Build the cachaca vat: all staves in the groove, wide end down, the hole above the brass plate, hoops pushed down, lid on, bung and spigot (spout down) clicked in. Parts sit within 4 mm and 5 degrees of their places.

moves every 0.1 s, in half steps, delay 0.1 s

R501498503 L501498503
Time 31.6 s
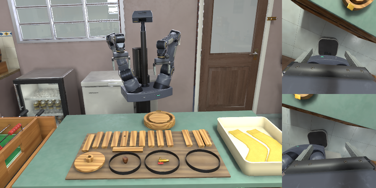C521 R460603668500600500405500470110e437553743 L539619680500600500405500469110e574552750

R501494503 L501494503
R501480503e500482500 L501480503e500482500
R501462503e500464500 L501464503e500464500
R500450504e500456500 L501452503e500456500
R500448504e500458500 L500448504e500458500
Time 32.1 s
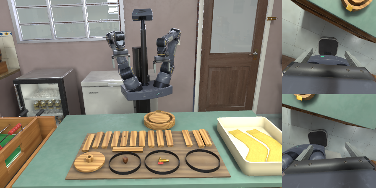C521 R460596668500600500405500470110e437547743 L539612680500600500405500469110e574546750

R499454502e500460500 L498452504e500458500
R499458502e500458500 L499458502e500458500
R501460503e500458500 L501460503e500458500
R501466503e499458502 L501466503e500458500
R501482503e499472502 L501482503e500472500
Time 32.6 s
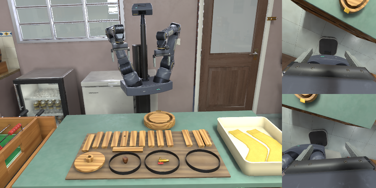C521 R460585668500600500405500470110e437535743 L539601680500600500405500469110e574534750

hold
hold
hold
hold
hold
B503503497
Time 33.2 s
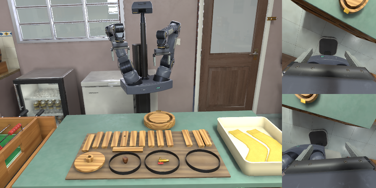C521 R460584668500600500405500470110e437534743 L539600680500600500405500469110e574533750

B511508492
B520515485
B528521479
B536526474
B543531469
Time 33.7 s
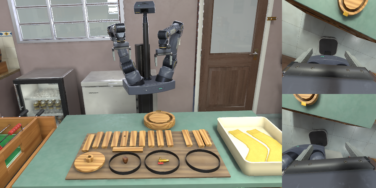C521 R464584664500600500403500474110e448534738 L544600672500600500403500474110e585533737

B547534465
B552537461
B554539460
B554539460
B554538460
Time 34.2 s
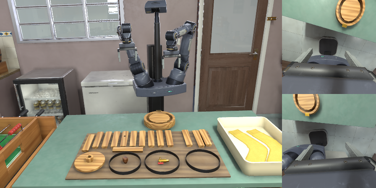C521 R478584649500600500401500490110e470534726 L558600644500600500401500489110e606533705

B551536462
B547534465
B540529470
B535525475
B526520481
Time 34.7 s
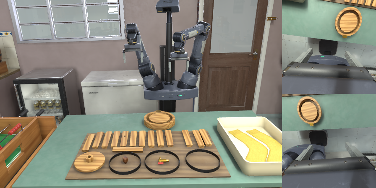C521 R486584635500600500400500502110e488534713 L565600621500600500400500502110e620533676

B517513487
B508506494
hold
hold
hold
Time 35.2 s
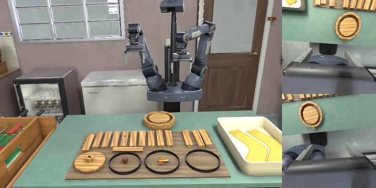C521 R487584633500600500400500504110e492534711 L566600617500600500400500504110e623533670

hold
hold
hold
hold
L493532484500504500460
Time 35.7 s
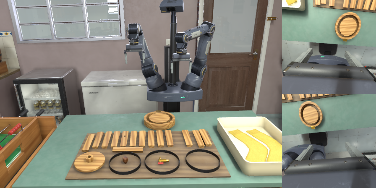C521 R487584632500600500400500504110e491534710 L566601616500600500400500504110e623533670

L482568465500506500460
L475598451500510500460
L471610445500514500460
L470612442499516502460
L468614440497518501460
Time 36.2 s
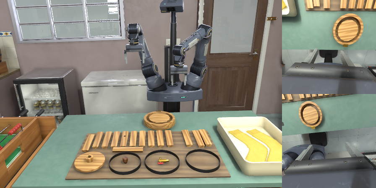C521 R487584632500600500400500504110e491534710 L558628601500600501401500515053e611539654

L470612440497518501465
L470616442499518502500
L473616446499516502500
L478610454497514501500
L485596472
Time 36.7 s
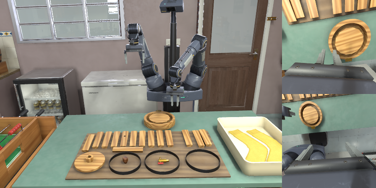C521 R487584632500600500400500504110e492534710 L551656588500600501404500529025e598556635

L494576489497504501500
L499542497
L502514501
hold
hold
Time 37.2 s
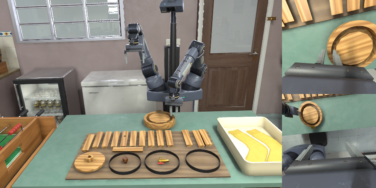C521 R487584632500600500400500504110e492534710 L550667586500600500405500531025e595561631

hold
hold
hold
L501496503
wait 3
L504516502
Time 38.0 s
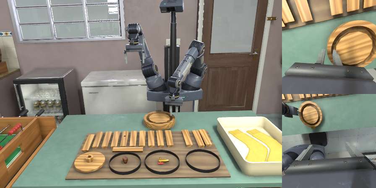C521 R487584632500600500400500504110e492534710 L550667586500600500405500531025e595561631

L504532502
L502536501
L502530501
L502526501
L503522503500500500475
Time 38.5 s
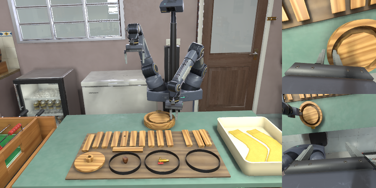C521 R487584632500600500400500504110e492534710 L550675586500600500405500531025e593565629

L502514501
L502504501
hold
hold
hold
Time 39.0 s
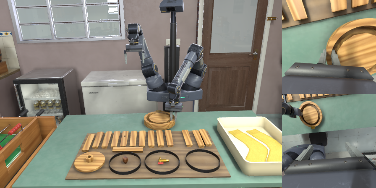C521 R487584632500600500400500504110e492534710 L550677586500600500405500530016e592567628

L510498502500500500500
L530498506500490500500
L556498512501480498500
L576498514501476498500
R509502499500500500460 L585498515501474498500
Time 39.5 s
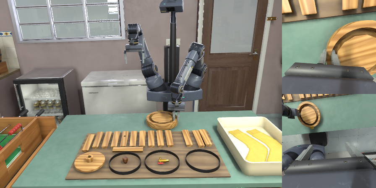C521 R487584632500600500400500504110e491534710 L560677588500600499401500515016e596563629

R528518483497500501460 L589498515502476501500
R553538465496500500460 L590498517503478499500
R573554452494500500500 L589498515503482499500
R586562442491500501460 L588498517501484498500
R592568438489500500461 L590498517502486501500
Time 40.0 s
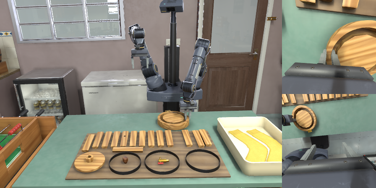C521 R501595622500600496400500504074e488534702 L579677591500600500400500498016e607557632

R595568437489500500500 L590498517500488500500
R593568436487500501500 L590498517501490498500
R593568436485498500500 L586500518500492500500
R593568436485498500500 L588500518502492501500
R594568435485500500500 L589500519503494499500
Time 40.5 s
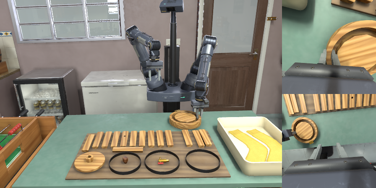C521 R525614605499599486400499504050e486537678 L600677595500600499401500489016e619553635

R594568435485500500500 L588500517502496501500
R591566436486500498500 L588500517501496498500
R591566436486500498500 L576500516501496498500
R589568435485500500500 L559500515501498498510
R588566437485498500500 L535500510
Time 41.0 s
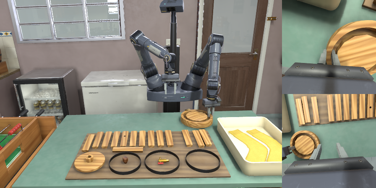C521 R552634585499596473400500504050e497545652 L619677598500600500401500486015e630552638

R588566437485498500500 L517494507
R592566434485500500500e578554424 L507468505500500500500
R589566435485500500500 L507434505500502500521
R585566440487500499500 L514410514500508500500
R584568442489500500500 L524400525500514500500
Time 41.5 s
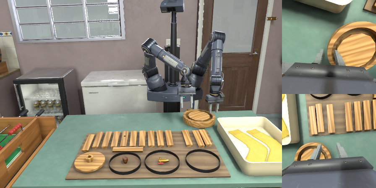C521 R576653568499593463400500503050e518559633 L623662600500600499401500490036e634545648

R578574452489500500500 L534396533500518500500
R567574467491500501500 L537404537503520499500
R551568480494500500500 L532422533503516499500
R539558490 L522442524500510500500
R519532497 L512470513
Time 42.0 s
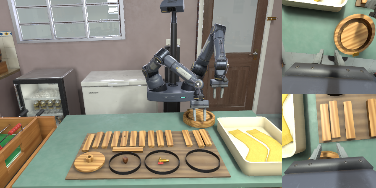C521 R591671562498591459400500504050e537575625 L631642607499600499400499503036e642537669

R504510500
hold
hold
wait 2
R497498503 L497498503
R497496503 L494498504
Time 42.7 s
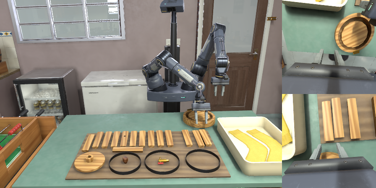C521 R591671562499591458400500503050e538576625 L631642608500600500400500503036e642537670

R497496503
Re495504496
hold
hold
R499514493
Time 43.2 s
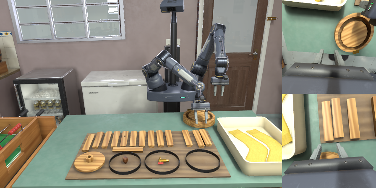C521 R591671562499591458400500503050e537576625 L631642608500600500400500503036e642536670

R497528486
R496532483
R497526486498498499500
R497524490
R501522492
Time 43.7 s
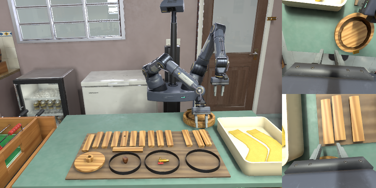C521 R591678558499591458400500503050e539582622 L631642608500600500400500503036e642536671

R513512495
R524502499
R529496503
R526494504
R515478510
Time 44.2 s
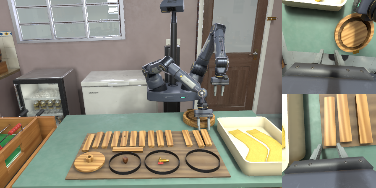C521 R596680557499591458400500503050e544586622 L631642608500600500400500503036e642536671

R500460515497502501500
R491458496494512500500
R489470469491522501500
R488486454488524502500e520526498
R490494457488522502500
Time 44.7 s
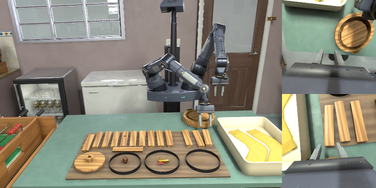C521 R596672553492588453401500516050e546584624 L631642608500600500400500503036e642536670

R492496473
R497496492
hold
hold
R499504497500494500500
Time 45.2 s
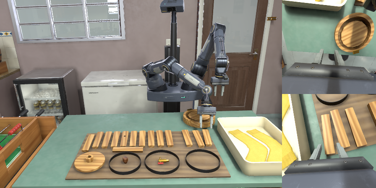C521 R595672549489586451402500521050e548587624 L631642608500600500400500503036e642536671

R499512493500490500500
R496522490
R496526488
R496526488500498500500
R496522488500498500460
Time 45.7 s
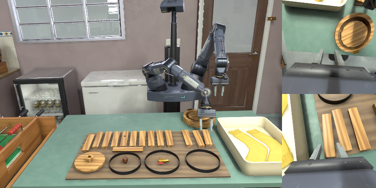C521 R595678546491587451401500516050e548592622 L631642608500600500400500503036e642536671

R496514494498500499460
R498502499498500499460
hold
R498498504500500500460
hold
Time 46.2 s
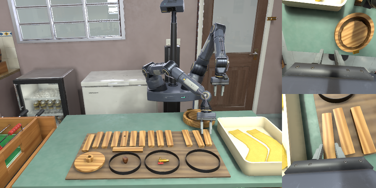C521 R594680545492586450401500516037e548594622 L631642608500600500400500503036e642536671

R497492503 L493496501
R497458503500498500500 L467488502500500504500
R493422506498492499500 L437480500502500512500
R473414519489480500500 L426478500500500515500
R451424536485468500500e427392524 L427478498500500517500
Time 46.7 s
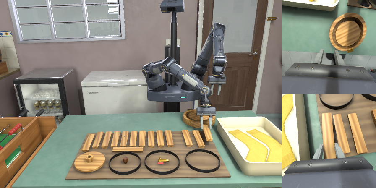C521 R591666547497584445400500505037e543581624 L619638607491600500400491503036e641536671

R441442545483462500500e421400530 L433478501500500517500
R443464546483462500500e433420533 L439480501500500517500
R442480548481460499500e453428541 L444482501501500518500
R445486545484464496500e457444536 L448484500502500516500
R451490545487466495500e432468518 L451486499500500515500
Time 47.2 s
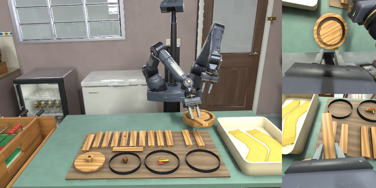C521 R577658558518574436404500473037e526559634 L605634607477597501403477502036e640536670

R457492541489468495500e398496497 L454486501498500514500
R463490537487466495500 L457486500500500515500
R464488535486466492500 L456484502500500515500
R461486538485464490500 L452484502500500515500
R460484540485462490500 L448482500500500517500
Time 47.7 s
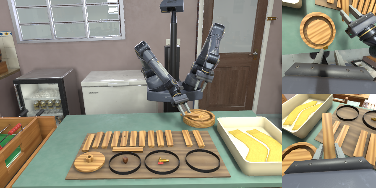C521 R567656568542565437417501445037e494562634 L592630607464593501407464502036e640536669

R458486544486460488500 L446482500501500520500
R455486546486458486500 L448482500501500520500
R453484548485458483500 L444482501501500520500
R449480551485456483500 L442480500501500520500
R438478563485448479500 L431476500500500522500
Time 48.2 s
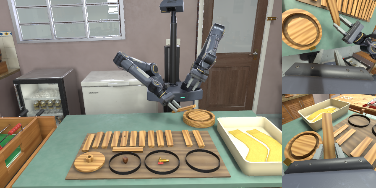C521 R554652581571551452443501418037e457582647 L577626606448586502414448502036e639537666

R423476579487440473500e426536582 L423472499499500523500
R408474588490438472500e457500569 L416472500501500524500
R405472589492442473500e486474544 L418474499501500524500
R420476575496456477500e504466521 L426488500501500520500
R441482556498472484500e513468505 L435506501498500514500
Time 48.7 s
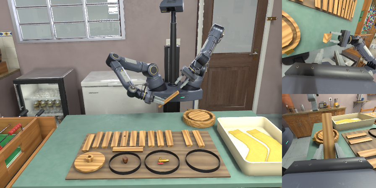C521 R530645604596528493492500400037e446581663 L554620605431573502427431502036e637539660

R466488531499484491500 L445522503499500508500
L455534503500500504500
L462538504
L469534502500500500464
L481520503
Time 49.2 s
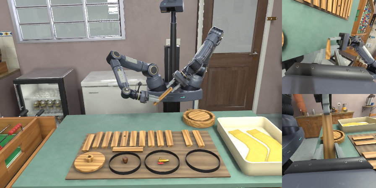C521 R527645606597526497497501400037e447579663 L542629606430571503429430502036e631543650

hold
hold
hold
hold
hold
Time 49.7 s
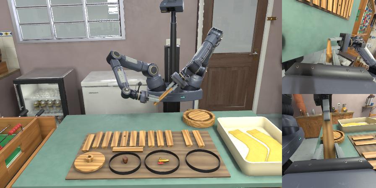C521 R527644606597525497497500400037e447579663 L542629606430571502429430502015e631543649

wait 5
R506498502 L504498502
hold
L503498503
R504500502
hold
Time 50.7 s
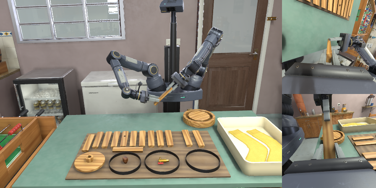C521 R527644606597525497497500400037e447579663 L543629606430571502429430502015e631543650

R504500502499500502515
L501498503499500502500
hold
hold
hold
hold
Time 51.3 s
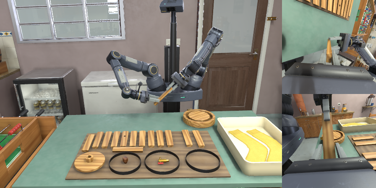C521 R528645606597526497497500400052e447579663 L543629606429571502429429502015e631543650

R499498502500500500496 L504498502
R479492498500502500500e508484501 L520492498500490494500
R456486491499504502500e517468500 L544486492500476485500
R482494469501512507500e528464485 L558492489502460473500
R531508439501526513500 L562502484507448466500
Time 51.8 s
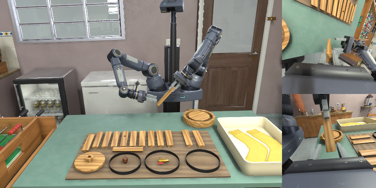C521 R523644601595529491490501400048e451573662 L552628604441580489421440484015e630538658

R565520421502538520500 L561508482511442463500
R574522420505544526500 L560508486512440464500
R571522425508548527500 L557506488516438466500
R568522428511550526500 L555506492522438468500
R561522434514550525500 L550506494525440469500
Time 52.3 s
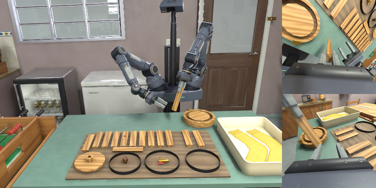C521 R541650580576550458451501413048e460569653 L567630600478596482430472435015e616533668

R560522438514550525500 L547506495528440473500
R559520440516552524500 L546506497528438479500
R556520443520552521500e578498435 L545504497523436486500
R556518443522552520500e610484432 L545504497514432493500
R556516443520552519500e628480440 L545504495505432498500
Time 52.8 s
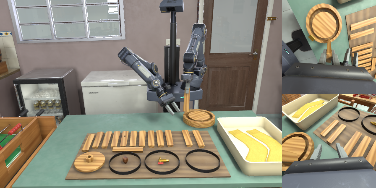C521 R556655563540571442417501444048e479568637 L578632598499600496479496402015e605535665

R559518446522550515500e627498444 L543504494500432500500
R564518444525552512500e620524443 L544504492498428499500
R564520444526550511500e611548444 L542502491498430499500
R569520442525548508500e615566445 L542502491500430500500
R567528447524542505500 L547504491500430500500
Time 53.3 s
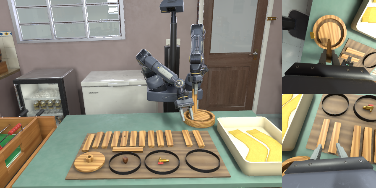C521 R571660548509585448401500483048e510576622 L589633596501600495537495407015e602535666

R559540455521536502500 L547504491500430500500
R540550471513526501500 L549504492500430500500
R518552488506514500500 L551504491500430500500
R503536497 L558506489498430499500
R499512502500502500500 L564506487499434497500
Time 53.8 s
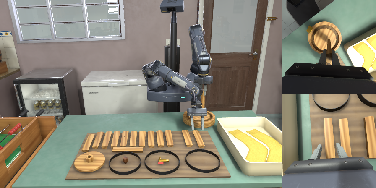C521 R580672542499591458400500503048e527592617 L605635592504600497589495455015e599537663

L563510489501454498500
R499498502 L555518492500478500500
L533524494
L513530499500498500500
L497528503
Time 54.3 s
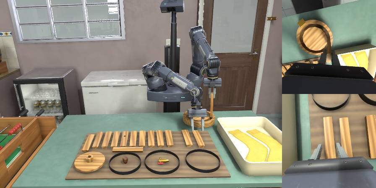C521 R580672542498591458400500503048e527592617 L614640590504600498595496470015e599540657

L494522504
L494518504
L497516503
L498510504
hold
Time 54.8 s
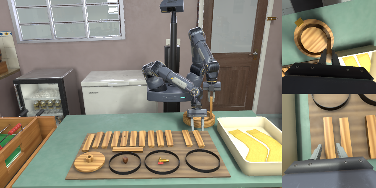C521 R580672542498591458400500503048e527592617 L614645590505600498595495470015e598541655

L498502504
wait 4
R497498503
hold
hold
hold
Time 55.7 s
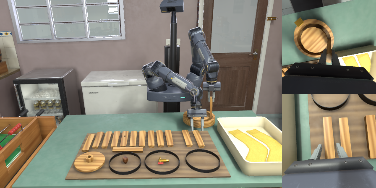C521 R580672542498591458400500503048e527591617 L614645590505600498595495470015e598541655

R499514493 L499502502499500502515
R498530484
R499538482
R500530485498500499460
R499518493498500499460 L500498504500500500500
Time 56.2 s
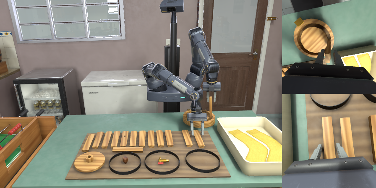C521 R579680538498591458400500503048e529598616 L614646590504600498595495470030e598541655

R498504499500500500460
hold
R500496504500500500460
R500498504500500500490
R499494502500500500490 L499494502
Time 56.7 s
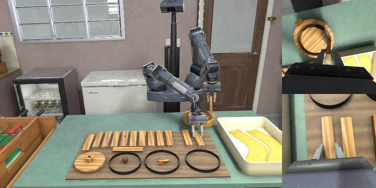C521 R579680538498591458400500503037e530599616 L614646591504600498595495470030e598541655

R499476502500500500490 L497466503
R499452502498498499500 L494436504498504499506
R494434510496492500500e472460506 L482428508498522495500
R486424518492484499500 L470440509496542490500
R473432530488476497500 L457462510495554487500e506484539
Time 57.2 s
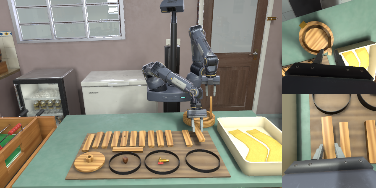C521 R578666540503588454400500495037e524589617 L609631592508599494586490451036e599537664

R461442542484468498500 L450478512491562485500
R457462554482464497500 L452486511488564487500
R454472559482460497500 L453486509487566488500
R456480560483458495500 L458488507487564490500
R459482559481458492500e412466540 L458490507486564492500
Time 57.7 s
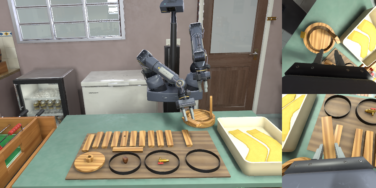C521 R566657554524579444408500460037e501571627 L597628594511597477542474413036e603533674

R461484558482458491500 L458490509484564496500
R462482556483458489500 L456488508484566498500
R465482555484458487500 L458488509484564498500
R466482557485458485500 L458488509483564500500
R466482557486460486500 L458488509483564504500
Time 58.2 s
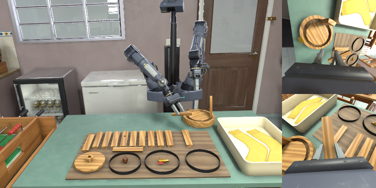C521 R556652569554565448431500428037e480565639 L585625595493591460485460410036e614530680

R467482555487460484500 L457488510485564505500
R466482557488458482500 L457488510484564507500
R461482560490458483500 L453488513484564508500
R460480561490458481500 L453488513485564509500
R458478565493458480500 L452488517489564511500
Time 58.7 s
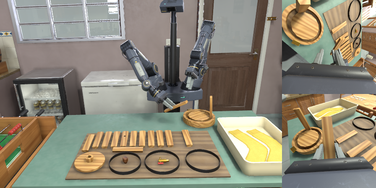C521 R547648584578552465459500409037e475559649 L574622598466585460445447435036e628531679

R453478567493460480500 L452486517490566513500
R451478568495462481500 L450486521490566515500
R453480567496466483500 L448486522491564516500
R456482560499472487500 L443488522495564517500
R464486546499480491500 L441498523498564516500
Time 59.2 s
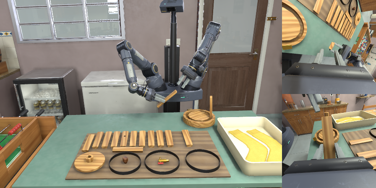C521 R534642602593537492491500400037e468559654 L559619603437576483427435480036e634535669

R475490531499488493500 L442512522498556514500
R487494516500494496500 L446526515498536510500
L453534509498518506500
L461536506499506502500
L468534504500500500464
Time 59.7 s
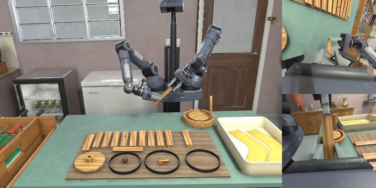C521 R531641606594534497497501400037e467560656 L544627606430571502429429502036e629541654

R502498501 L481520503
hold
hold
hold
hold
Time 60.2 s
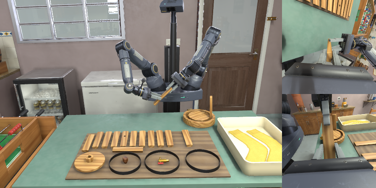C521 R531641606594534497497500400037e467560656 L543629606429571502429429502015e628542651

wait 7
R502498501
hold
hold
hold
R501498503500500500515
hold
hold
hold
hold
hold
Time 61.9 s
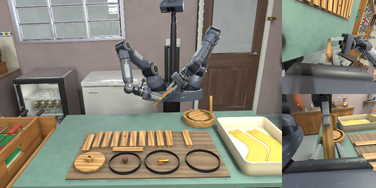C521 R531641606594534497497500400052e467560656 L543629606430571502429430502015e628542651

R489494500 L512494503499508497500
R463486496499502502500 L533486503500520489500
R467488474499510502496 L550488503498534480500
R503502441500524504500e499508493 L560498507492548471500
R535516413501538507500 L561508505490556466500
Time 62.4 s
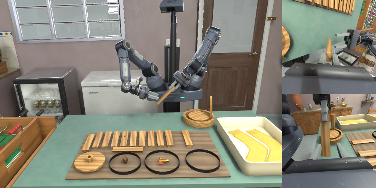C521 R526639601593535492491500400052e466559656 L550627606439578513424438517015e627541652

R552524409501546509500 L559510504486558466500
R557526413502552512500 L555508503483558467500
R553524418505554513500 L553506502480558470500
R541522432507548514500 L543506500480552475500
R530516454507538514500 L533504498482540482500
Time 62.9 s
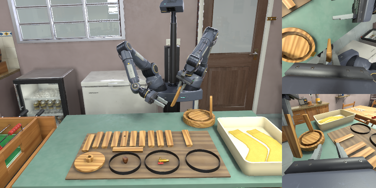C521 R539646576576545452447501415048e471561650 L566630607479595522433469568015e622541651

R523512466506530511500e495516487 L524502499484532487500
R519512469507526509500 L522502500485530490500
R517512468509526510500e522504477 L520502498485530490500
R521512470511526511500e570472470 L522502498484530491500
R524512469513528512500e605456469 L527500498484534491500
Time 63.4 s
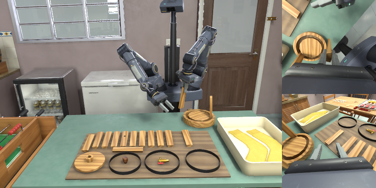C521 R545650566557556440427501432048e476561644 L572631605494599512454487588015e621540654

R521510465513530512500e619456473 L527500498485536494500
R524516456518536514500e640464475 L530502499489548495500
R527520449524542516500e664474478 L537502500494560498500
R533520445530546517500 L541504500500568500500
R535518445533546515500 L543504500502568501500
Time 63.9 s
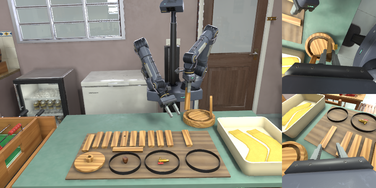C521 R552656554528574438409501459048e514554638 L581632605500600505500495600015e626539656

R538520444533546514500 L540502501500568500500
R540522445535544510500 L539502501498570499500
R541536448534540507500e591586457 L540504501500570500500
R535550456531536504500 L541502500500570500500
R523556475523526503500 L543502500500568500500
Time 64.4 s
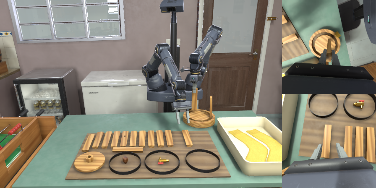C521 R561663541503590457400500493048e542572629 L591633604503600504555495583015e634540657

R506550491513514501500 L545504501500568500500
R500532500504506500500 L548504500500570500500
R499512502501502498500 L552504500500570500500
L558504496500564500500
R497498503500500500500 L563508489498554499500
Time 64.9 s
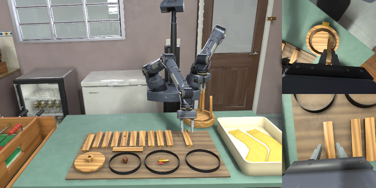C521 R564672539499594466400500503048e544580625 L604634603504600502594495534015e642540661

L554514485498534499500
L542518482
L523524486
L506528491
L494526498
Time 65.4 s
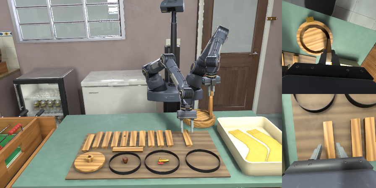C521 R563672539499594466400500503048e544580625 L615639599505600500599495514015e644542659

L494532500500500500500
L495538502e493510480
R501498498 L497540503e495510481
L501522503e497504490
hold
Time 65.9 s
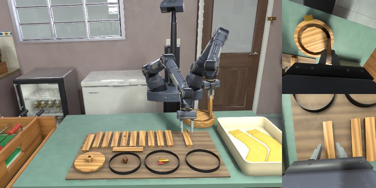C521 R564672538499594466400500503048e544580625 L615646598505600501599495514015e643543656

hold
hold
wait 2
R497500503 L497498503
L495498502
R497498503
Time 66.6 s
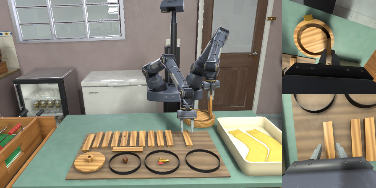C521 R563672538499594466400500503048e544580625 L614645599505600500599495514015e643543656

hold
hold
hold
R497516497 L497500501499500502515
R499534491
R498540488
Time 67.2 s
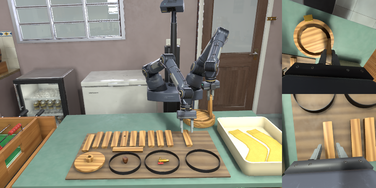C521 R563676537499594466400500503048e544583624 L614646599505600500599495514015e643543656

R499532491500500500460
R498518495500500500460
R500504500498500499460 L498498504
hold
R499498502500500500500
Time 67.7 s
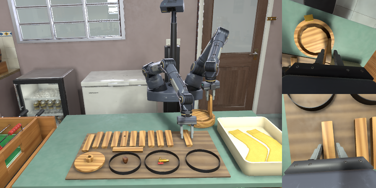C521 R563680536499594465400500503037e544587622 L614646599505600500599495514030e643543656

R497498501500500500490
R497494501500500500490 L499492502
R498476504500500500490 L497464501
R498452504500498500500 L493436501501496498506
R495432513500490500500 L481430505502478494500
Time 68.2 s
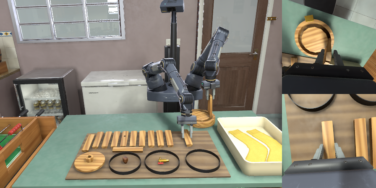C521 R563677536499594466400500503036e544584623 L614641598505600500599495515030e643541659

R489424521500482500500 L467442508502456490500
R480428539500470500500 L457460510506442485500
R472442558500462500500 L452478513509434484500
R468460569503458499500 L450488512510432485500
R466470573503454499500 L452488513510432487500
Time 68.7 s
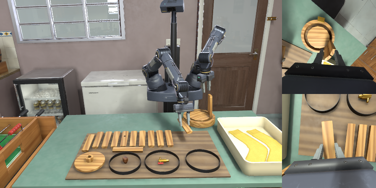C521 R558660547509594467403500474036e531564631 L603629601514598511577482562036e634541655

R465476574500452500500 L455488514512432487500
R467478571500452500500 L457488515513432490500
R472480564497456497500 L458490513516432493500
R474480559492458493500 L457490510517432494500
R478482554486460488500 L456490512517434496500
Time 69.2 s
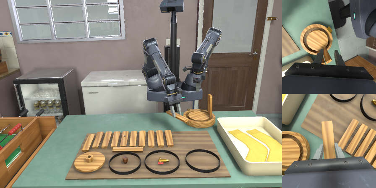C521 R550654565525592470423500436036e509553640 L591626604509594532524466591036e626544647

R482482549482462482500 L456490512516432498500
R485480548482464475500 L454488512517432500500
R485480548481464473500 L455488510516432502500
R484480550483466474500 L454490507515434506500
R483478552485466472500 L454488507514434508500
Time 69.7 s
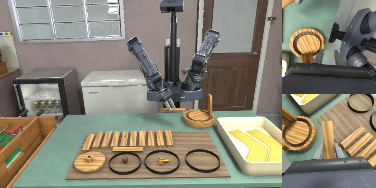C521 R546649576550580468446500416036e479556649 L580624606486589544472454584036e624545645

R482478555486464471500 L452488506515432510500
R481476557488464467500 L450486506515432510500
R479474563490464466500 L449486503513432512500
R477474566492464467500 L448486500509432515500
R477474568495466470500 L446488500507432516500
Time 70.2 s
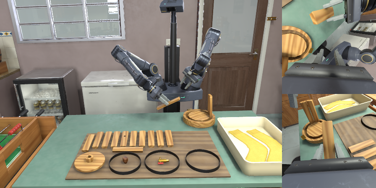C521 R539642593581557483479500402036e452573661 L565620606448579532433439542036e628542651

R475474566496470472500 L444490499507434516500
R478478558498478478500 L442498498504436517500
R484484543500484485500 L442510498501444513500
R493492523 L451526499499466508500
L456536502498486504500
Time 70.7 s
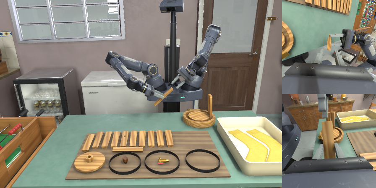C521 R534638606591542496496499400036e443582669 L551621606430572505429430504036e629538658

L462538502e471510471
L468532504499500502464
L481518505
hold
hold
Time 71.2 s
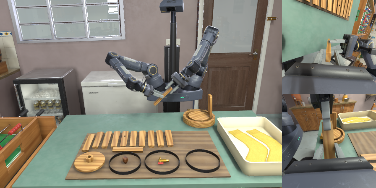C521 R534638606591542497497500400036e443582669 L542629606429571502429429502034e625540652

hold
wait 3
L501498503500500500500
hold
hold
R503500503500500500516
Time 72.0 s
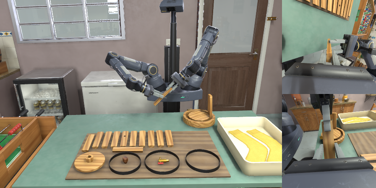C521 R534638606591542497497500400036e443582669 L542629606430571502429429502015e624540653

hold
hold
R502498501
hold
hold
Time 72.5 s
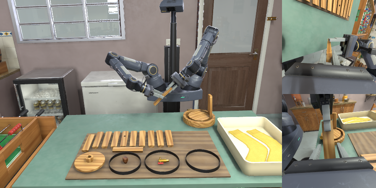C521 R534638606591542497497500400052e443582669 L542629606429571502429429502015e624540653

R487492499499500502493 L514494497500494496500
R463482496501502503500 L536488491501482487500
R456488476502512512500 L554490485502468475500
R474508442502526527500 L560500479505456465500
R493524422505534536500 L560508475510448461500
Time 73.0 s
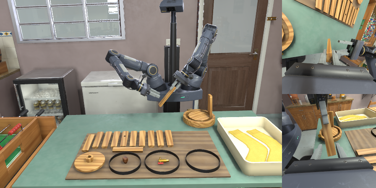C521 R527637599586550489487501401045e446575670 L552628603443582490420442484015e622536662

R506530421509538541500 L558510474512446460500
R510530428511542541500 L556508480516444461500
R509528437512542539500 L552506483520444463500
R508526443516542539500 L550506488526444463500
R507524447519540538500 L548506489529444466500
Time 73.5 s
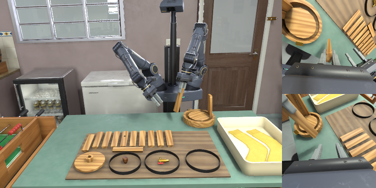C521 R528645581555579472453502412045e466558657 L566630597482597487426478437015e605534667

R506522448522542537500 L548506489525440476500
R505522450522542535500 L547504487514438486500
R507520451524542531500 L545504486507434494500
R510520450522544524500 L545504484503432499500e476510495
R513524443517550516500 L546504482500430500500
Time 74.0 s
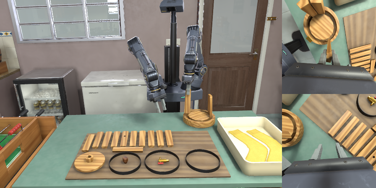C521 R530651566520595477423501437045e494554642 L578632592498600496473496404015e595538663

R516528433508554507500 L544504481500430500500
R519528426501556503500 L546504482500432500500
R522530420499558502500 L549504481498432499500
R521538422500554500500 L551504480498432499500
R521550428498548499500 L555506477500430500500
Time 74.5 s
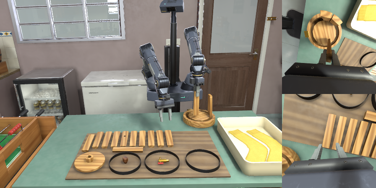C521 R535661544503597475401500488045e513566628 L592634586502600496543495410015e590541661

R514558450498538499500 L560508479500436500500
R507558477498524499500 L568508480498444499500
R502544494498512499500 L567510489498460499500
L556516499500482500500
R499502502 L537522504500496500500
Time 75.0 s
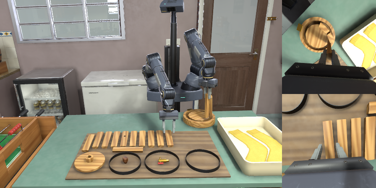C521 R536672539499597474400500503045e520578621 L608638582503600496573495431015e591544654

L517526507
L503526508
L497522507
L497520507
L498518506
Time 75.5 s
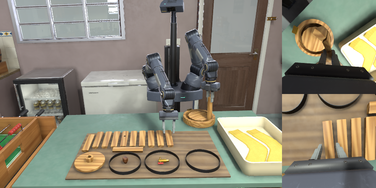C521 R536672539500597474400500503045e520578621 L609644583504600496573494431015e591545652

L498512504
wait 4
R501498503
hold
hold
R502498501
hold
R501502503 L500504504502500501515
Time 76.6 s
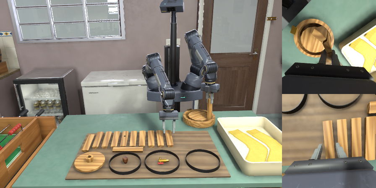C521 R536672539500597474400500503045e520578621 L609645583504600496572494431015e591545651

R501516498
R500532494
R499538491
R499532493499500502460 L499498502
R499520497499500502460
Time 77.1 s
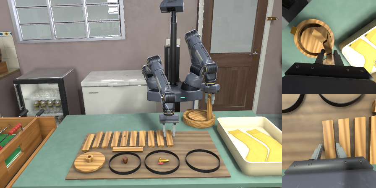C521 R536679537499597474400500503045e521584619 L609646584504600497572495431030e591546651

R500504500500500500460
R501498503
R501498503
R501498503500500500490
R501494503500500500490 L501492503
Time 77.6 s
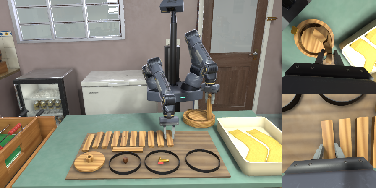C521 R536681536499597474400500503036e521585618 L609646584504600497572495431030e591546651

R501470503500500500490 L498464504
R500442506500496500500 L496436505498504499506
R498422521500484500500 L483430510495522496500
R498414538500468500500 L465440516490542492500
R495426561500456500500 L453458520485556490500
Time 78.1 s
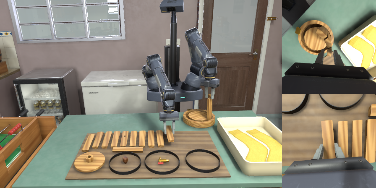C521 R536668539501597474400500495036e517573624 L606633585505600493564492424030e592540661

R492446577500448500500 L447476519482564491500
R492464583500446500500 L448486517481566492500
R495470582501444498500 L448486516481566494500
R497476576499446497500 L450486516480566496500
R497476572493448495500 L450486516480568501500
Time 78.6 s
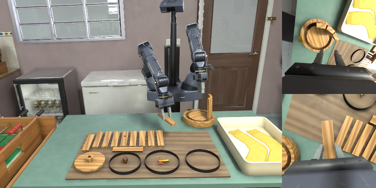C521 R535655561515596477417500445036e502557637 L591627589501596472504472404036e599533675

R498478564485454485500 L452488517480566502500
R501478555479458476500 L454488518481564505500
R501478555477458471500 L449486518482566508500
R505478556478458469500 L449484518483566510500
R504478558481460466500 L450486521482566512500
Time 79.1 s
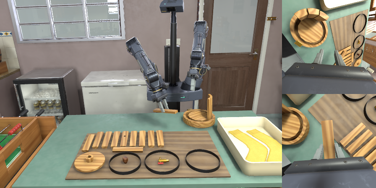C521 R535650576544585472446500416036e478555650 L578624594475589462451455425036e617531678

R503474562484460465500 L450484523483568515500
R503472566486458464500 L446484526487568516500
R502472570487458462500 L445484529489568517500
R499470577490460461500 L440484532492568520500
R498468579495462464500 L439486533494566521500
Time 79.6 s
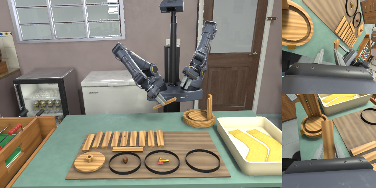C521 R535643594576563484480499402036e453570662 L563620600443579478426439472036e630533672

R499470571499470471500 L436496530496562520500
R499478556500480478500 L437510526498556516500e474520436
R499488530500490489500 L445526519500534511500
R501494513500496496500 L452536511500514506500
L462536504
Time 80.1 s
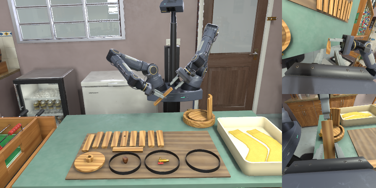C521 R534638606586550497496500400036e446577669 L548623606430571502429430501036e625538658

L471532503500500500464
L483520504
hold
hold
hold
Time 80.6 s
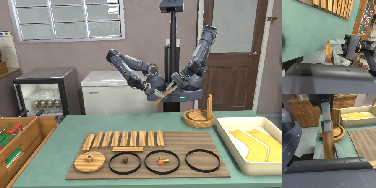C521 R534638606587550497497500400036e446577669 L542629606430571502429430502015e622539654

R502500501
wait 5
L503496503
hold
hold
R501500503502500501516 L504496502
hold
hold
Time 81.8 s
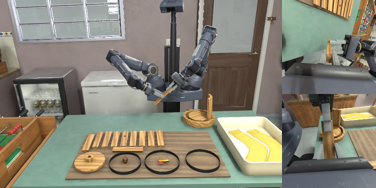C521 R534638606587550497497500400039e446577668 L543629606430571502429430501015e622539654

hold
hold
hold
R497496501500500500493 L506498502500502500500
R477486497499502502500 L524492505499514491500
R455480488500506506500 L546486508497528481500
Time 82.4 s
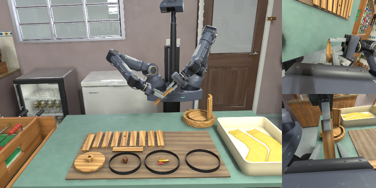C521 R533637606587550497497500400052e446576670 L544629606430571504429430503015e622539655

R456494458501518520500 L560492512495542470500
R469514429504530532500 L566506512492550462500
R483526420508538540500 L565512509486556460500
R493530426509540541500 L559510509481558462500
R497528434511542541500 L555508507476560462500
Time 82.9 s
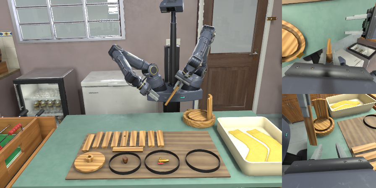C521 R524640591569570482474501404045e457563665 L559629608460590520420455541015e618539656

R494526439515542538500 L554508505473558465500
R495524444517542537500 L551506501472558469500
R496524446520542536500 L548506500470560473500
R494522450522542535500 L547504502476564484500
R495522453525540534500 L546504504488566493500
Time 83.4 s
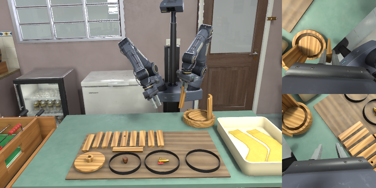C521 R522648574530592477437501423045e479554650 L573631608497600506454493588015e617536661

R497522449525544530500 L548504504496570498500
R499524445521548522500 L547504506500572500500e526498504
R502528438513552512500 L547504506500570500500
R503530428503554503500 L545504507498570499500
R504532422500556500500 L547504506500572500500
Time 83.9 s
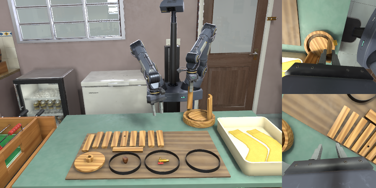C521 R522654559508599485411500454045e497562634 L585632609501600505510495599015e625536662

R505534418498556499500 L551504508500572500500
R506546422497552501500 L555506507500572500500
R504556437497544501500 L558506506500572500500
R502560462498530499500 L566506503500566500500
R500554485498518499500 L567508499500556500500
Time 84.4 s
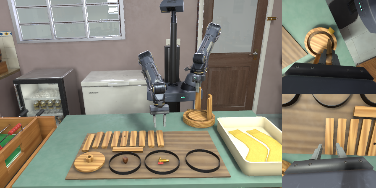C521 R523666540500599483400500498045e509580621 L599634610503600504570495571015e634536666

R498530499 L561512493498534499500
R499512502 L553518487
L531524489
L511530494
L499526497501500498500
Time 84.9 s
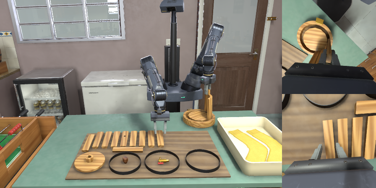C521 R523672538499598482400500503045e510582619 L612640607504600502583496556015e637537665

L496522498
L496518498
L497516501
hold
L499502502
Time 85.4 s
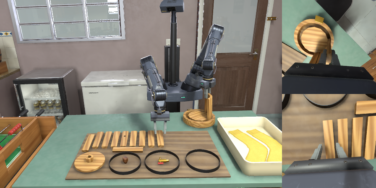C521 R523672538499598482400500503045e510582619 L611645607504600503583495556015e636538661

hold
hold
R500516500 L499500502499500502515
R499534497
R500542496
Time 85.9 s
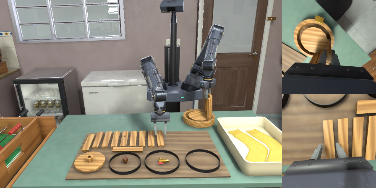C521 R523677538499598483400500503045e510585618 L612645606504600503583495556015e636538661

R500534496500500500460 L499500502
R501520498500500500460
R498504499500502500460
hold
R498498504500500500500
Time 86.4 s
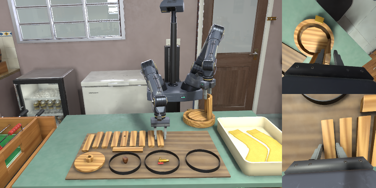C521 R523681537499599483400500504037e511589617 L612645606504600503583495556030e636538661

R501498503500500500463
R501494503 L499492502
R501470503 L499464502
R500442506500496500500e487472512 L493434501501496498506
R502420520500482500500e478450521 L480428502505476493500
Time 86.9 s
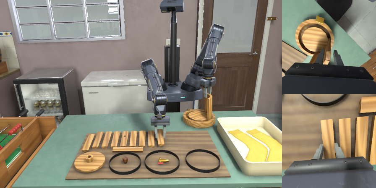C521 R523673538500599483400500501036e510585618 L611636606505600503581494558030e637537665

R502412538500468500500 L462440504509454489500
R506426561500456500500 L450460506513440488500
R507446578501448498500 L446478506515434489500
R509460584501444498500 L446486506517430490500e450510458
R508470581500446500500 L449486507519432490500
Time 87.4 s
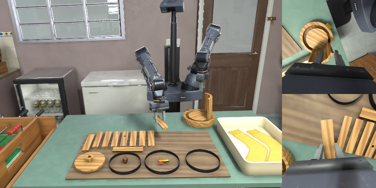C521 R525657555507598484409500458036e500565630 L597628607508597521534477591036e628538659

R510474577498446499500 L449486507519430495500
R510476571494450493500 L451488508520432498500
R511478563485454485500 L449488507520432499500
R512480557477456478500 L448488505521432502500
R512478555477458471500 L448486505519432506500
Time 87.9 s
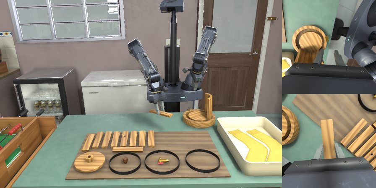C521 R528651573527594477437500422036e485556645 L583625608489591539474459588036e621541652

R515478554481460468500 L449486503519430508500
R516478556483460467500 L450486501517432511500
R516476561484460465500 L448486500516432513500
R517472565485460464500 L444486499514432514500
R515472569489460463500 L443484496513432516500
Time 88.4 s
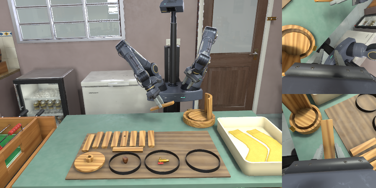C521 R531646587558578479466500406036e463561658 L570622608458583536437445554036e622540653

R515470575491460464500 L441484496510430519500e509484532
R514468577495462465500 L438486492508432518500
R511470569497470471500 L436496493505436519500
R508478555499480480500 L436508493501442518500
R506488533500490489500 L445524497500462511500
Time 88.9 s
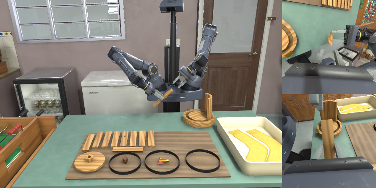C521 R534639605581559496495500400036e449572668 L553620606431572508428431507036e624536661

L454536501500484504500
L461540501499496502500
L466534503497500501464
L481520505
L497504503500500500500
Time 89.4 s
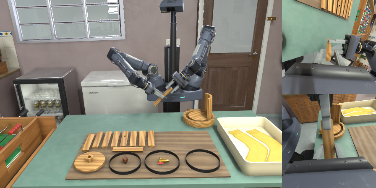C521 R534638606582557497497500400036e448573668 L543629606429571502429429502034e619539655

L501498503
hold
hold
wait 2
R504498502500498500516
hold
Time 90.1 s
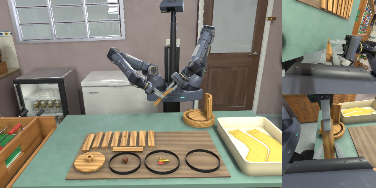C521 R534638606582557497497500400036e448573668 L543629606430571502429430501015e619539655

R503498503500500500500
hold
hold
hold
hold
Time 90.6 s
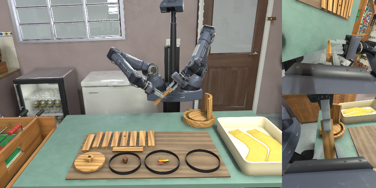C521 R534638606582557497497500400049e448573668 L543629606430571502429430502015e619539655

hold
R489492500 L515494495500494496500
R465478496501502503500e496494520 L538488487500482485500
R451480478502512512493 L556492480501470470500
R448496447501526524500 L561502473506456459500
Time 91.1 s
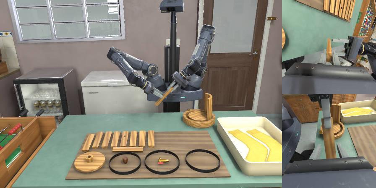C521 R528635604580560495493500400052e448571672 L549628603438578495422438493015e619536661

R459516425504536532500 L560508468511450453500
R473530422509540536500 L557510471515448452500
R480532427510542539500 L556510475519446454500e406504518
R483528437511542537500 L553508481523448455500
R483526441515542536500 L551506482524444462500
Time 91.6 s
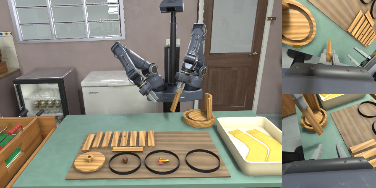C521 R520642584552583477458501409045e462559662 L564630596481598490418479447015e598536667

R484526444518542535500 L549506481519440473500
R485524446521542534500 L550506477515434485500
R485524451522542531500 L548506477507432494500
R485524451522544526500 L549506475501430498500
R487524447520546521500 L552506474500428500500
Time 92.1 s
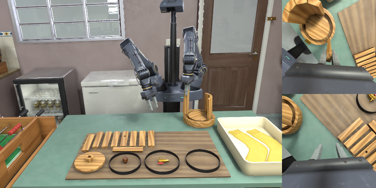C521 R515649570518597482427501432045e481557646 L576632589498600496462496407015e588541663

R488526439514550512500 L555506471500428500500
R489530433507552505500 L556506469498430499500
R488532424501556503500 L563508467498430499500
R488532419497556501500 L569510468498436499500
R489540422497552501500 L573512474500454500500
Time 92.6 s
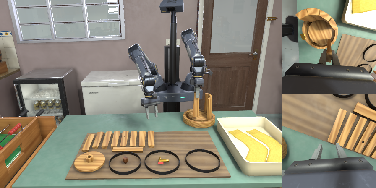C521 R512657553505599484405500470045e493568630 L590634581501600495521495402015e585545655

R489554431497548501500 L566514486500478500500e512512470
R494560452498536499500 L546520497e510508480
R496558477498522499500 L524528504e502510484
R496540494500510500500 L509528506
R500518500 L501524509
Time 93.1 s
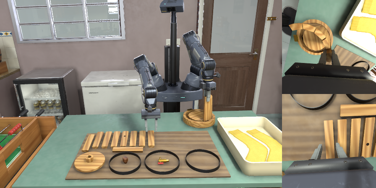C521 R509671539500599483400500503045e500583621 L603640578501600496535495407015e587548650

L499520508
L500518506
L500514504
hold
hold
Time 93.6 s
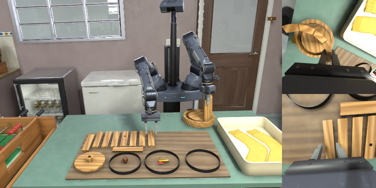C521 R509672539500599483400500503045e500583621 L602645579502600495535494407015e586548650

R500518500 L500506504501500503515
R500536496
R500542494
R502532494497500501460 L502502501502500501500
R500518500497500501460
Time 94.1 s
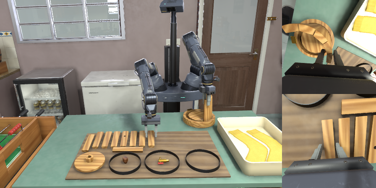C521 R509679538500599483400500503045e500589618 L602646579501600495535495407030e587549649

R501504503498500499460
R501498503500500500463
R501492503 L501492503
R501462503500498500500 L501462503
R503426510500492500500 L496432505498504499506
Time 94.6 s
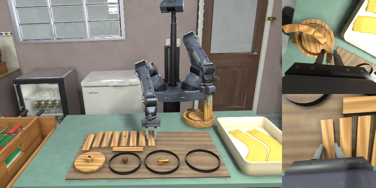C521 R509678537499599483400500503036e500587619 L603642579501600496535495407030e587548651

R511404537500474500500 L479426515490524498500
R521406565500454500500e463414550 L462440525483544495500
R527426587500440500500 L449458531478558495500
R529452598501434498500 L443474529477566499500
R531466599499432497500 L444482525475568503500
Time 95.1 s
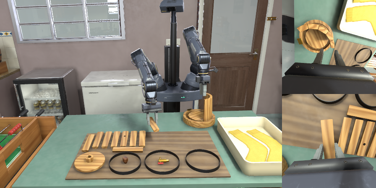C521 R515658555507598483408500461036e491566633 L592629585498598480495480402036e592537668

R530470590495434496500 L446484526474566505500
R530472579485440485500 L446484526475566507500
R530474569475448472500 L448484526478566511500
R530476564473450465500 L447482528479566513500
R533474567475450462500 L447482530480566518500
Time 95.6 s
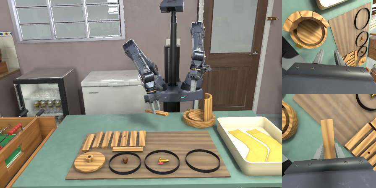C521 R522651573529593477437500422036e474557650 L578625591476592468447460425036e611531676

R535470573478448459500 L444482531483568521500
R535468579481450456500 L443482535485568520500
R534466585487450453500e407574548 L442480537489566521500e533510477
R534462592488452454500e415582543 L438482542492568525500e517512468
R529464583494462463500 L431492541494564526500
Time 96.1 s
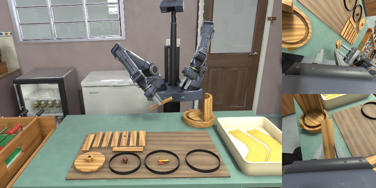C521 R531643594570570486480500402036e451571665 L563620599443580481424440475036e625533671

R523470570496472472500 L431504537497558523500
R514482540500484485500 L441522523500536515500
R507492516 L450534512501516507500
L459538505499504502500
R501498503 L468534504499500502464
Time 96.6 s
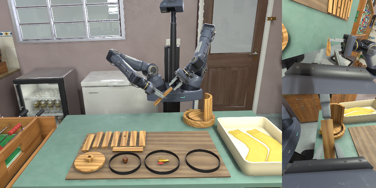C521 R534638606582558498497500400036e446577668 L545626606430571502429430502036e619537658

L483520504
L497508503500500500500
hold
L501498503
hold
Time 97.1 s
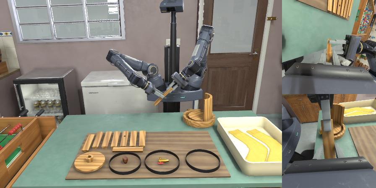C521 R534638606582557498497500400036e446577669 L543629606429571502429429502015e617538656

hold
R502500501500500500500
hold
hold
R504498502500500500516
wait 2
L501498503
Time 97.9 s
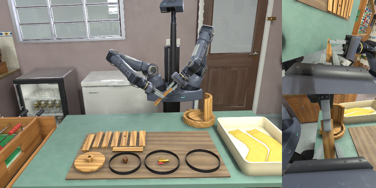C521 R534638606582557498497500400037e446577668 L543629606430571502429430502015e617538656

hold
R501500503
R497498503 L506498502498502499500
R477484499499502502500 L524492505499512491500
R454474490500506504493 L546486510498522480500
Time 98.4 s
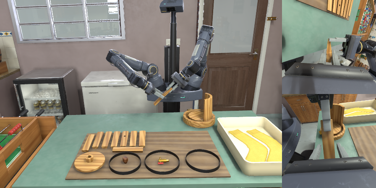C521 R532637606582557497497500400052e446576670 L544629606431573505428431505015e617538657

R443486464502518516500 L559494513494536467500
R443506438503532529500 L560504516491546459500
R453522425506538537500 L560510512488550456500
R461530426508542538500 L558510511483552456500
R469530433511542537500 L555510509478552459500e468494515
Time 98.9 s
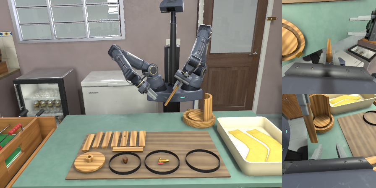C521 R519639592565574483474501404045e454564668 L558629609461591517417458537015e613537659

R470528436514542536500 L553508509475554460500
R471526443516542535500 L549506507473554465500
R472526447519542534500 L548506504474554474500
R474524448523542533500 L547504506484560487500
R475524451525542530500 L547504511495566496500
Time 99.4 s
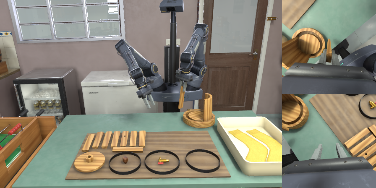C521 R511646576531592477439501421045e471557654 L571631610497600505440494580015e611534665

R474526446521546524500 L549506511498570499500
R476528443515548517500 L547506511500568500500
R474528436510552508500 L547504513500568500500
R472530426503556503500 L551504512500570500500
R471532423499556502500 L555506514500566500500
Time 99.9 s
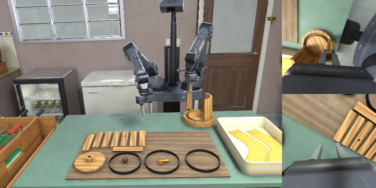C521 R503655557507598484408500461045e483565637 L585633613501600505507495600015e622534666

R470536419499556502500 L561508514500566500500
R472548426500550500500 L567508510500558500500
R479558440498540499500 L570510503500546500500
R486560466497526501500 L561514499500526500500
R495552487497514501500 L547518495
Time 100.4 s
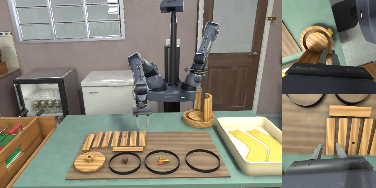C521 R496668540500599483400500500045e491582623 L602636614502600504550495586015e632534670

R498530499498506499500 L526524495e490504487
L510528496
L502526496
L501522498501500498500
L499518497
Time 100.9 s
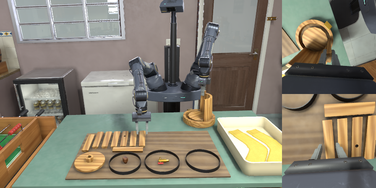C521 R496672539500598482400500503045e491584622 L606643612503600504551495586015e629535666

L500514500
L501508503
hold
hold
R501518498 L501504503498500499515
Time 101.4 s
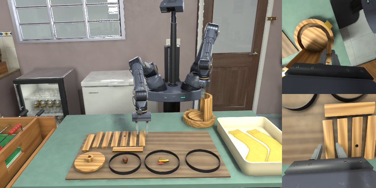C521 R496672539500598482400500503045e491584622 L606645612503600504551495586015e629536664

R502534496
R502540496
R500532496500500500460
R499520497500500500460
R500504500500500500460
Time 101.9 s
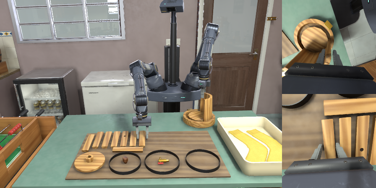C521 R496681538500599483400500503045e492591620 L606645612503600504551495586030e628536664

R501496503499500502462
R501492503 L499492502
R501466503e493488506 L500466500
R503434508500496500500 L496436498502496501506
R513412527500480500500 L480428501507480499500
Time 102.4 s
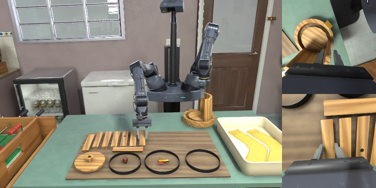C521 R496674538499599483400499502036e491587622 L605639612503600504550495587030e630535668

R526408547500462500500 L465438501513460495500
R536428571501450498500 L452458500518446492500
R543452586501444498500 L446476500522440494500
R545464592500438500500 L444484501523436496500
R543470586500438500500 L447486502522438500500
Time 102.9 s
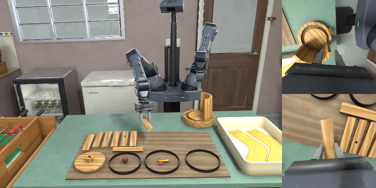C521 R504658554506598483407499463036e484566636 L594628611503598520509480597036e622536662

R542474578492442493500 L450486501522438505500
R543474569485446485500 L450486501523436507500
R541476564478452476500 L449486499522436509500
R540476560476454469500 L449486499520438510500
R540476562478454465500 L450486497519438512500e493502495
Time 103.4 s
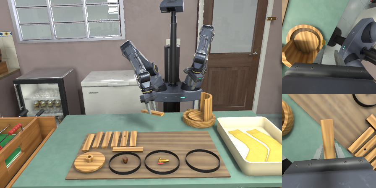C521 R515651573527593477437500423036e471559652 L580625611481591536456460580036e618538656

R541474564480454464500e416538552 L450486497515438515500e497498501
R543472569482454460500e416554548 L447484493515438517500
R546470573484456459500e423562540 L445482491514438519500
R549468581489456459500 L444482490511438522500
R548466584492458460500 L440484488506438522500
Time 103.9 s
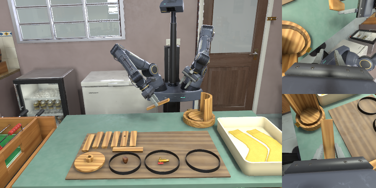C521 R528643593569571485478500402036e451571665 L564620608445580525427440533036e619537659

R540468577497466466500 L435494489504440521500
R532474560499476476500 L435506489503444519500
R519486534499488487500 L444522494501464513500
R508494512500496496500 L452534500500486506500
R502498501 L461540501499496502500
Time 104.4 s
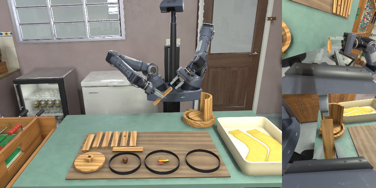C521 R534638606582557497497500400036e444580669 L549623606430571503429430502036e618536660

L466536503499500502464
L483520504
L497504503498500499500
hold
hold
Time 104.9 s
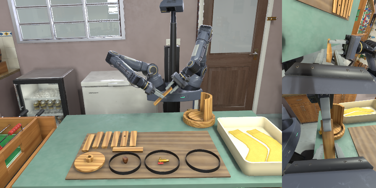C521 R534638606582557497497500400036e444579669 L543629606429571502429429502016e615538657

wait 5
R503500503
hold
hold
L501498503
hold
R504498502500498500516
hold
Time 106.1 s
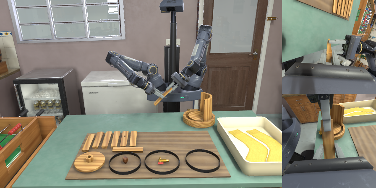C521 R534638606582557498497500400036e444580669 L543629606430571502429430502015e615538657

hold
hold
hold
hold
R497496501499500502493 L506498500501498498500
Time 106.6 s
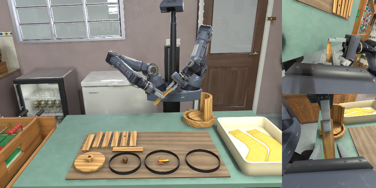C521 R535638606582557498497500400052e444580668 L543629606430571502429429502015e615538657

R473484498499502502500 L525492493500490489500
R446474489500508506500 L544488483501480477500
R432488461501522518500 L553496476504470463500e465486544
R428510432505536530500 L555506471507460451500e436490541
R438528419507544535500 L551512469510458448500e419500530
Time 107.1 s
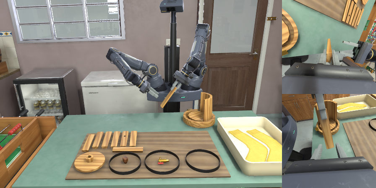C521 R521637598573567487482501402045e447572673 L553629601451587492415451483015e608535666

R446534420511546537500 L551510471515456448500e407510516
R450534426513548538500 L550510477519454447500e399524504
R454530434515548536500 L547508480521454454500e407532490
R455530436518550535500 L548508478517448470500
R457528441521548532500 L550508473510440487500
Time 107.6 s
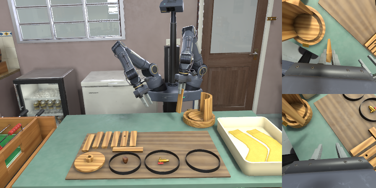C521 R507646578538588474442501419045e462560661 L565631594493600496419492442015e586540666

R459528442523550529500 L552508467504432495500
R458528440522552524500 L553508465501430498500
R456530432514556514500 L554508464500432500500
R454532423504560506500 L559508461500432500500
R452534418499560502500 L565510462498442499500
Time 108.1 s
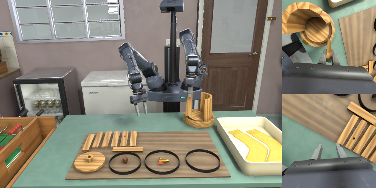C521 R494654560511597477410500457045e475564643 L580634584498600496470496405015e582545659

R450538415500560500500 L569512463498454499500
R454548421500554500500 L564516474500474500500e507518466
R462558435499544502500 L551518486
R475562460497530501500 L531524498
R491556485497518501500 L514528503
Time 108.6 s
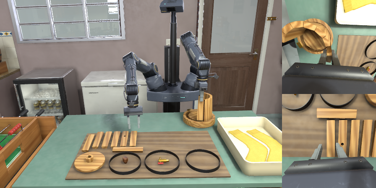C521 R483667541500597475400500499045e481580629 L594639577499600496492496400015e584549651

R499536497 L505526509
R502514501 L503522508
L501516507
L502514505
L502510505
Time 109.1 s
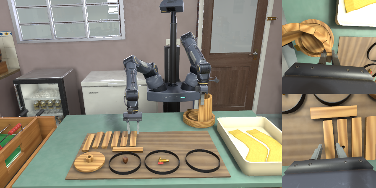C521 R482672540499597474400500503045e482582627 L594645578499600494492494401015e583550650

hold
hold
R503516497 L503502503502500501515
R503532493
R502540490
R501530492500500500460 L501502503
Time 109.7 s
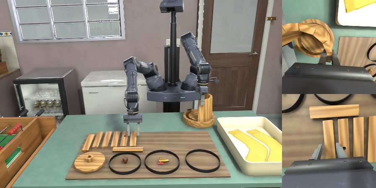C521 R483677539499597474400500503045e482587625 L594645578499600495492495400025e583550650

R502516496500500500460
R502504501500500500460
hold
hold
R501498503500500500463
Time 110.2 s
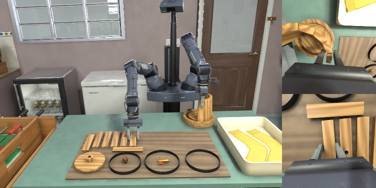C521 R483681538499597475400500503036e483589624 L594645578499600495492495400030e583550650

R501492503 L501494503
R503460503500498500500e494484510 L503470503
R507422509498492499500 L500442506498502499506
R522402535500476500500 L490428513493514501500
R544410561500458500500 L476434521486530503500
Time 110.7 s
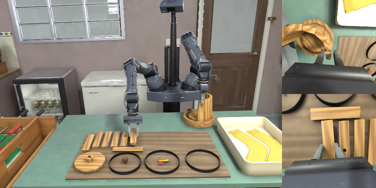C521 R484668541501597474400500495036e480580629 L593635579499600493487493401030e585546655

R563430584500444500500 L463452528481542505500
R570454598500436500500 L452472532478550506500
R572466599501430498500 L449482531477554510500
R569470595497430497500 L451484530476554512500e552470543
R566472581485438485500 L453482531477554514500e560474533
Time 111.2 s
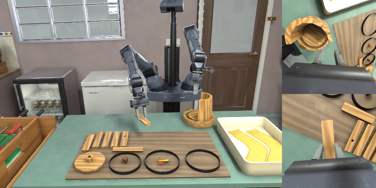C521 R500655562514596477416500446036e474563645 L582628586486597478451474417036e596535670

R562474571475444472500 L453482531480554518500e570480520
R561474568472446463500 L453482531483554521500e574486509
R562472571474446459500e412546563 L454482533485554522500
R565468574477448456500e411566554 L453480535486554523500
R565466578480448455500e417582544 L451480536488554525500
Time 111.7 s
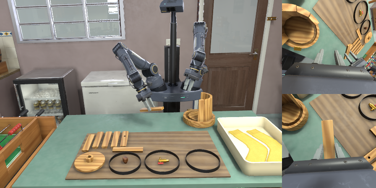C521 R518647583556579474457501410036e454568662 L568623595455586477424450459036e614532673

R570462589485448453500 L449480540489554526500
R570460593488452454500 L448482543492552525500
R560464585494460463500 L442492541495550524500
R546472566498472473500 L439508533497544523500
R526484537500486485500 L446524521500528515500
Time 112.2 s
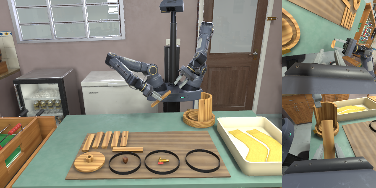C521 R533639603584554494493500400036e441586669 L554620604433574496426433496036e619534665

R510494513 L457534510
L463536506
L471532503500500500464
L482520501
hold
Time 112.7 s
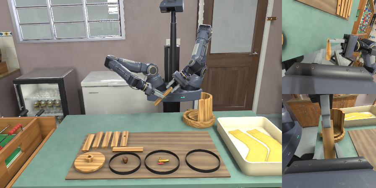C521 R535638606587550497497500400036e441588669 L543629606429571503429429502036e613537658

hold
hold
hold
hold
hold
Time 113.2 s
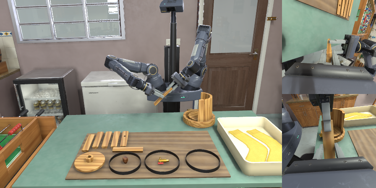C521 R534638606587550497497500400036e441588670 L543629606430571503429430502015e613537658

R503500503500500500516
hold
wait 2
L503498503
R502498501
R486490498499500502491 L513494505499506493500
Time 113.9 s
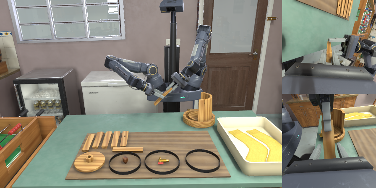C521 R535638606587550497497500400052e441588669 L543629606429571503429429502015e613537658

R456478497501502503500 L536488508499516482500
R428480479501512509500 L553490513495528470500
R411498453501528518500 L560502516491538458500e470496516
R409520433504540528500 L560512516488544450500
R411532423508546533500 L557512514485548446500
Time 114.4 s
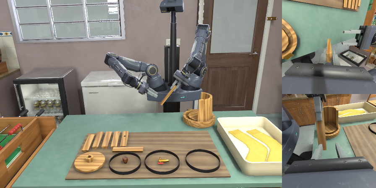C521 R516637597578560483479500402043e442580676 L555629609456589513415454527015e608536662

R418536421512550535500 L554510511480548449500
R423536425514552534500 L553510509474546453500
R424534432517552533500 L551508508474552463500
R426530437519552532500 L551506512485562479500
R427528436521554528500 L552506515493568491500
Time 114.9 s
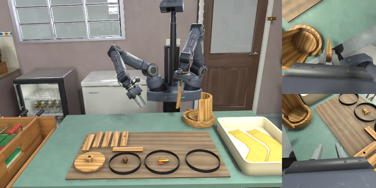C521 R494647577544583466437501422043e453566667 L568631611496600505430494571015e604534668

R426528433519556523500 L556508516497572497500
R422530432514558514500 L556508516500572500500e542494504
R418534426508562507500 L558508517500572500500e541496506
R415536422503562503500 L564508518500568500500
R416534420499558502500 L573510517500562500500
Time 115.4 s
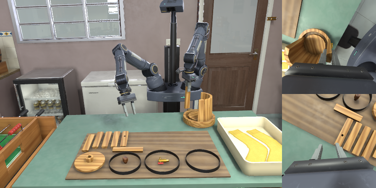C521 R474655560517591462408501461043e462568652 L582634614500600505482495598015e616533670

R419538424499552502500 L573514512500546500500
R430548433499544502500 L563516504
R449558451500534500500 L546522499500504500500
R476562475498522499500e503552467 L524528499
R492550493497512501500 L511530500
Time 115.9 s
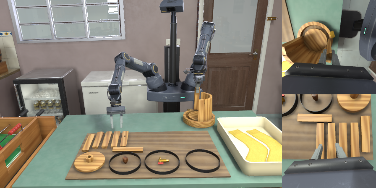C521 R455669543500591458400501501043e465582638 L597640615501600505508495600015e623533670

R500524500 L503524497
L503520499
L503516499
L502512501
L500506500
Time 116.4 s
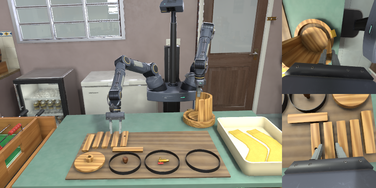C521 R455672542499591458400500503043e465584637 L598645615501600505508495600015e621534666

hold
hold
R500516494 L502502501498500499515
R501532487
R502538486
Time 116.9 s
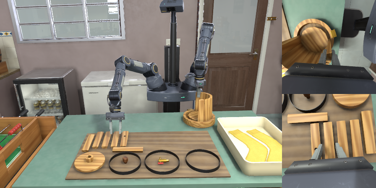C521 R455676541499591458400500503043e466587635 L598645615501600505508495600015e620534665

R502530486500500500460
R501516492500500500460
R503502499500500500460
hold
hold
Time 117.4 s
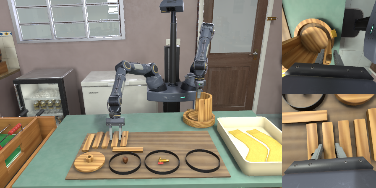C521 R455680539499591458400500503037e466592633 L598645615501600505508495600030e620534665

R501498503500500500490
R501492503500500500490 L501494503
R503462503500500500490 L502470501
R508428507500496500500 L500444500502498501506
R529406525500482500500 L491432501506488500500
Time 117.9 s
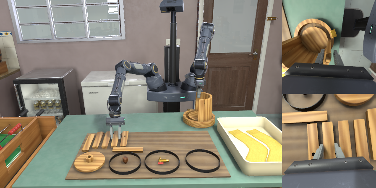C521 R456673539500591458400500502036e466587635 L598639614501600505507495600030e623533669

R553410545500468500500 L479436498511474500500
R575434565500458500500 L465454496517462500500
R589458577500450500500 L456474497523454503500e460508471
R597470585500442500500 L451484497524450505500e457510467
R597474585501440498500 L451484497520450508500
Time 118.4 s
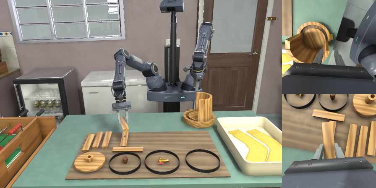C521 R475657556516591460407499462036e463569650 L588628613495598521473479594036e617534666

R595474580494440493500 L456484497520450510500
R594474577486440488500e458502556 L457486495521448511500
R584474569479444478500 L457486495518450514500
R583474566474446468500 L455484495517448516500
R584472564475450462500 L455484495517450518500
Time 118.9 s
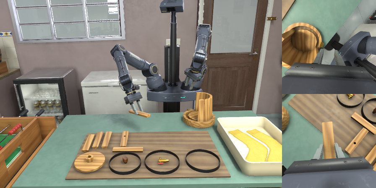C521 R497651573543583464435500424036e451570665 L576625612475592530440461570036e614536661

R585470567475450460500 L455484493516450519500
R587468572479450457500 L454484490513450521500
R591466578483450456500 L453482489511450522500
R592464583489454459500 L451482489509450521500
R593464585492458460500 L449484488506450522500e504492517
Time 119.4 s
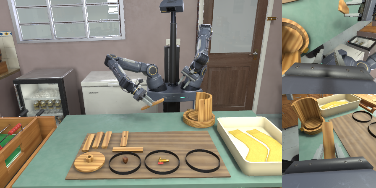C521 R522642595585550483480500402036e438592672 L562620608443580521425440526036e616536662

R575470571495468470500 L444496488504452523500
R557478556498478478500 L442510489502456520500
R533488531500490489500 L448524494501472513500
L455534499500488504500
L462536502
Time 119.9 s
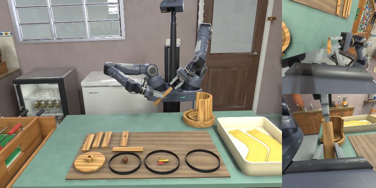C521 R535638606594534497497500400036e437601671 L547624606429571503429429501036e614536662

L469532502497500501464
L483520504
hold
L503498503500500500500
hold
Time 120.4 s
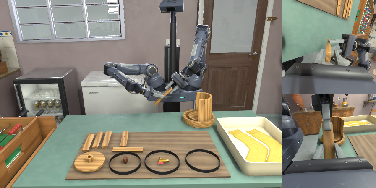C521 R534638606594535497497500400036e437601671 L543629606429571502429429502021e611537659

hold
hold
hold
R504500502500500500516
hold
hold
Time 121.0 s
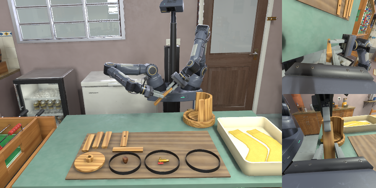C521 R534638606594534497497500400046e437602671 L543629606430571502429430502015e611537659

hold
hold
R501498503
R481494499498502504496 L512496496500496494500
R443486492499506508500e494482530 L532490491500490483500
R418492469503518519500 L545492484500482468500
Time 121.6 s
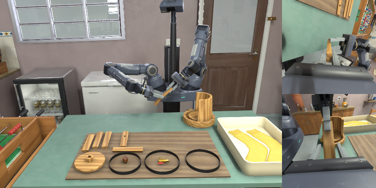C521 R529636605593537495495500400052e436600674 L545628605434575500425434499015e610536661

R411514438505534535500 L550502477504474454500
R417532417509546547500 L550510473507468445500e417502533
R427538414514550551500 L548512472509466441500
R432536423519550549500 L547510476513466443500
R436534429522552548500 L545508480515464448500
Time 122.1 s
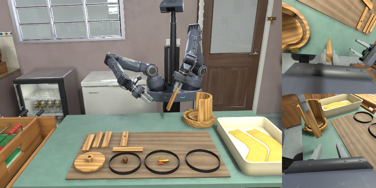C521 R507644585565570470457502410048e445576672 L558630598477597494407477472015e591538669

R440532435527552545500 L548510477514456460500
R439528438530552543500 L551510469508444480500
R440526436529554535500 L557512461502438496500
R434526428522562524500 L561512456499434502500
R432532418514566512500 L564514455500442500500e489522463
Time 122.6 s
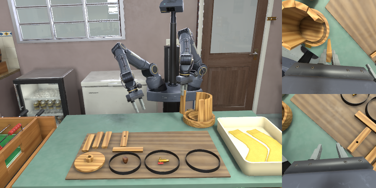C521 R490652567522593470418501442048e464564654 L572633588496600497431495428015e580544663

R425536409507570505500 L567512458500456500500e494522461
R424542404501568503500 L561516467498472499500e506516464
R427548408499562502500 L550520479e512510470
R444558430499548502500 L532524489e508510475
R468570461499532502500 L518526499e501510481
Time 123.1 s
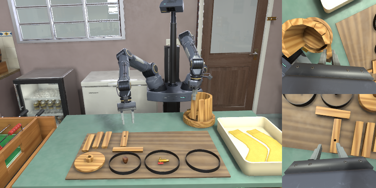C521 R470664543502594467400501495048e471578636 L585639580498600496449495414015e581548654

R491558485497516501500 L509524504e497510486
R501530498497506501500 L506520507
L504518506
L504516506
L503512503502500501500
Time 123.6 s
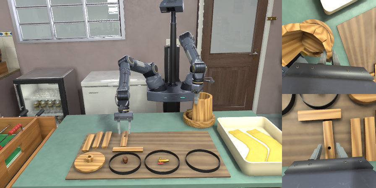C521 R469672542499594466400500503048e472583632 L586644581497600495449494414015e581549653

hold
hold
R502498501
hold
R503506499 L503502503503500499515
R501524492
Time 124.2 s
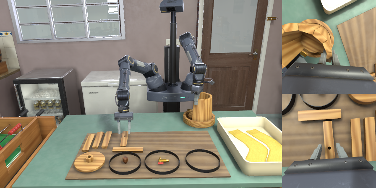C521 R469672541499594466400500503048e472583632 L586645580497600495449494414015e581549652

R501534487
R503534488
R501522492500500500460
R501510498500500500460
R501500503500502500460
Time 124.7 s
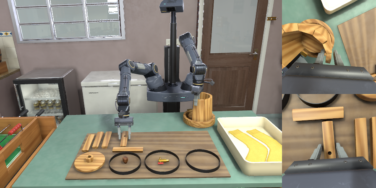C521 R468680538499594466400500503040e473590629 L587645581497600496449496414030e581550652

R503498503500500500460
hold
hold
R503476503 L503486503
R505438504500498500500 L503462503
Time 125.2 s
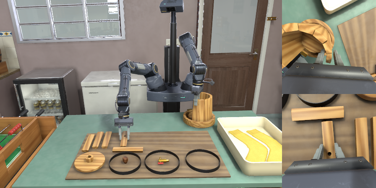C521 R469679538499594466400500503036e473589629 L587645581498600497449496414030e581549652

R520408521499486502500e488446530 L501442507497502501506
R544402546500468500500e480428548 L498436510494508504500
R566422572500452500500 L485444515490518509500
R585444589500440500500 L470458525484530513500
R592462598500432500500 L459470531481536516500
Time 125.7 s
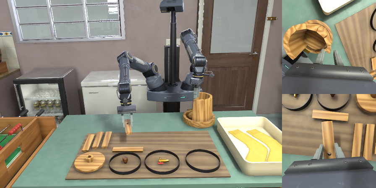C521 R481659552509594467404499471036e469570642 L583630584491599490439486422036e587541662

R592468598501430498500 L457478532480538518500
R589470590493432491500 L457480530481540520500
R583474577479438478500 L460482529483540521500
R575474570472444467500 L463482528485538522500
R573472569472448463500e420554563 L462482530486536523500e555490509
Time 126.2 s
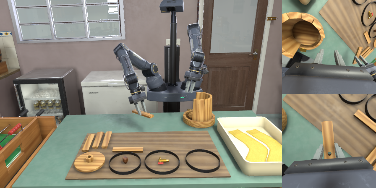C521 R503651574539586468437501423036e458566659 L571625591467593481421462452036e603534671

R578470573474446457500e417578555 L461480532488538525500e552494504
R579466576478448454500e427592541 L461480532490538524500
R584462584481448451500e434604534 L462480534492538525500
R588460592487448452500 L461480538494538526500
R582462590491454458500 L454486539495538528500
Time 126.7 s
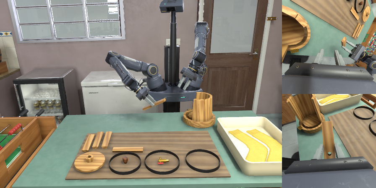C521 R525642595581556484480501402036e440588670 L560620600442581489421441485036e615533671

R569468575496466468500 L446496536498538527500
R542480550499480482500 L447512528501530520500
R519490523499492491500 L453528515500516511500
L458536507
L462538504
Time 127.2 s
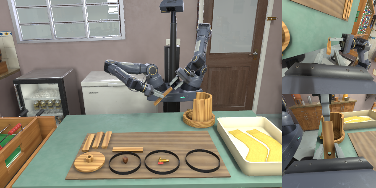C521 R534638606591542497497500400036e438597671 L546625606430571502429430502036e612536662

L472528504499500502464
L490512503
L501502503
hold
hold
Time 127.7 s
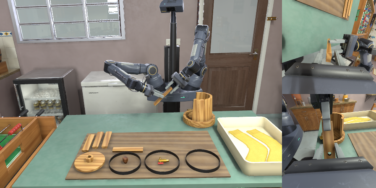C521 R534638606591542497497500400036e438597671 L543629606429571502430429502019e610537659

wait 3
L501498503500500500500
hold
hold
R503500503500500500516
hold
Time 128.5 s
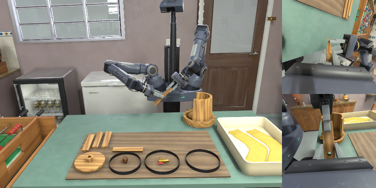C521 R534638606591542497497500400036e438597671 L543629606430571502429430502015e610537659

hold
R504498502
hold
hold
R483492504499502502500 L514496503500504494500
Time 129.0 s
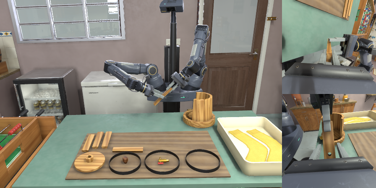C521 R534638606591542497497500400052e438597671 L543629606429571502429429502015e610537659

R451482504500506506500 L532490507499512482500
R419484508502518516470 L546490510496522468500
R398496512505534530500 L555502514494530452500e460496523
R392510516508546538500 L555510514490534444500e447500524
R400520518511548541500 L551512512486536445500e445502523
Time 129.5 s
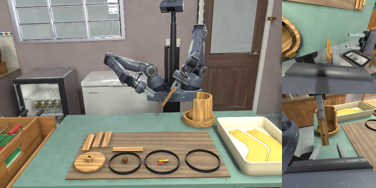C521 R509637609575562476469501405037e439580690 L555629608463592511411461525015e603536665

R411522518514550540500 L551512508481538447500
R415522517519550538500 L550510505480540449500
R418520521522550535500 L549508507483546463500
R417518522526552537500 L553510513489558480500
R423518525529550534500 L560510516495566496500
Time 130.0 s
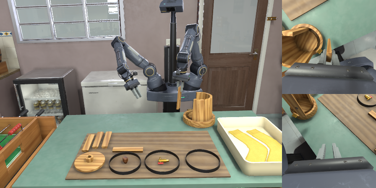C521 R488643613538586466432501426022e460551700 L567632610497600504422495562015e597535670

R427516524534550529500 L562512517500568500500
R423514525534550527500 L565512516500564500500
R424512527536550523500 L569512517500554500500
R425512530538552518500 L567514515500536500500
R426514533540552514500 L558518511500516500500e523498501
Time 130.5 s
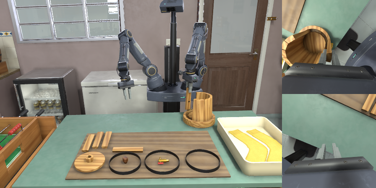C521 R468647620506599487406501466022e469544692 L584636614498600504463495593015e612533670

R422516533531554508500 L537524504
R412518531516560504500e475520492 L518528503
R401518531506564502500 L508526501
R393520534502562501500 L504522500
R404518530500550500500 L505518498
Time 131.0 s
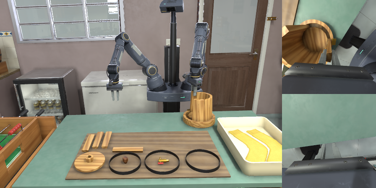C521 R443652628500600501402500520022e463549690 L589642614499600505464495593015e611534668

R420516526500536500500 L504518500
R452508517499520502500 L502512501
R482502508499508502500 L502504501498500499500
hold
hold
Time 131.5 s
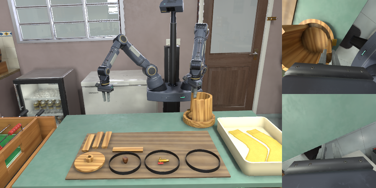C521 R431654631500600500407500538022e459552690 L589645614499600505464495593015e610534666

hold
hold
R502496501
hold
L504504502
hold
hold
L502504501500500500515
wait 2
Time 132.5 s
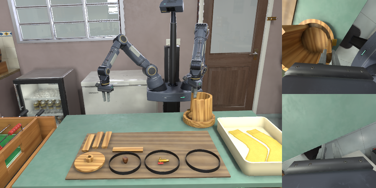C521 R431654631500600500407500538022e459552690 L589645613499600506465494593015e610534666

hold
hold
hold
R490498515497508501500 L504488502
R466500542495522502500 L504470502
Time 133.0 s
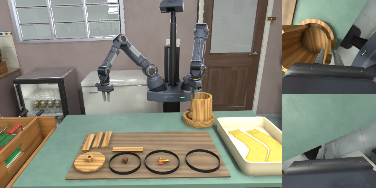C521 R429654633499600499409500542022e460551690 L590644613499600505464495593030e610534666

R442500569492534503500 L502450501498498499506
R424500586491542507500e508492540 L503434499498496499500
R415500593490546509500 L512434496500486500500
R413500596490548509500 L530446491500472500500
R412500598490548509500 L544462488498462499500
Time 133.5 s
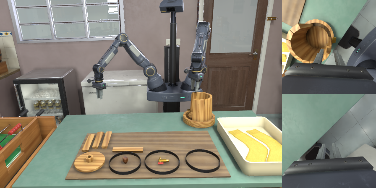C521 R409655654493599493430500572022e462549699 L592630612499600504454496589036e617532673

R414500595492548510500 L550480488498458499500
R412502598494548510500 L552490489498456499500e506498507
R410502599495548513500 L550494488498456499500
R412500598497546514500 L546492488498458499500
R414500599497548514500 L548492489498458499500
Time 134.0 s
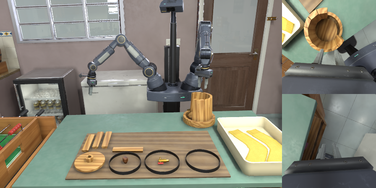C521 R383655683478597494472500596022e458553705 L606626608498600502420497560036e620531676

R414498599497548514500 L548494489499458497500
R414500599499548513500e470536520 L548494489501458498500
R414500601501548513500 L548494487501458498500
R414500601501548513500 L552494489498458499500
R414498599501546513500 L552492489498460499500
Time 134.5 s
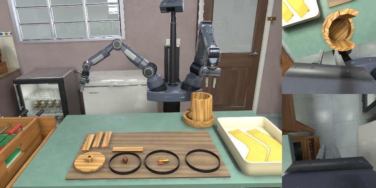C521 R359656710467594506517500599022e450563709 L619624604499600500403499525036e621532675

R415500602503548514500 L555492488499462497500
R426500586505542513500 L548494487501470498500
R442500569504532510500 L541494489501478498500
R462498545503520508500 L529496492498488499500
R485498522503510503500 L515498500
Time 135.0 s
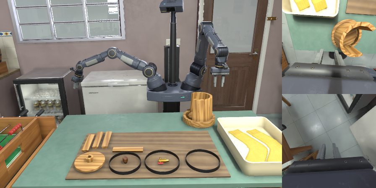C521 R344656728463591518545500589022e440579710 L629623602500600500400500504036e621532673

L506500502500498500500
hold
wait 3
L502500501
hold
hold
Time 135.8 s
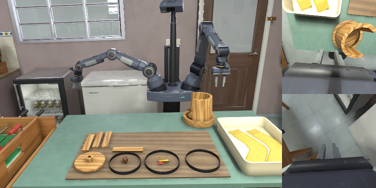C521 R343656729463591520546499589022e440580710 L629623602500600500400500503036e621532672

L504500502 B500500502
B498498506
B496496513
L501500503 B495494520
B493492528
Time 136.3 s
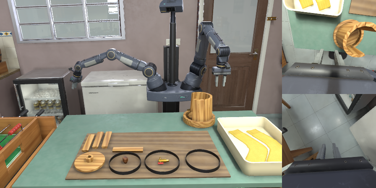C521 R341656722462591518543499590022e438580707 L632623605500600500400500500036e621532676

B491490535
R501496503 B489488541
B487486547
B486484552
B485483558
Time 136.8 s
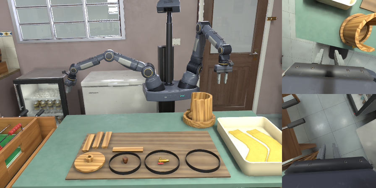C521 R335656692460591512527499596022e434580692 L641623623500600500401500484036e619532691

B484481563
B483479568
B481478574
B481477576
B480476579
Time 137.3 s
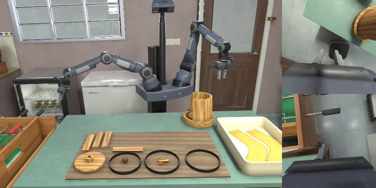C521 R338656636458591500499500600022e432580668 L650623658500600500410500456036e611532714

B479475582
B479475584
B479474584
B479474585
B479474586
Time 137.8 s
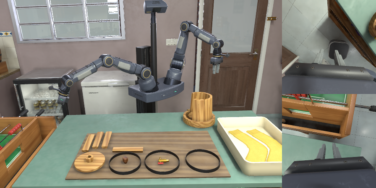C521 R358656579460591487468499595022e437580639 L648623697500600500428500430036e594532738

B479474585
B479474584
B479475581
B480476578
B481477576
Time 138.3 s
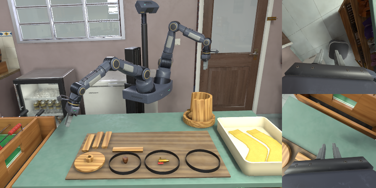C521 R390656536465591476443499582022e451580613 L636623730500600500450500413036e570532756

B482478573
B483480569
B484482562
B485483557
B486484552
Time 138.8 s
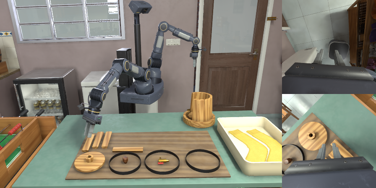C521 R427656507472591469424499566022e468580596 L618623755500600500473500404036e548532764

B488486548
B489488541
R501498503 L501500503 B491490534
B493492527
B495494521
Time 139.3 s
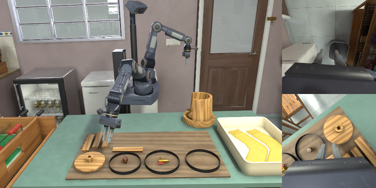C521 R454656494477591465415499553022e480580589 L605623768500600500488500401036e534532766

B496496513
B498498506
hold
hold
R497526503
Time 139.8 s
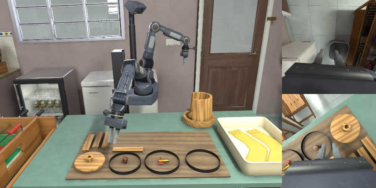C521 R457656492478591464414499552022e482580587 L603623769500600500490500401036e532532766

R494556504
R491574505500502500500
R491572507
R495560507
R498546506
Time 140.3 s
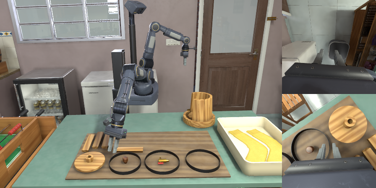C521 R455675493477591464415499552022e481588585 L603623769500600500490500401036e532532766

R499536502
R497530501498502499478
R497516501
R499504502500500500500
hold
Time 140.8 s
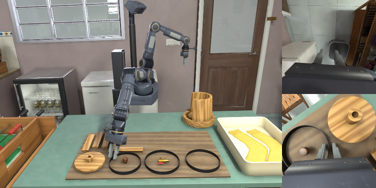C521 R455680493477591464415500553008e481592583 L603623769500600500490500401036e532532766

hold
hold
R499494502
R499470502
R499442502
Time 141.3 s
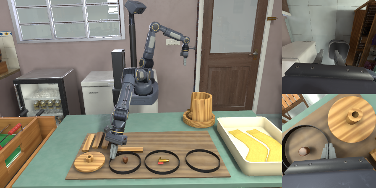C521 R455676493477591464415499553002e481591584 L603623769500600500490500401036e532532766

R498426506498498499500
R496422516498496499500
R492440546501488498500
R490460578501480498500
R486480602500476500500e467410564
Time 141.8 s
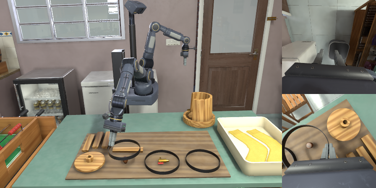C521 R454662502481591462411500545002e479572592 L603623769500600500490500401036e532532766

R485492611500472500500e461422568
R486500613501466498500e459434570
R487502611501464498500e462446567
R489500597501468498500e473458556
R491500581501472498500e492468540
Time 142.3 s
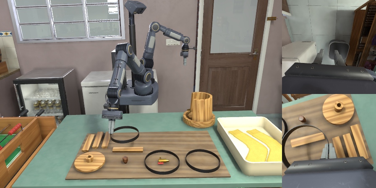C521 R450662533493591458401500515002e470555610 L603623769500600500490500401036e532532766

R492500572501476498500e511472526
R489500573500476500500e522474520
R488498577500474500500e524476516
R489498580500472500500e520482515
R489500591500468500500e520484515
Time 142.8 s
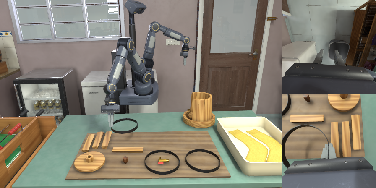C521 R448662551502591458400499493002e475548616 L603623769500600500490500401036e532532766

R487500605501464498500e518486514
R488498614499462497500e513488510
R486500613498466499500e509494506
R487514605500470500500e499506493
R491530591500474500500e488520478
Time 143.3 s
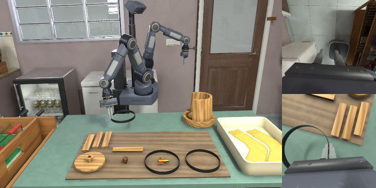C521 R445664582516590460408499461002e478546618 L603623769500600500490500401036e532532766

R494546556501480498500e476534462
R498560525503486499500e475548451
R499560508502492501500e479550450
R499554502e485546457
R499540502e492538467
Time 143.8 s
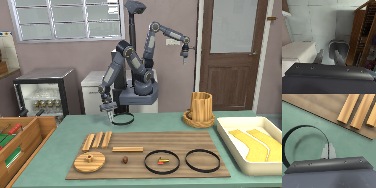C521 R444679587519591462412499453002e472557606 L603623769500600500490500401036e532532766

R501532503501500498520e497534471
R499516502e501520481
R499504502500500500500
hold
R501496503
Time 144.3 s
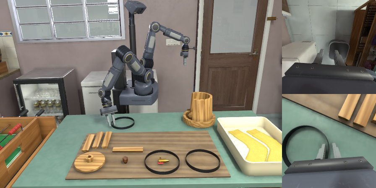C521 R444682587520591463412500453022e472562602 L603623769500600500490500401036e532532766

R500466500500502500500e526482504
R502432494500504500500e548458520
R523424466500512500500
R544436434502524501500
R560462410502530501500
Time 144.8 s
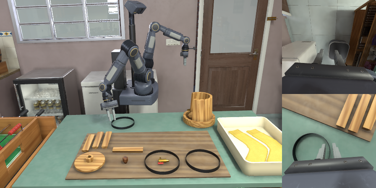C521 R449668579516591462408500462022e485551608 L603623769500600500490500401036e532532766

R567482400502534501500
R566492397503540499500
R566492395503544499500
R564492401502544501500
R563492405502544501500
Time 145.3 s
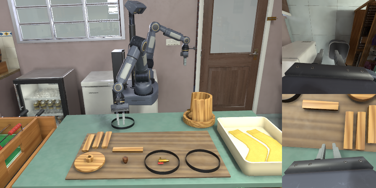C521 R467665552501592461400500497022e498548610 L603623769500600500490500401036e532532766

R563492405503544499500
R561492404503544499500
R565492399503546499500
R567492400501546498500
R570490397501544498500
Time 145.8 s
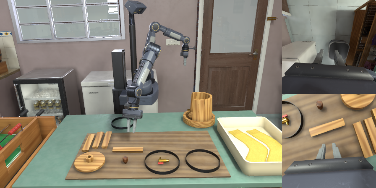C521 R484663525486593467407500537022e523563600 L603623769500600500490500401036e532532766

R569490399501540498500
R568494402501536498500
R562498406501532498500
R550514425499524497500
R531540455499516497500
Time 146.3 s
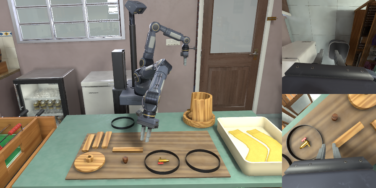C521 R501664500477594474423499564022e532589589 L603623769500600500490500401036e532532766

R514546482498508499500
R504526495
hold
hold
hold
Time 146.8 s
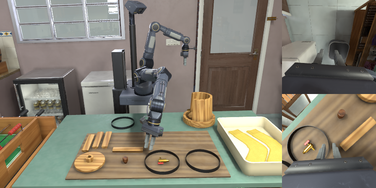C521 R503670497477594475425499567022e531595587 L603623769500600500490500401036e532532766

hold
hold
R497496501
R498496499
hold
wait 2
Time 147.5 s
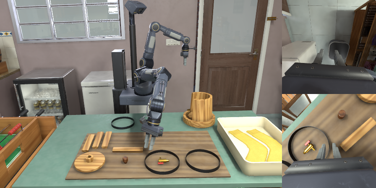C521 R503670497477594475425499567022e531595587 L603623769500600500490500401036e532532766

R498516504
R500532504
R500536504
R498528504
R498524504
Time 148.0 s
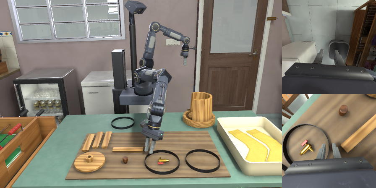C521 R503678497477594475425499567022e531599586 L603623769500600500490500401036e532532766

R499520502499500497478
R499510502
R497502501500500500500
hold
hold
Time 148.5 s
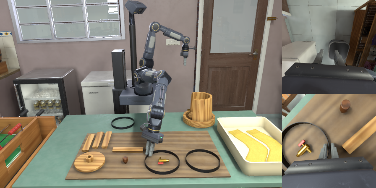C521 R504681497477594475425500567003e531601585 L603623769500600500490500401036e532532766

hold
R498492504
R498470504
R499444502
R498426504498496499500
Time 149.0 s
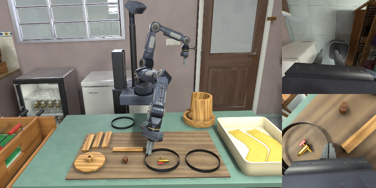C521 R504675497477594475425500567002e531597586 L603623769500600500490500401036e532532766

R499422513498490499500e509448515
R499436540500476500500
R501458572500460500500
R501478593501444498500
R500492601501436498500
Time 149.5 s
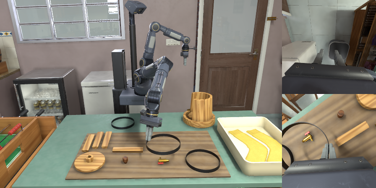C521 R504662510486594469409500542002e534574597 L603623769500600500490500401036e532532766

R500502601500432500500
R504502597502432501500
R503500592502430501500
R504500590501430498500
R504498590501430498500
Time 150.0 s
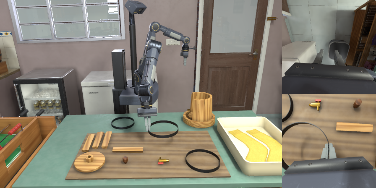C521 R505662535507594466402500479002e515551608 L603623769500600500490500401036e532532766

R504498590500430500500
R503498592500430500500
R503500594503428499500
R501500598503430499500
R501502604501430498500
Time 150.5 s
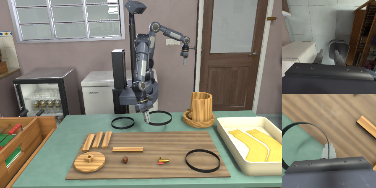C521 R507663563527594479440499420002e501543617 L603623769500600500490500401036e532532766

R500512600501436498500
R499528588502444501500
R498548558502456501500
R498562527501468498500e506538442
R498560510501482498500e506542442
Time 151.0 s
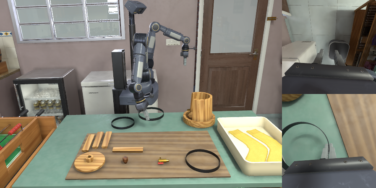C521 R507672578533594492477500403002e499546613 L603623769500600500490500401036e532532766

R499550502e501536455
R497538501
R497528503500500500520
R499516502
hold
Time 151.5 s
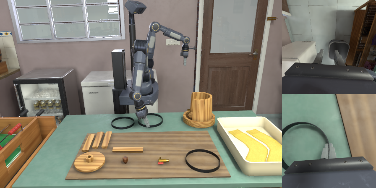C521 R507683578534594492479500402004e499553604 L603623769500600500490500401036e532532766

hold
R497498503
hold
R497494501
R500464500500504500500
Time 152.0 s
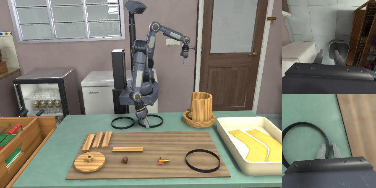C521 R507682578534594493479500402022e499553605 L603623769500600500490500401036e532532766

R505428493501508498500
R523422460498520495500
R541438422497534490500
R554464395496546488500
R560480380493554486500
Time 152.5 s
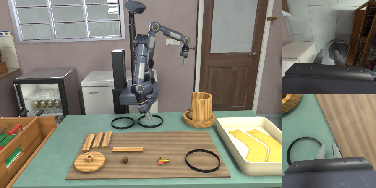C521 R514667563536592483456500410022e502546613 L603623769500600500490500401036e532532766

R561490376490558487500
R561490376488562487500
R559490377486566488500
R556490378485568490500
R550490382484566491500
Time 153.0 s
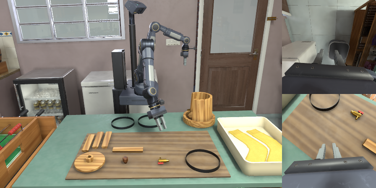C521 R532664527525584452411500454022e512553605 L603623769500600500490500401036e532532766

R547490390483562493500
R544490393484558496500
R544488397484552498500
R543486401483546500500
R544488403485542500500
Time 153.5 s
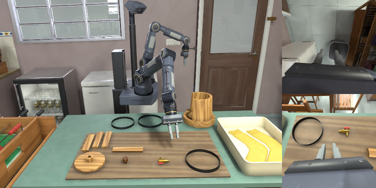C521 R542662501502577436400500497022e548575605 L603623769500600500490500401036e532532766

R546494404487538501500
R538520429491530501500
R520550461493520501500
R505546483496510500500
R499520497
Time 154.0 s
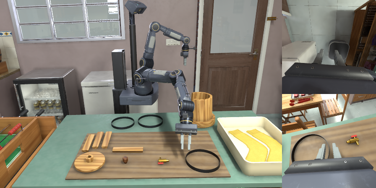C521 R551669485486572432402500521022e557607601 L603623769500600500490500401036e531532766

hold
hold
R497498501
hold
R497502503
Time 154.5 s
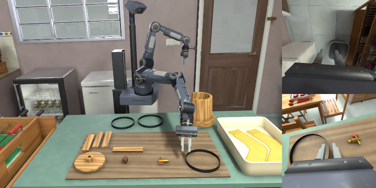C521 R551669485486572432402500520022e557607601 L603623769500600500490500401036e532532766

R499518508
R502530512
R501532509
R498526504
R497524503
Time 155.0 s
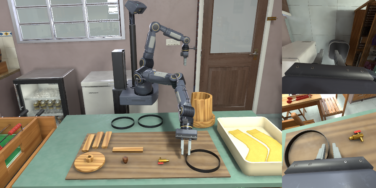C521 R551677486486572432402500520022e558611601 L603623769500600500490500401036e532532766

R499520502500500500478
hold
R497500503
hold
hold
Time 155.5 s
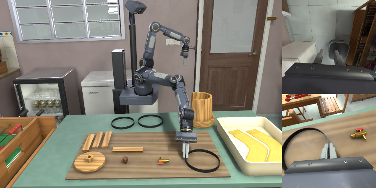C521 R551680487486572432402500520003e557613601 L603623769500600500490500401036e532532766

hold
R497498501
Re495494496
Re489478491
Re485472485
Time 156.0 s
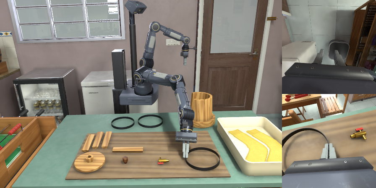C521 R551680487486572432402500520002e556611600 L603623769500600500490500401036e532532766

Re482470486
Re481472484
Re483478489
Re479476487
Re479478487
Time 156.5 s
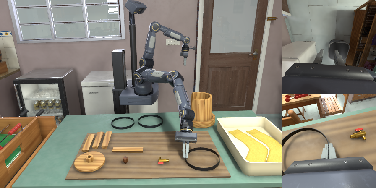C521 R551679486485572432402500520002e552604597 L603623769500600500490500401036e532532766

R499500502e474478485
Re476482486
Re476484486
Re476486486
Re472486484
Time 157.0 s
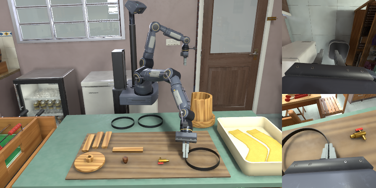C521 R551679486485572432402499521002e546599594 L603623769500600500490500401036e532532766

Re469486485
R498482504
R498456504
R499432502
R496422505
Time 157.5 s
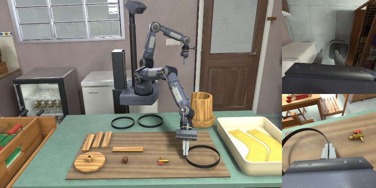C521 R551670487486572432402500520002e541591593 L603623769500600500490500401036e532532766

R475432518500492500500
R453448537498484499500
R429470553500478500500
R419488560501474498500
R416500563501470498500
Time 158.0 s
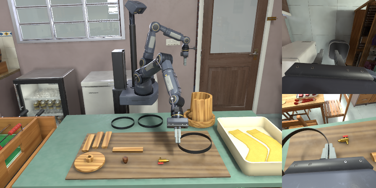C521 R536661498499572431400500501002e531570598 L603623769500600500490500401036e532532766

R415502565500466500500
R417500566500464500500
R420500564501464498500e368460507
R420498564501464498500e379470511
R422498565501462498500e398478517
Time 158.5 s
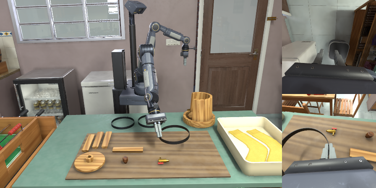C521 R516662514519572433404500472002e501557600 L603623769500600500490500401036e532532766

R419498566500464500500e423484520
R414502569500466500500
R416508567501470498500
R421516561501474498500
R438534546501478498500
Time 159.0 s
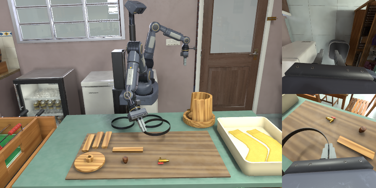C521 R494664532540572443418500443002e487555604 L603623769500600500490500401036e532532766

R469552524500486500500
R488560508500492500500
R497552503
R497538503
R498530504502502501520
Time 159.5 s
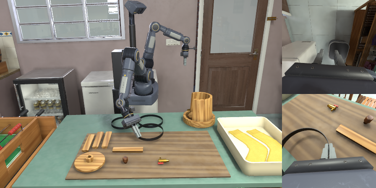C521 R492677534543572445421500438002e482564597 L603623769500600500490500401036e532532766

R499518502
R499508502500500500500
hold
R497498501500500500525
R497476501504496502500
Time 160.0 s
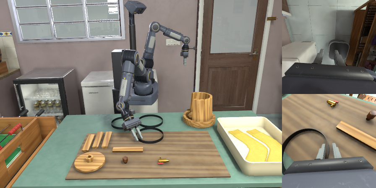C521 R491679534543572446421500438044e482566596 L603623769500600500490500401036e532532766

R498442499507490505500
R494434493515480515500
R488450482526468526500e552482504
R479474472531460534500
R474492468533454541500
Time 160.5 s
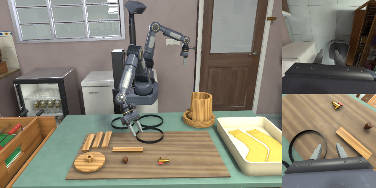C521 R489667530538587469437500422047e492561598 L603623769500600500490500401036e532532766

R471506466529454546500
R468510463525452549500
R466510460521454550500e561578456
R464508455516454552500e571588458
R469508449511458548500e557590465
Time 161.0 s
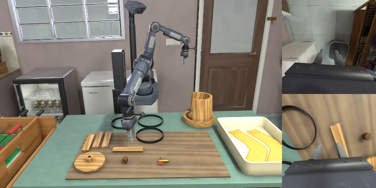C521 R480670519501600500477500403047e506579586 L603623769500600500490500401036e532532766

R469512449505468535500e529588471
R477516460502480522500
R488508482
hold
hold
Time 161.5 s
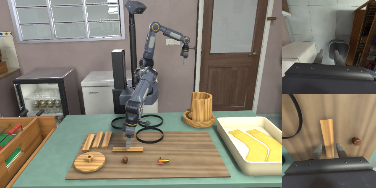C521 R476672511483598501492500400047e510593582 L603623769500600500490500401036e532532766

hold
hold
R497518503
R493536501500498500500e507532494
R492540503e510540491
R493532501e509534495
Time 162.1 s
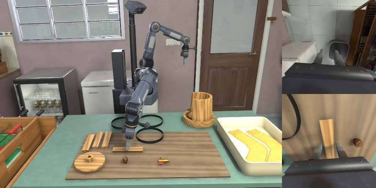C521 R475677511483598501493500400047e511598581 L603623769500600500490500401036e532532766

R495518502
hold
hold
R499498502500500500460
R499498502500500500460
R499498502500500500460
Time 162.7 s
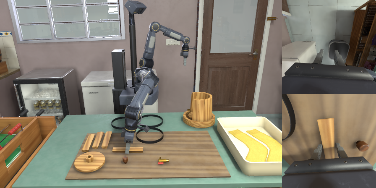C521 R475681511482598501493500400047e511600580 L603623769500600500490500401036e532532766

hold
hold
R498498504500500500463
R498494504
R497474503
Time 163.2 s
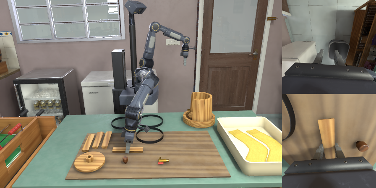C521 R475681511482598502493500400036e511600580 L603623769500600500490500401036e532532766

R498448504
R498424514
R498412525
R498420536
R499438539
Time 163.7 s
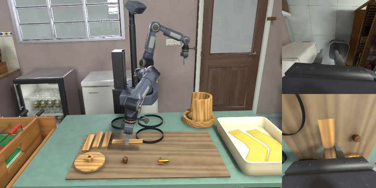C521 R475662515482598501494500400036e515586585 L603623769500600500490500401036e532532766

R500466526
hold
hold
hold
hold
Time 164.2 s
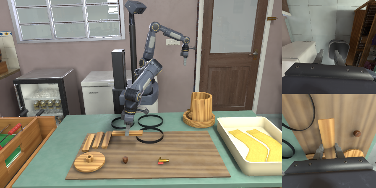C521 R475659518482598502493500400036e517582587 L603623769500600500490500401036e532532766

hold
R506492511479504498500
R516484524458510496500
R524476538448512496500
R526476543443514496500e513392585
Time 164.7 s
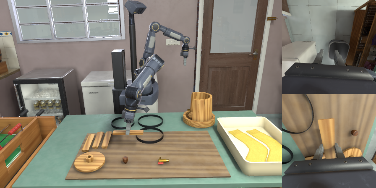C521 R478657521484597483489481403036e524567597 L603623769500600500490500401036e532532766

R522478541450512495500
R517482537463510496500
R515484532470510494500
R516486530472508495500
R513486531474508496500
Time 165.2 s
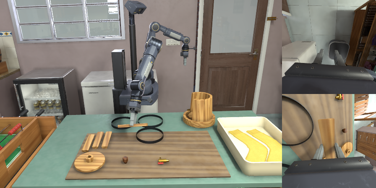C521 R484652530484584448478446419036e516548613 L603623769500600500490500401036e532532766

R511488532478510495500
R508486527483508495500
R509484525484506496500
R512484524484504496500
R516486524484504496500
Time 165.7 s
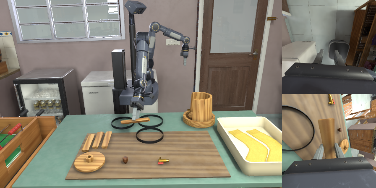C521 R487648538483573434470432433036e500540621 L603623769500600500490500401036e532532766

R516486524484506496500
R514486523485506494500
R512488524485506494500
R522480546481510492500
R540466581476520486500
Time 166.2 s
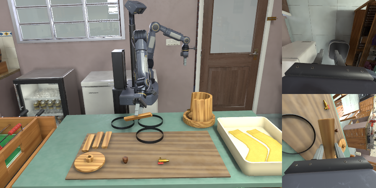C521 R491645544482565426463426444036e498538626 L603623769500600500490500401036e532532766

R551458607479528483500
R551458614492532484500
R542466604505532489500
R535476588514528493500
R524488562516520493500
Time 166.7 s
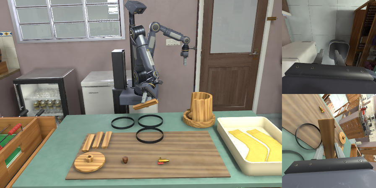C521 R505634573469561428441428464036e492532643 L603623769500600500490500401036e532532766

R511496531510510496500
hold
hold
hold
hold
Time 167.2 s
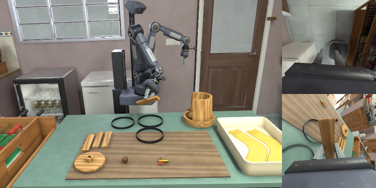C521 R506634576467565432438430463036e491532645 L603623769500600500490500401036e532532766

hold
R498500499
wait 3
B500500498
B501501491
B502503479
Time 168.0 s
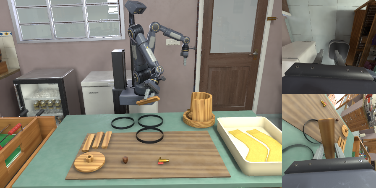C521 R506634576467565432438430464036e490532645 L603623769500600500489500401036e532532766

B503505467
R499498502 B503507456
B504508447
B505509437
B506509432
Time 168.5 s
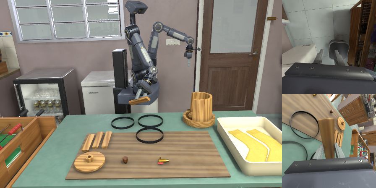C521 R486634578457565438433431474036e481532649 L613623754500600500474500403036e543532761

B507510427
B507511422
B507512422
B507511423
B506511425
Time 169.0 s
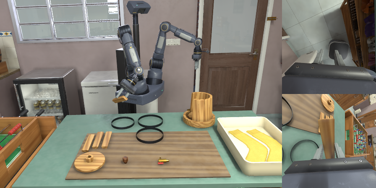C521 R453634590441565453428431493036e467532660 L623623723500600500448500414036e559532749

B506510429
B506509434
B505508444
B504507451
B503506462
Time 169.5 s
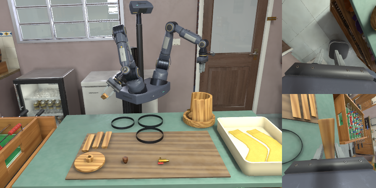C521 R427634608431565469429430512036e459532670 L625623693500600500428500431036e568532736

B502504475
B501502487
B501501493
B502501489
B503501478
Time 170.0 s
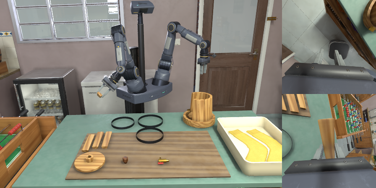C521 R421634613429565474430430516036e457532674 L624623686500600500424500435036e571532733

B505502465
B508504455
B510505444
B511505436
B512505429
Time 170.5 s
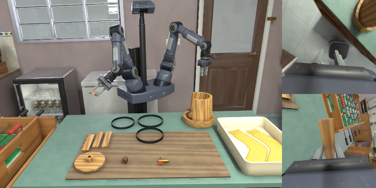C521 R407634628425565487434430529036e453532681 L620623663500600500413500450036e575532718

B512505425
B513506422
B513506421
B513506424
B512505426
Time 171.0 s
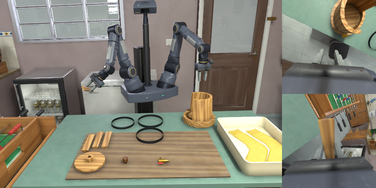C521 R391634653425565506443430544036e449532693 L606623632500600500404500473036e577532695

B511505431
B510504441
B509504450
B507504458
B505503470
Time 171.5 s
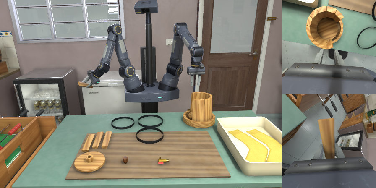C521 R383634679428565524456430557036e449532703 L586623607500600500400500497036e574532678

B502501484
hold
hold
hold
hold
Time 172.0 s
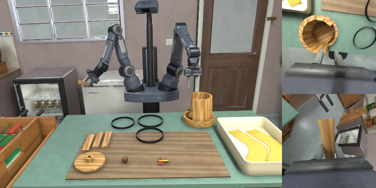C521 R382634682429565526457430558036e449532705 L584623605500600500400500500036e573532676

R525498476 L487498501500500506500
R552496448501502498500 L473496502499500513500
R571496425502510490500 L471494503500500515500
R582498417503516482500 L473496502500500515500
R591500410506520474500 L474496500500502517500
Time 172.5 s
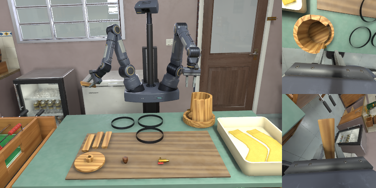C521 R396634667435569531457433560036e441534700 L578622605490600500400490500036e575532676

R595500411507524473500 L476496501500502517500
R596500412506526470500 L480496502500500517500
R599500411504530465500 L479494504500500517500
R601500416502532462500 L479494504500500517500
R603500421502532462500 L480496502500500515500
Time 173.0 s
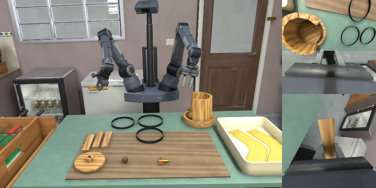C521 R422634643468582547454443568036e428542680 L572621605475597500403475501036e578533676

R611502424501532461500e472538430 L480496502502502516500
R620504428498534458500e476538436 L480496502501502518500
R623504438495536459500e484532448 L482496501500500517500
R627502442493536458500e490528457 L481494503500500515500
R631502450493536458500e492526467 L481494503500500515500
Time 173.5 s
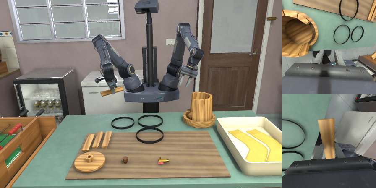C521 R450635626509587549458459581036e423551664 L567621605462592501408462501036e580533675

R635504454491536458500e492522473 L480494502500500517500
R636506463489536459500e492518482 L481494503500500517500
R637504467488536461500e492514484 L481494503500500517500
R637504472485536462500e493516484 L480496502500502517500
R635506475485534464500e496518479 L480496502500502515500
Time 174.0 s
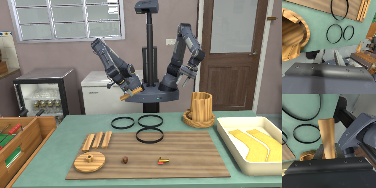C521 R490636615557577529477481595036e421555658 L561619605447585501415447502036e581534674

R633506476485530468500e499522471 L478498502500500515500
R631504476485528472500e504528458 L478498502500500517500
R633504476487526473500 L477500504500500517500
R622504476488524478500 L478502502500500515500
R603504481490518483500 L475508503502500516500
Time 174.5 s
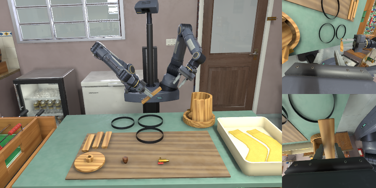C521 R521638609577563507496495600036e424563646 L555619605436577502423436502036e582535671

R574502487492512488500 L472512504500500515500
R542500493 L465522505500500511500
L462532504
R499500502 L460536503
L466532503500500500464
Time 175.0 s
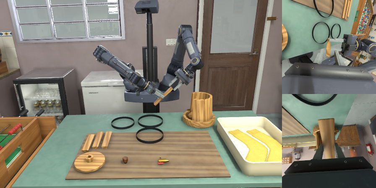C521 R535638606582558498503499600036e428565641 L546626605429571502429429501036e579536666

L479520504
hold
L501498503498500499500
hold
L499498502
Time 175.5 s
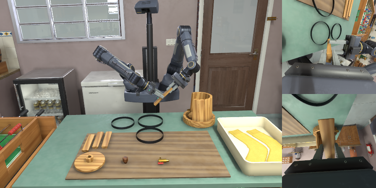C521 R535638606582557498503500600036e428566641 L543629606429571502429429502015e578537664

hold
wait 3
L497496503
hold
hold
hold
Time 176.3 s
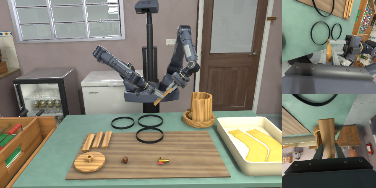C521 R534638606582557498503500600036e427566641 L543629606430571502429430502015e578537664

R502500501500500500516
hold
R501500503
hold
hold
hold
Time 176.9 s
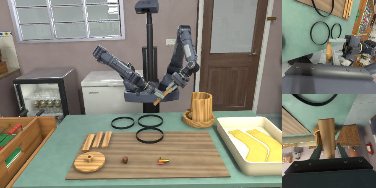C521 R535638606582557498503500600052e427566641 L542629606429571502429429502015e578537664

R496496500499500502494 L504498500501500498500
R468482498500498504500 L522494494501494487500
R436472493500494511500 L542492487501486472500
R409486474498480525500e498470532 L551498480501480455500e472488527
R396510453497468540500e521484502 L554510474504474443500e448490516
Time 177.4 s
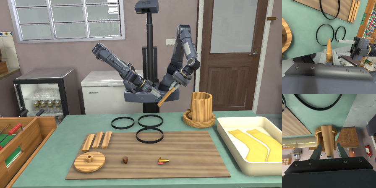C521 R523635603576565503496501600046e426560647 L550628603444583497417444494015e576535669

R398528439495462550500e540494477 L552516474508472438500
R406534440489460554500e549502464 L552516474510470437500
R411534442484458556500 L556514473513464447500
R415530444480458554500 L562512469512458460500
R423528445477458551500 L572516460507456477500
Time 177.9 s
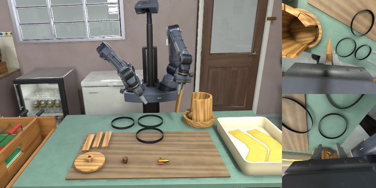C521 R497643587535592514461501592046e437560640 L565632595491600497407491463015e557537665

R422526442473458550500 L579520454504456491500
R426524442470458548500 L567522463500472500500
R427522440467458545500 L547522476
R424522439469454535500 L525526486
R421524433476448522500e483520489 L510528496
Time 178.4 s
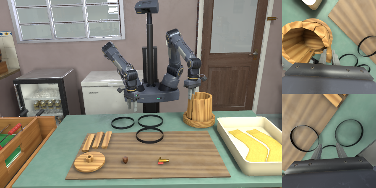C521 R477650571494600493428500570046e444559638 L580639586495600498417495444015e558543652

R414530426484442513500e463540480 L504526502
R412532423494442504500 L503520503
R409532422497444501500 L503518503
R411534423498448499500 L501516503
R415542427498454499500
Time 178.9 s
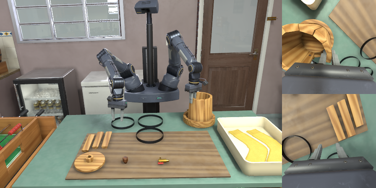C521 R453658550496599483403500525046e434574631 L580645586495600497417495445015e558545649

R426550437499462502500 L501504503
R454560460499472502500
R479562483500484500500
R499536497498492499500
R502512501497498501500
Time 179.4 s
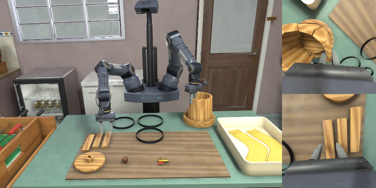C521 R442672541500599483400501503046e431590625 L580645586496600497417495445015e558545649

hold
hold
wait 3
R501496503
hold
hold
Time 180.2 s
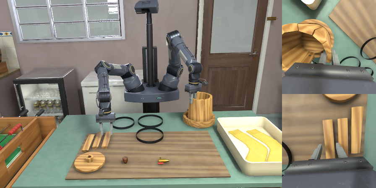C521 R442672541499598482400500503046e431590625 L580645586495600497417495445015e558545649

hold
R501516498 L501504503500500500515
R502534494
R502542494
R500532496500500500460
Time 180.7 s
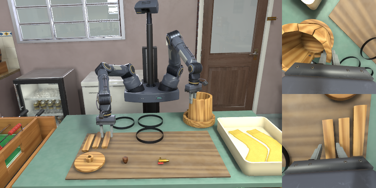C521 R442678540500598483400500503046e432594623 L580645586495600497417495445022e558545649

R501518498500500500460
R502504501500500500460
hold
R501498503500500500490
R499498502500500500490
R501490503500500500490 L501496503
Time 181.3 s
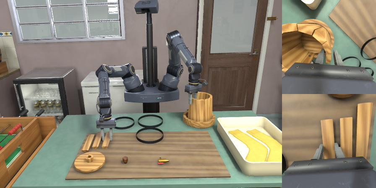C521 R442681539500599483400500503036e433596623 L580645586496600497417495445030e558545649

R503458503500498500500e497484507 L501480503
R510424508498494499500e492462514 L503464503
R532406528500482500500e490440524 L503456503
R562412549500470500500 L500454504500500500506
R586436565500460500500 L494456509496504505500e506486522
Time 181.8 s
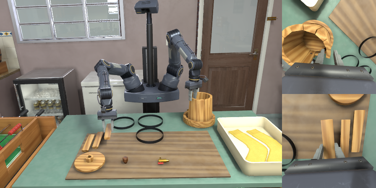C521 R451662546502598482401500487036e430583628 L581636586495600497417494445030e559542653

R599460575500452500500 L487456512493512512500e518480531
R604472579502446501500 L477464519491518518500
R606474580501444498500 L467474523489520521500
R606474580495442496500 L464480524488520523500
R601474576489442491500e488478525 L466480525488522523500
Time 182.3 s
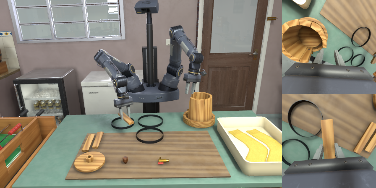C521 R476655565511598484417500444036e430569636 L574628591478597491412477459036e567536664

R599474569480444479500 L468482526490522524500
R599474564474446468500 L467482523492522525500
R600474567473446461500 L467482523492522525500
R603472570474448457500 L468482526494522526500
R606468573480448455500e444562501 L468482526494520526500
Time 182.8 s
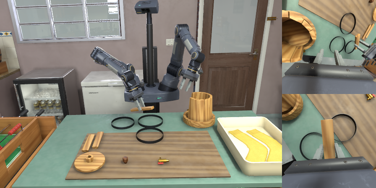C521 R506647585551583477459500409036e420569644 L564623597453588491414452482036e577534670

R611466578484448455500e450586484 L468480526496520526500
R608466579490454457500e468592472 L465480527496522526500
R607466582492460460500e486590464 L462484530498522527500
R588470570495470470500e500566468 L456494529498522525500
R567478553498478480500 L451508525499520523500
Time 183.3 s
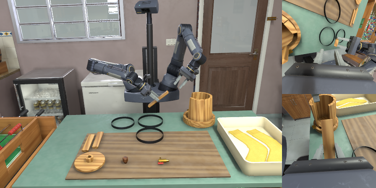C521 R532639604580560495494500400036e414589637 L553620604432574500426432500036e582535671

R536488528500488489500 L452522517501512513500
L456532508500504504500
L459536505
L466532503500500500464
L480520502
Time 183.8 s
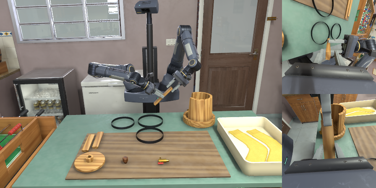C521 R535638606582557498498500400036e415592635 L543628606429571503429429502036e578537665

hold
hold
hold
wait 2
R501500503
L501498503499500502500
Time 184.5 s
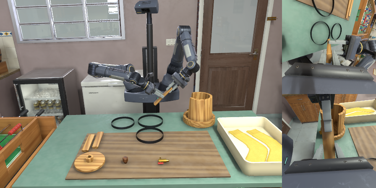C521 R535638606582557498497500400036e415592635 L543629606430571503429430502015e578537664

hold
hold
R501500503500500500516 L499498502
hold
hold
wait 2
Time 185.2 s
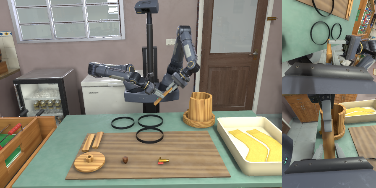C521 R535638606582558498497500400052e415592635 L542629606429571502429429502015e578537664

hold
R493496501500502500492 L505498504499500497500
R464482498501504503500 L524494504499508487500
R429470488500508506500 L543490505499516471500
R402484464502520516500 L552498506495524455500e473492513
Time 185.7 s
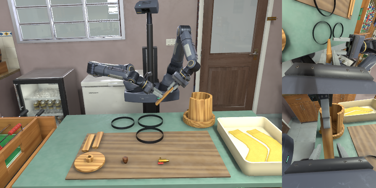C521 R527635605580559495494500400051e410590641 L547628606437578506423437507015e578536666

R388510441505530526500 L555510509490530444500e462492513
R385528427506540533500 L554516505487534441500
R385536423509548536500 L556514501484534439500
R385536423514552540500e534426516 L558512502483540448500
R385536427520554541500e544442498 L561514503484546461500
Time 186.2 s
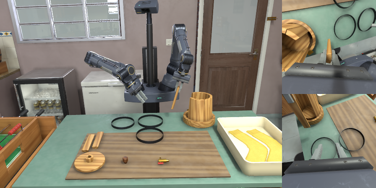C521 R493643584550583475453501412044e410572652 L563632607489599505410488543015e569534671

R386534430525556540500e551458482 L573518506488554478500
R390532431526556537500e550478468 L582520510495554491500
R393530433523558529500e538498464 L575520511500536500500
R395532434518558518500e524516462 L554522511
R392532430510558508500e511526468 L530524510
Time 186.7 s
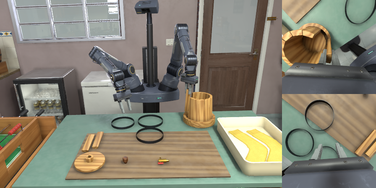C521 R464652566515596478414501448044e420569645 L581638609496600504427494569015e575534671

R391532428503558503500e505532472 L512528507
R389532427499556502500e502540468 L506526502
R390534425499552502500e504548463 L504522500
R397540430499544502500e506558459 L503518499
R410548440499536502500e508566460 L502516501
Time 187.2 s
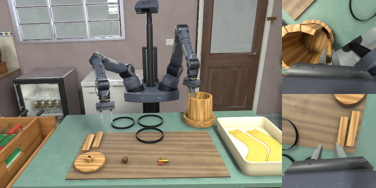C521 R434662546503597475400501492044e421580636 L582645609496600504427494568015e575535666

R441560459497526501500 L501510503498500499500
R475564481497516501500
R495540496
R502514501499502502500
hold
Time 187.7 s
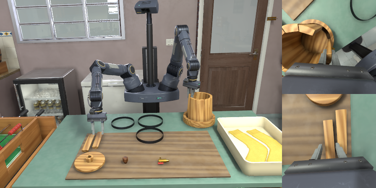C521 R429672542499597474400500503044e422589631 L582645609496600504427495568015e574536666

hold
R502516494 L502502501500500500515
R502534490
R502540490
R501532492500500500460 L501500503
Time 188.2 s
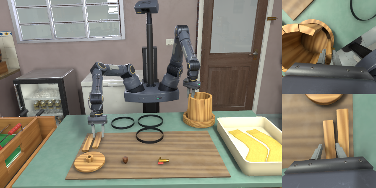C521 R429678540499597474400500503044e423594629 L583646608496600504427494568030e574536665

R501518498500500500460
R500506500498500499460
R499498502
R499498502500500500490
R501498503500500500490
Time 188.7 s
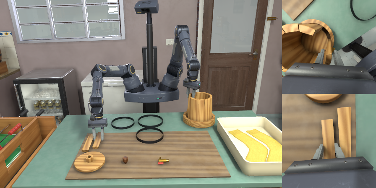C521 R429681540500597474400500503036e423596628 L583645609496600504427495568030e574536666

R502492501500500500490 L501496503
R503462503 L501482503
R508428507499496502500 L502466501
R531408524499486502500 L502458501
R560410539500474500500e491436533 L502458501500498500506
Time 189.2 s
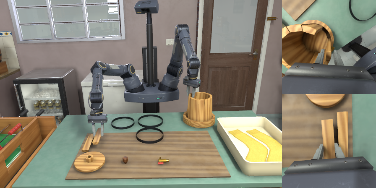C521 R431668541500597474400500498036e423587631 L583640608496600504427495569030e576535669

R584436554501466498500 L497458501503494503500
R597464563501460498500 L491458501507490509500
R608474570500454500500 L478464502512484513500
R607476572500452500500 L470472501513480516500
R607476572503448499500e500476515 L467478502514478519500
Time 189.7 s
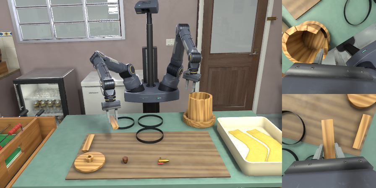C521 R457657558510596475408499461036e422573640 L578630608487599510421483559036e577534671

R606476569501448498500e500484511 L467484502513478521500
R605478565489448489500e490486520 L468486500511478520500
R606476563478448480500e475492529 L470484501511476520500
R602474561473450472500 L470482501509478521500
R606472563474450463500 L468484500509478521500
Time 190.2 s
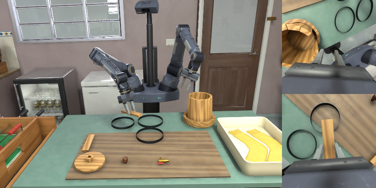C521 R485651575533590472437499423036e418569646 L570625608466593516416463538036e577535668

R608474563477450460500 L468484498509478521500
R613472568479450457500e452574496 L468484498508478523500
R613468572482452458500e459590483 L468484498506478522500
R611468573486456460500e473600472 L468482498504478521500
R611468573492460462500 L467484497504476523500
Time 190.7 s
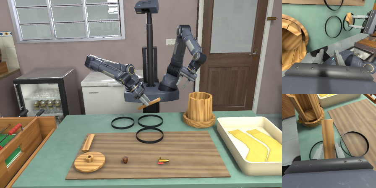C521 R515643593573566482476500403036e408587644 L561621607446583513419444518036e579536667

R603470570497466466500 L462488498504478523500
R587476561497472475500 L458496498502478522500
R562482545498482484500 L456506497502478522500e496502498
R534488527 L454520501500486515500
R510496508 L456532502
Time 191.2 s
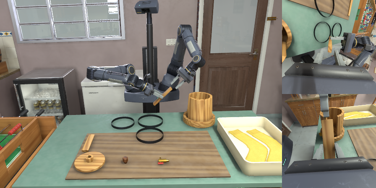C521 R535638606586550497497500400036e412600636 L550622605430571503429430502036e579536668

L460536503499498502500
R499500502501500498500 L466534503500498500464
L481520503500500500500
L493506501
hold
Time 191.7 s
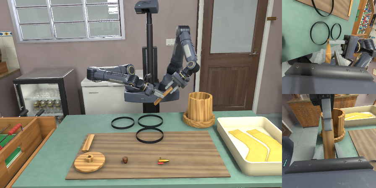C521 R535638606587550498497500400036e411601636 L542629605429570502430429502036e577537664

hold
hold
hold
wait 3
R502500501499500502516
hold
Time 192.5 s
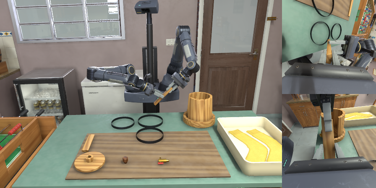C521 R534638606587550497497500400036e411600636 L543629605429571502429429502015e577537664

hold
hold
L501498503
hold
R480490501500500500496 L513496501499498491500
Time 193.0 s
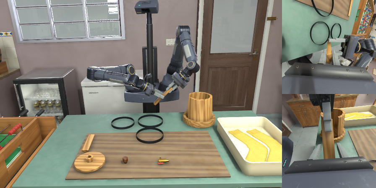C521 R535638606586550497497500400052e412600636 L542629606429571502429429502015e577537664

R447476498501504503500 L536492495499496476500
R415478480501512507500 L551496493500494457500
R396496458500522515500 L556508490500492442500e459488522
R388516437502530522500 L557516487500492431500
R385526427507538526500e482444549 L555516486502492427500
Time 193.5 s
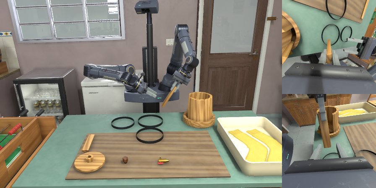C521 R512636597580559485482500402048e401593650 L555630603464593500407464498015e569534670

R386532423509542530500e498436536 L566516481503488439500
R386532423511546532500e515426526 L585520472501484461500
R388532426513550531500e529426514 L588524469500484483500
R385532427517552533500e539432501 L574526467500490494500
R384530429521554532500e544448483 L545526475
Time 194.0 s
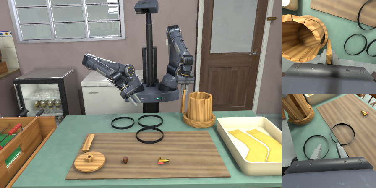C521 R481646577549580466442501418048e406575655 L574636596495600500401495486015e560538661

R387530432524554527500 L519530486
R387528432520554519500 L506528496
R386528430511554511500 L506526502
R391526429503554503500 L506520502
R391526429499552502500e502530473 L504518502
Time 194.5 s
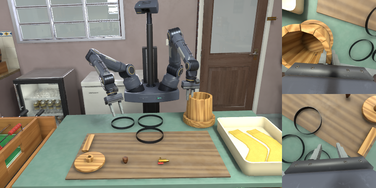C521 R453653560521591463412501452048e412573649 L577643593495600500401495486015e560541656

R392526430499548502500 L501512503
R392528430499544502500 L501506503
R396532432497540501500
R405540437498534499500
R425552452500528500500
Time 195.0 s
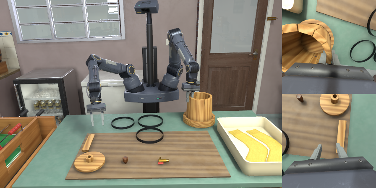C521 R424661541504591458400500492048e414585639 L577646593495600499401495486015e561541655

R461564473499518502500
R489554489497510501500
R500528500
hold
hold
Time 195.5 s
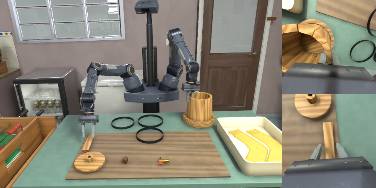C521 R415672536499591458400500504048e415593635 L577645593495600499401495486015e561541655

R502498501
hold
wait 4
L503500503
hold
hold
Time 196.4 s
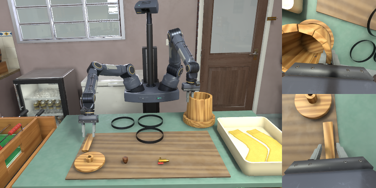C521 R415672536499591458400500504048e415593635 L578646593495600499401495486015e561541655

hold
R500516494 L504498502501500498515
R500532485
R502538484 L502500501
R501528487499500502460
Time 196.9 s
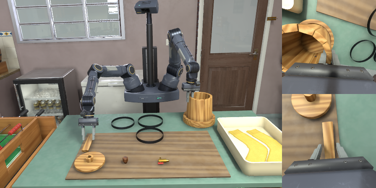C521 R415679533499591458400500504048e417598632 L578646593495600500401495486030e561541655

R500514494499500502460
R501504498500500500460
hold
R503498503500500500460
R503498503500500500490
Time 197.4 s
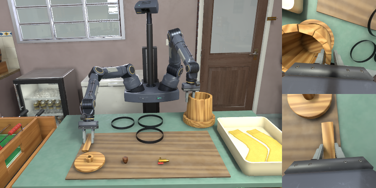C521 R415680532499591458400500504036e418600631 L578646593496600500401496486030e560541655

R501492503500500500490 L501496503
R503460503500502500490e497488503 L503486503
R508426507502504501500 L503474503
R530410523506512500500 L503470503
R559414541512522498500 L504468502
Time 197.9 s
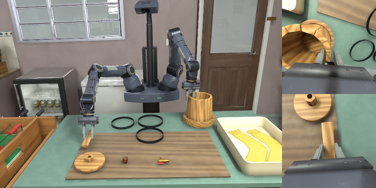C521 R418668534497591460400500508036e418592633 L578641593496600500401496486030e561540657

R582438557514530497500 L504470502
R598462568517534496500 L501468503499500502506
R604476573519538495500 L498468506500502506500
R605478575522540494500e546454499 L493468506497502512500
R606478573521542491500e542466498 L483470510497504518500
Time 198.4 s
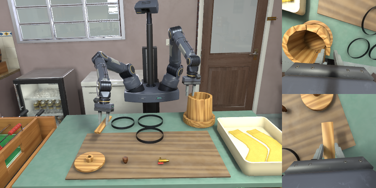C521 R443657551490597477408500539036e428573635 L577633594491600499401491487030e564537662

R608478574520546489500e540470497 L475472514498506521500
R608478574521546487500 L474478515498506521500
R611476573521548485500 L472482517497504523500
R612478574518550482500 L472484517498504525500
R613478572517550479500 L472484515499506523500
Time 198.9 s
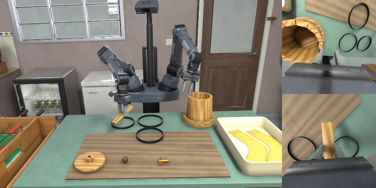C521 R472651570497600497433500575036e438564636 L570627597471596498405471492036e572535667

R611476571515548478500e519484506 L472484515497506523500
R610476569513546479500e516482509 L472484515497506523500
R614476570511546479500e516478513 L474482515499504523500
R615476568509544478500 L474482515499504523500
R611476567506540479500 L474482515499506523500
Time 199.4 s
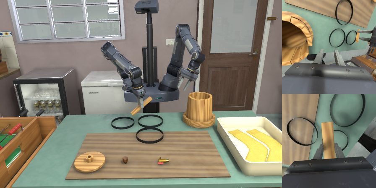C521 R502645588517598505471500596036e444558639 L563623601451587498413451497036e578535670

R610474564504538480500 L474482515500506522500
R610474564501534481500 L470484516499506523500
R602478561500528483500e529478514 L467488517499506523500
R587480553501522487500e529484509 L461496516501504524500
R562484538501514492500 L456506512500504522500
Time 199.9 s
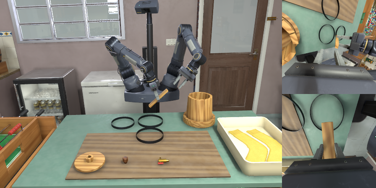C521 R529640604532595500500500600036e452551644 L554620604434575501425434501036e581535670

R532490522500508496500 L455522510501504513500e486506477
R510496508 L457532506e478506474
L459538505
L464532503500500500464
L480520502
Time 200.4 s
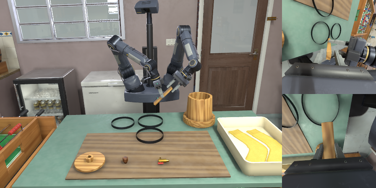C521 R533639606534594499503500600036e454549645 L543629606429571503429429502036e577537664

hold
hold
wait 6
R497500501 L498498504
hold
hold
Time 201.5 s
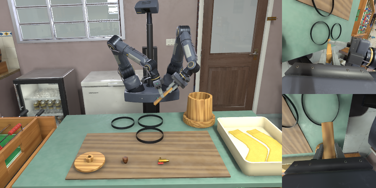C521 R533639606534594499503500600036e454549645 L543629606429571502429429502015e577537664

hold
R497500501500500500516
hold
hold
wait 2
R501498503
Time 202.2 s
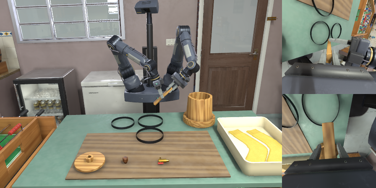C521 R533639606534594499503500600052e453549645 L543629606429571503429429502015e577537664

R497494501 L502498501499500497500
R481468503 L517494500499502487500
R462442504 L536490502498506473500
R429446505 L543498505497510455500
R403466504 L546512504496512442500
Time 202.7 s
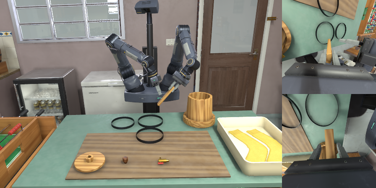C521 R522629606534594499503501600052e447546652 L551629606449586505414449507015e575535668

R405484505 L546516499494512435500e446492517
R429496505 L546516497491514438500e439496512
R460500503 L557518497491520447500
L570520498492524460500
L578520493494522478500
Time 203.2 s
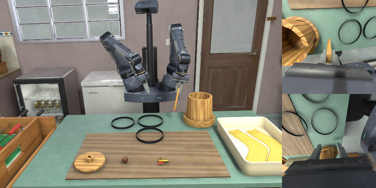C521 R509628607535594499503500600052e439544660 L564634605492600502403492523015e564534670

L574518489499516493500
L557518488
L541522491
L521524496498500499500
L509524499
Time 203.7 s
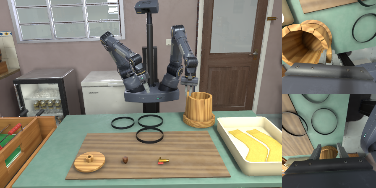C521 R509628607534594499503500600052e439544660 L577640602495600502405495530015e567536664

L506522500
L506528500
L504536502
L504538502
L505532504
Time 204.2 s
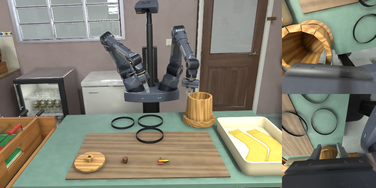C521 R509628607534594499503500600052e439544660 L578642601493600502405493530016e568537662

hold
hold
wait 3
R504498500
hold
hold
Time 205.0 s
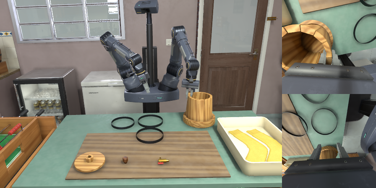C521 R509628607534594499503500600052e439544660 L578643601493600502405493530015e568537661

hold
L502512505
L500504504
L500498504
L500492504
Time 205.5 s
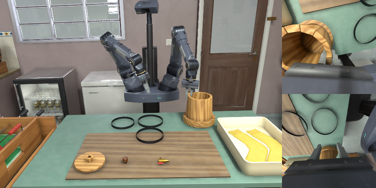C521 R510628606534594499503500600052e439544660 L578643602495600502405495530015e568537662

L498490504
hold
hold
hold
L499510502
L501520503
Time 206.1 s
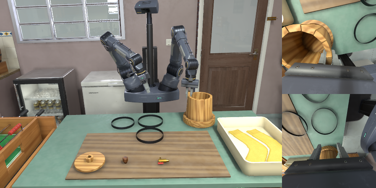C521 R510628607534594499503500600052e439544660 L578643602495600502405495530015e567537662

L501524503e490508481
L501522503e490508483
L502518501
L501516503
L501510503
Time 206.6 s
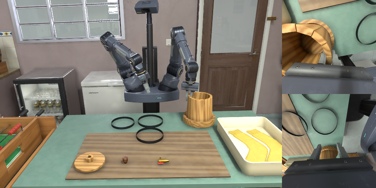C521 R510628607534594499503500600052e439544660 L578648602495600502405495530015e566539659

hold
hold
L501504503501500498515
hold
hold
hold
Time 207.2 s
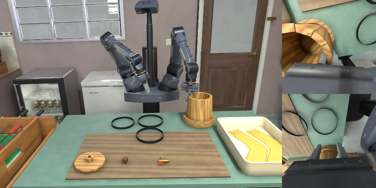C521 R510628607534594499503500600052e439544660 L578648602495600502405495530019e566539658

hold
hold
L499496502
L499486502
R499500502500498500540 L500472500
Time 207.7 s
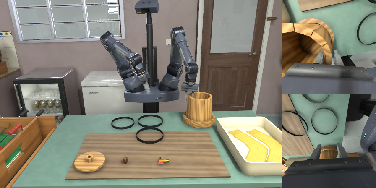C521 R510628606534594499503500600052e439544660 L578647602496600502405495530030e566539659

R492512503500482504540e493514480 L502462501
R484526502501462509540 L504458502500500500540
R478532500499448513540 L502448501500500500540
R478532500497438514540 L500440500500502500540
R478532502495434513540 L487440499497510501540
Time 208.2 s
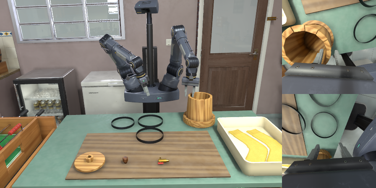C521 R505636606523597510461500592085e439549652 L578634601495600502405495531059e568535666

R478530500493434512532 L470450499495520502540
R481526499491434511500e501522470 L448472496493528501540
R482526497489434511500e502522473 L434488493492532503540
R482526497489436511500e502518479 L428498492492534503500
R482524497487434510500 L428500492490536504500
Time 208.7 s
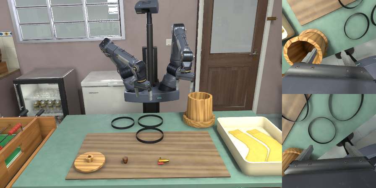C521 R500643605506599510415500552110e439554645 L563628599493600496418496557105e569534671

R484522498486434507500 L431504494491538505500e486500497
R484522496485434505500 L436508493491536505500e487502490
R485522494486434503500 L439518495491538507500e491504485
R487522495487434501500 L447530498493538508500
R489522495485434500500 L459540500493536508500
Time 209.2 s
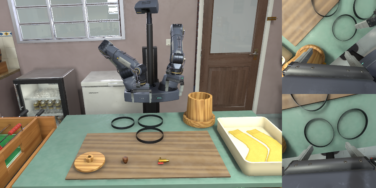C521 R496649603500600498400500492110e437557643 L546634597485599493443497582110e566534668

R489522495484436498500 L466546503492536510500
R491522496484436496500e467518502 L472552506494538510500
R491522496487434495500 L476558505494538509500
R491524496488432493500 L476562505494538509500
R491522496489434491500 L477562508495536511500
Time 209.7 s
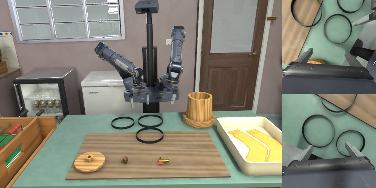C521 R493655602509599488419500441110e429561644 L540648598476597494472499596110e568539659

R490524498489434489500 L475564509495534511500
R492526499492434488500e448548500 L475566507496532509500
R490528498493434486500e445560497 L478564506499528508500
R489530500493434486500e448568496 L483560506500524506500
R490536503495436487500e451576493 L490554504498514504500
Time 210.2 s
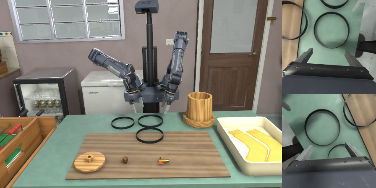C521 R491663601527596491469500405110e415574645 L534665599467594501500499600110e570548644

R490544503496440488500 L494552504498506504500
R493554501499462491500 L497542503499502502500
R496558500 L501532503
R499538502500498500500 L501516503
hold
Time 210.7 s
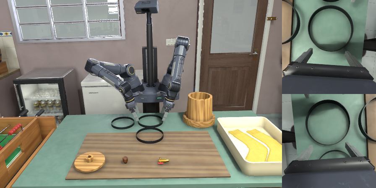C521 R489676601534594499497500400110e410589642 L533675600466594501503500600110e571554637

L501500503
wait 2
L502498501
hold
L504498500
hold
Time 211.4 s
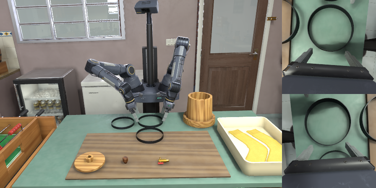C521 R489676601534594499497500400110e410588642 L533676599466594501503500600110e571554637

hold
hold
R501514503 L497514503
R503528503 L494528504e490520481
R506532502 L494532504e491522479
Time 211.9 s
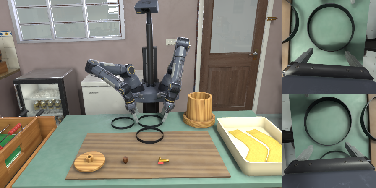C521 R489679601534594499497500400110e410590641 L532679600466594501503500600110e570556635

R506526502 L497526503e494520483
R508516501 L495518502
R511508500 L492508503
R513502501 L488502502
R512500503 L488500502
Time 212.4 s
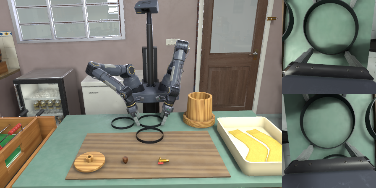C521 R491683601534594499496500400110e412592638 L531683600466594501502499600110e569559633

hold
R511494505 L488494502
R512472503 L490472503
R514442503499498497500e498478510 L493442501
R518418503e498466516 L497418501
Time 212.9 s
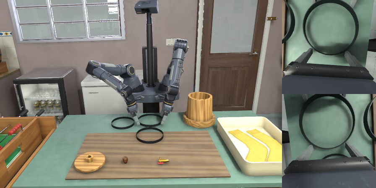C521 R491675601533595499496500400110e412589639 L531675600467594501503500600110e568555637

R522406505e504460517 L501406503
R532392502e508454516 L510394502
R538388502e514454512 L517388500
R540384501e519454512 L520384499
R542384502e522456509 L522384500
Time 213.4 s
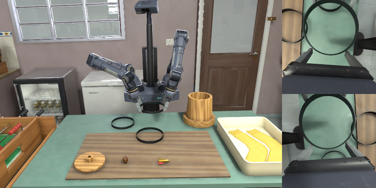C521 R497647600532595499496500400110e415575644 L537647599467595501503500600110e572541654

R558394502e532466496 L537396500
R578404499 L556406499
R601434500 L581436498
R617460498 L598462497
R626482499 L605484497
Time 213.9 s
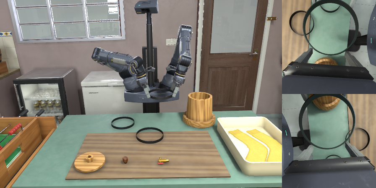C521 R515630599532595499496500400110e429568638 L555630598467595501503500600110e583537666

R628492498e591514442 L607494498
R627496500e593518447 L607498498
R626496499e600516456 L605498497
R627494500e606516463 L607498498
R626496499e607520470 L605498497
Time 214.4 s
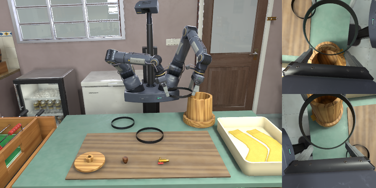C521 R550630598532595499496501400110e455571626 L590630597467594501503500600110e591539665

R627496500e612522479 L607498498
R626496499e613524488 L605500497
R608494501e599522495 L587498499
R585494502e580520500 L565498499
R552496504 L530498499
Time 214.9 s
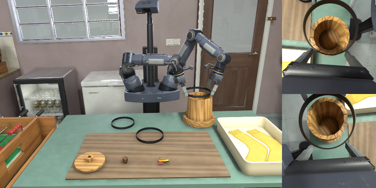C521 R574630596532595500496501400110e482576623 L614630596467594501503500600110e598544659

R522496505 L501498503
hold
L486498503
hold
R509498506 L488500502
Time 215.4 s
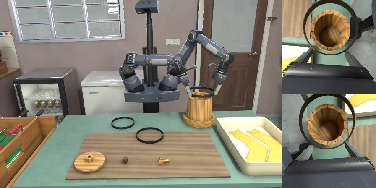C521 R576630596532595499497501400110e483576624 L616630596467595501502500600110e598545659

R509504506 L488506504
R509512506 L488514504
R509522506 L488524504
R509530506 L487532501
R507542505 L487546501
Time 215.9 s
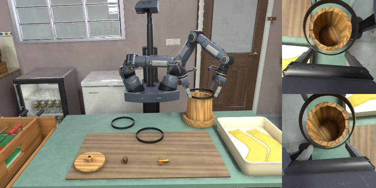C521 R577636596532595499496501400110e484578623 L617636596467595500502500600110e599546657

R507554505498498495500 L486556503500502504500e502520468
R507562505498498488500 L486564503502502512500
R507566505499498482500 L486568503501502518500
R507568505499498476500 L486572503502502522500
R509566506497498475500e463550479 L486568503501502524500
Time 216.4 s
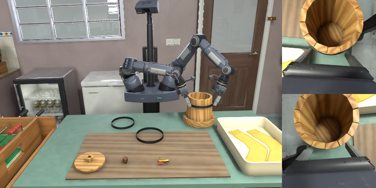C521 R577653596541591499497501400110e478586619 L616652596459591501503500600110e603554649

R507560505498498480500 L486564503501502520500
R509552506499498487500 L486558503501502513500
R507544505 L486548503
R509536506 L486540503
R509528506 L488530502
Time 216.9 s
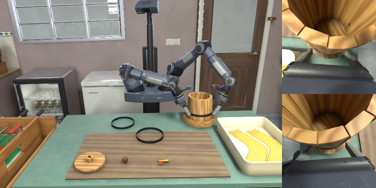C521 R576668596548587498497500400110e475594616 L616668596451587501503500600110e609564643

R509520506 L488520502
R510514506 L490514503
R510510506 L490510503
hold
R510504506 L492502503
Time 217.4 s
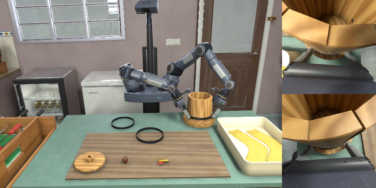C521 R576670596549587498496500400110e475596615 L616670596451587501503500600110e610566641

R504504506 L497502503
R500504506 L504500502
R493502508 L510498502
R486494507 L514486502500500500500
R481476503 L514452503e492484510
R476462496 L514416503e485466520
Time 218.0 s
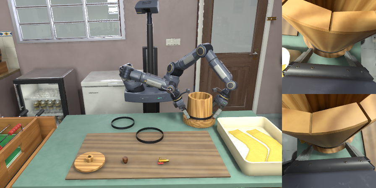C521 R575670597550587499497500400110e472594616 L618669596450586502503500600110e610565642

R460462486 L510386502
R445472475e448498500 L506372502499500497500
R433486468e446506500 L501370503500500496500
R430496465501500503500e450508501 L487376501
R427500462500500504500e452512502 L450398501501500498500
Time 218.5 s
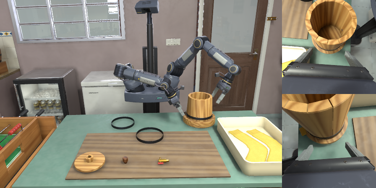C521 R561663591549587499497500400110e459593616 L620638596452588501503500600110e604552653

R431500463500500504500 L412434505502500496500
R429500462500500504500 L383466506
R427500462498500504500 L373488504500500496500
R429500462500500504500 L371498504500500496500
R429500462500500506500 L368498505500502496500
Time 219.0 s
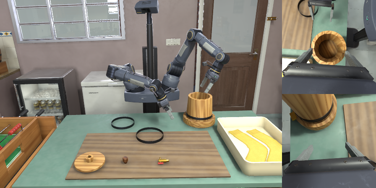C521 R542663580546589499497500400110e447595618 L594626596455589501503500600110e595541664

R431502463500500506500 L370498505500502496500
R429502462500500506500e469512507 L366498506500500496500e462486508
R429500462500502504500 L370500505500500496500e461490501
R429500462500502504500 L374506496500500496500e460496486
R429500462500500506500 L388524474500500496500e454508455
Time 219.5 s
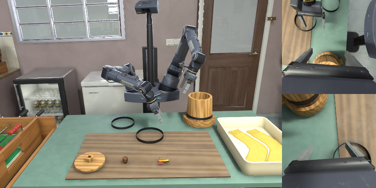C521 R524664570542591499497500400110e439597620 L559626597459591502503500600110e585537666

R429500462500500506500 L405544446500500496500e444524425
R432500461500500506500 L435562422e445544406
R432500461500500506500 L456572406499500497500
R433500464 L466576402499500497500
R429500462500500504500 L467578400497500497500
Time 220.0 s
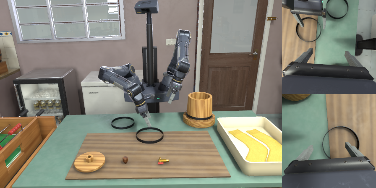C521 R505664559537593499497500400110e435598621 L539640579463593502503499600110e571549643

R429502462500500504500 L467580400497498497500
R436506465498500504500 L471578402499498497500
R448520474 L471582406499500497500
R466534482 L478582422
R480538490 L485580451
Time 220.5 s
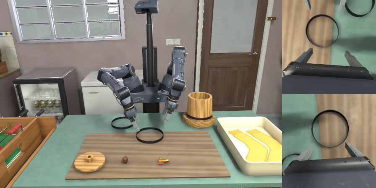C521 R487669550535594499497500400110e434602621 L529664551466594502503499600110e561577621

R493532497 L498568478
R500516504499500502500 L503536493
hold
R501498503
L503498503
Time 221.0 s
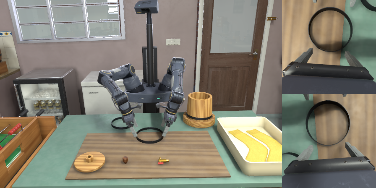C521 R486673549534594499497500400110e434605620 L528673548466594501503500600110e560585618

hold
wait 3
R500498504 L500498504
hold
hold
R501502503 L499502502
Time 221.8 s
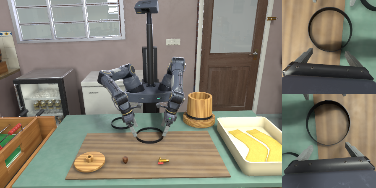C521 R486673549534594499497500400110e434605621 L528673548466594501503500600110e561585618

R504514502e503520497 L497514501
R506528500 L497528501
R506530500 L497530501
R506524502 L497526503
R507516503 L494516504
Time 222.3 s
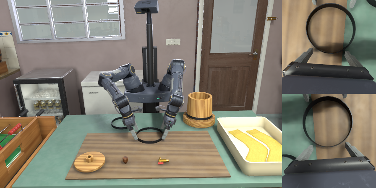C521 R487680549534594499497500400110e435609620 L527680548466594501503500600110e560589617

R510508502 L492508503
R513502501 L490502503
R512500503 L488500502
R513500505
R513494505 L488496504
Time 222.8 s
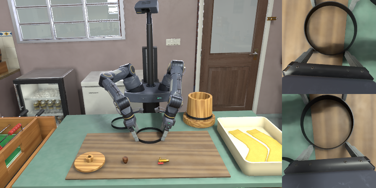C521 R488681549533594498496499400110e436609619 L526681548467594501503500600110e559590616

R513472505 L488472504
R515442506 L490442504e492472510
R522418509 L497418507
R527406513 L504406512
R536396517 L513396516
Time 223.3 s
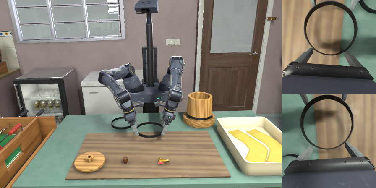C521 R490666550533594498497499400110e436600620 L528666549467594501503500600110e559580620

R543390522e514454503 L518390518
R547386523 L524386521
R550390525 L527388524
R563398532 L539398531
R578410541 L555410540
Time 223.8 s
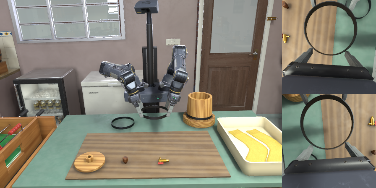C521 R502636556533595498497499400110e440586623 L539636555467594501503500600110e566563630

R594438549 L571440548e538450544
R607464556 L582466553
R612482559e540490492 L590484556
R614492559 L591492559
R613496561 L591496559
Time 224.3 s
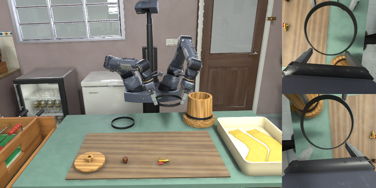C521 R527630569532595499496500400110e449579623 L565630569467594500503501600110e579551642

R613496561 L591496559
R611496561 L589498558
R613496561e564500492 L591498559
R611496561 L589498558
R611496561 L589498558
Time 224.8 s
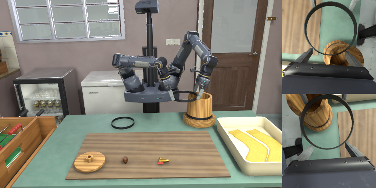C521 R555630584532595499496500400110e465577622 L592630583467594500503501600110e591546653

R611496562 L589498558e527496524
R610496560 L587498557
R597496553 L575498550
R579496545 L557498540
R547494528 L524496525
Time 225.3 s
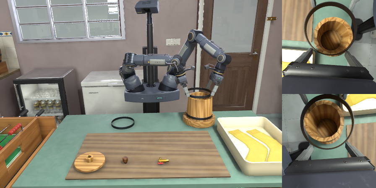C521 R576630595532595499496501400110e484576624 L613630595467594500503501600110e599545659

L498498510
L486498503
hold
hold
R508502507 L486504503
R506508507 L485510505
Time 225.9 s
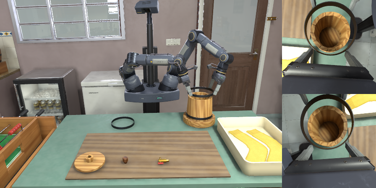C521 R578630596533595499497501400110e485576624 L615630596467594500503501600110e599545660

R506516507e499514493 L483518504
R506522507e499518491 L484524502
R507532505 L486536503
R509540506 L487544501
R509548506 L487550501
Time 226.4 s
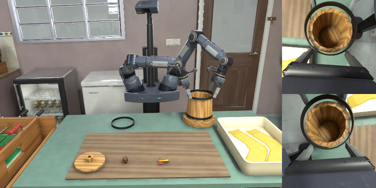C521 R577637597533595499497501400110e484580622 L615637596467594500503501600110e600547657

R507552505 L486552503
R507548505 L486550503
R507542505 L486546503
R507536505 L487538501
R507530505 L487532501
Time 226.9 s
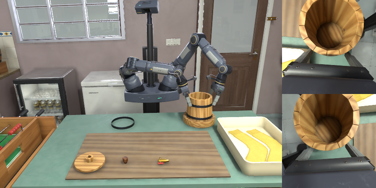C521 R577650596533595499497501400110e484584620 L615650596467594500503501600110e602551652

R509522506 L486522503
R509514506 L486516503
hold
R508504507 L488504502
R501504507e496512494 L493504501
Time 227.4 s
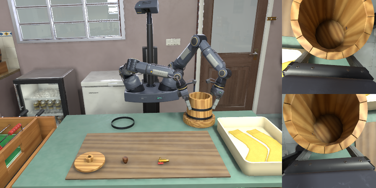C521 R577654596533594499497500400110e484585620 L615654596467594500503501600110e603552651

R497502507 L499502502
R491500507 L506500502
R484492507 L512490503
R472472504 L514458503e494492509
R461456501 L514422503e488480519
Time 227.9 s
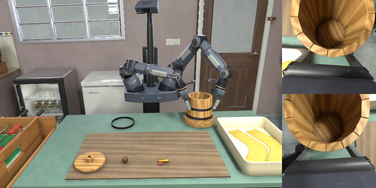C521 R574653597534594499497500400110e480585619 L617652596466594501503500600110e603552651

R436466502 L508392501
R412492503 L495386502
R397508503 L454404503
R395512503e408494508 L410438504
R393514502e407500512 L381468506
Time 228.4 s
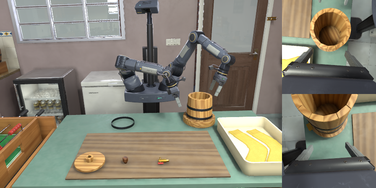C521 R552650597534594499497499400110e458579621 L609627596466594501503500600110e598543662

R398514502 L375490505
R400514502 L372498506
R400514502 L372498506
R397514503e418504531 L375498505
R397514503e419508534 L373498504
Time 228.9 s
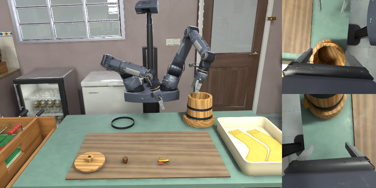C521 R524654597534594499497499400110e435578628 L575626597466594501503500600110e590538668

R395516503 L370500505
R400514502 L375504505
R400514502 L376516503e455500477
R402514503502500501500 L380532503
R398514502e439514549 L385550501
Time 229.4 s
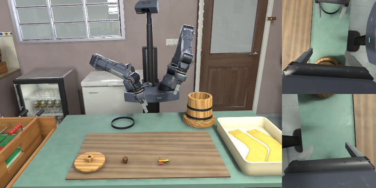C521 R497658598534594499497500400110e416579641 L541630597466594501503500600110e580537663

R398514502e440516551 L390562500
R398516502 L392566501
R400514502 L396566501
R400514502 L396566501
R402514503e461518549 L397566499
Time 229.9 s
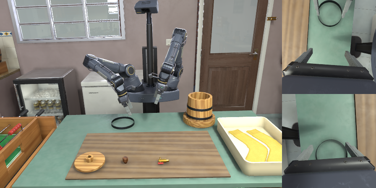C521 R469663598534594499497500400110e402582655 L512647597466594502503499600110e563544650

R400514502 L394568500
R402516503 L394568500e412550462
R410526502 L401570499
R428536501 L416572498
R456544502 L446572500
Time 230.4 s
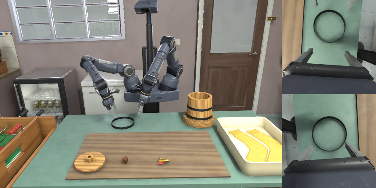C521 R446668598534594499497500400110e394587666 L487665597466594502503499600110e541557640

R484544502 L478564500
R499526502 L498538499
R504508502
hold
R501498503
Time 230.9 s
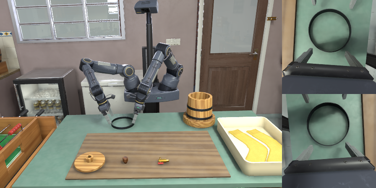C521 R442676598534594499497500400110e393591665 L481676597466594501503500600110e538563637

R502500501 L503500499
R504512500 L501514498
R506526500e497526492 L500528500
R506530500 L500530500
R506524500 L500524500
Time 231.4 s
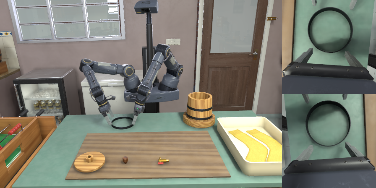C521 R442681598534594499497500400110e393595664 L481681596466594501503500600110e537567635

R508514501 L497516501
R512508503 L492508503
R514502502 L488502504
R513500501 L488498502
R512498503 L491498501
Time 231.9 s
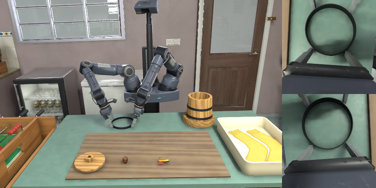C521 R444683598533594499497500400110e393595662 L480683597466594502503500600110e535569634

R512494503 L491492501
R514472502 L493470501
R519446501 L499444502
R536426502 L516426502
R555422503 L534420501e534446527
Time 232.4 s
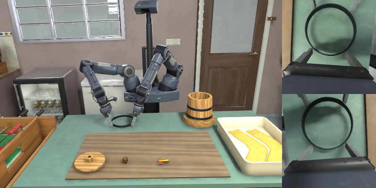C521 R446674598533595499497500400110e395589663 L481674597467594501503500600110e538563637

R579422502e521462487 L558422500
R594428504e524468478 L575426502
R604430504e531468472 L584430502
R604430504e534466469 L584430502
R605430502e540466466 L585430502
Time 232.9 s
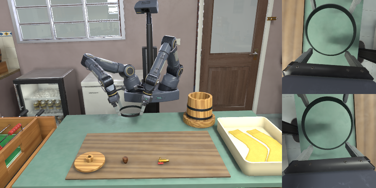C521 R465657597532595499497500400110e402578658 L500657596467594501504500600110e555548646

R602430503e540472465 L584430502
R602432503 L584432502
R605430502 L586432501
R607432503 L587436503
R609436503 L590438502
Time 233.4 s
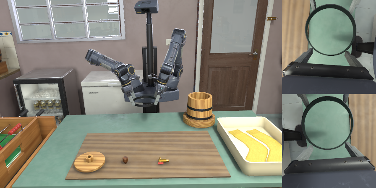C521 R489640597532595499497501400110e415570648 L524640596467594501504500600110e572540657

R613448503e557490454 L594448502
R616460502e564498448 L596462502
R620474503e571500447 L601478502
R621486504e578504447 L602488503
R624492503e585508450 L605494502
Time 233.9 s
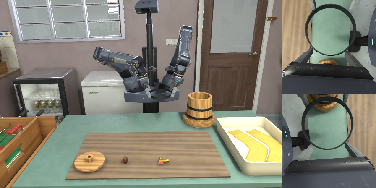C521 R517630597532595500497501400110e434568636 L553630596467594501504500600110e585538664

R622494502e587510456 L603496501
R622496502e592512460 L602498503
R624496503e599514465 L604498504
R623496505e601518470 L605498502
R621494504e602518477 L602498503
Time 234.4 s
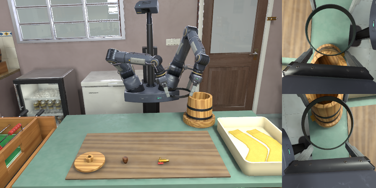C521 R547630596532595500497501400110e459570626 L583630596467594501503500600110e592540665

R623496505e607520485 L604500504
R620496503e609522493 L601500502
R606496504e597522501 L585498502
R582494505e574518504 L562498502
R550494505496500494500e544512503 L532498502
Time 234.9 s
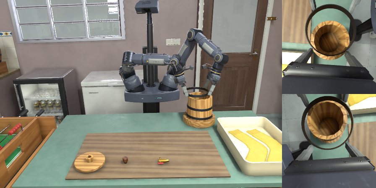C521 R575630596532595500497501400110e484575624 L611630595467594501504500600110e599544660

hold
hold
hold
hold
R507500505 L488504504
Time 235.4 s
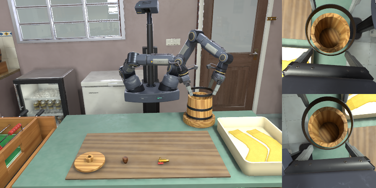C521 R578630596533594499497500400110e486576625 L614630595467594501504501600110e599545660

R507506505 L488508504
R507510505 L488512504
R507514505 L488516504
R507518505499500497500 L486520503
R505520504 L487522501
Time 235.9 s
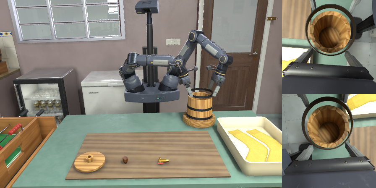C521 R579634597533595499497500400110e486577624 L614634596467594501503500600110e600546659

R507522505 L487524501
R507524505 L488526504
R507522505 L488526504
R507522505 L488524502
R507518503 L488520502
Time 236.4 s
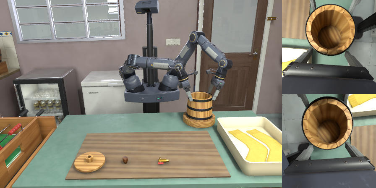C521 R578640597533595499497500400110e485579623 L614640596467594501503500600110e601547656

R507514505 L488514502
hold
L490500503
R502498505 L495500502
R496498505 L501498503
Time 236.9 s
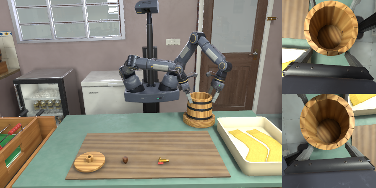C521 R578643596533594499497500400110e485580622 L614643596467594501504500600110e601548656

R490496504 L508498501
R481490505 L514490503
R466466503 L516460502
R447448502e449476503 L516428504499496497500
R412456499500508500500e418472505 L504414517500474494500
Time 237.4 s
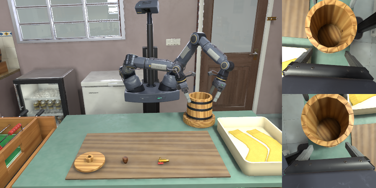C521 R572637597534594499497500400110e477576623 L618635596466594501502500600110e601547658

R384482498500518500500 L489422532501452487500
R371494499500526500500 L477444547502442484500
R366498499502532501460 L470464557505436483500
R372500497501536503460e402466544 L470480557509436484500
R370500497501540503460 L470482557510436487500
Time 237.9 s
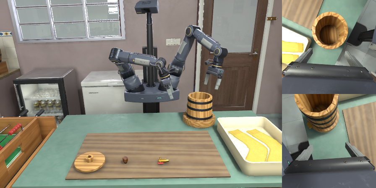C521 R542634596533594491475500403110e448565631 L613622606481598490457500590110e596536681

R372498497501544503500 L470480557512436487500
R367498498502546501460 L469478561512434487500
R371498499502548501467e435464575 L465478564513438488500
R368498500501550503500e446464579 L464478567515440491500
R370498505501552503500e459462585 L466480562513450495500
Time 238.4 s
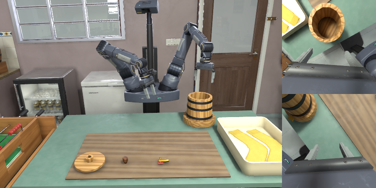C521 R504634595524595479434500425064e429554652 L604616623498600495411501546110e598535701

R369500509501554503500 L469482554510462497500
R371502514502554501500 L483490532507480499500
R371502519502556501500 L494496510
R370502523502558501500
R374500529502556501500
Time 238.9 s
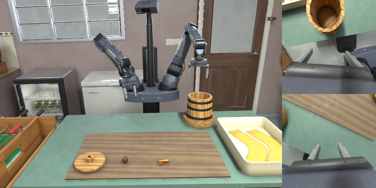C521 R469635599510595471405500468058e426544676 L600614630500600501405500530110e600536706

R371502536504558502500
R376504540504558502500
R377504543502556501500
R379504548502554501500
R379506552502554501500
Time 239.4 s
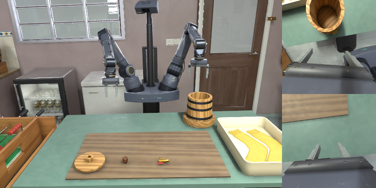C521 R438636608496596471401501516058e433537692 L600614630500600501405500530110e600536706

R384506556502554501500
R384506561502552501500
R385506565502552501500
R388508569502548501500
R391508570502544501500
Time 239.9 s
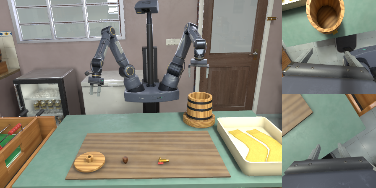C521 R406638624484596478421500561058e437535697 L600614630500600501405500530110e600536706

R389508571502542501500
R391508572500540500500
R393508571500536500500
R397508568503532499500 L501500503
R411506559503526499500
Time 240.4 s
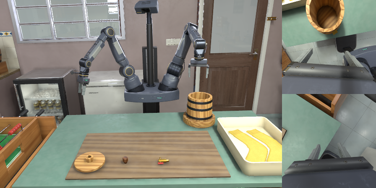C521 R374641645478597487450500587058e433537695 L600614630500600501405500530110e600536706

R437504543500516500500e475512503
R466500525499508502500
R487500510
R501498498
hold
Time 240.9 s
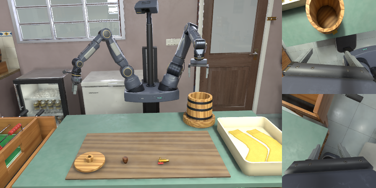C521 R365642651477597489457500590058e429539695 L600614631500600501405500530110e600536706

hold
hold
B500500501
B499499506
B497497513
B495495520
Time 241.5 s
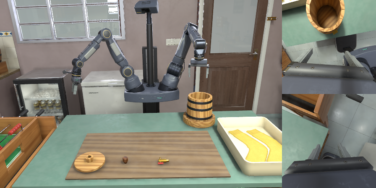C521 R366641649477597489456500590058e429539694 L601614632500600501404500529110e599536708

B494494527
B493493533
B492491540
B491490545
B490488552
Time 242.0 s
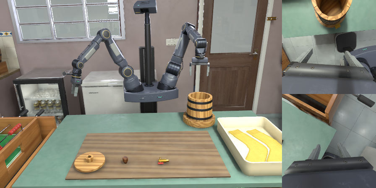C521 R371641633478597486444500583058e428539687 L606614648500600501401500516110e595536723

B488487558
B487486562
B486485568
B486483572
B485482575
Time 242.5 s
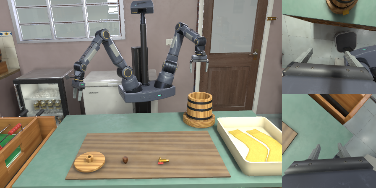C521 R386641607482597481426500567058e428539672 L611614677500600501400500492110e582536747

B484482579
B484482579
B484481584
B484481583
B483480586
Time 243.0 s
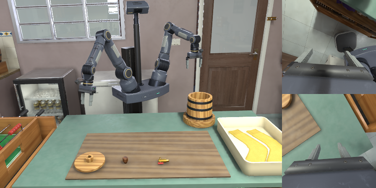C521 R413641580489597477409500542058e434539655 L606614715500600500407500462110e558536773

B483480587
B483480585
B483480584
B483480584
L497498501 B485482579
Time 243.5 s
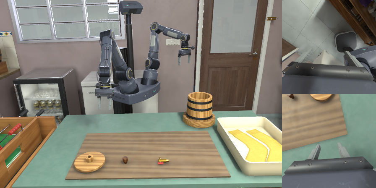C521 R449641562497597474401500511058e445539640 L590614750500600500424500435110e526536790

B485482578
B485483575
B486484571
B487485567
B487485564
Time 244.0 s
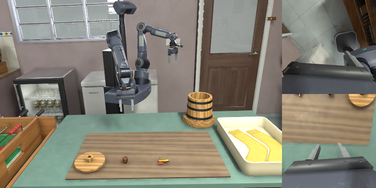C521 R480641556503597474401500486058e458539630 L569614774500600500443500418110e495536797

B488487559
B490489551
B491490546
B491491541
B492492534
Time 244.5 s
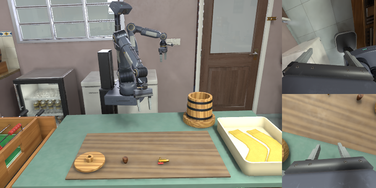C521 R506641557508597476406500467058e468539625 L549614788500600500460500408110e472536796

B494494527
B496495521
B498497513
B499499506
hold
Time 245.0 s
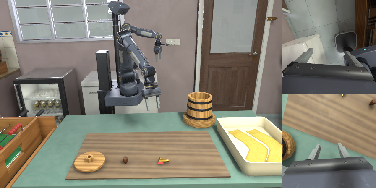C521 R516642559510597476409500459058e472539624 L541614793500600500468500405110e465536795

hold
hold
R468506478500504500500
R435512452500508500500
R411516433500514500500
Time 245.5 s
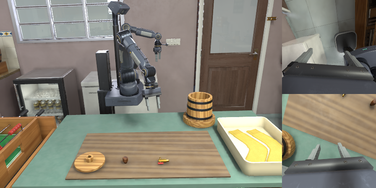C521 R511642556510597476408500461058e472540623 L541614793499600500468500405110e465536795

R401518425500518500500
R392520419496522498500
R392520419494522498500
R392518419490524498500
R394518420486526498500
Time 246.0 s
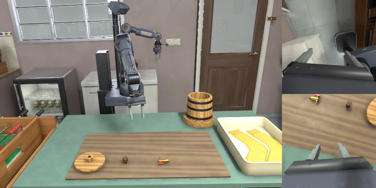C521 R484648535506596473402500478058e468546612 L540614793499600500468500405110e465536795

R393518418481528499500
R391518417481528499500e467538459
R391518417481526499500e464544457
R393516418483526500500e465548458
R395516418484524502500
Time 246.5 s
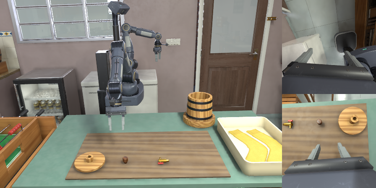C521 R452654510498590456400500505058e460557601 L540614793499600500468500405110e465536795

R395518418484522502500
R402526421486520503500
R410534424488518502500
R444544441491512501500
R471550456493508501500
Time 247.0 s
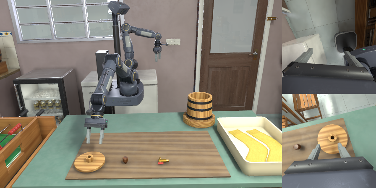C521 R429661492489585449402500521058e452577589 L540614793499600500468500405110e465536795

R493534475
R501508492
hold
hold
hold
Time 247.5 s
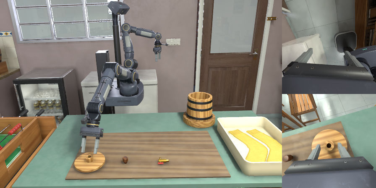C521 R427666487487584447403500524058e452583586 L540614793500600500468500405110e465536795

hold
R501498503
R503498503
hold
hold
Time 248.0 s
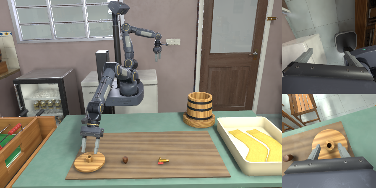C521 R427667487487584447403500524058e452582586 L540614793500600500468500405110e465536795

hold
R500516496
R497534490
R497542492
R499532497499500502460
R499518502500500500460
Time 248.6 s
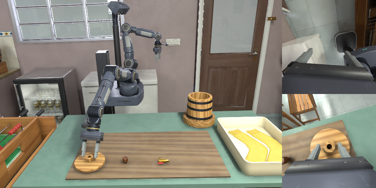C521 R427674485487584447403500524058e452589584 L540614793500600500468500405110e465536795

R501504503498500499460
hold
R499496502500500500460
R499498502500500500490
R499494502500500500490
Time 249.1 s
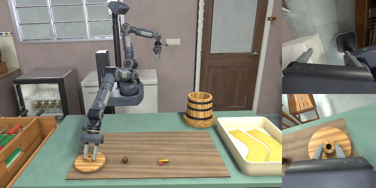C521 R427675485487584447403500524039e451590584 L540614793500600500468500405110e465536795

R499470502500500500490
R502442501
R507424503500498500500
R519422506500494500500
R550424510500492500500
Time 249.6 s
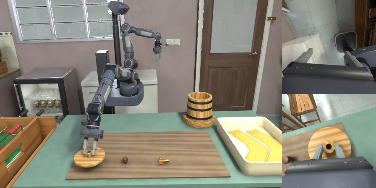C521 R428664486488584447403500523039e453581587 L540614793500600500468500405110e465536795

R580430515500490500500
R602440520500488500500
R612446522500488500500
R622450524500486500500
R620452523500484500500
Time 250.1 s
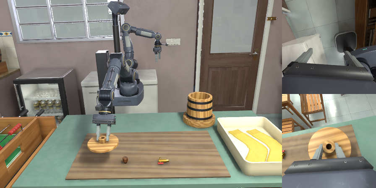C521 R456646490494584446401500511039e465565594 L540614793500600500468500405110e465536795

R618450522498484499500
R616452523498482499500e531468525
R619452527500482500500e527472524
R617454530500482500500
R617456537500480500500
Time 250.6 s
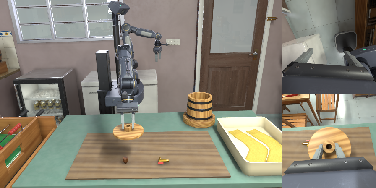C521 R489634497503584445400500494039e475556601 L540614793500600500468500405110e465536795

R616460543501480498500
R616460549501480498500
R611464556500480500500
R607470565500478500500
R609472571498478499500
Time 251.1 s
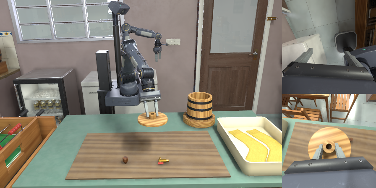C521 R517626508512584447403500478039e481550609 L540614793499600500468500405110e465536795

R603476576498480499500
R602480585501478498500
R596482589501478498500
R590488593500480500500
R587492598500480500500
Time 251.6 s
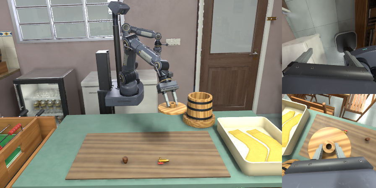C521 R544621530523584450409500459039e484544617 L541614793499600500468500405110e465536795

R582494600500482500500
R577496603500482500500
R578498605500482500500
R577498607501482498500
R577498607501484498500e517500505
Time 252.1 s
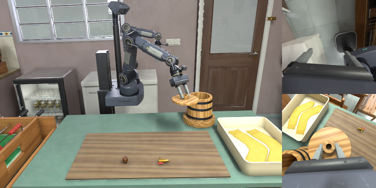C521 R567621557530584454417499444039e487542622 L541614793499600500468500405110e465536795

R576500604500484500500
R574500604500486500500
R577498607501486498500
R573498601501488498500
R559498582500492500500
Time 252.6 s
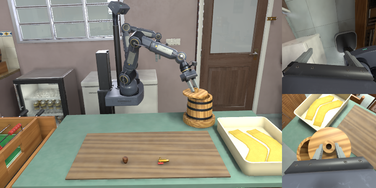C521 R588621585537584459425500433039e496543624 L541614793499600500468500405110e465536795

R543498563500496500500
R521496532
hold
hold
hold
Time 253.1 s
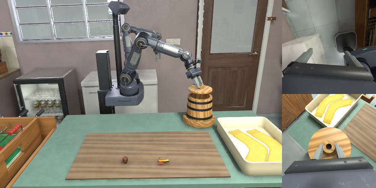C521 R596621596537584460427500431039e501544626 L541614793499600500468500405110e465536795

R497498501
hold
R500506500
R501522498
R502532496
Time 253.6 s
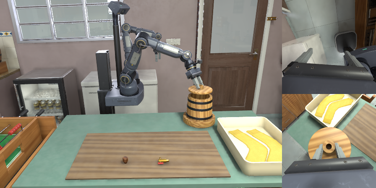C521 R597624596537584460427500431039e502545625 L541614793499600500468500405110e465536795

R499532497
R498526499
R497520501
R497514501
R497512501
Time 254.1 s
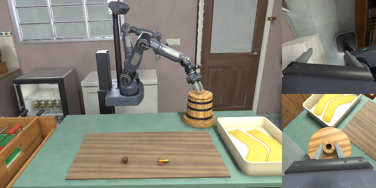C521 R597631595537584460427500431039e505546625 L541614793499600500468500405110e465536795

R499510502
hold
hold
R497502501
R498500499502500501519
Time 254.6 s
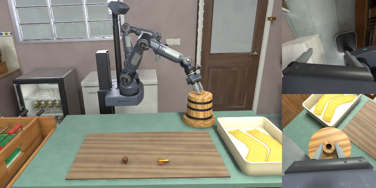C521 R597632595538583460427500432039e505547625 L541614793499600500468500405110e465536795

hold
hold
hold
R497498501500500500500
hold
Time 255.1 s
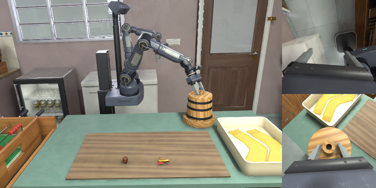C521 R597632595537584460427500432058e505547625 L541614793499600500468500405110e465536795

R497492501
R495464496
R488436487
R463444453500504500500
R439472417500508500486
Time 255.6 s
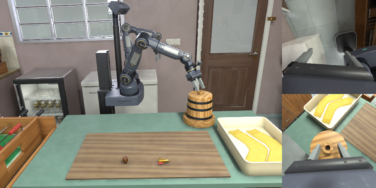C521 R592622588537584459426500433058e500544625 L541614793499600500468500405110e465536795

R428494395502510501500
R424504389501512503500
R421506386501514503500
R420506390502516501500e472506478
R421506392500518500500
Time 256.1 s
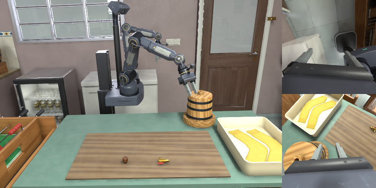C521 R572623559530585457418500443044e491544620 L541614793499600500468500405110e465536795

R417508391502518501500
R415512396502518501500
R408516398502520501500
R405520405502520501500
R403522411502518501500
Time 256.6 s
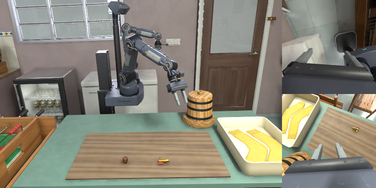C521 R548628531522586454409501458044e487547613 L541614793499600500468500405110e465536795

R398526415499520502500
R396530421501520503500
R392534426502520501500
R392536432502518501500
R386542436500520500500e472530463
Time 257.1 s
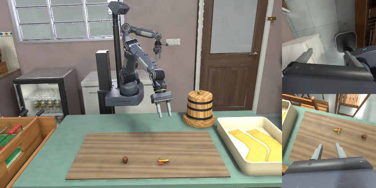C521 R520637510512587453403500475044e483554605 L541614793499600500468500405110e465536795

R387544443500518500500
R382546445502518501500
R385546449502516501500
R385546449502516501500
R389548450500514500500
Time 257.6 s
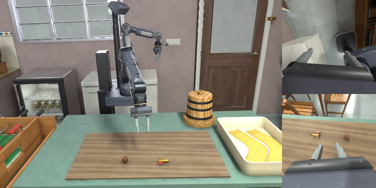C521 R489650496504588453400500491044e475564594 L540614793499600500468500405110e465536795

R397556451500512500500
R416564457500510500500
R448568468500508500500
R476566479500506500500
R495540491
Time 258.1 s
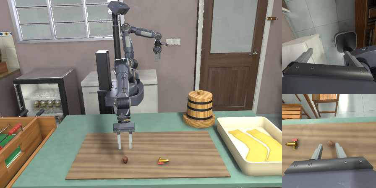C521 R473666487501589454400500498044e468581585 L540614793499600500468500405110e465536795

hold
hold
hold
R500518489
R502536479
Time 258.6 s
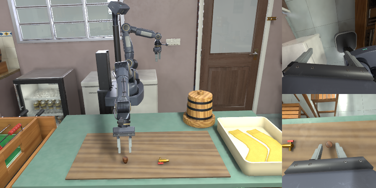C521 R473671485501588453400500498044e469584584 L540614793499600500468500405110e465536795

R502540486
R500532496500500500460
R497518501498500499460
R499506502498500499460
hold
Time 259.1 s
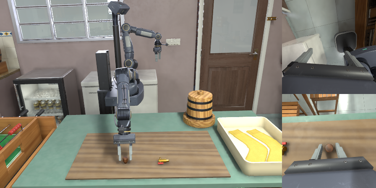C521 R473677483501588453400500498034e469591581 L540614793499600500468500405110e465536795

R499496502500500500466
hold
R499492502
R501468503
R503438503
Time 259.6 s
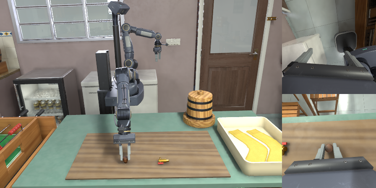C521 R474672483501588453400500498026e469589582 L540614793499600500468500405110e465536795

R517416511500498500500
R535414521502494501500
R563418530500490500500
R586426539500490500500e525436534
R598428546500488500500
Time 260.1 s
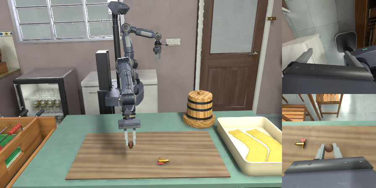C521 R489651490504588453400500491026e473573589 L540614793499600500468500405110e465536795

R601428550500486500500
R601430550500486500500
R601430550502484501500
R601432550502482501500
R599436553500484500500
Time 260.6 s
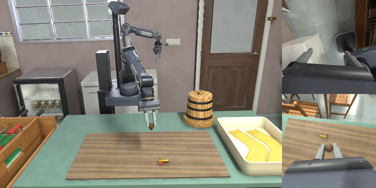C521 R514635502510588454402499478026e481560599 L541614793499600500468500405110e465536795

R602438561501482498500
R598444566501482498500
R598450572500482500500
R596454578500482500500
R593460583500480500500
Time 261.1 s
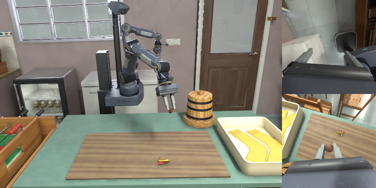C521 R544620522518588457408500461026e487551608 L541614793499600500468500405110e465536795

R589468588500482500500
R588476596500482500500
R585482599501482498500e506484522
R579488603501482498500
R575494606500482500500
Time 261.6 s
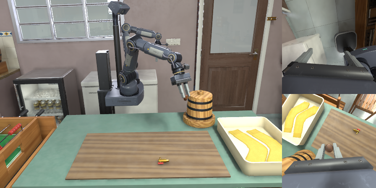C521 R567615548525588460416500446026e490546615 L541614793499600500468500405110e465536795

R574498610500484500500
R571502611500484500500
R569504612500486500500
R566506609502488501500
R568506610503488499500
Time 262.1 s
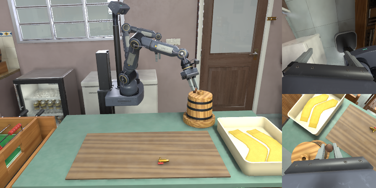C521 R586616577530588464424500435026e495545621 L541614793499600500468500405110e465536795

R567506607501488498500
R554504591500492500500
R538502565500496500500e527510507
R520500536
hold
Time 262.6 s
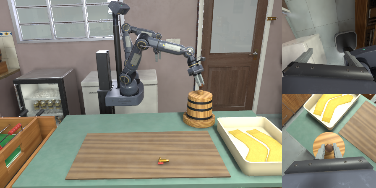C521 R598617595532588465427500432026e503546624 L541614793499600500468500405110e465536795

hold
R498498499
R500500500
R498510499
R496520498
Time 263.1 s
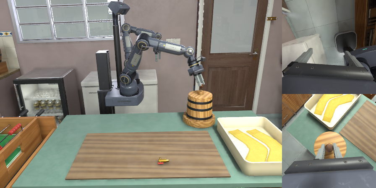C521 R598618595532588466427500431026e503547624 L541614793499600500468500405110e465536795

R496522498
R498520499
R498518499
R498516499
hold
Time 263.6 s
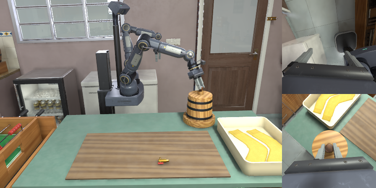C521 R598623595532588466427500432026e504547623 L540614793499600500468500405110e465536795

hold
hold
R500514500
R500524500
R501526498
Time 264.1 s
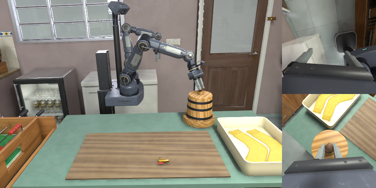C521 R598625595532588465427500432026e505548623 L540614793499600500468500405110e465536795

R501528498
hold
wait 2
R501524498
R502528496
hold
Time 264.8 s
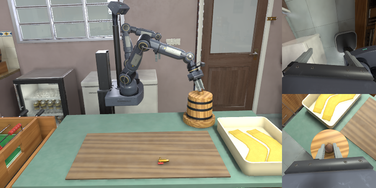C521 R598626595533587465427500431026e506548623 L540614794500600500468500405110e465536795

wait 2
R501518498
R500508500
R498498499
R497490501
R497488501
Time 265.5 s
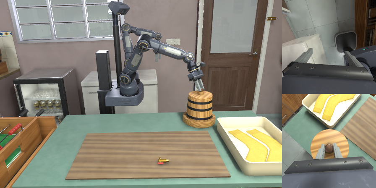C521 R598626595532588465427500431026e505548623 L541614793499600500468500405110e465536795

hold
hold
hold
R497504501
R500510500
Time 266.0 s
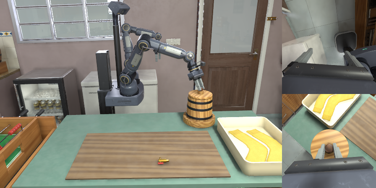C521 R598625595532588466427500432026e505548623 L541614793499600500468500405110e465536795

R498506499
R497498501500500500519
hold
hold
hold
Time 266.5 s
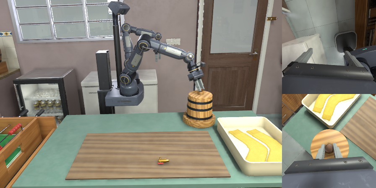C521 R598626595532588466427500432039e505548623 L541614793499600500468500405110e465536795

hold
hold
R498492499
R496464494
R488440482500502500527
R468456446500506500500
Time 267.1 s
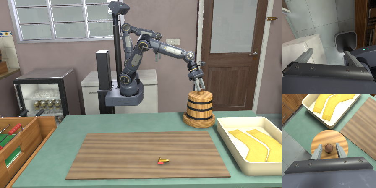C521 R597620593532588465427500432045e503546624 L541614793499600500468500405110e465536795

R450488406500510500500
R443510386500514500500
R440514383500518500500
R437516384500520500500e484512470
R437518386500522500500
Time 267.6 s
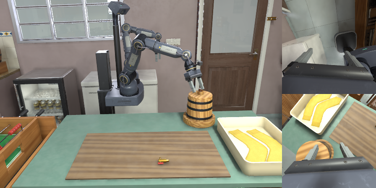C521 R582621564527588462418500443072e497548618 L541614793499600500468500405110e465536795

R434522387500524500500
R434526391498524499500
R430532391494524498500
R426536394491524496500
R426540401489524495500
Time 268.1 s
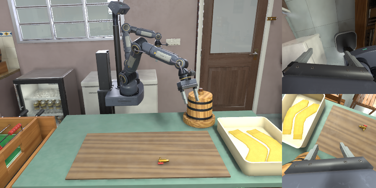C521 R566628537519587455408500460072e497553610 L541614793499600500468500405110e465536795

R425544403487526495500
R423550408486524497500
R421556412486524497500
R416560414486524497500e502540464
R417560417486522498500e502546462
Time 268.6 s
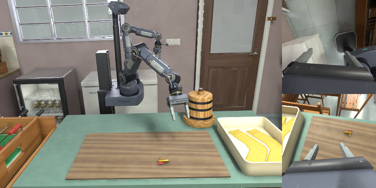C521 R546642511510581442402500482072e498562601 L541614793499600500468500405110e465536795

R418560419487520499500
R422562421487520499500
R429570426490518498500
R444574436492514499500
R466570456494508500500
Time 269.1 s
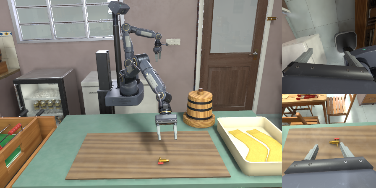C521 R526660490500575434400500500072e499579591 L541614793499600500468500405110e465536795

R486562475496504500500
R496536490
hold
hold
hold
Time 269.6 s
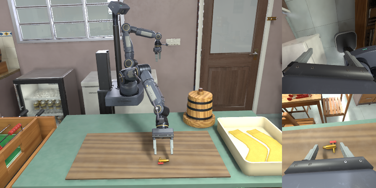C521 R523671485498573432400500503072e500588588 L541614793499600500468500405110e465536795

hold
hold
R498498504
hold
R497496503
hold
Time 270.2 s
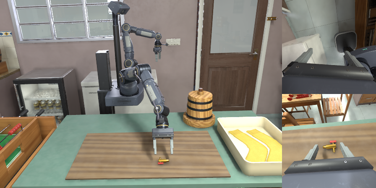C521 R523671485498573432400500503072e500588588 L541614793499600500468500405110e465536795

hold
hold
R499510493
R498522484
R497528486
R500526494
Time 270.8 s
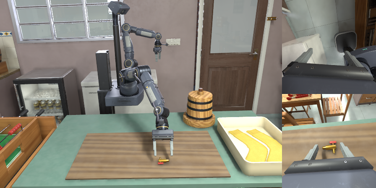C521 R522675483498573432400500503072e500593586 L541614793499600500468500405110e465536795

R500522500
R497518501498500499460
R497510501498500499460
R499502502500500500460
R499498502500500500460
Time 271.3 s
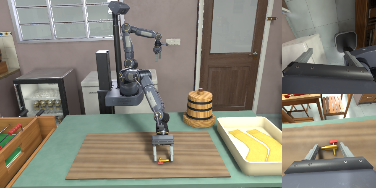C521 R523680482498573432400500503055e501597585 L541614793499600500468500405110e465536795

R497498503500500500460
R497498503500500500490
R497494503500500500490
R497480507500502500490
R496464516500508500500
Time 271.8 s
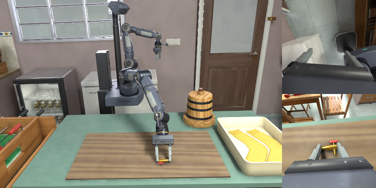C521 R522679482497573432400500504053e501595586 L541614793499600500468500405110e465536795

R490466539500522500500
R482482564500536500500
R476492574500544500500e556464542
R475496576500546500500e551472540
R479506567500538500500e543486533
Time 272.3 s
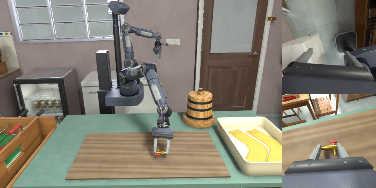C521 R519675496479573435405500531053e513584595 L541614793499600500468500405110e465536795

R483516552499526502500e532500522
R488524530
R495522511500504500500
R498514504
hold
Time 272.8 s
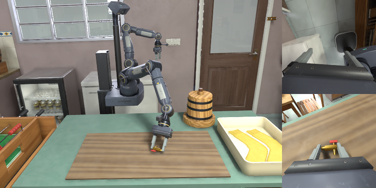C521 R516680505469573439411500545053e518586598 L541614793499600500468500405110e465536795

hold
hold
R499496502500500500519
hold
hold
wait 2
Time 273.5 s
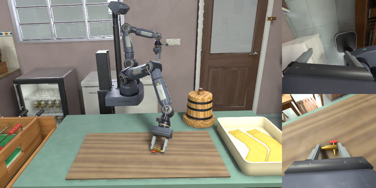C521 R516680505469573439411500545072e518586598 L541614793499600500468500405110e465536795

hold
R499484502501498498500
R500458500503494497500
R499452502512482496500
R500468506525464491500
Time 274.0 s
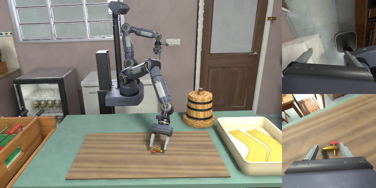C521 R517673505474576441408499539072e513579598 L541614793499600500468500405110e465536795

R501482507534450490490
R500486506535442493500
R498488506532436496500
R494490509527434498500
R491492507517434500500
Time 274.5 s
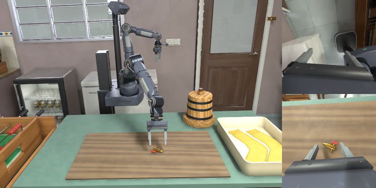C521 R516670507507592462402500481062e485574589 L540614793499600500468500405110e465536795

R489496506506432500500
R488498504495430496500
R490498504487432490500
R490498503481434484500
R494502504479438478500e387550491
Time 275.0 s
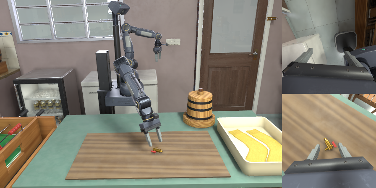C521 R514670507536587466431501427062e463578587 L540614793499600500468500405110e465536795

R497504503479446476500
R500506504482454475500
R503506503488470482500
R501504503495486491500
hold
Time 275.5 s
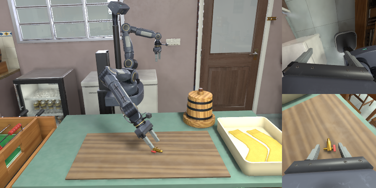C521 R514671507557577471455500411062e444592585 L540614793499600500468500405110e465536795

hold
R499498502
R502480501
R504446500501500503500
R504450500507500516500
R499492502519500538500
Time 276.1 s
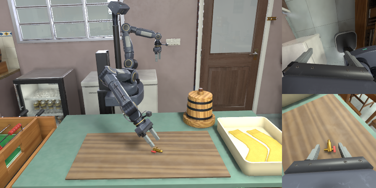C521 R514664507556578472455500411062e448586586 L540614793500600500468500405110e465536795

R497530501523500544500
R495542502518500535500
R492536503511500522500
R495516502503500510500
hold
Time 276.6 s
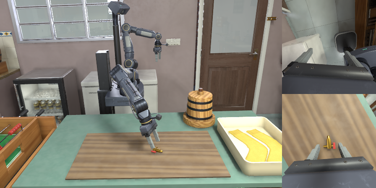C521 R514672507531594485455500411062e463589582 L541614793499600500468500405110e465536795

hold
hold
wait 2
L498502504
hold
hold
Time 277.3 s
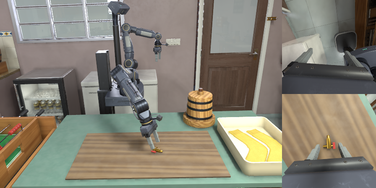C521 R514672507531594484455500411062e464589582 L540614793499600500468500405110e465536795

hold
R498504504496500490500
R500508504490500477500
R498512504486500466500
R501512503481500462500
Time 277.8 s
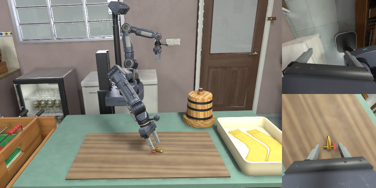C521 R514674508547585477455501411062e455590583 L540614793499600500468500405110e465536795

R499514502484502470500
R499516502489502478500
R502520501
R499522502497500497460
R499514502498500499460
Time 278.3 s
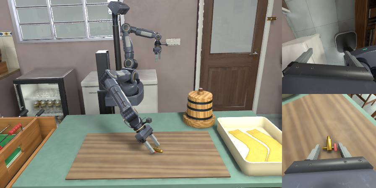C521 R514679508557577471455500411062e445597584 L540614793499600500468500405110e465536795

R499504502500500500460
hold
hold
R499498502500500500460
R499498502500500500490
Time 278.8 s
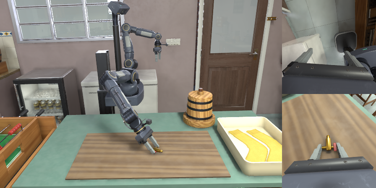C521 R514680507557577471455500411049e445598584 L540614793499600500468500405110e465536795

R499498502500500500490
R499498502500500500490
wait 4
R501458507
R507420516
R524404542e496418526
R545418575 L500500504
R557438592
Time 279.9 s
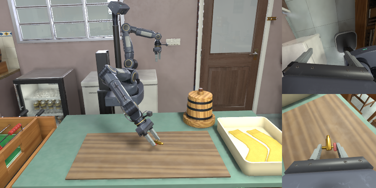C521 R518665514557577471455500411049e445582589 L540614793500600500468500405110e465536795

R565452604
R566460609
R565462611
R567462611
R563464606
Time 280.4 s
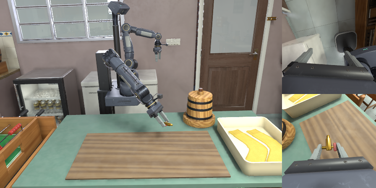C521 R537652545557577471455500411049e455559600 L541614793499600500468500405110e465536795

R551468586
R538476565
R520486536
R506494511
hold
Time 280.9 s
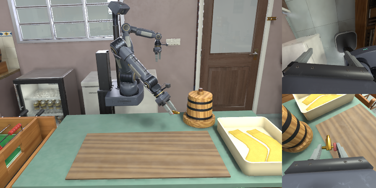C521 R546647559557577471455500411049e464550608 L541614793499600500468500405110e465536795

hold
hold
hold
B502502498
B506506490
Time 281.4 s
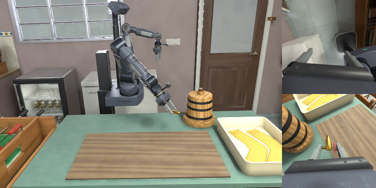C521 R546647558557577471455500411049e464550608 L541614793500600500468500405110e466536795

B513513477
B520520465
R502498505 L502502505 B527526454
B532531446
B537535437
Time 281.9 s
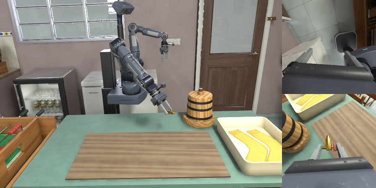C521 R534647559552577462441500419049e461550619 L567614791500600500453500412110e489536804

B542539429
B546541424
B548543422
B548543422
B547543421
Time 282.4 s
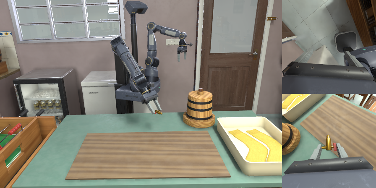C521 R515647563539577449421500439049e461550641 L612614777499600500430500429110e539536811

B544540426
B542539429
B537534438
B532530446
B525524457
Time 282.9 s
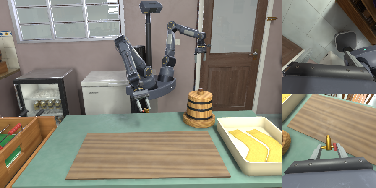C521 R500647571526577441409500460049e466550659 L644615756499600501415500447110e583536805

B520519466
B512512479
B505506490
B501505493
B500511486
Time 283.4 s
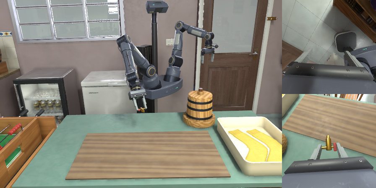C521 R495648573523577440406500465049e468550666 L650614749500600501412500452110e596536802

B500520475
B500530463
R504494506 B501537453
B502544443
B502549437
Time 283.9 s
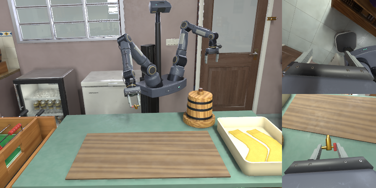C521 R480647596512577437402500482049e469550687 L664614742500600501405500468110e616536803

B502555429
B503557426
B504561421
B504561420
B504561420
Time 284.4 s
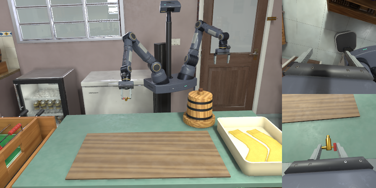C521 R465647633495577436400500508049e479550728 L680614728500600501400500494110e653536798

B503559425
B502556429
B502551433
B502545441
B502540449
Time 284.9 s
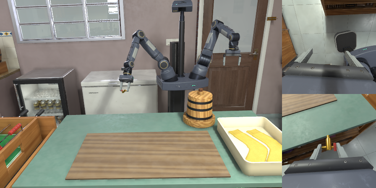C521 R461647676478577440406500535049e498550761 L694614708500600501402500521110e684536784

B501531460
B500522471
B500514482
B500506493
hold
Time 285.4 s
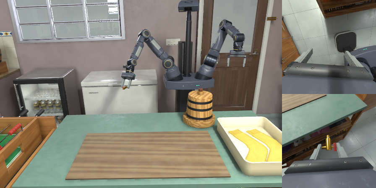C521 R462647687473577442409500542049e508550772 L697614701500600501404500529110e695536777

hold
hold
hold
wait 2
Re506494491
hold
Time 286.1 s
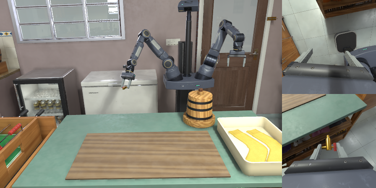C521 R462647687473577442409500542049e508550771 L696614701500600501404500529110e695536777

Re508492486
Re511490483
hold
Re510492487
hold
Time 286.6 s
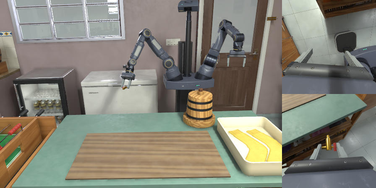C521 R462647687473577442409500542049e510548767 L696614701500600501404500529110e695536777

Re509492482
hold
Re512492481
Re513492479
Re513492479
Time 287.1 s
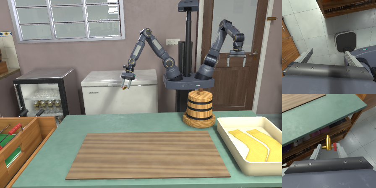C521 R462648687474577441409500542049e513546763 L696614701500600501404500529110e695536777

Re512492481
Re512494481
Re513494479
Re513494479
Re511494479
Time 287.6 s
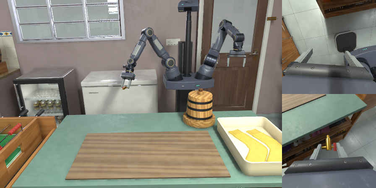C521 R462647687474577442409500542049e516544758 L696614701500600501404500529110e695536777

Re511494479
R501498503e514496477
R513500499501498503500e516494481
R544502488506494507500
R572504477513490512500
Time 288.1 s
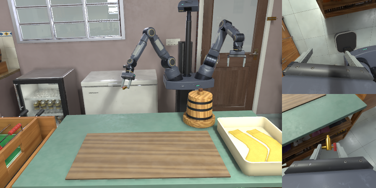C521 R466648686473577442408498540049e520543753 L696614701500600501404500529110e695536777

R589506472517486518500
R600510467519484523500
R605510465521480528500e528490475
R613510462523474533500e528494462
R613508462521472539500
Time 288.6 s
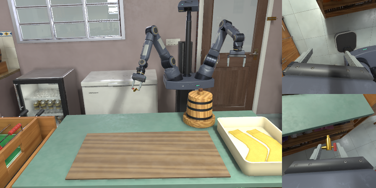C521 R489650678465580451406474524049e527540748 L696614701500600501404500529110e695536777

R614508460519470542500
R610506458515470547500
R610504458512470550500
R611502457507468552500
R611502455504468554500
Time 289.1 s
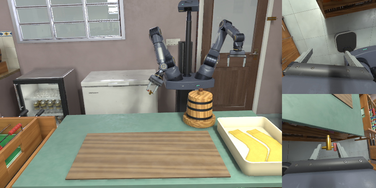C521 R523653665445566449428432490049e535545727 L696614701500600501404500529110e695536777

R612500453499468551500
R614500454494470552500
R614498454489470549500
R618500453486470546500
R616500454483474541500e613570445
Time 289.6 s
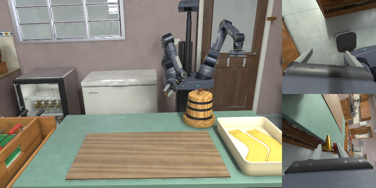C521 R554653652438535429470407480049e563559702 L697614701500600501404500529110e695536777

R618502453480474537500e612574457
R612510448481478531500e603576469
R597520447483482526500e589578478
R569534448488486519500
R535538456492490510500
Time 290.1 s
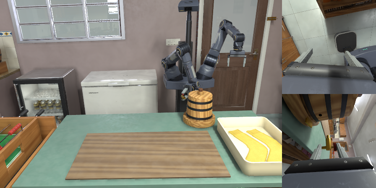C521 R580657639446508416498400492049e589580694 L697615701500600501404500529110e695536777

R511524474
R499508493500498500500
hold
hold
hold
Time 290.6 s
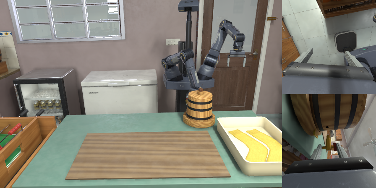C521 R583661634449504414502400494049e590584692 L697614701500600501404500529110e695536777

hold
hold
R495500502
hold
R495498502
R497498503
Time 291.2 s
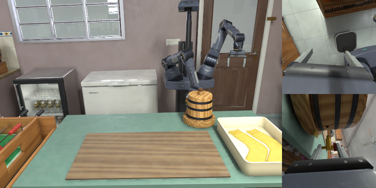C521 R582661634449504414502400494049e590584692 L697614701500600501404500529110e695536777

hold
R501500498
R505500487499502502500
R506500479
R508500475
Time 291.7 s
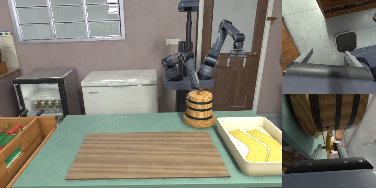C521 R583662631448504415502400494049e591585692 L697614701500600501404500529110e695536777

R509500473
R508502475
R506500479
R505500483
R503498486
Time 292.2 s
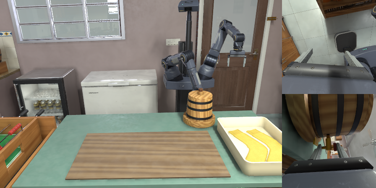C521 R586662625448504415502400494049e591587692 L697614701500600501404500529110e695536777

hold
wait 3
R499498502
R501498503
hold
hold
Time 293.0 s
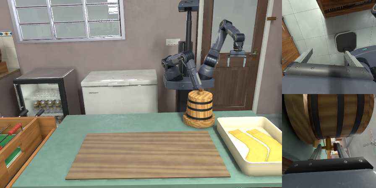C521 R586662624448504415502400494049e592588691 L697614701500600501404500529110e695536777

R503500493
R504500484
R505500483500500500500
R506500485
R506500485
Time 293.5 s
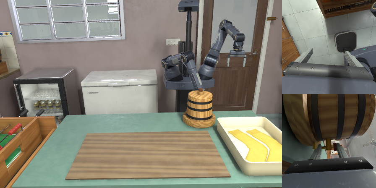C521 R587662622446504416503400494049e592589691 L697614702500600500404500529110e695536777

hold
hold
R502498496
R498498504
hold
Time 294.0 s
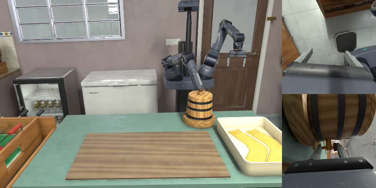C521 R587662622447504415503400494049e592589691 L697615701500600501404500529110e695536777

hold
R501498503
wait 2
R500498504
R500498506
hold
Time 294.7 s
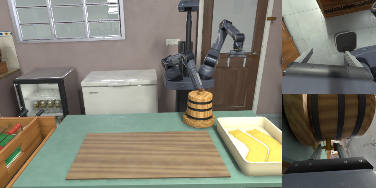C521 R586662622448504415502400494049e592588691 L697614701500600501404500529110e695536777

hold
hold
R500498506500500500510
R500498506500500500509
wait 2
R500498515
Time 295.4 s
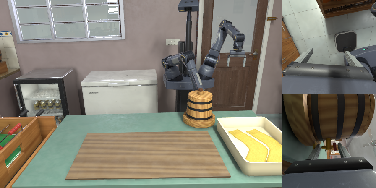C521 R587662623448504415503400494059e592588691 L697614702500600501404500529110e695536777

R506494539
R511486558e505482509
R510478565
R505460562
R498434558
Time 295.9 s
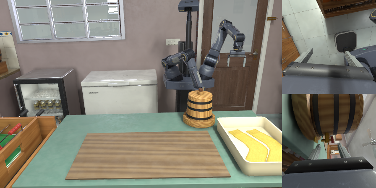C521 R589659635448504415502400494058e593582695 L697614701500600501404500529110e695536777

R494412552
R493406545
R493410538
R491422533e468438537
R493448523
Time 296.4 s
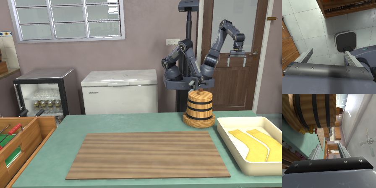C521 R588637647448504415502400494058e587561705 L697614701500600501404500529110e695536777

hold
R499494502
hold
hold
R497498503
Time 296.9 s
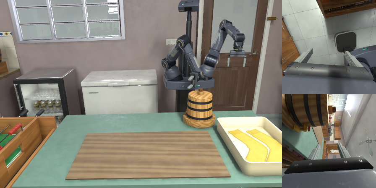C521 R588632649448504415503400494058e586559706 L697614701500600501404500529110e695536777

hold
hold
hold
hold
hold
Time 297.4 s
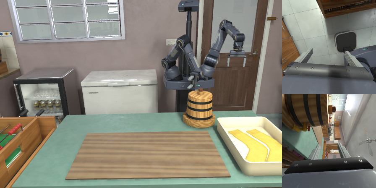C521 R588632649448504415503400494058e586559707 L697614701500600501404500529110e695536777

hold
hold
hold
hold
hold
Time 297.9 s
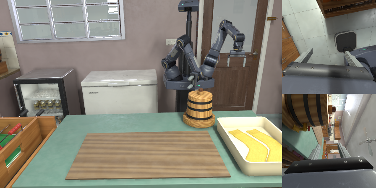C521 R588632649448504415503400494058e586559707 L697614701500600501404500529110e695536777

done
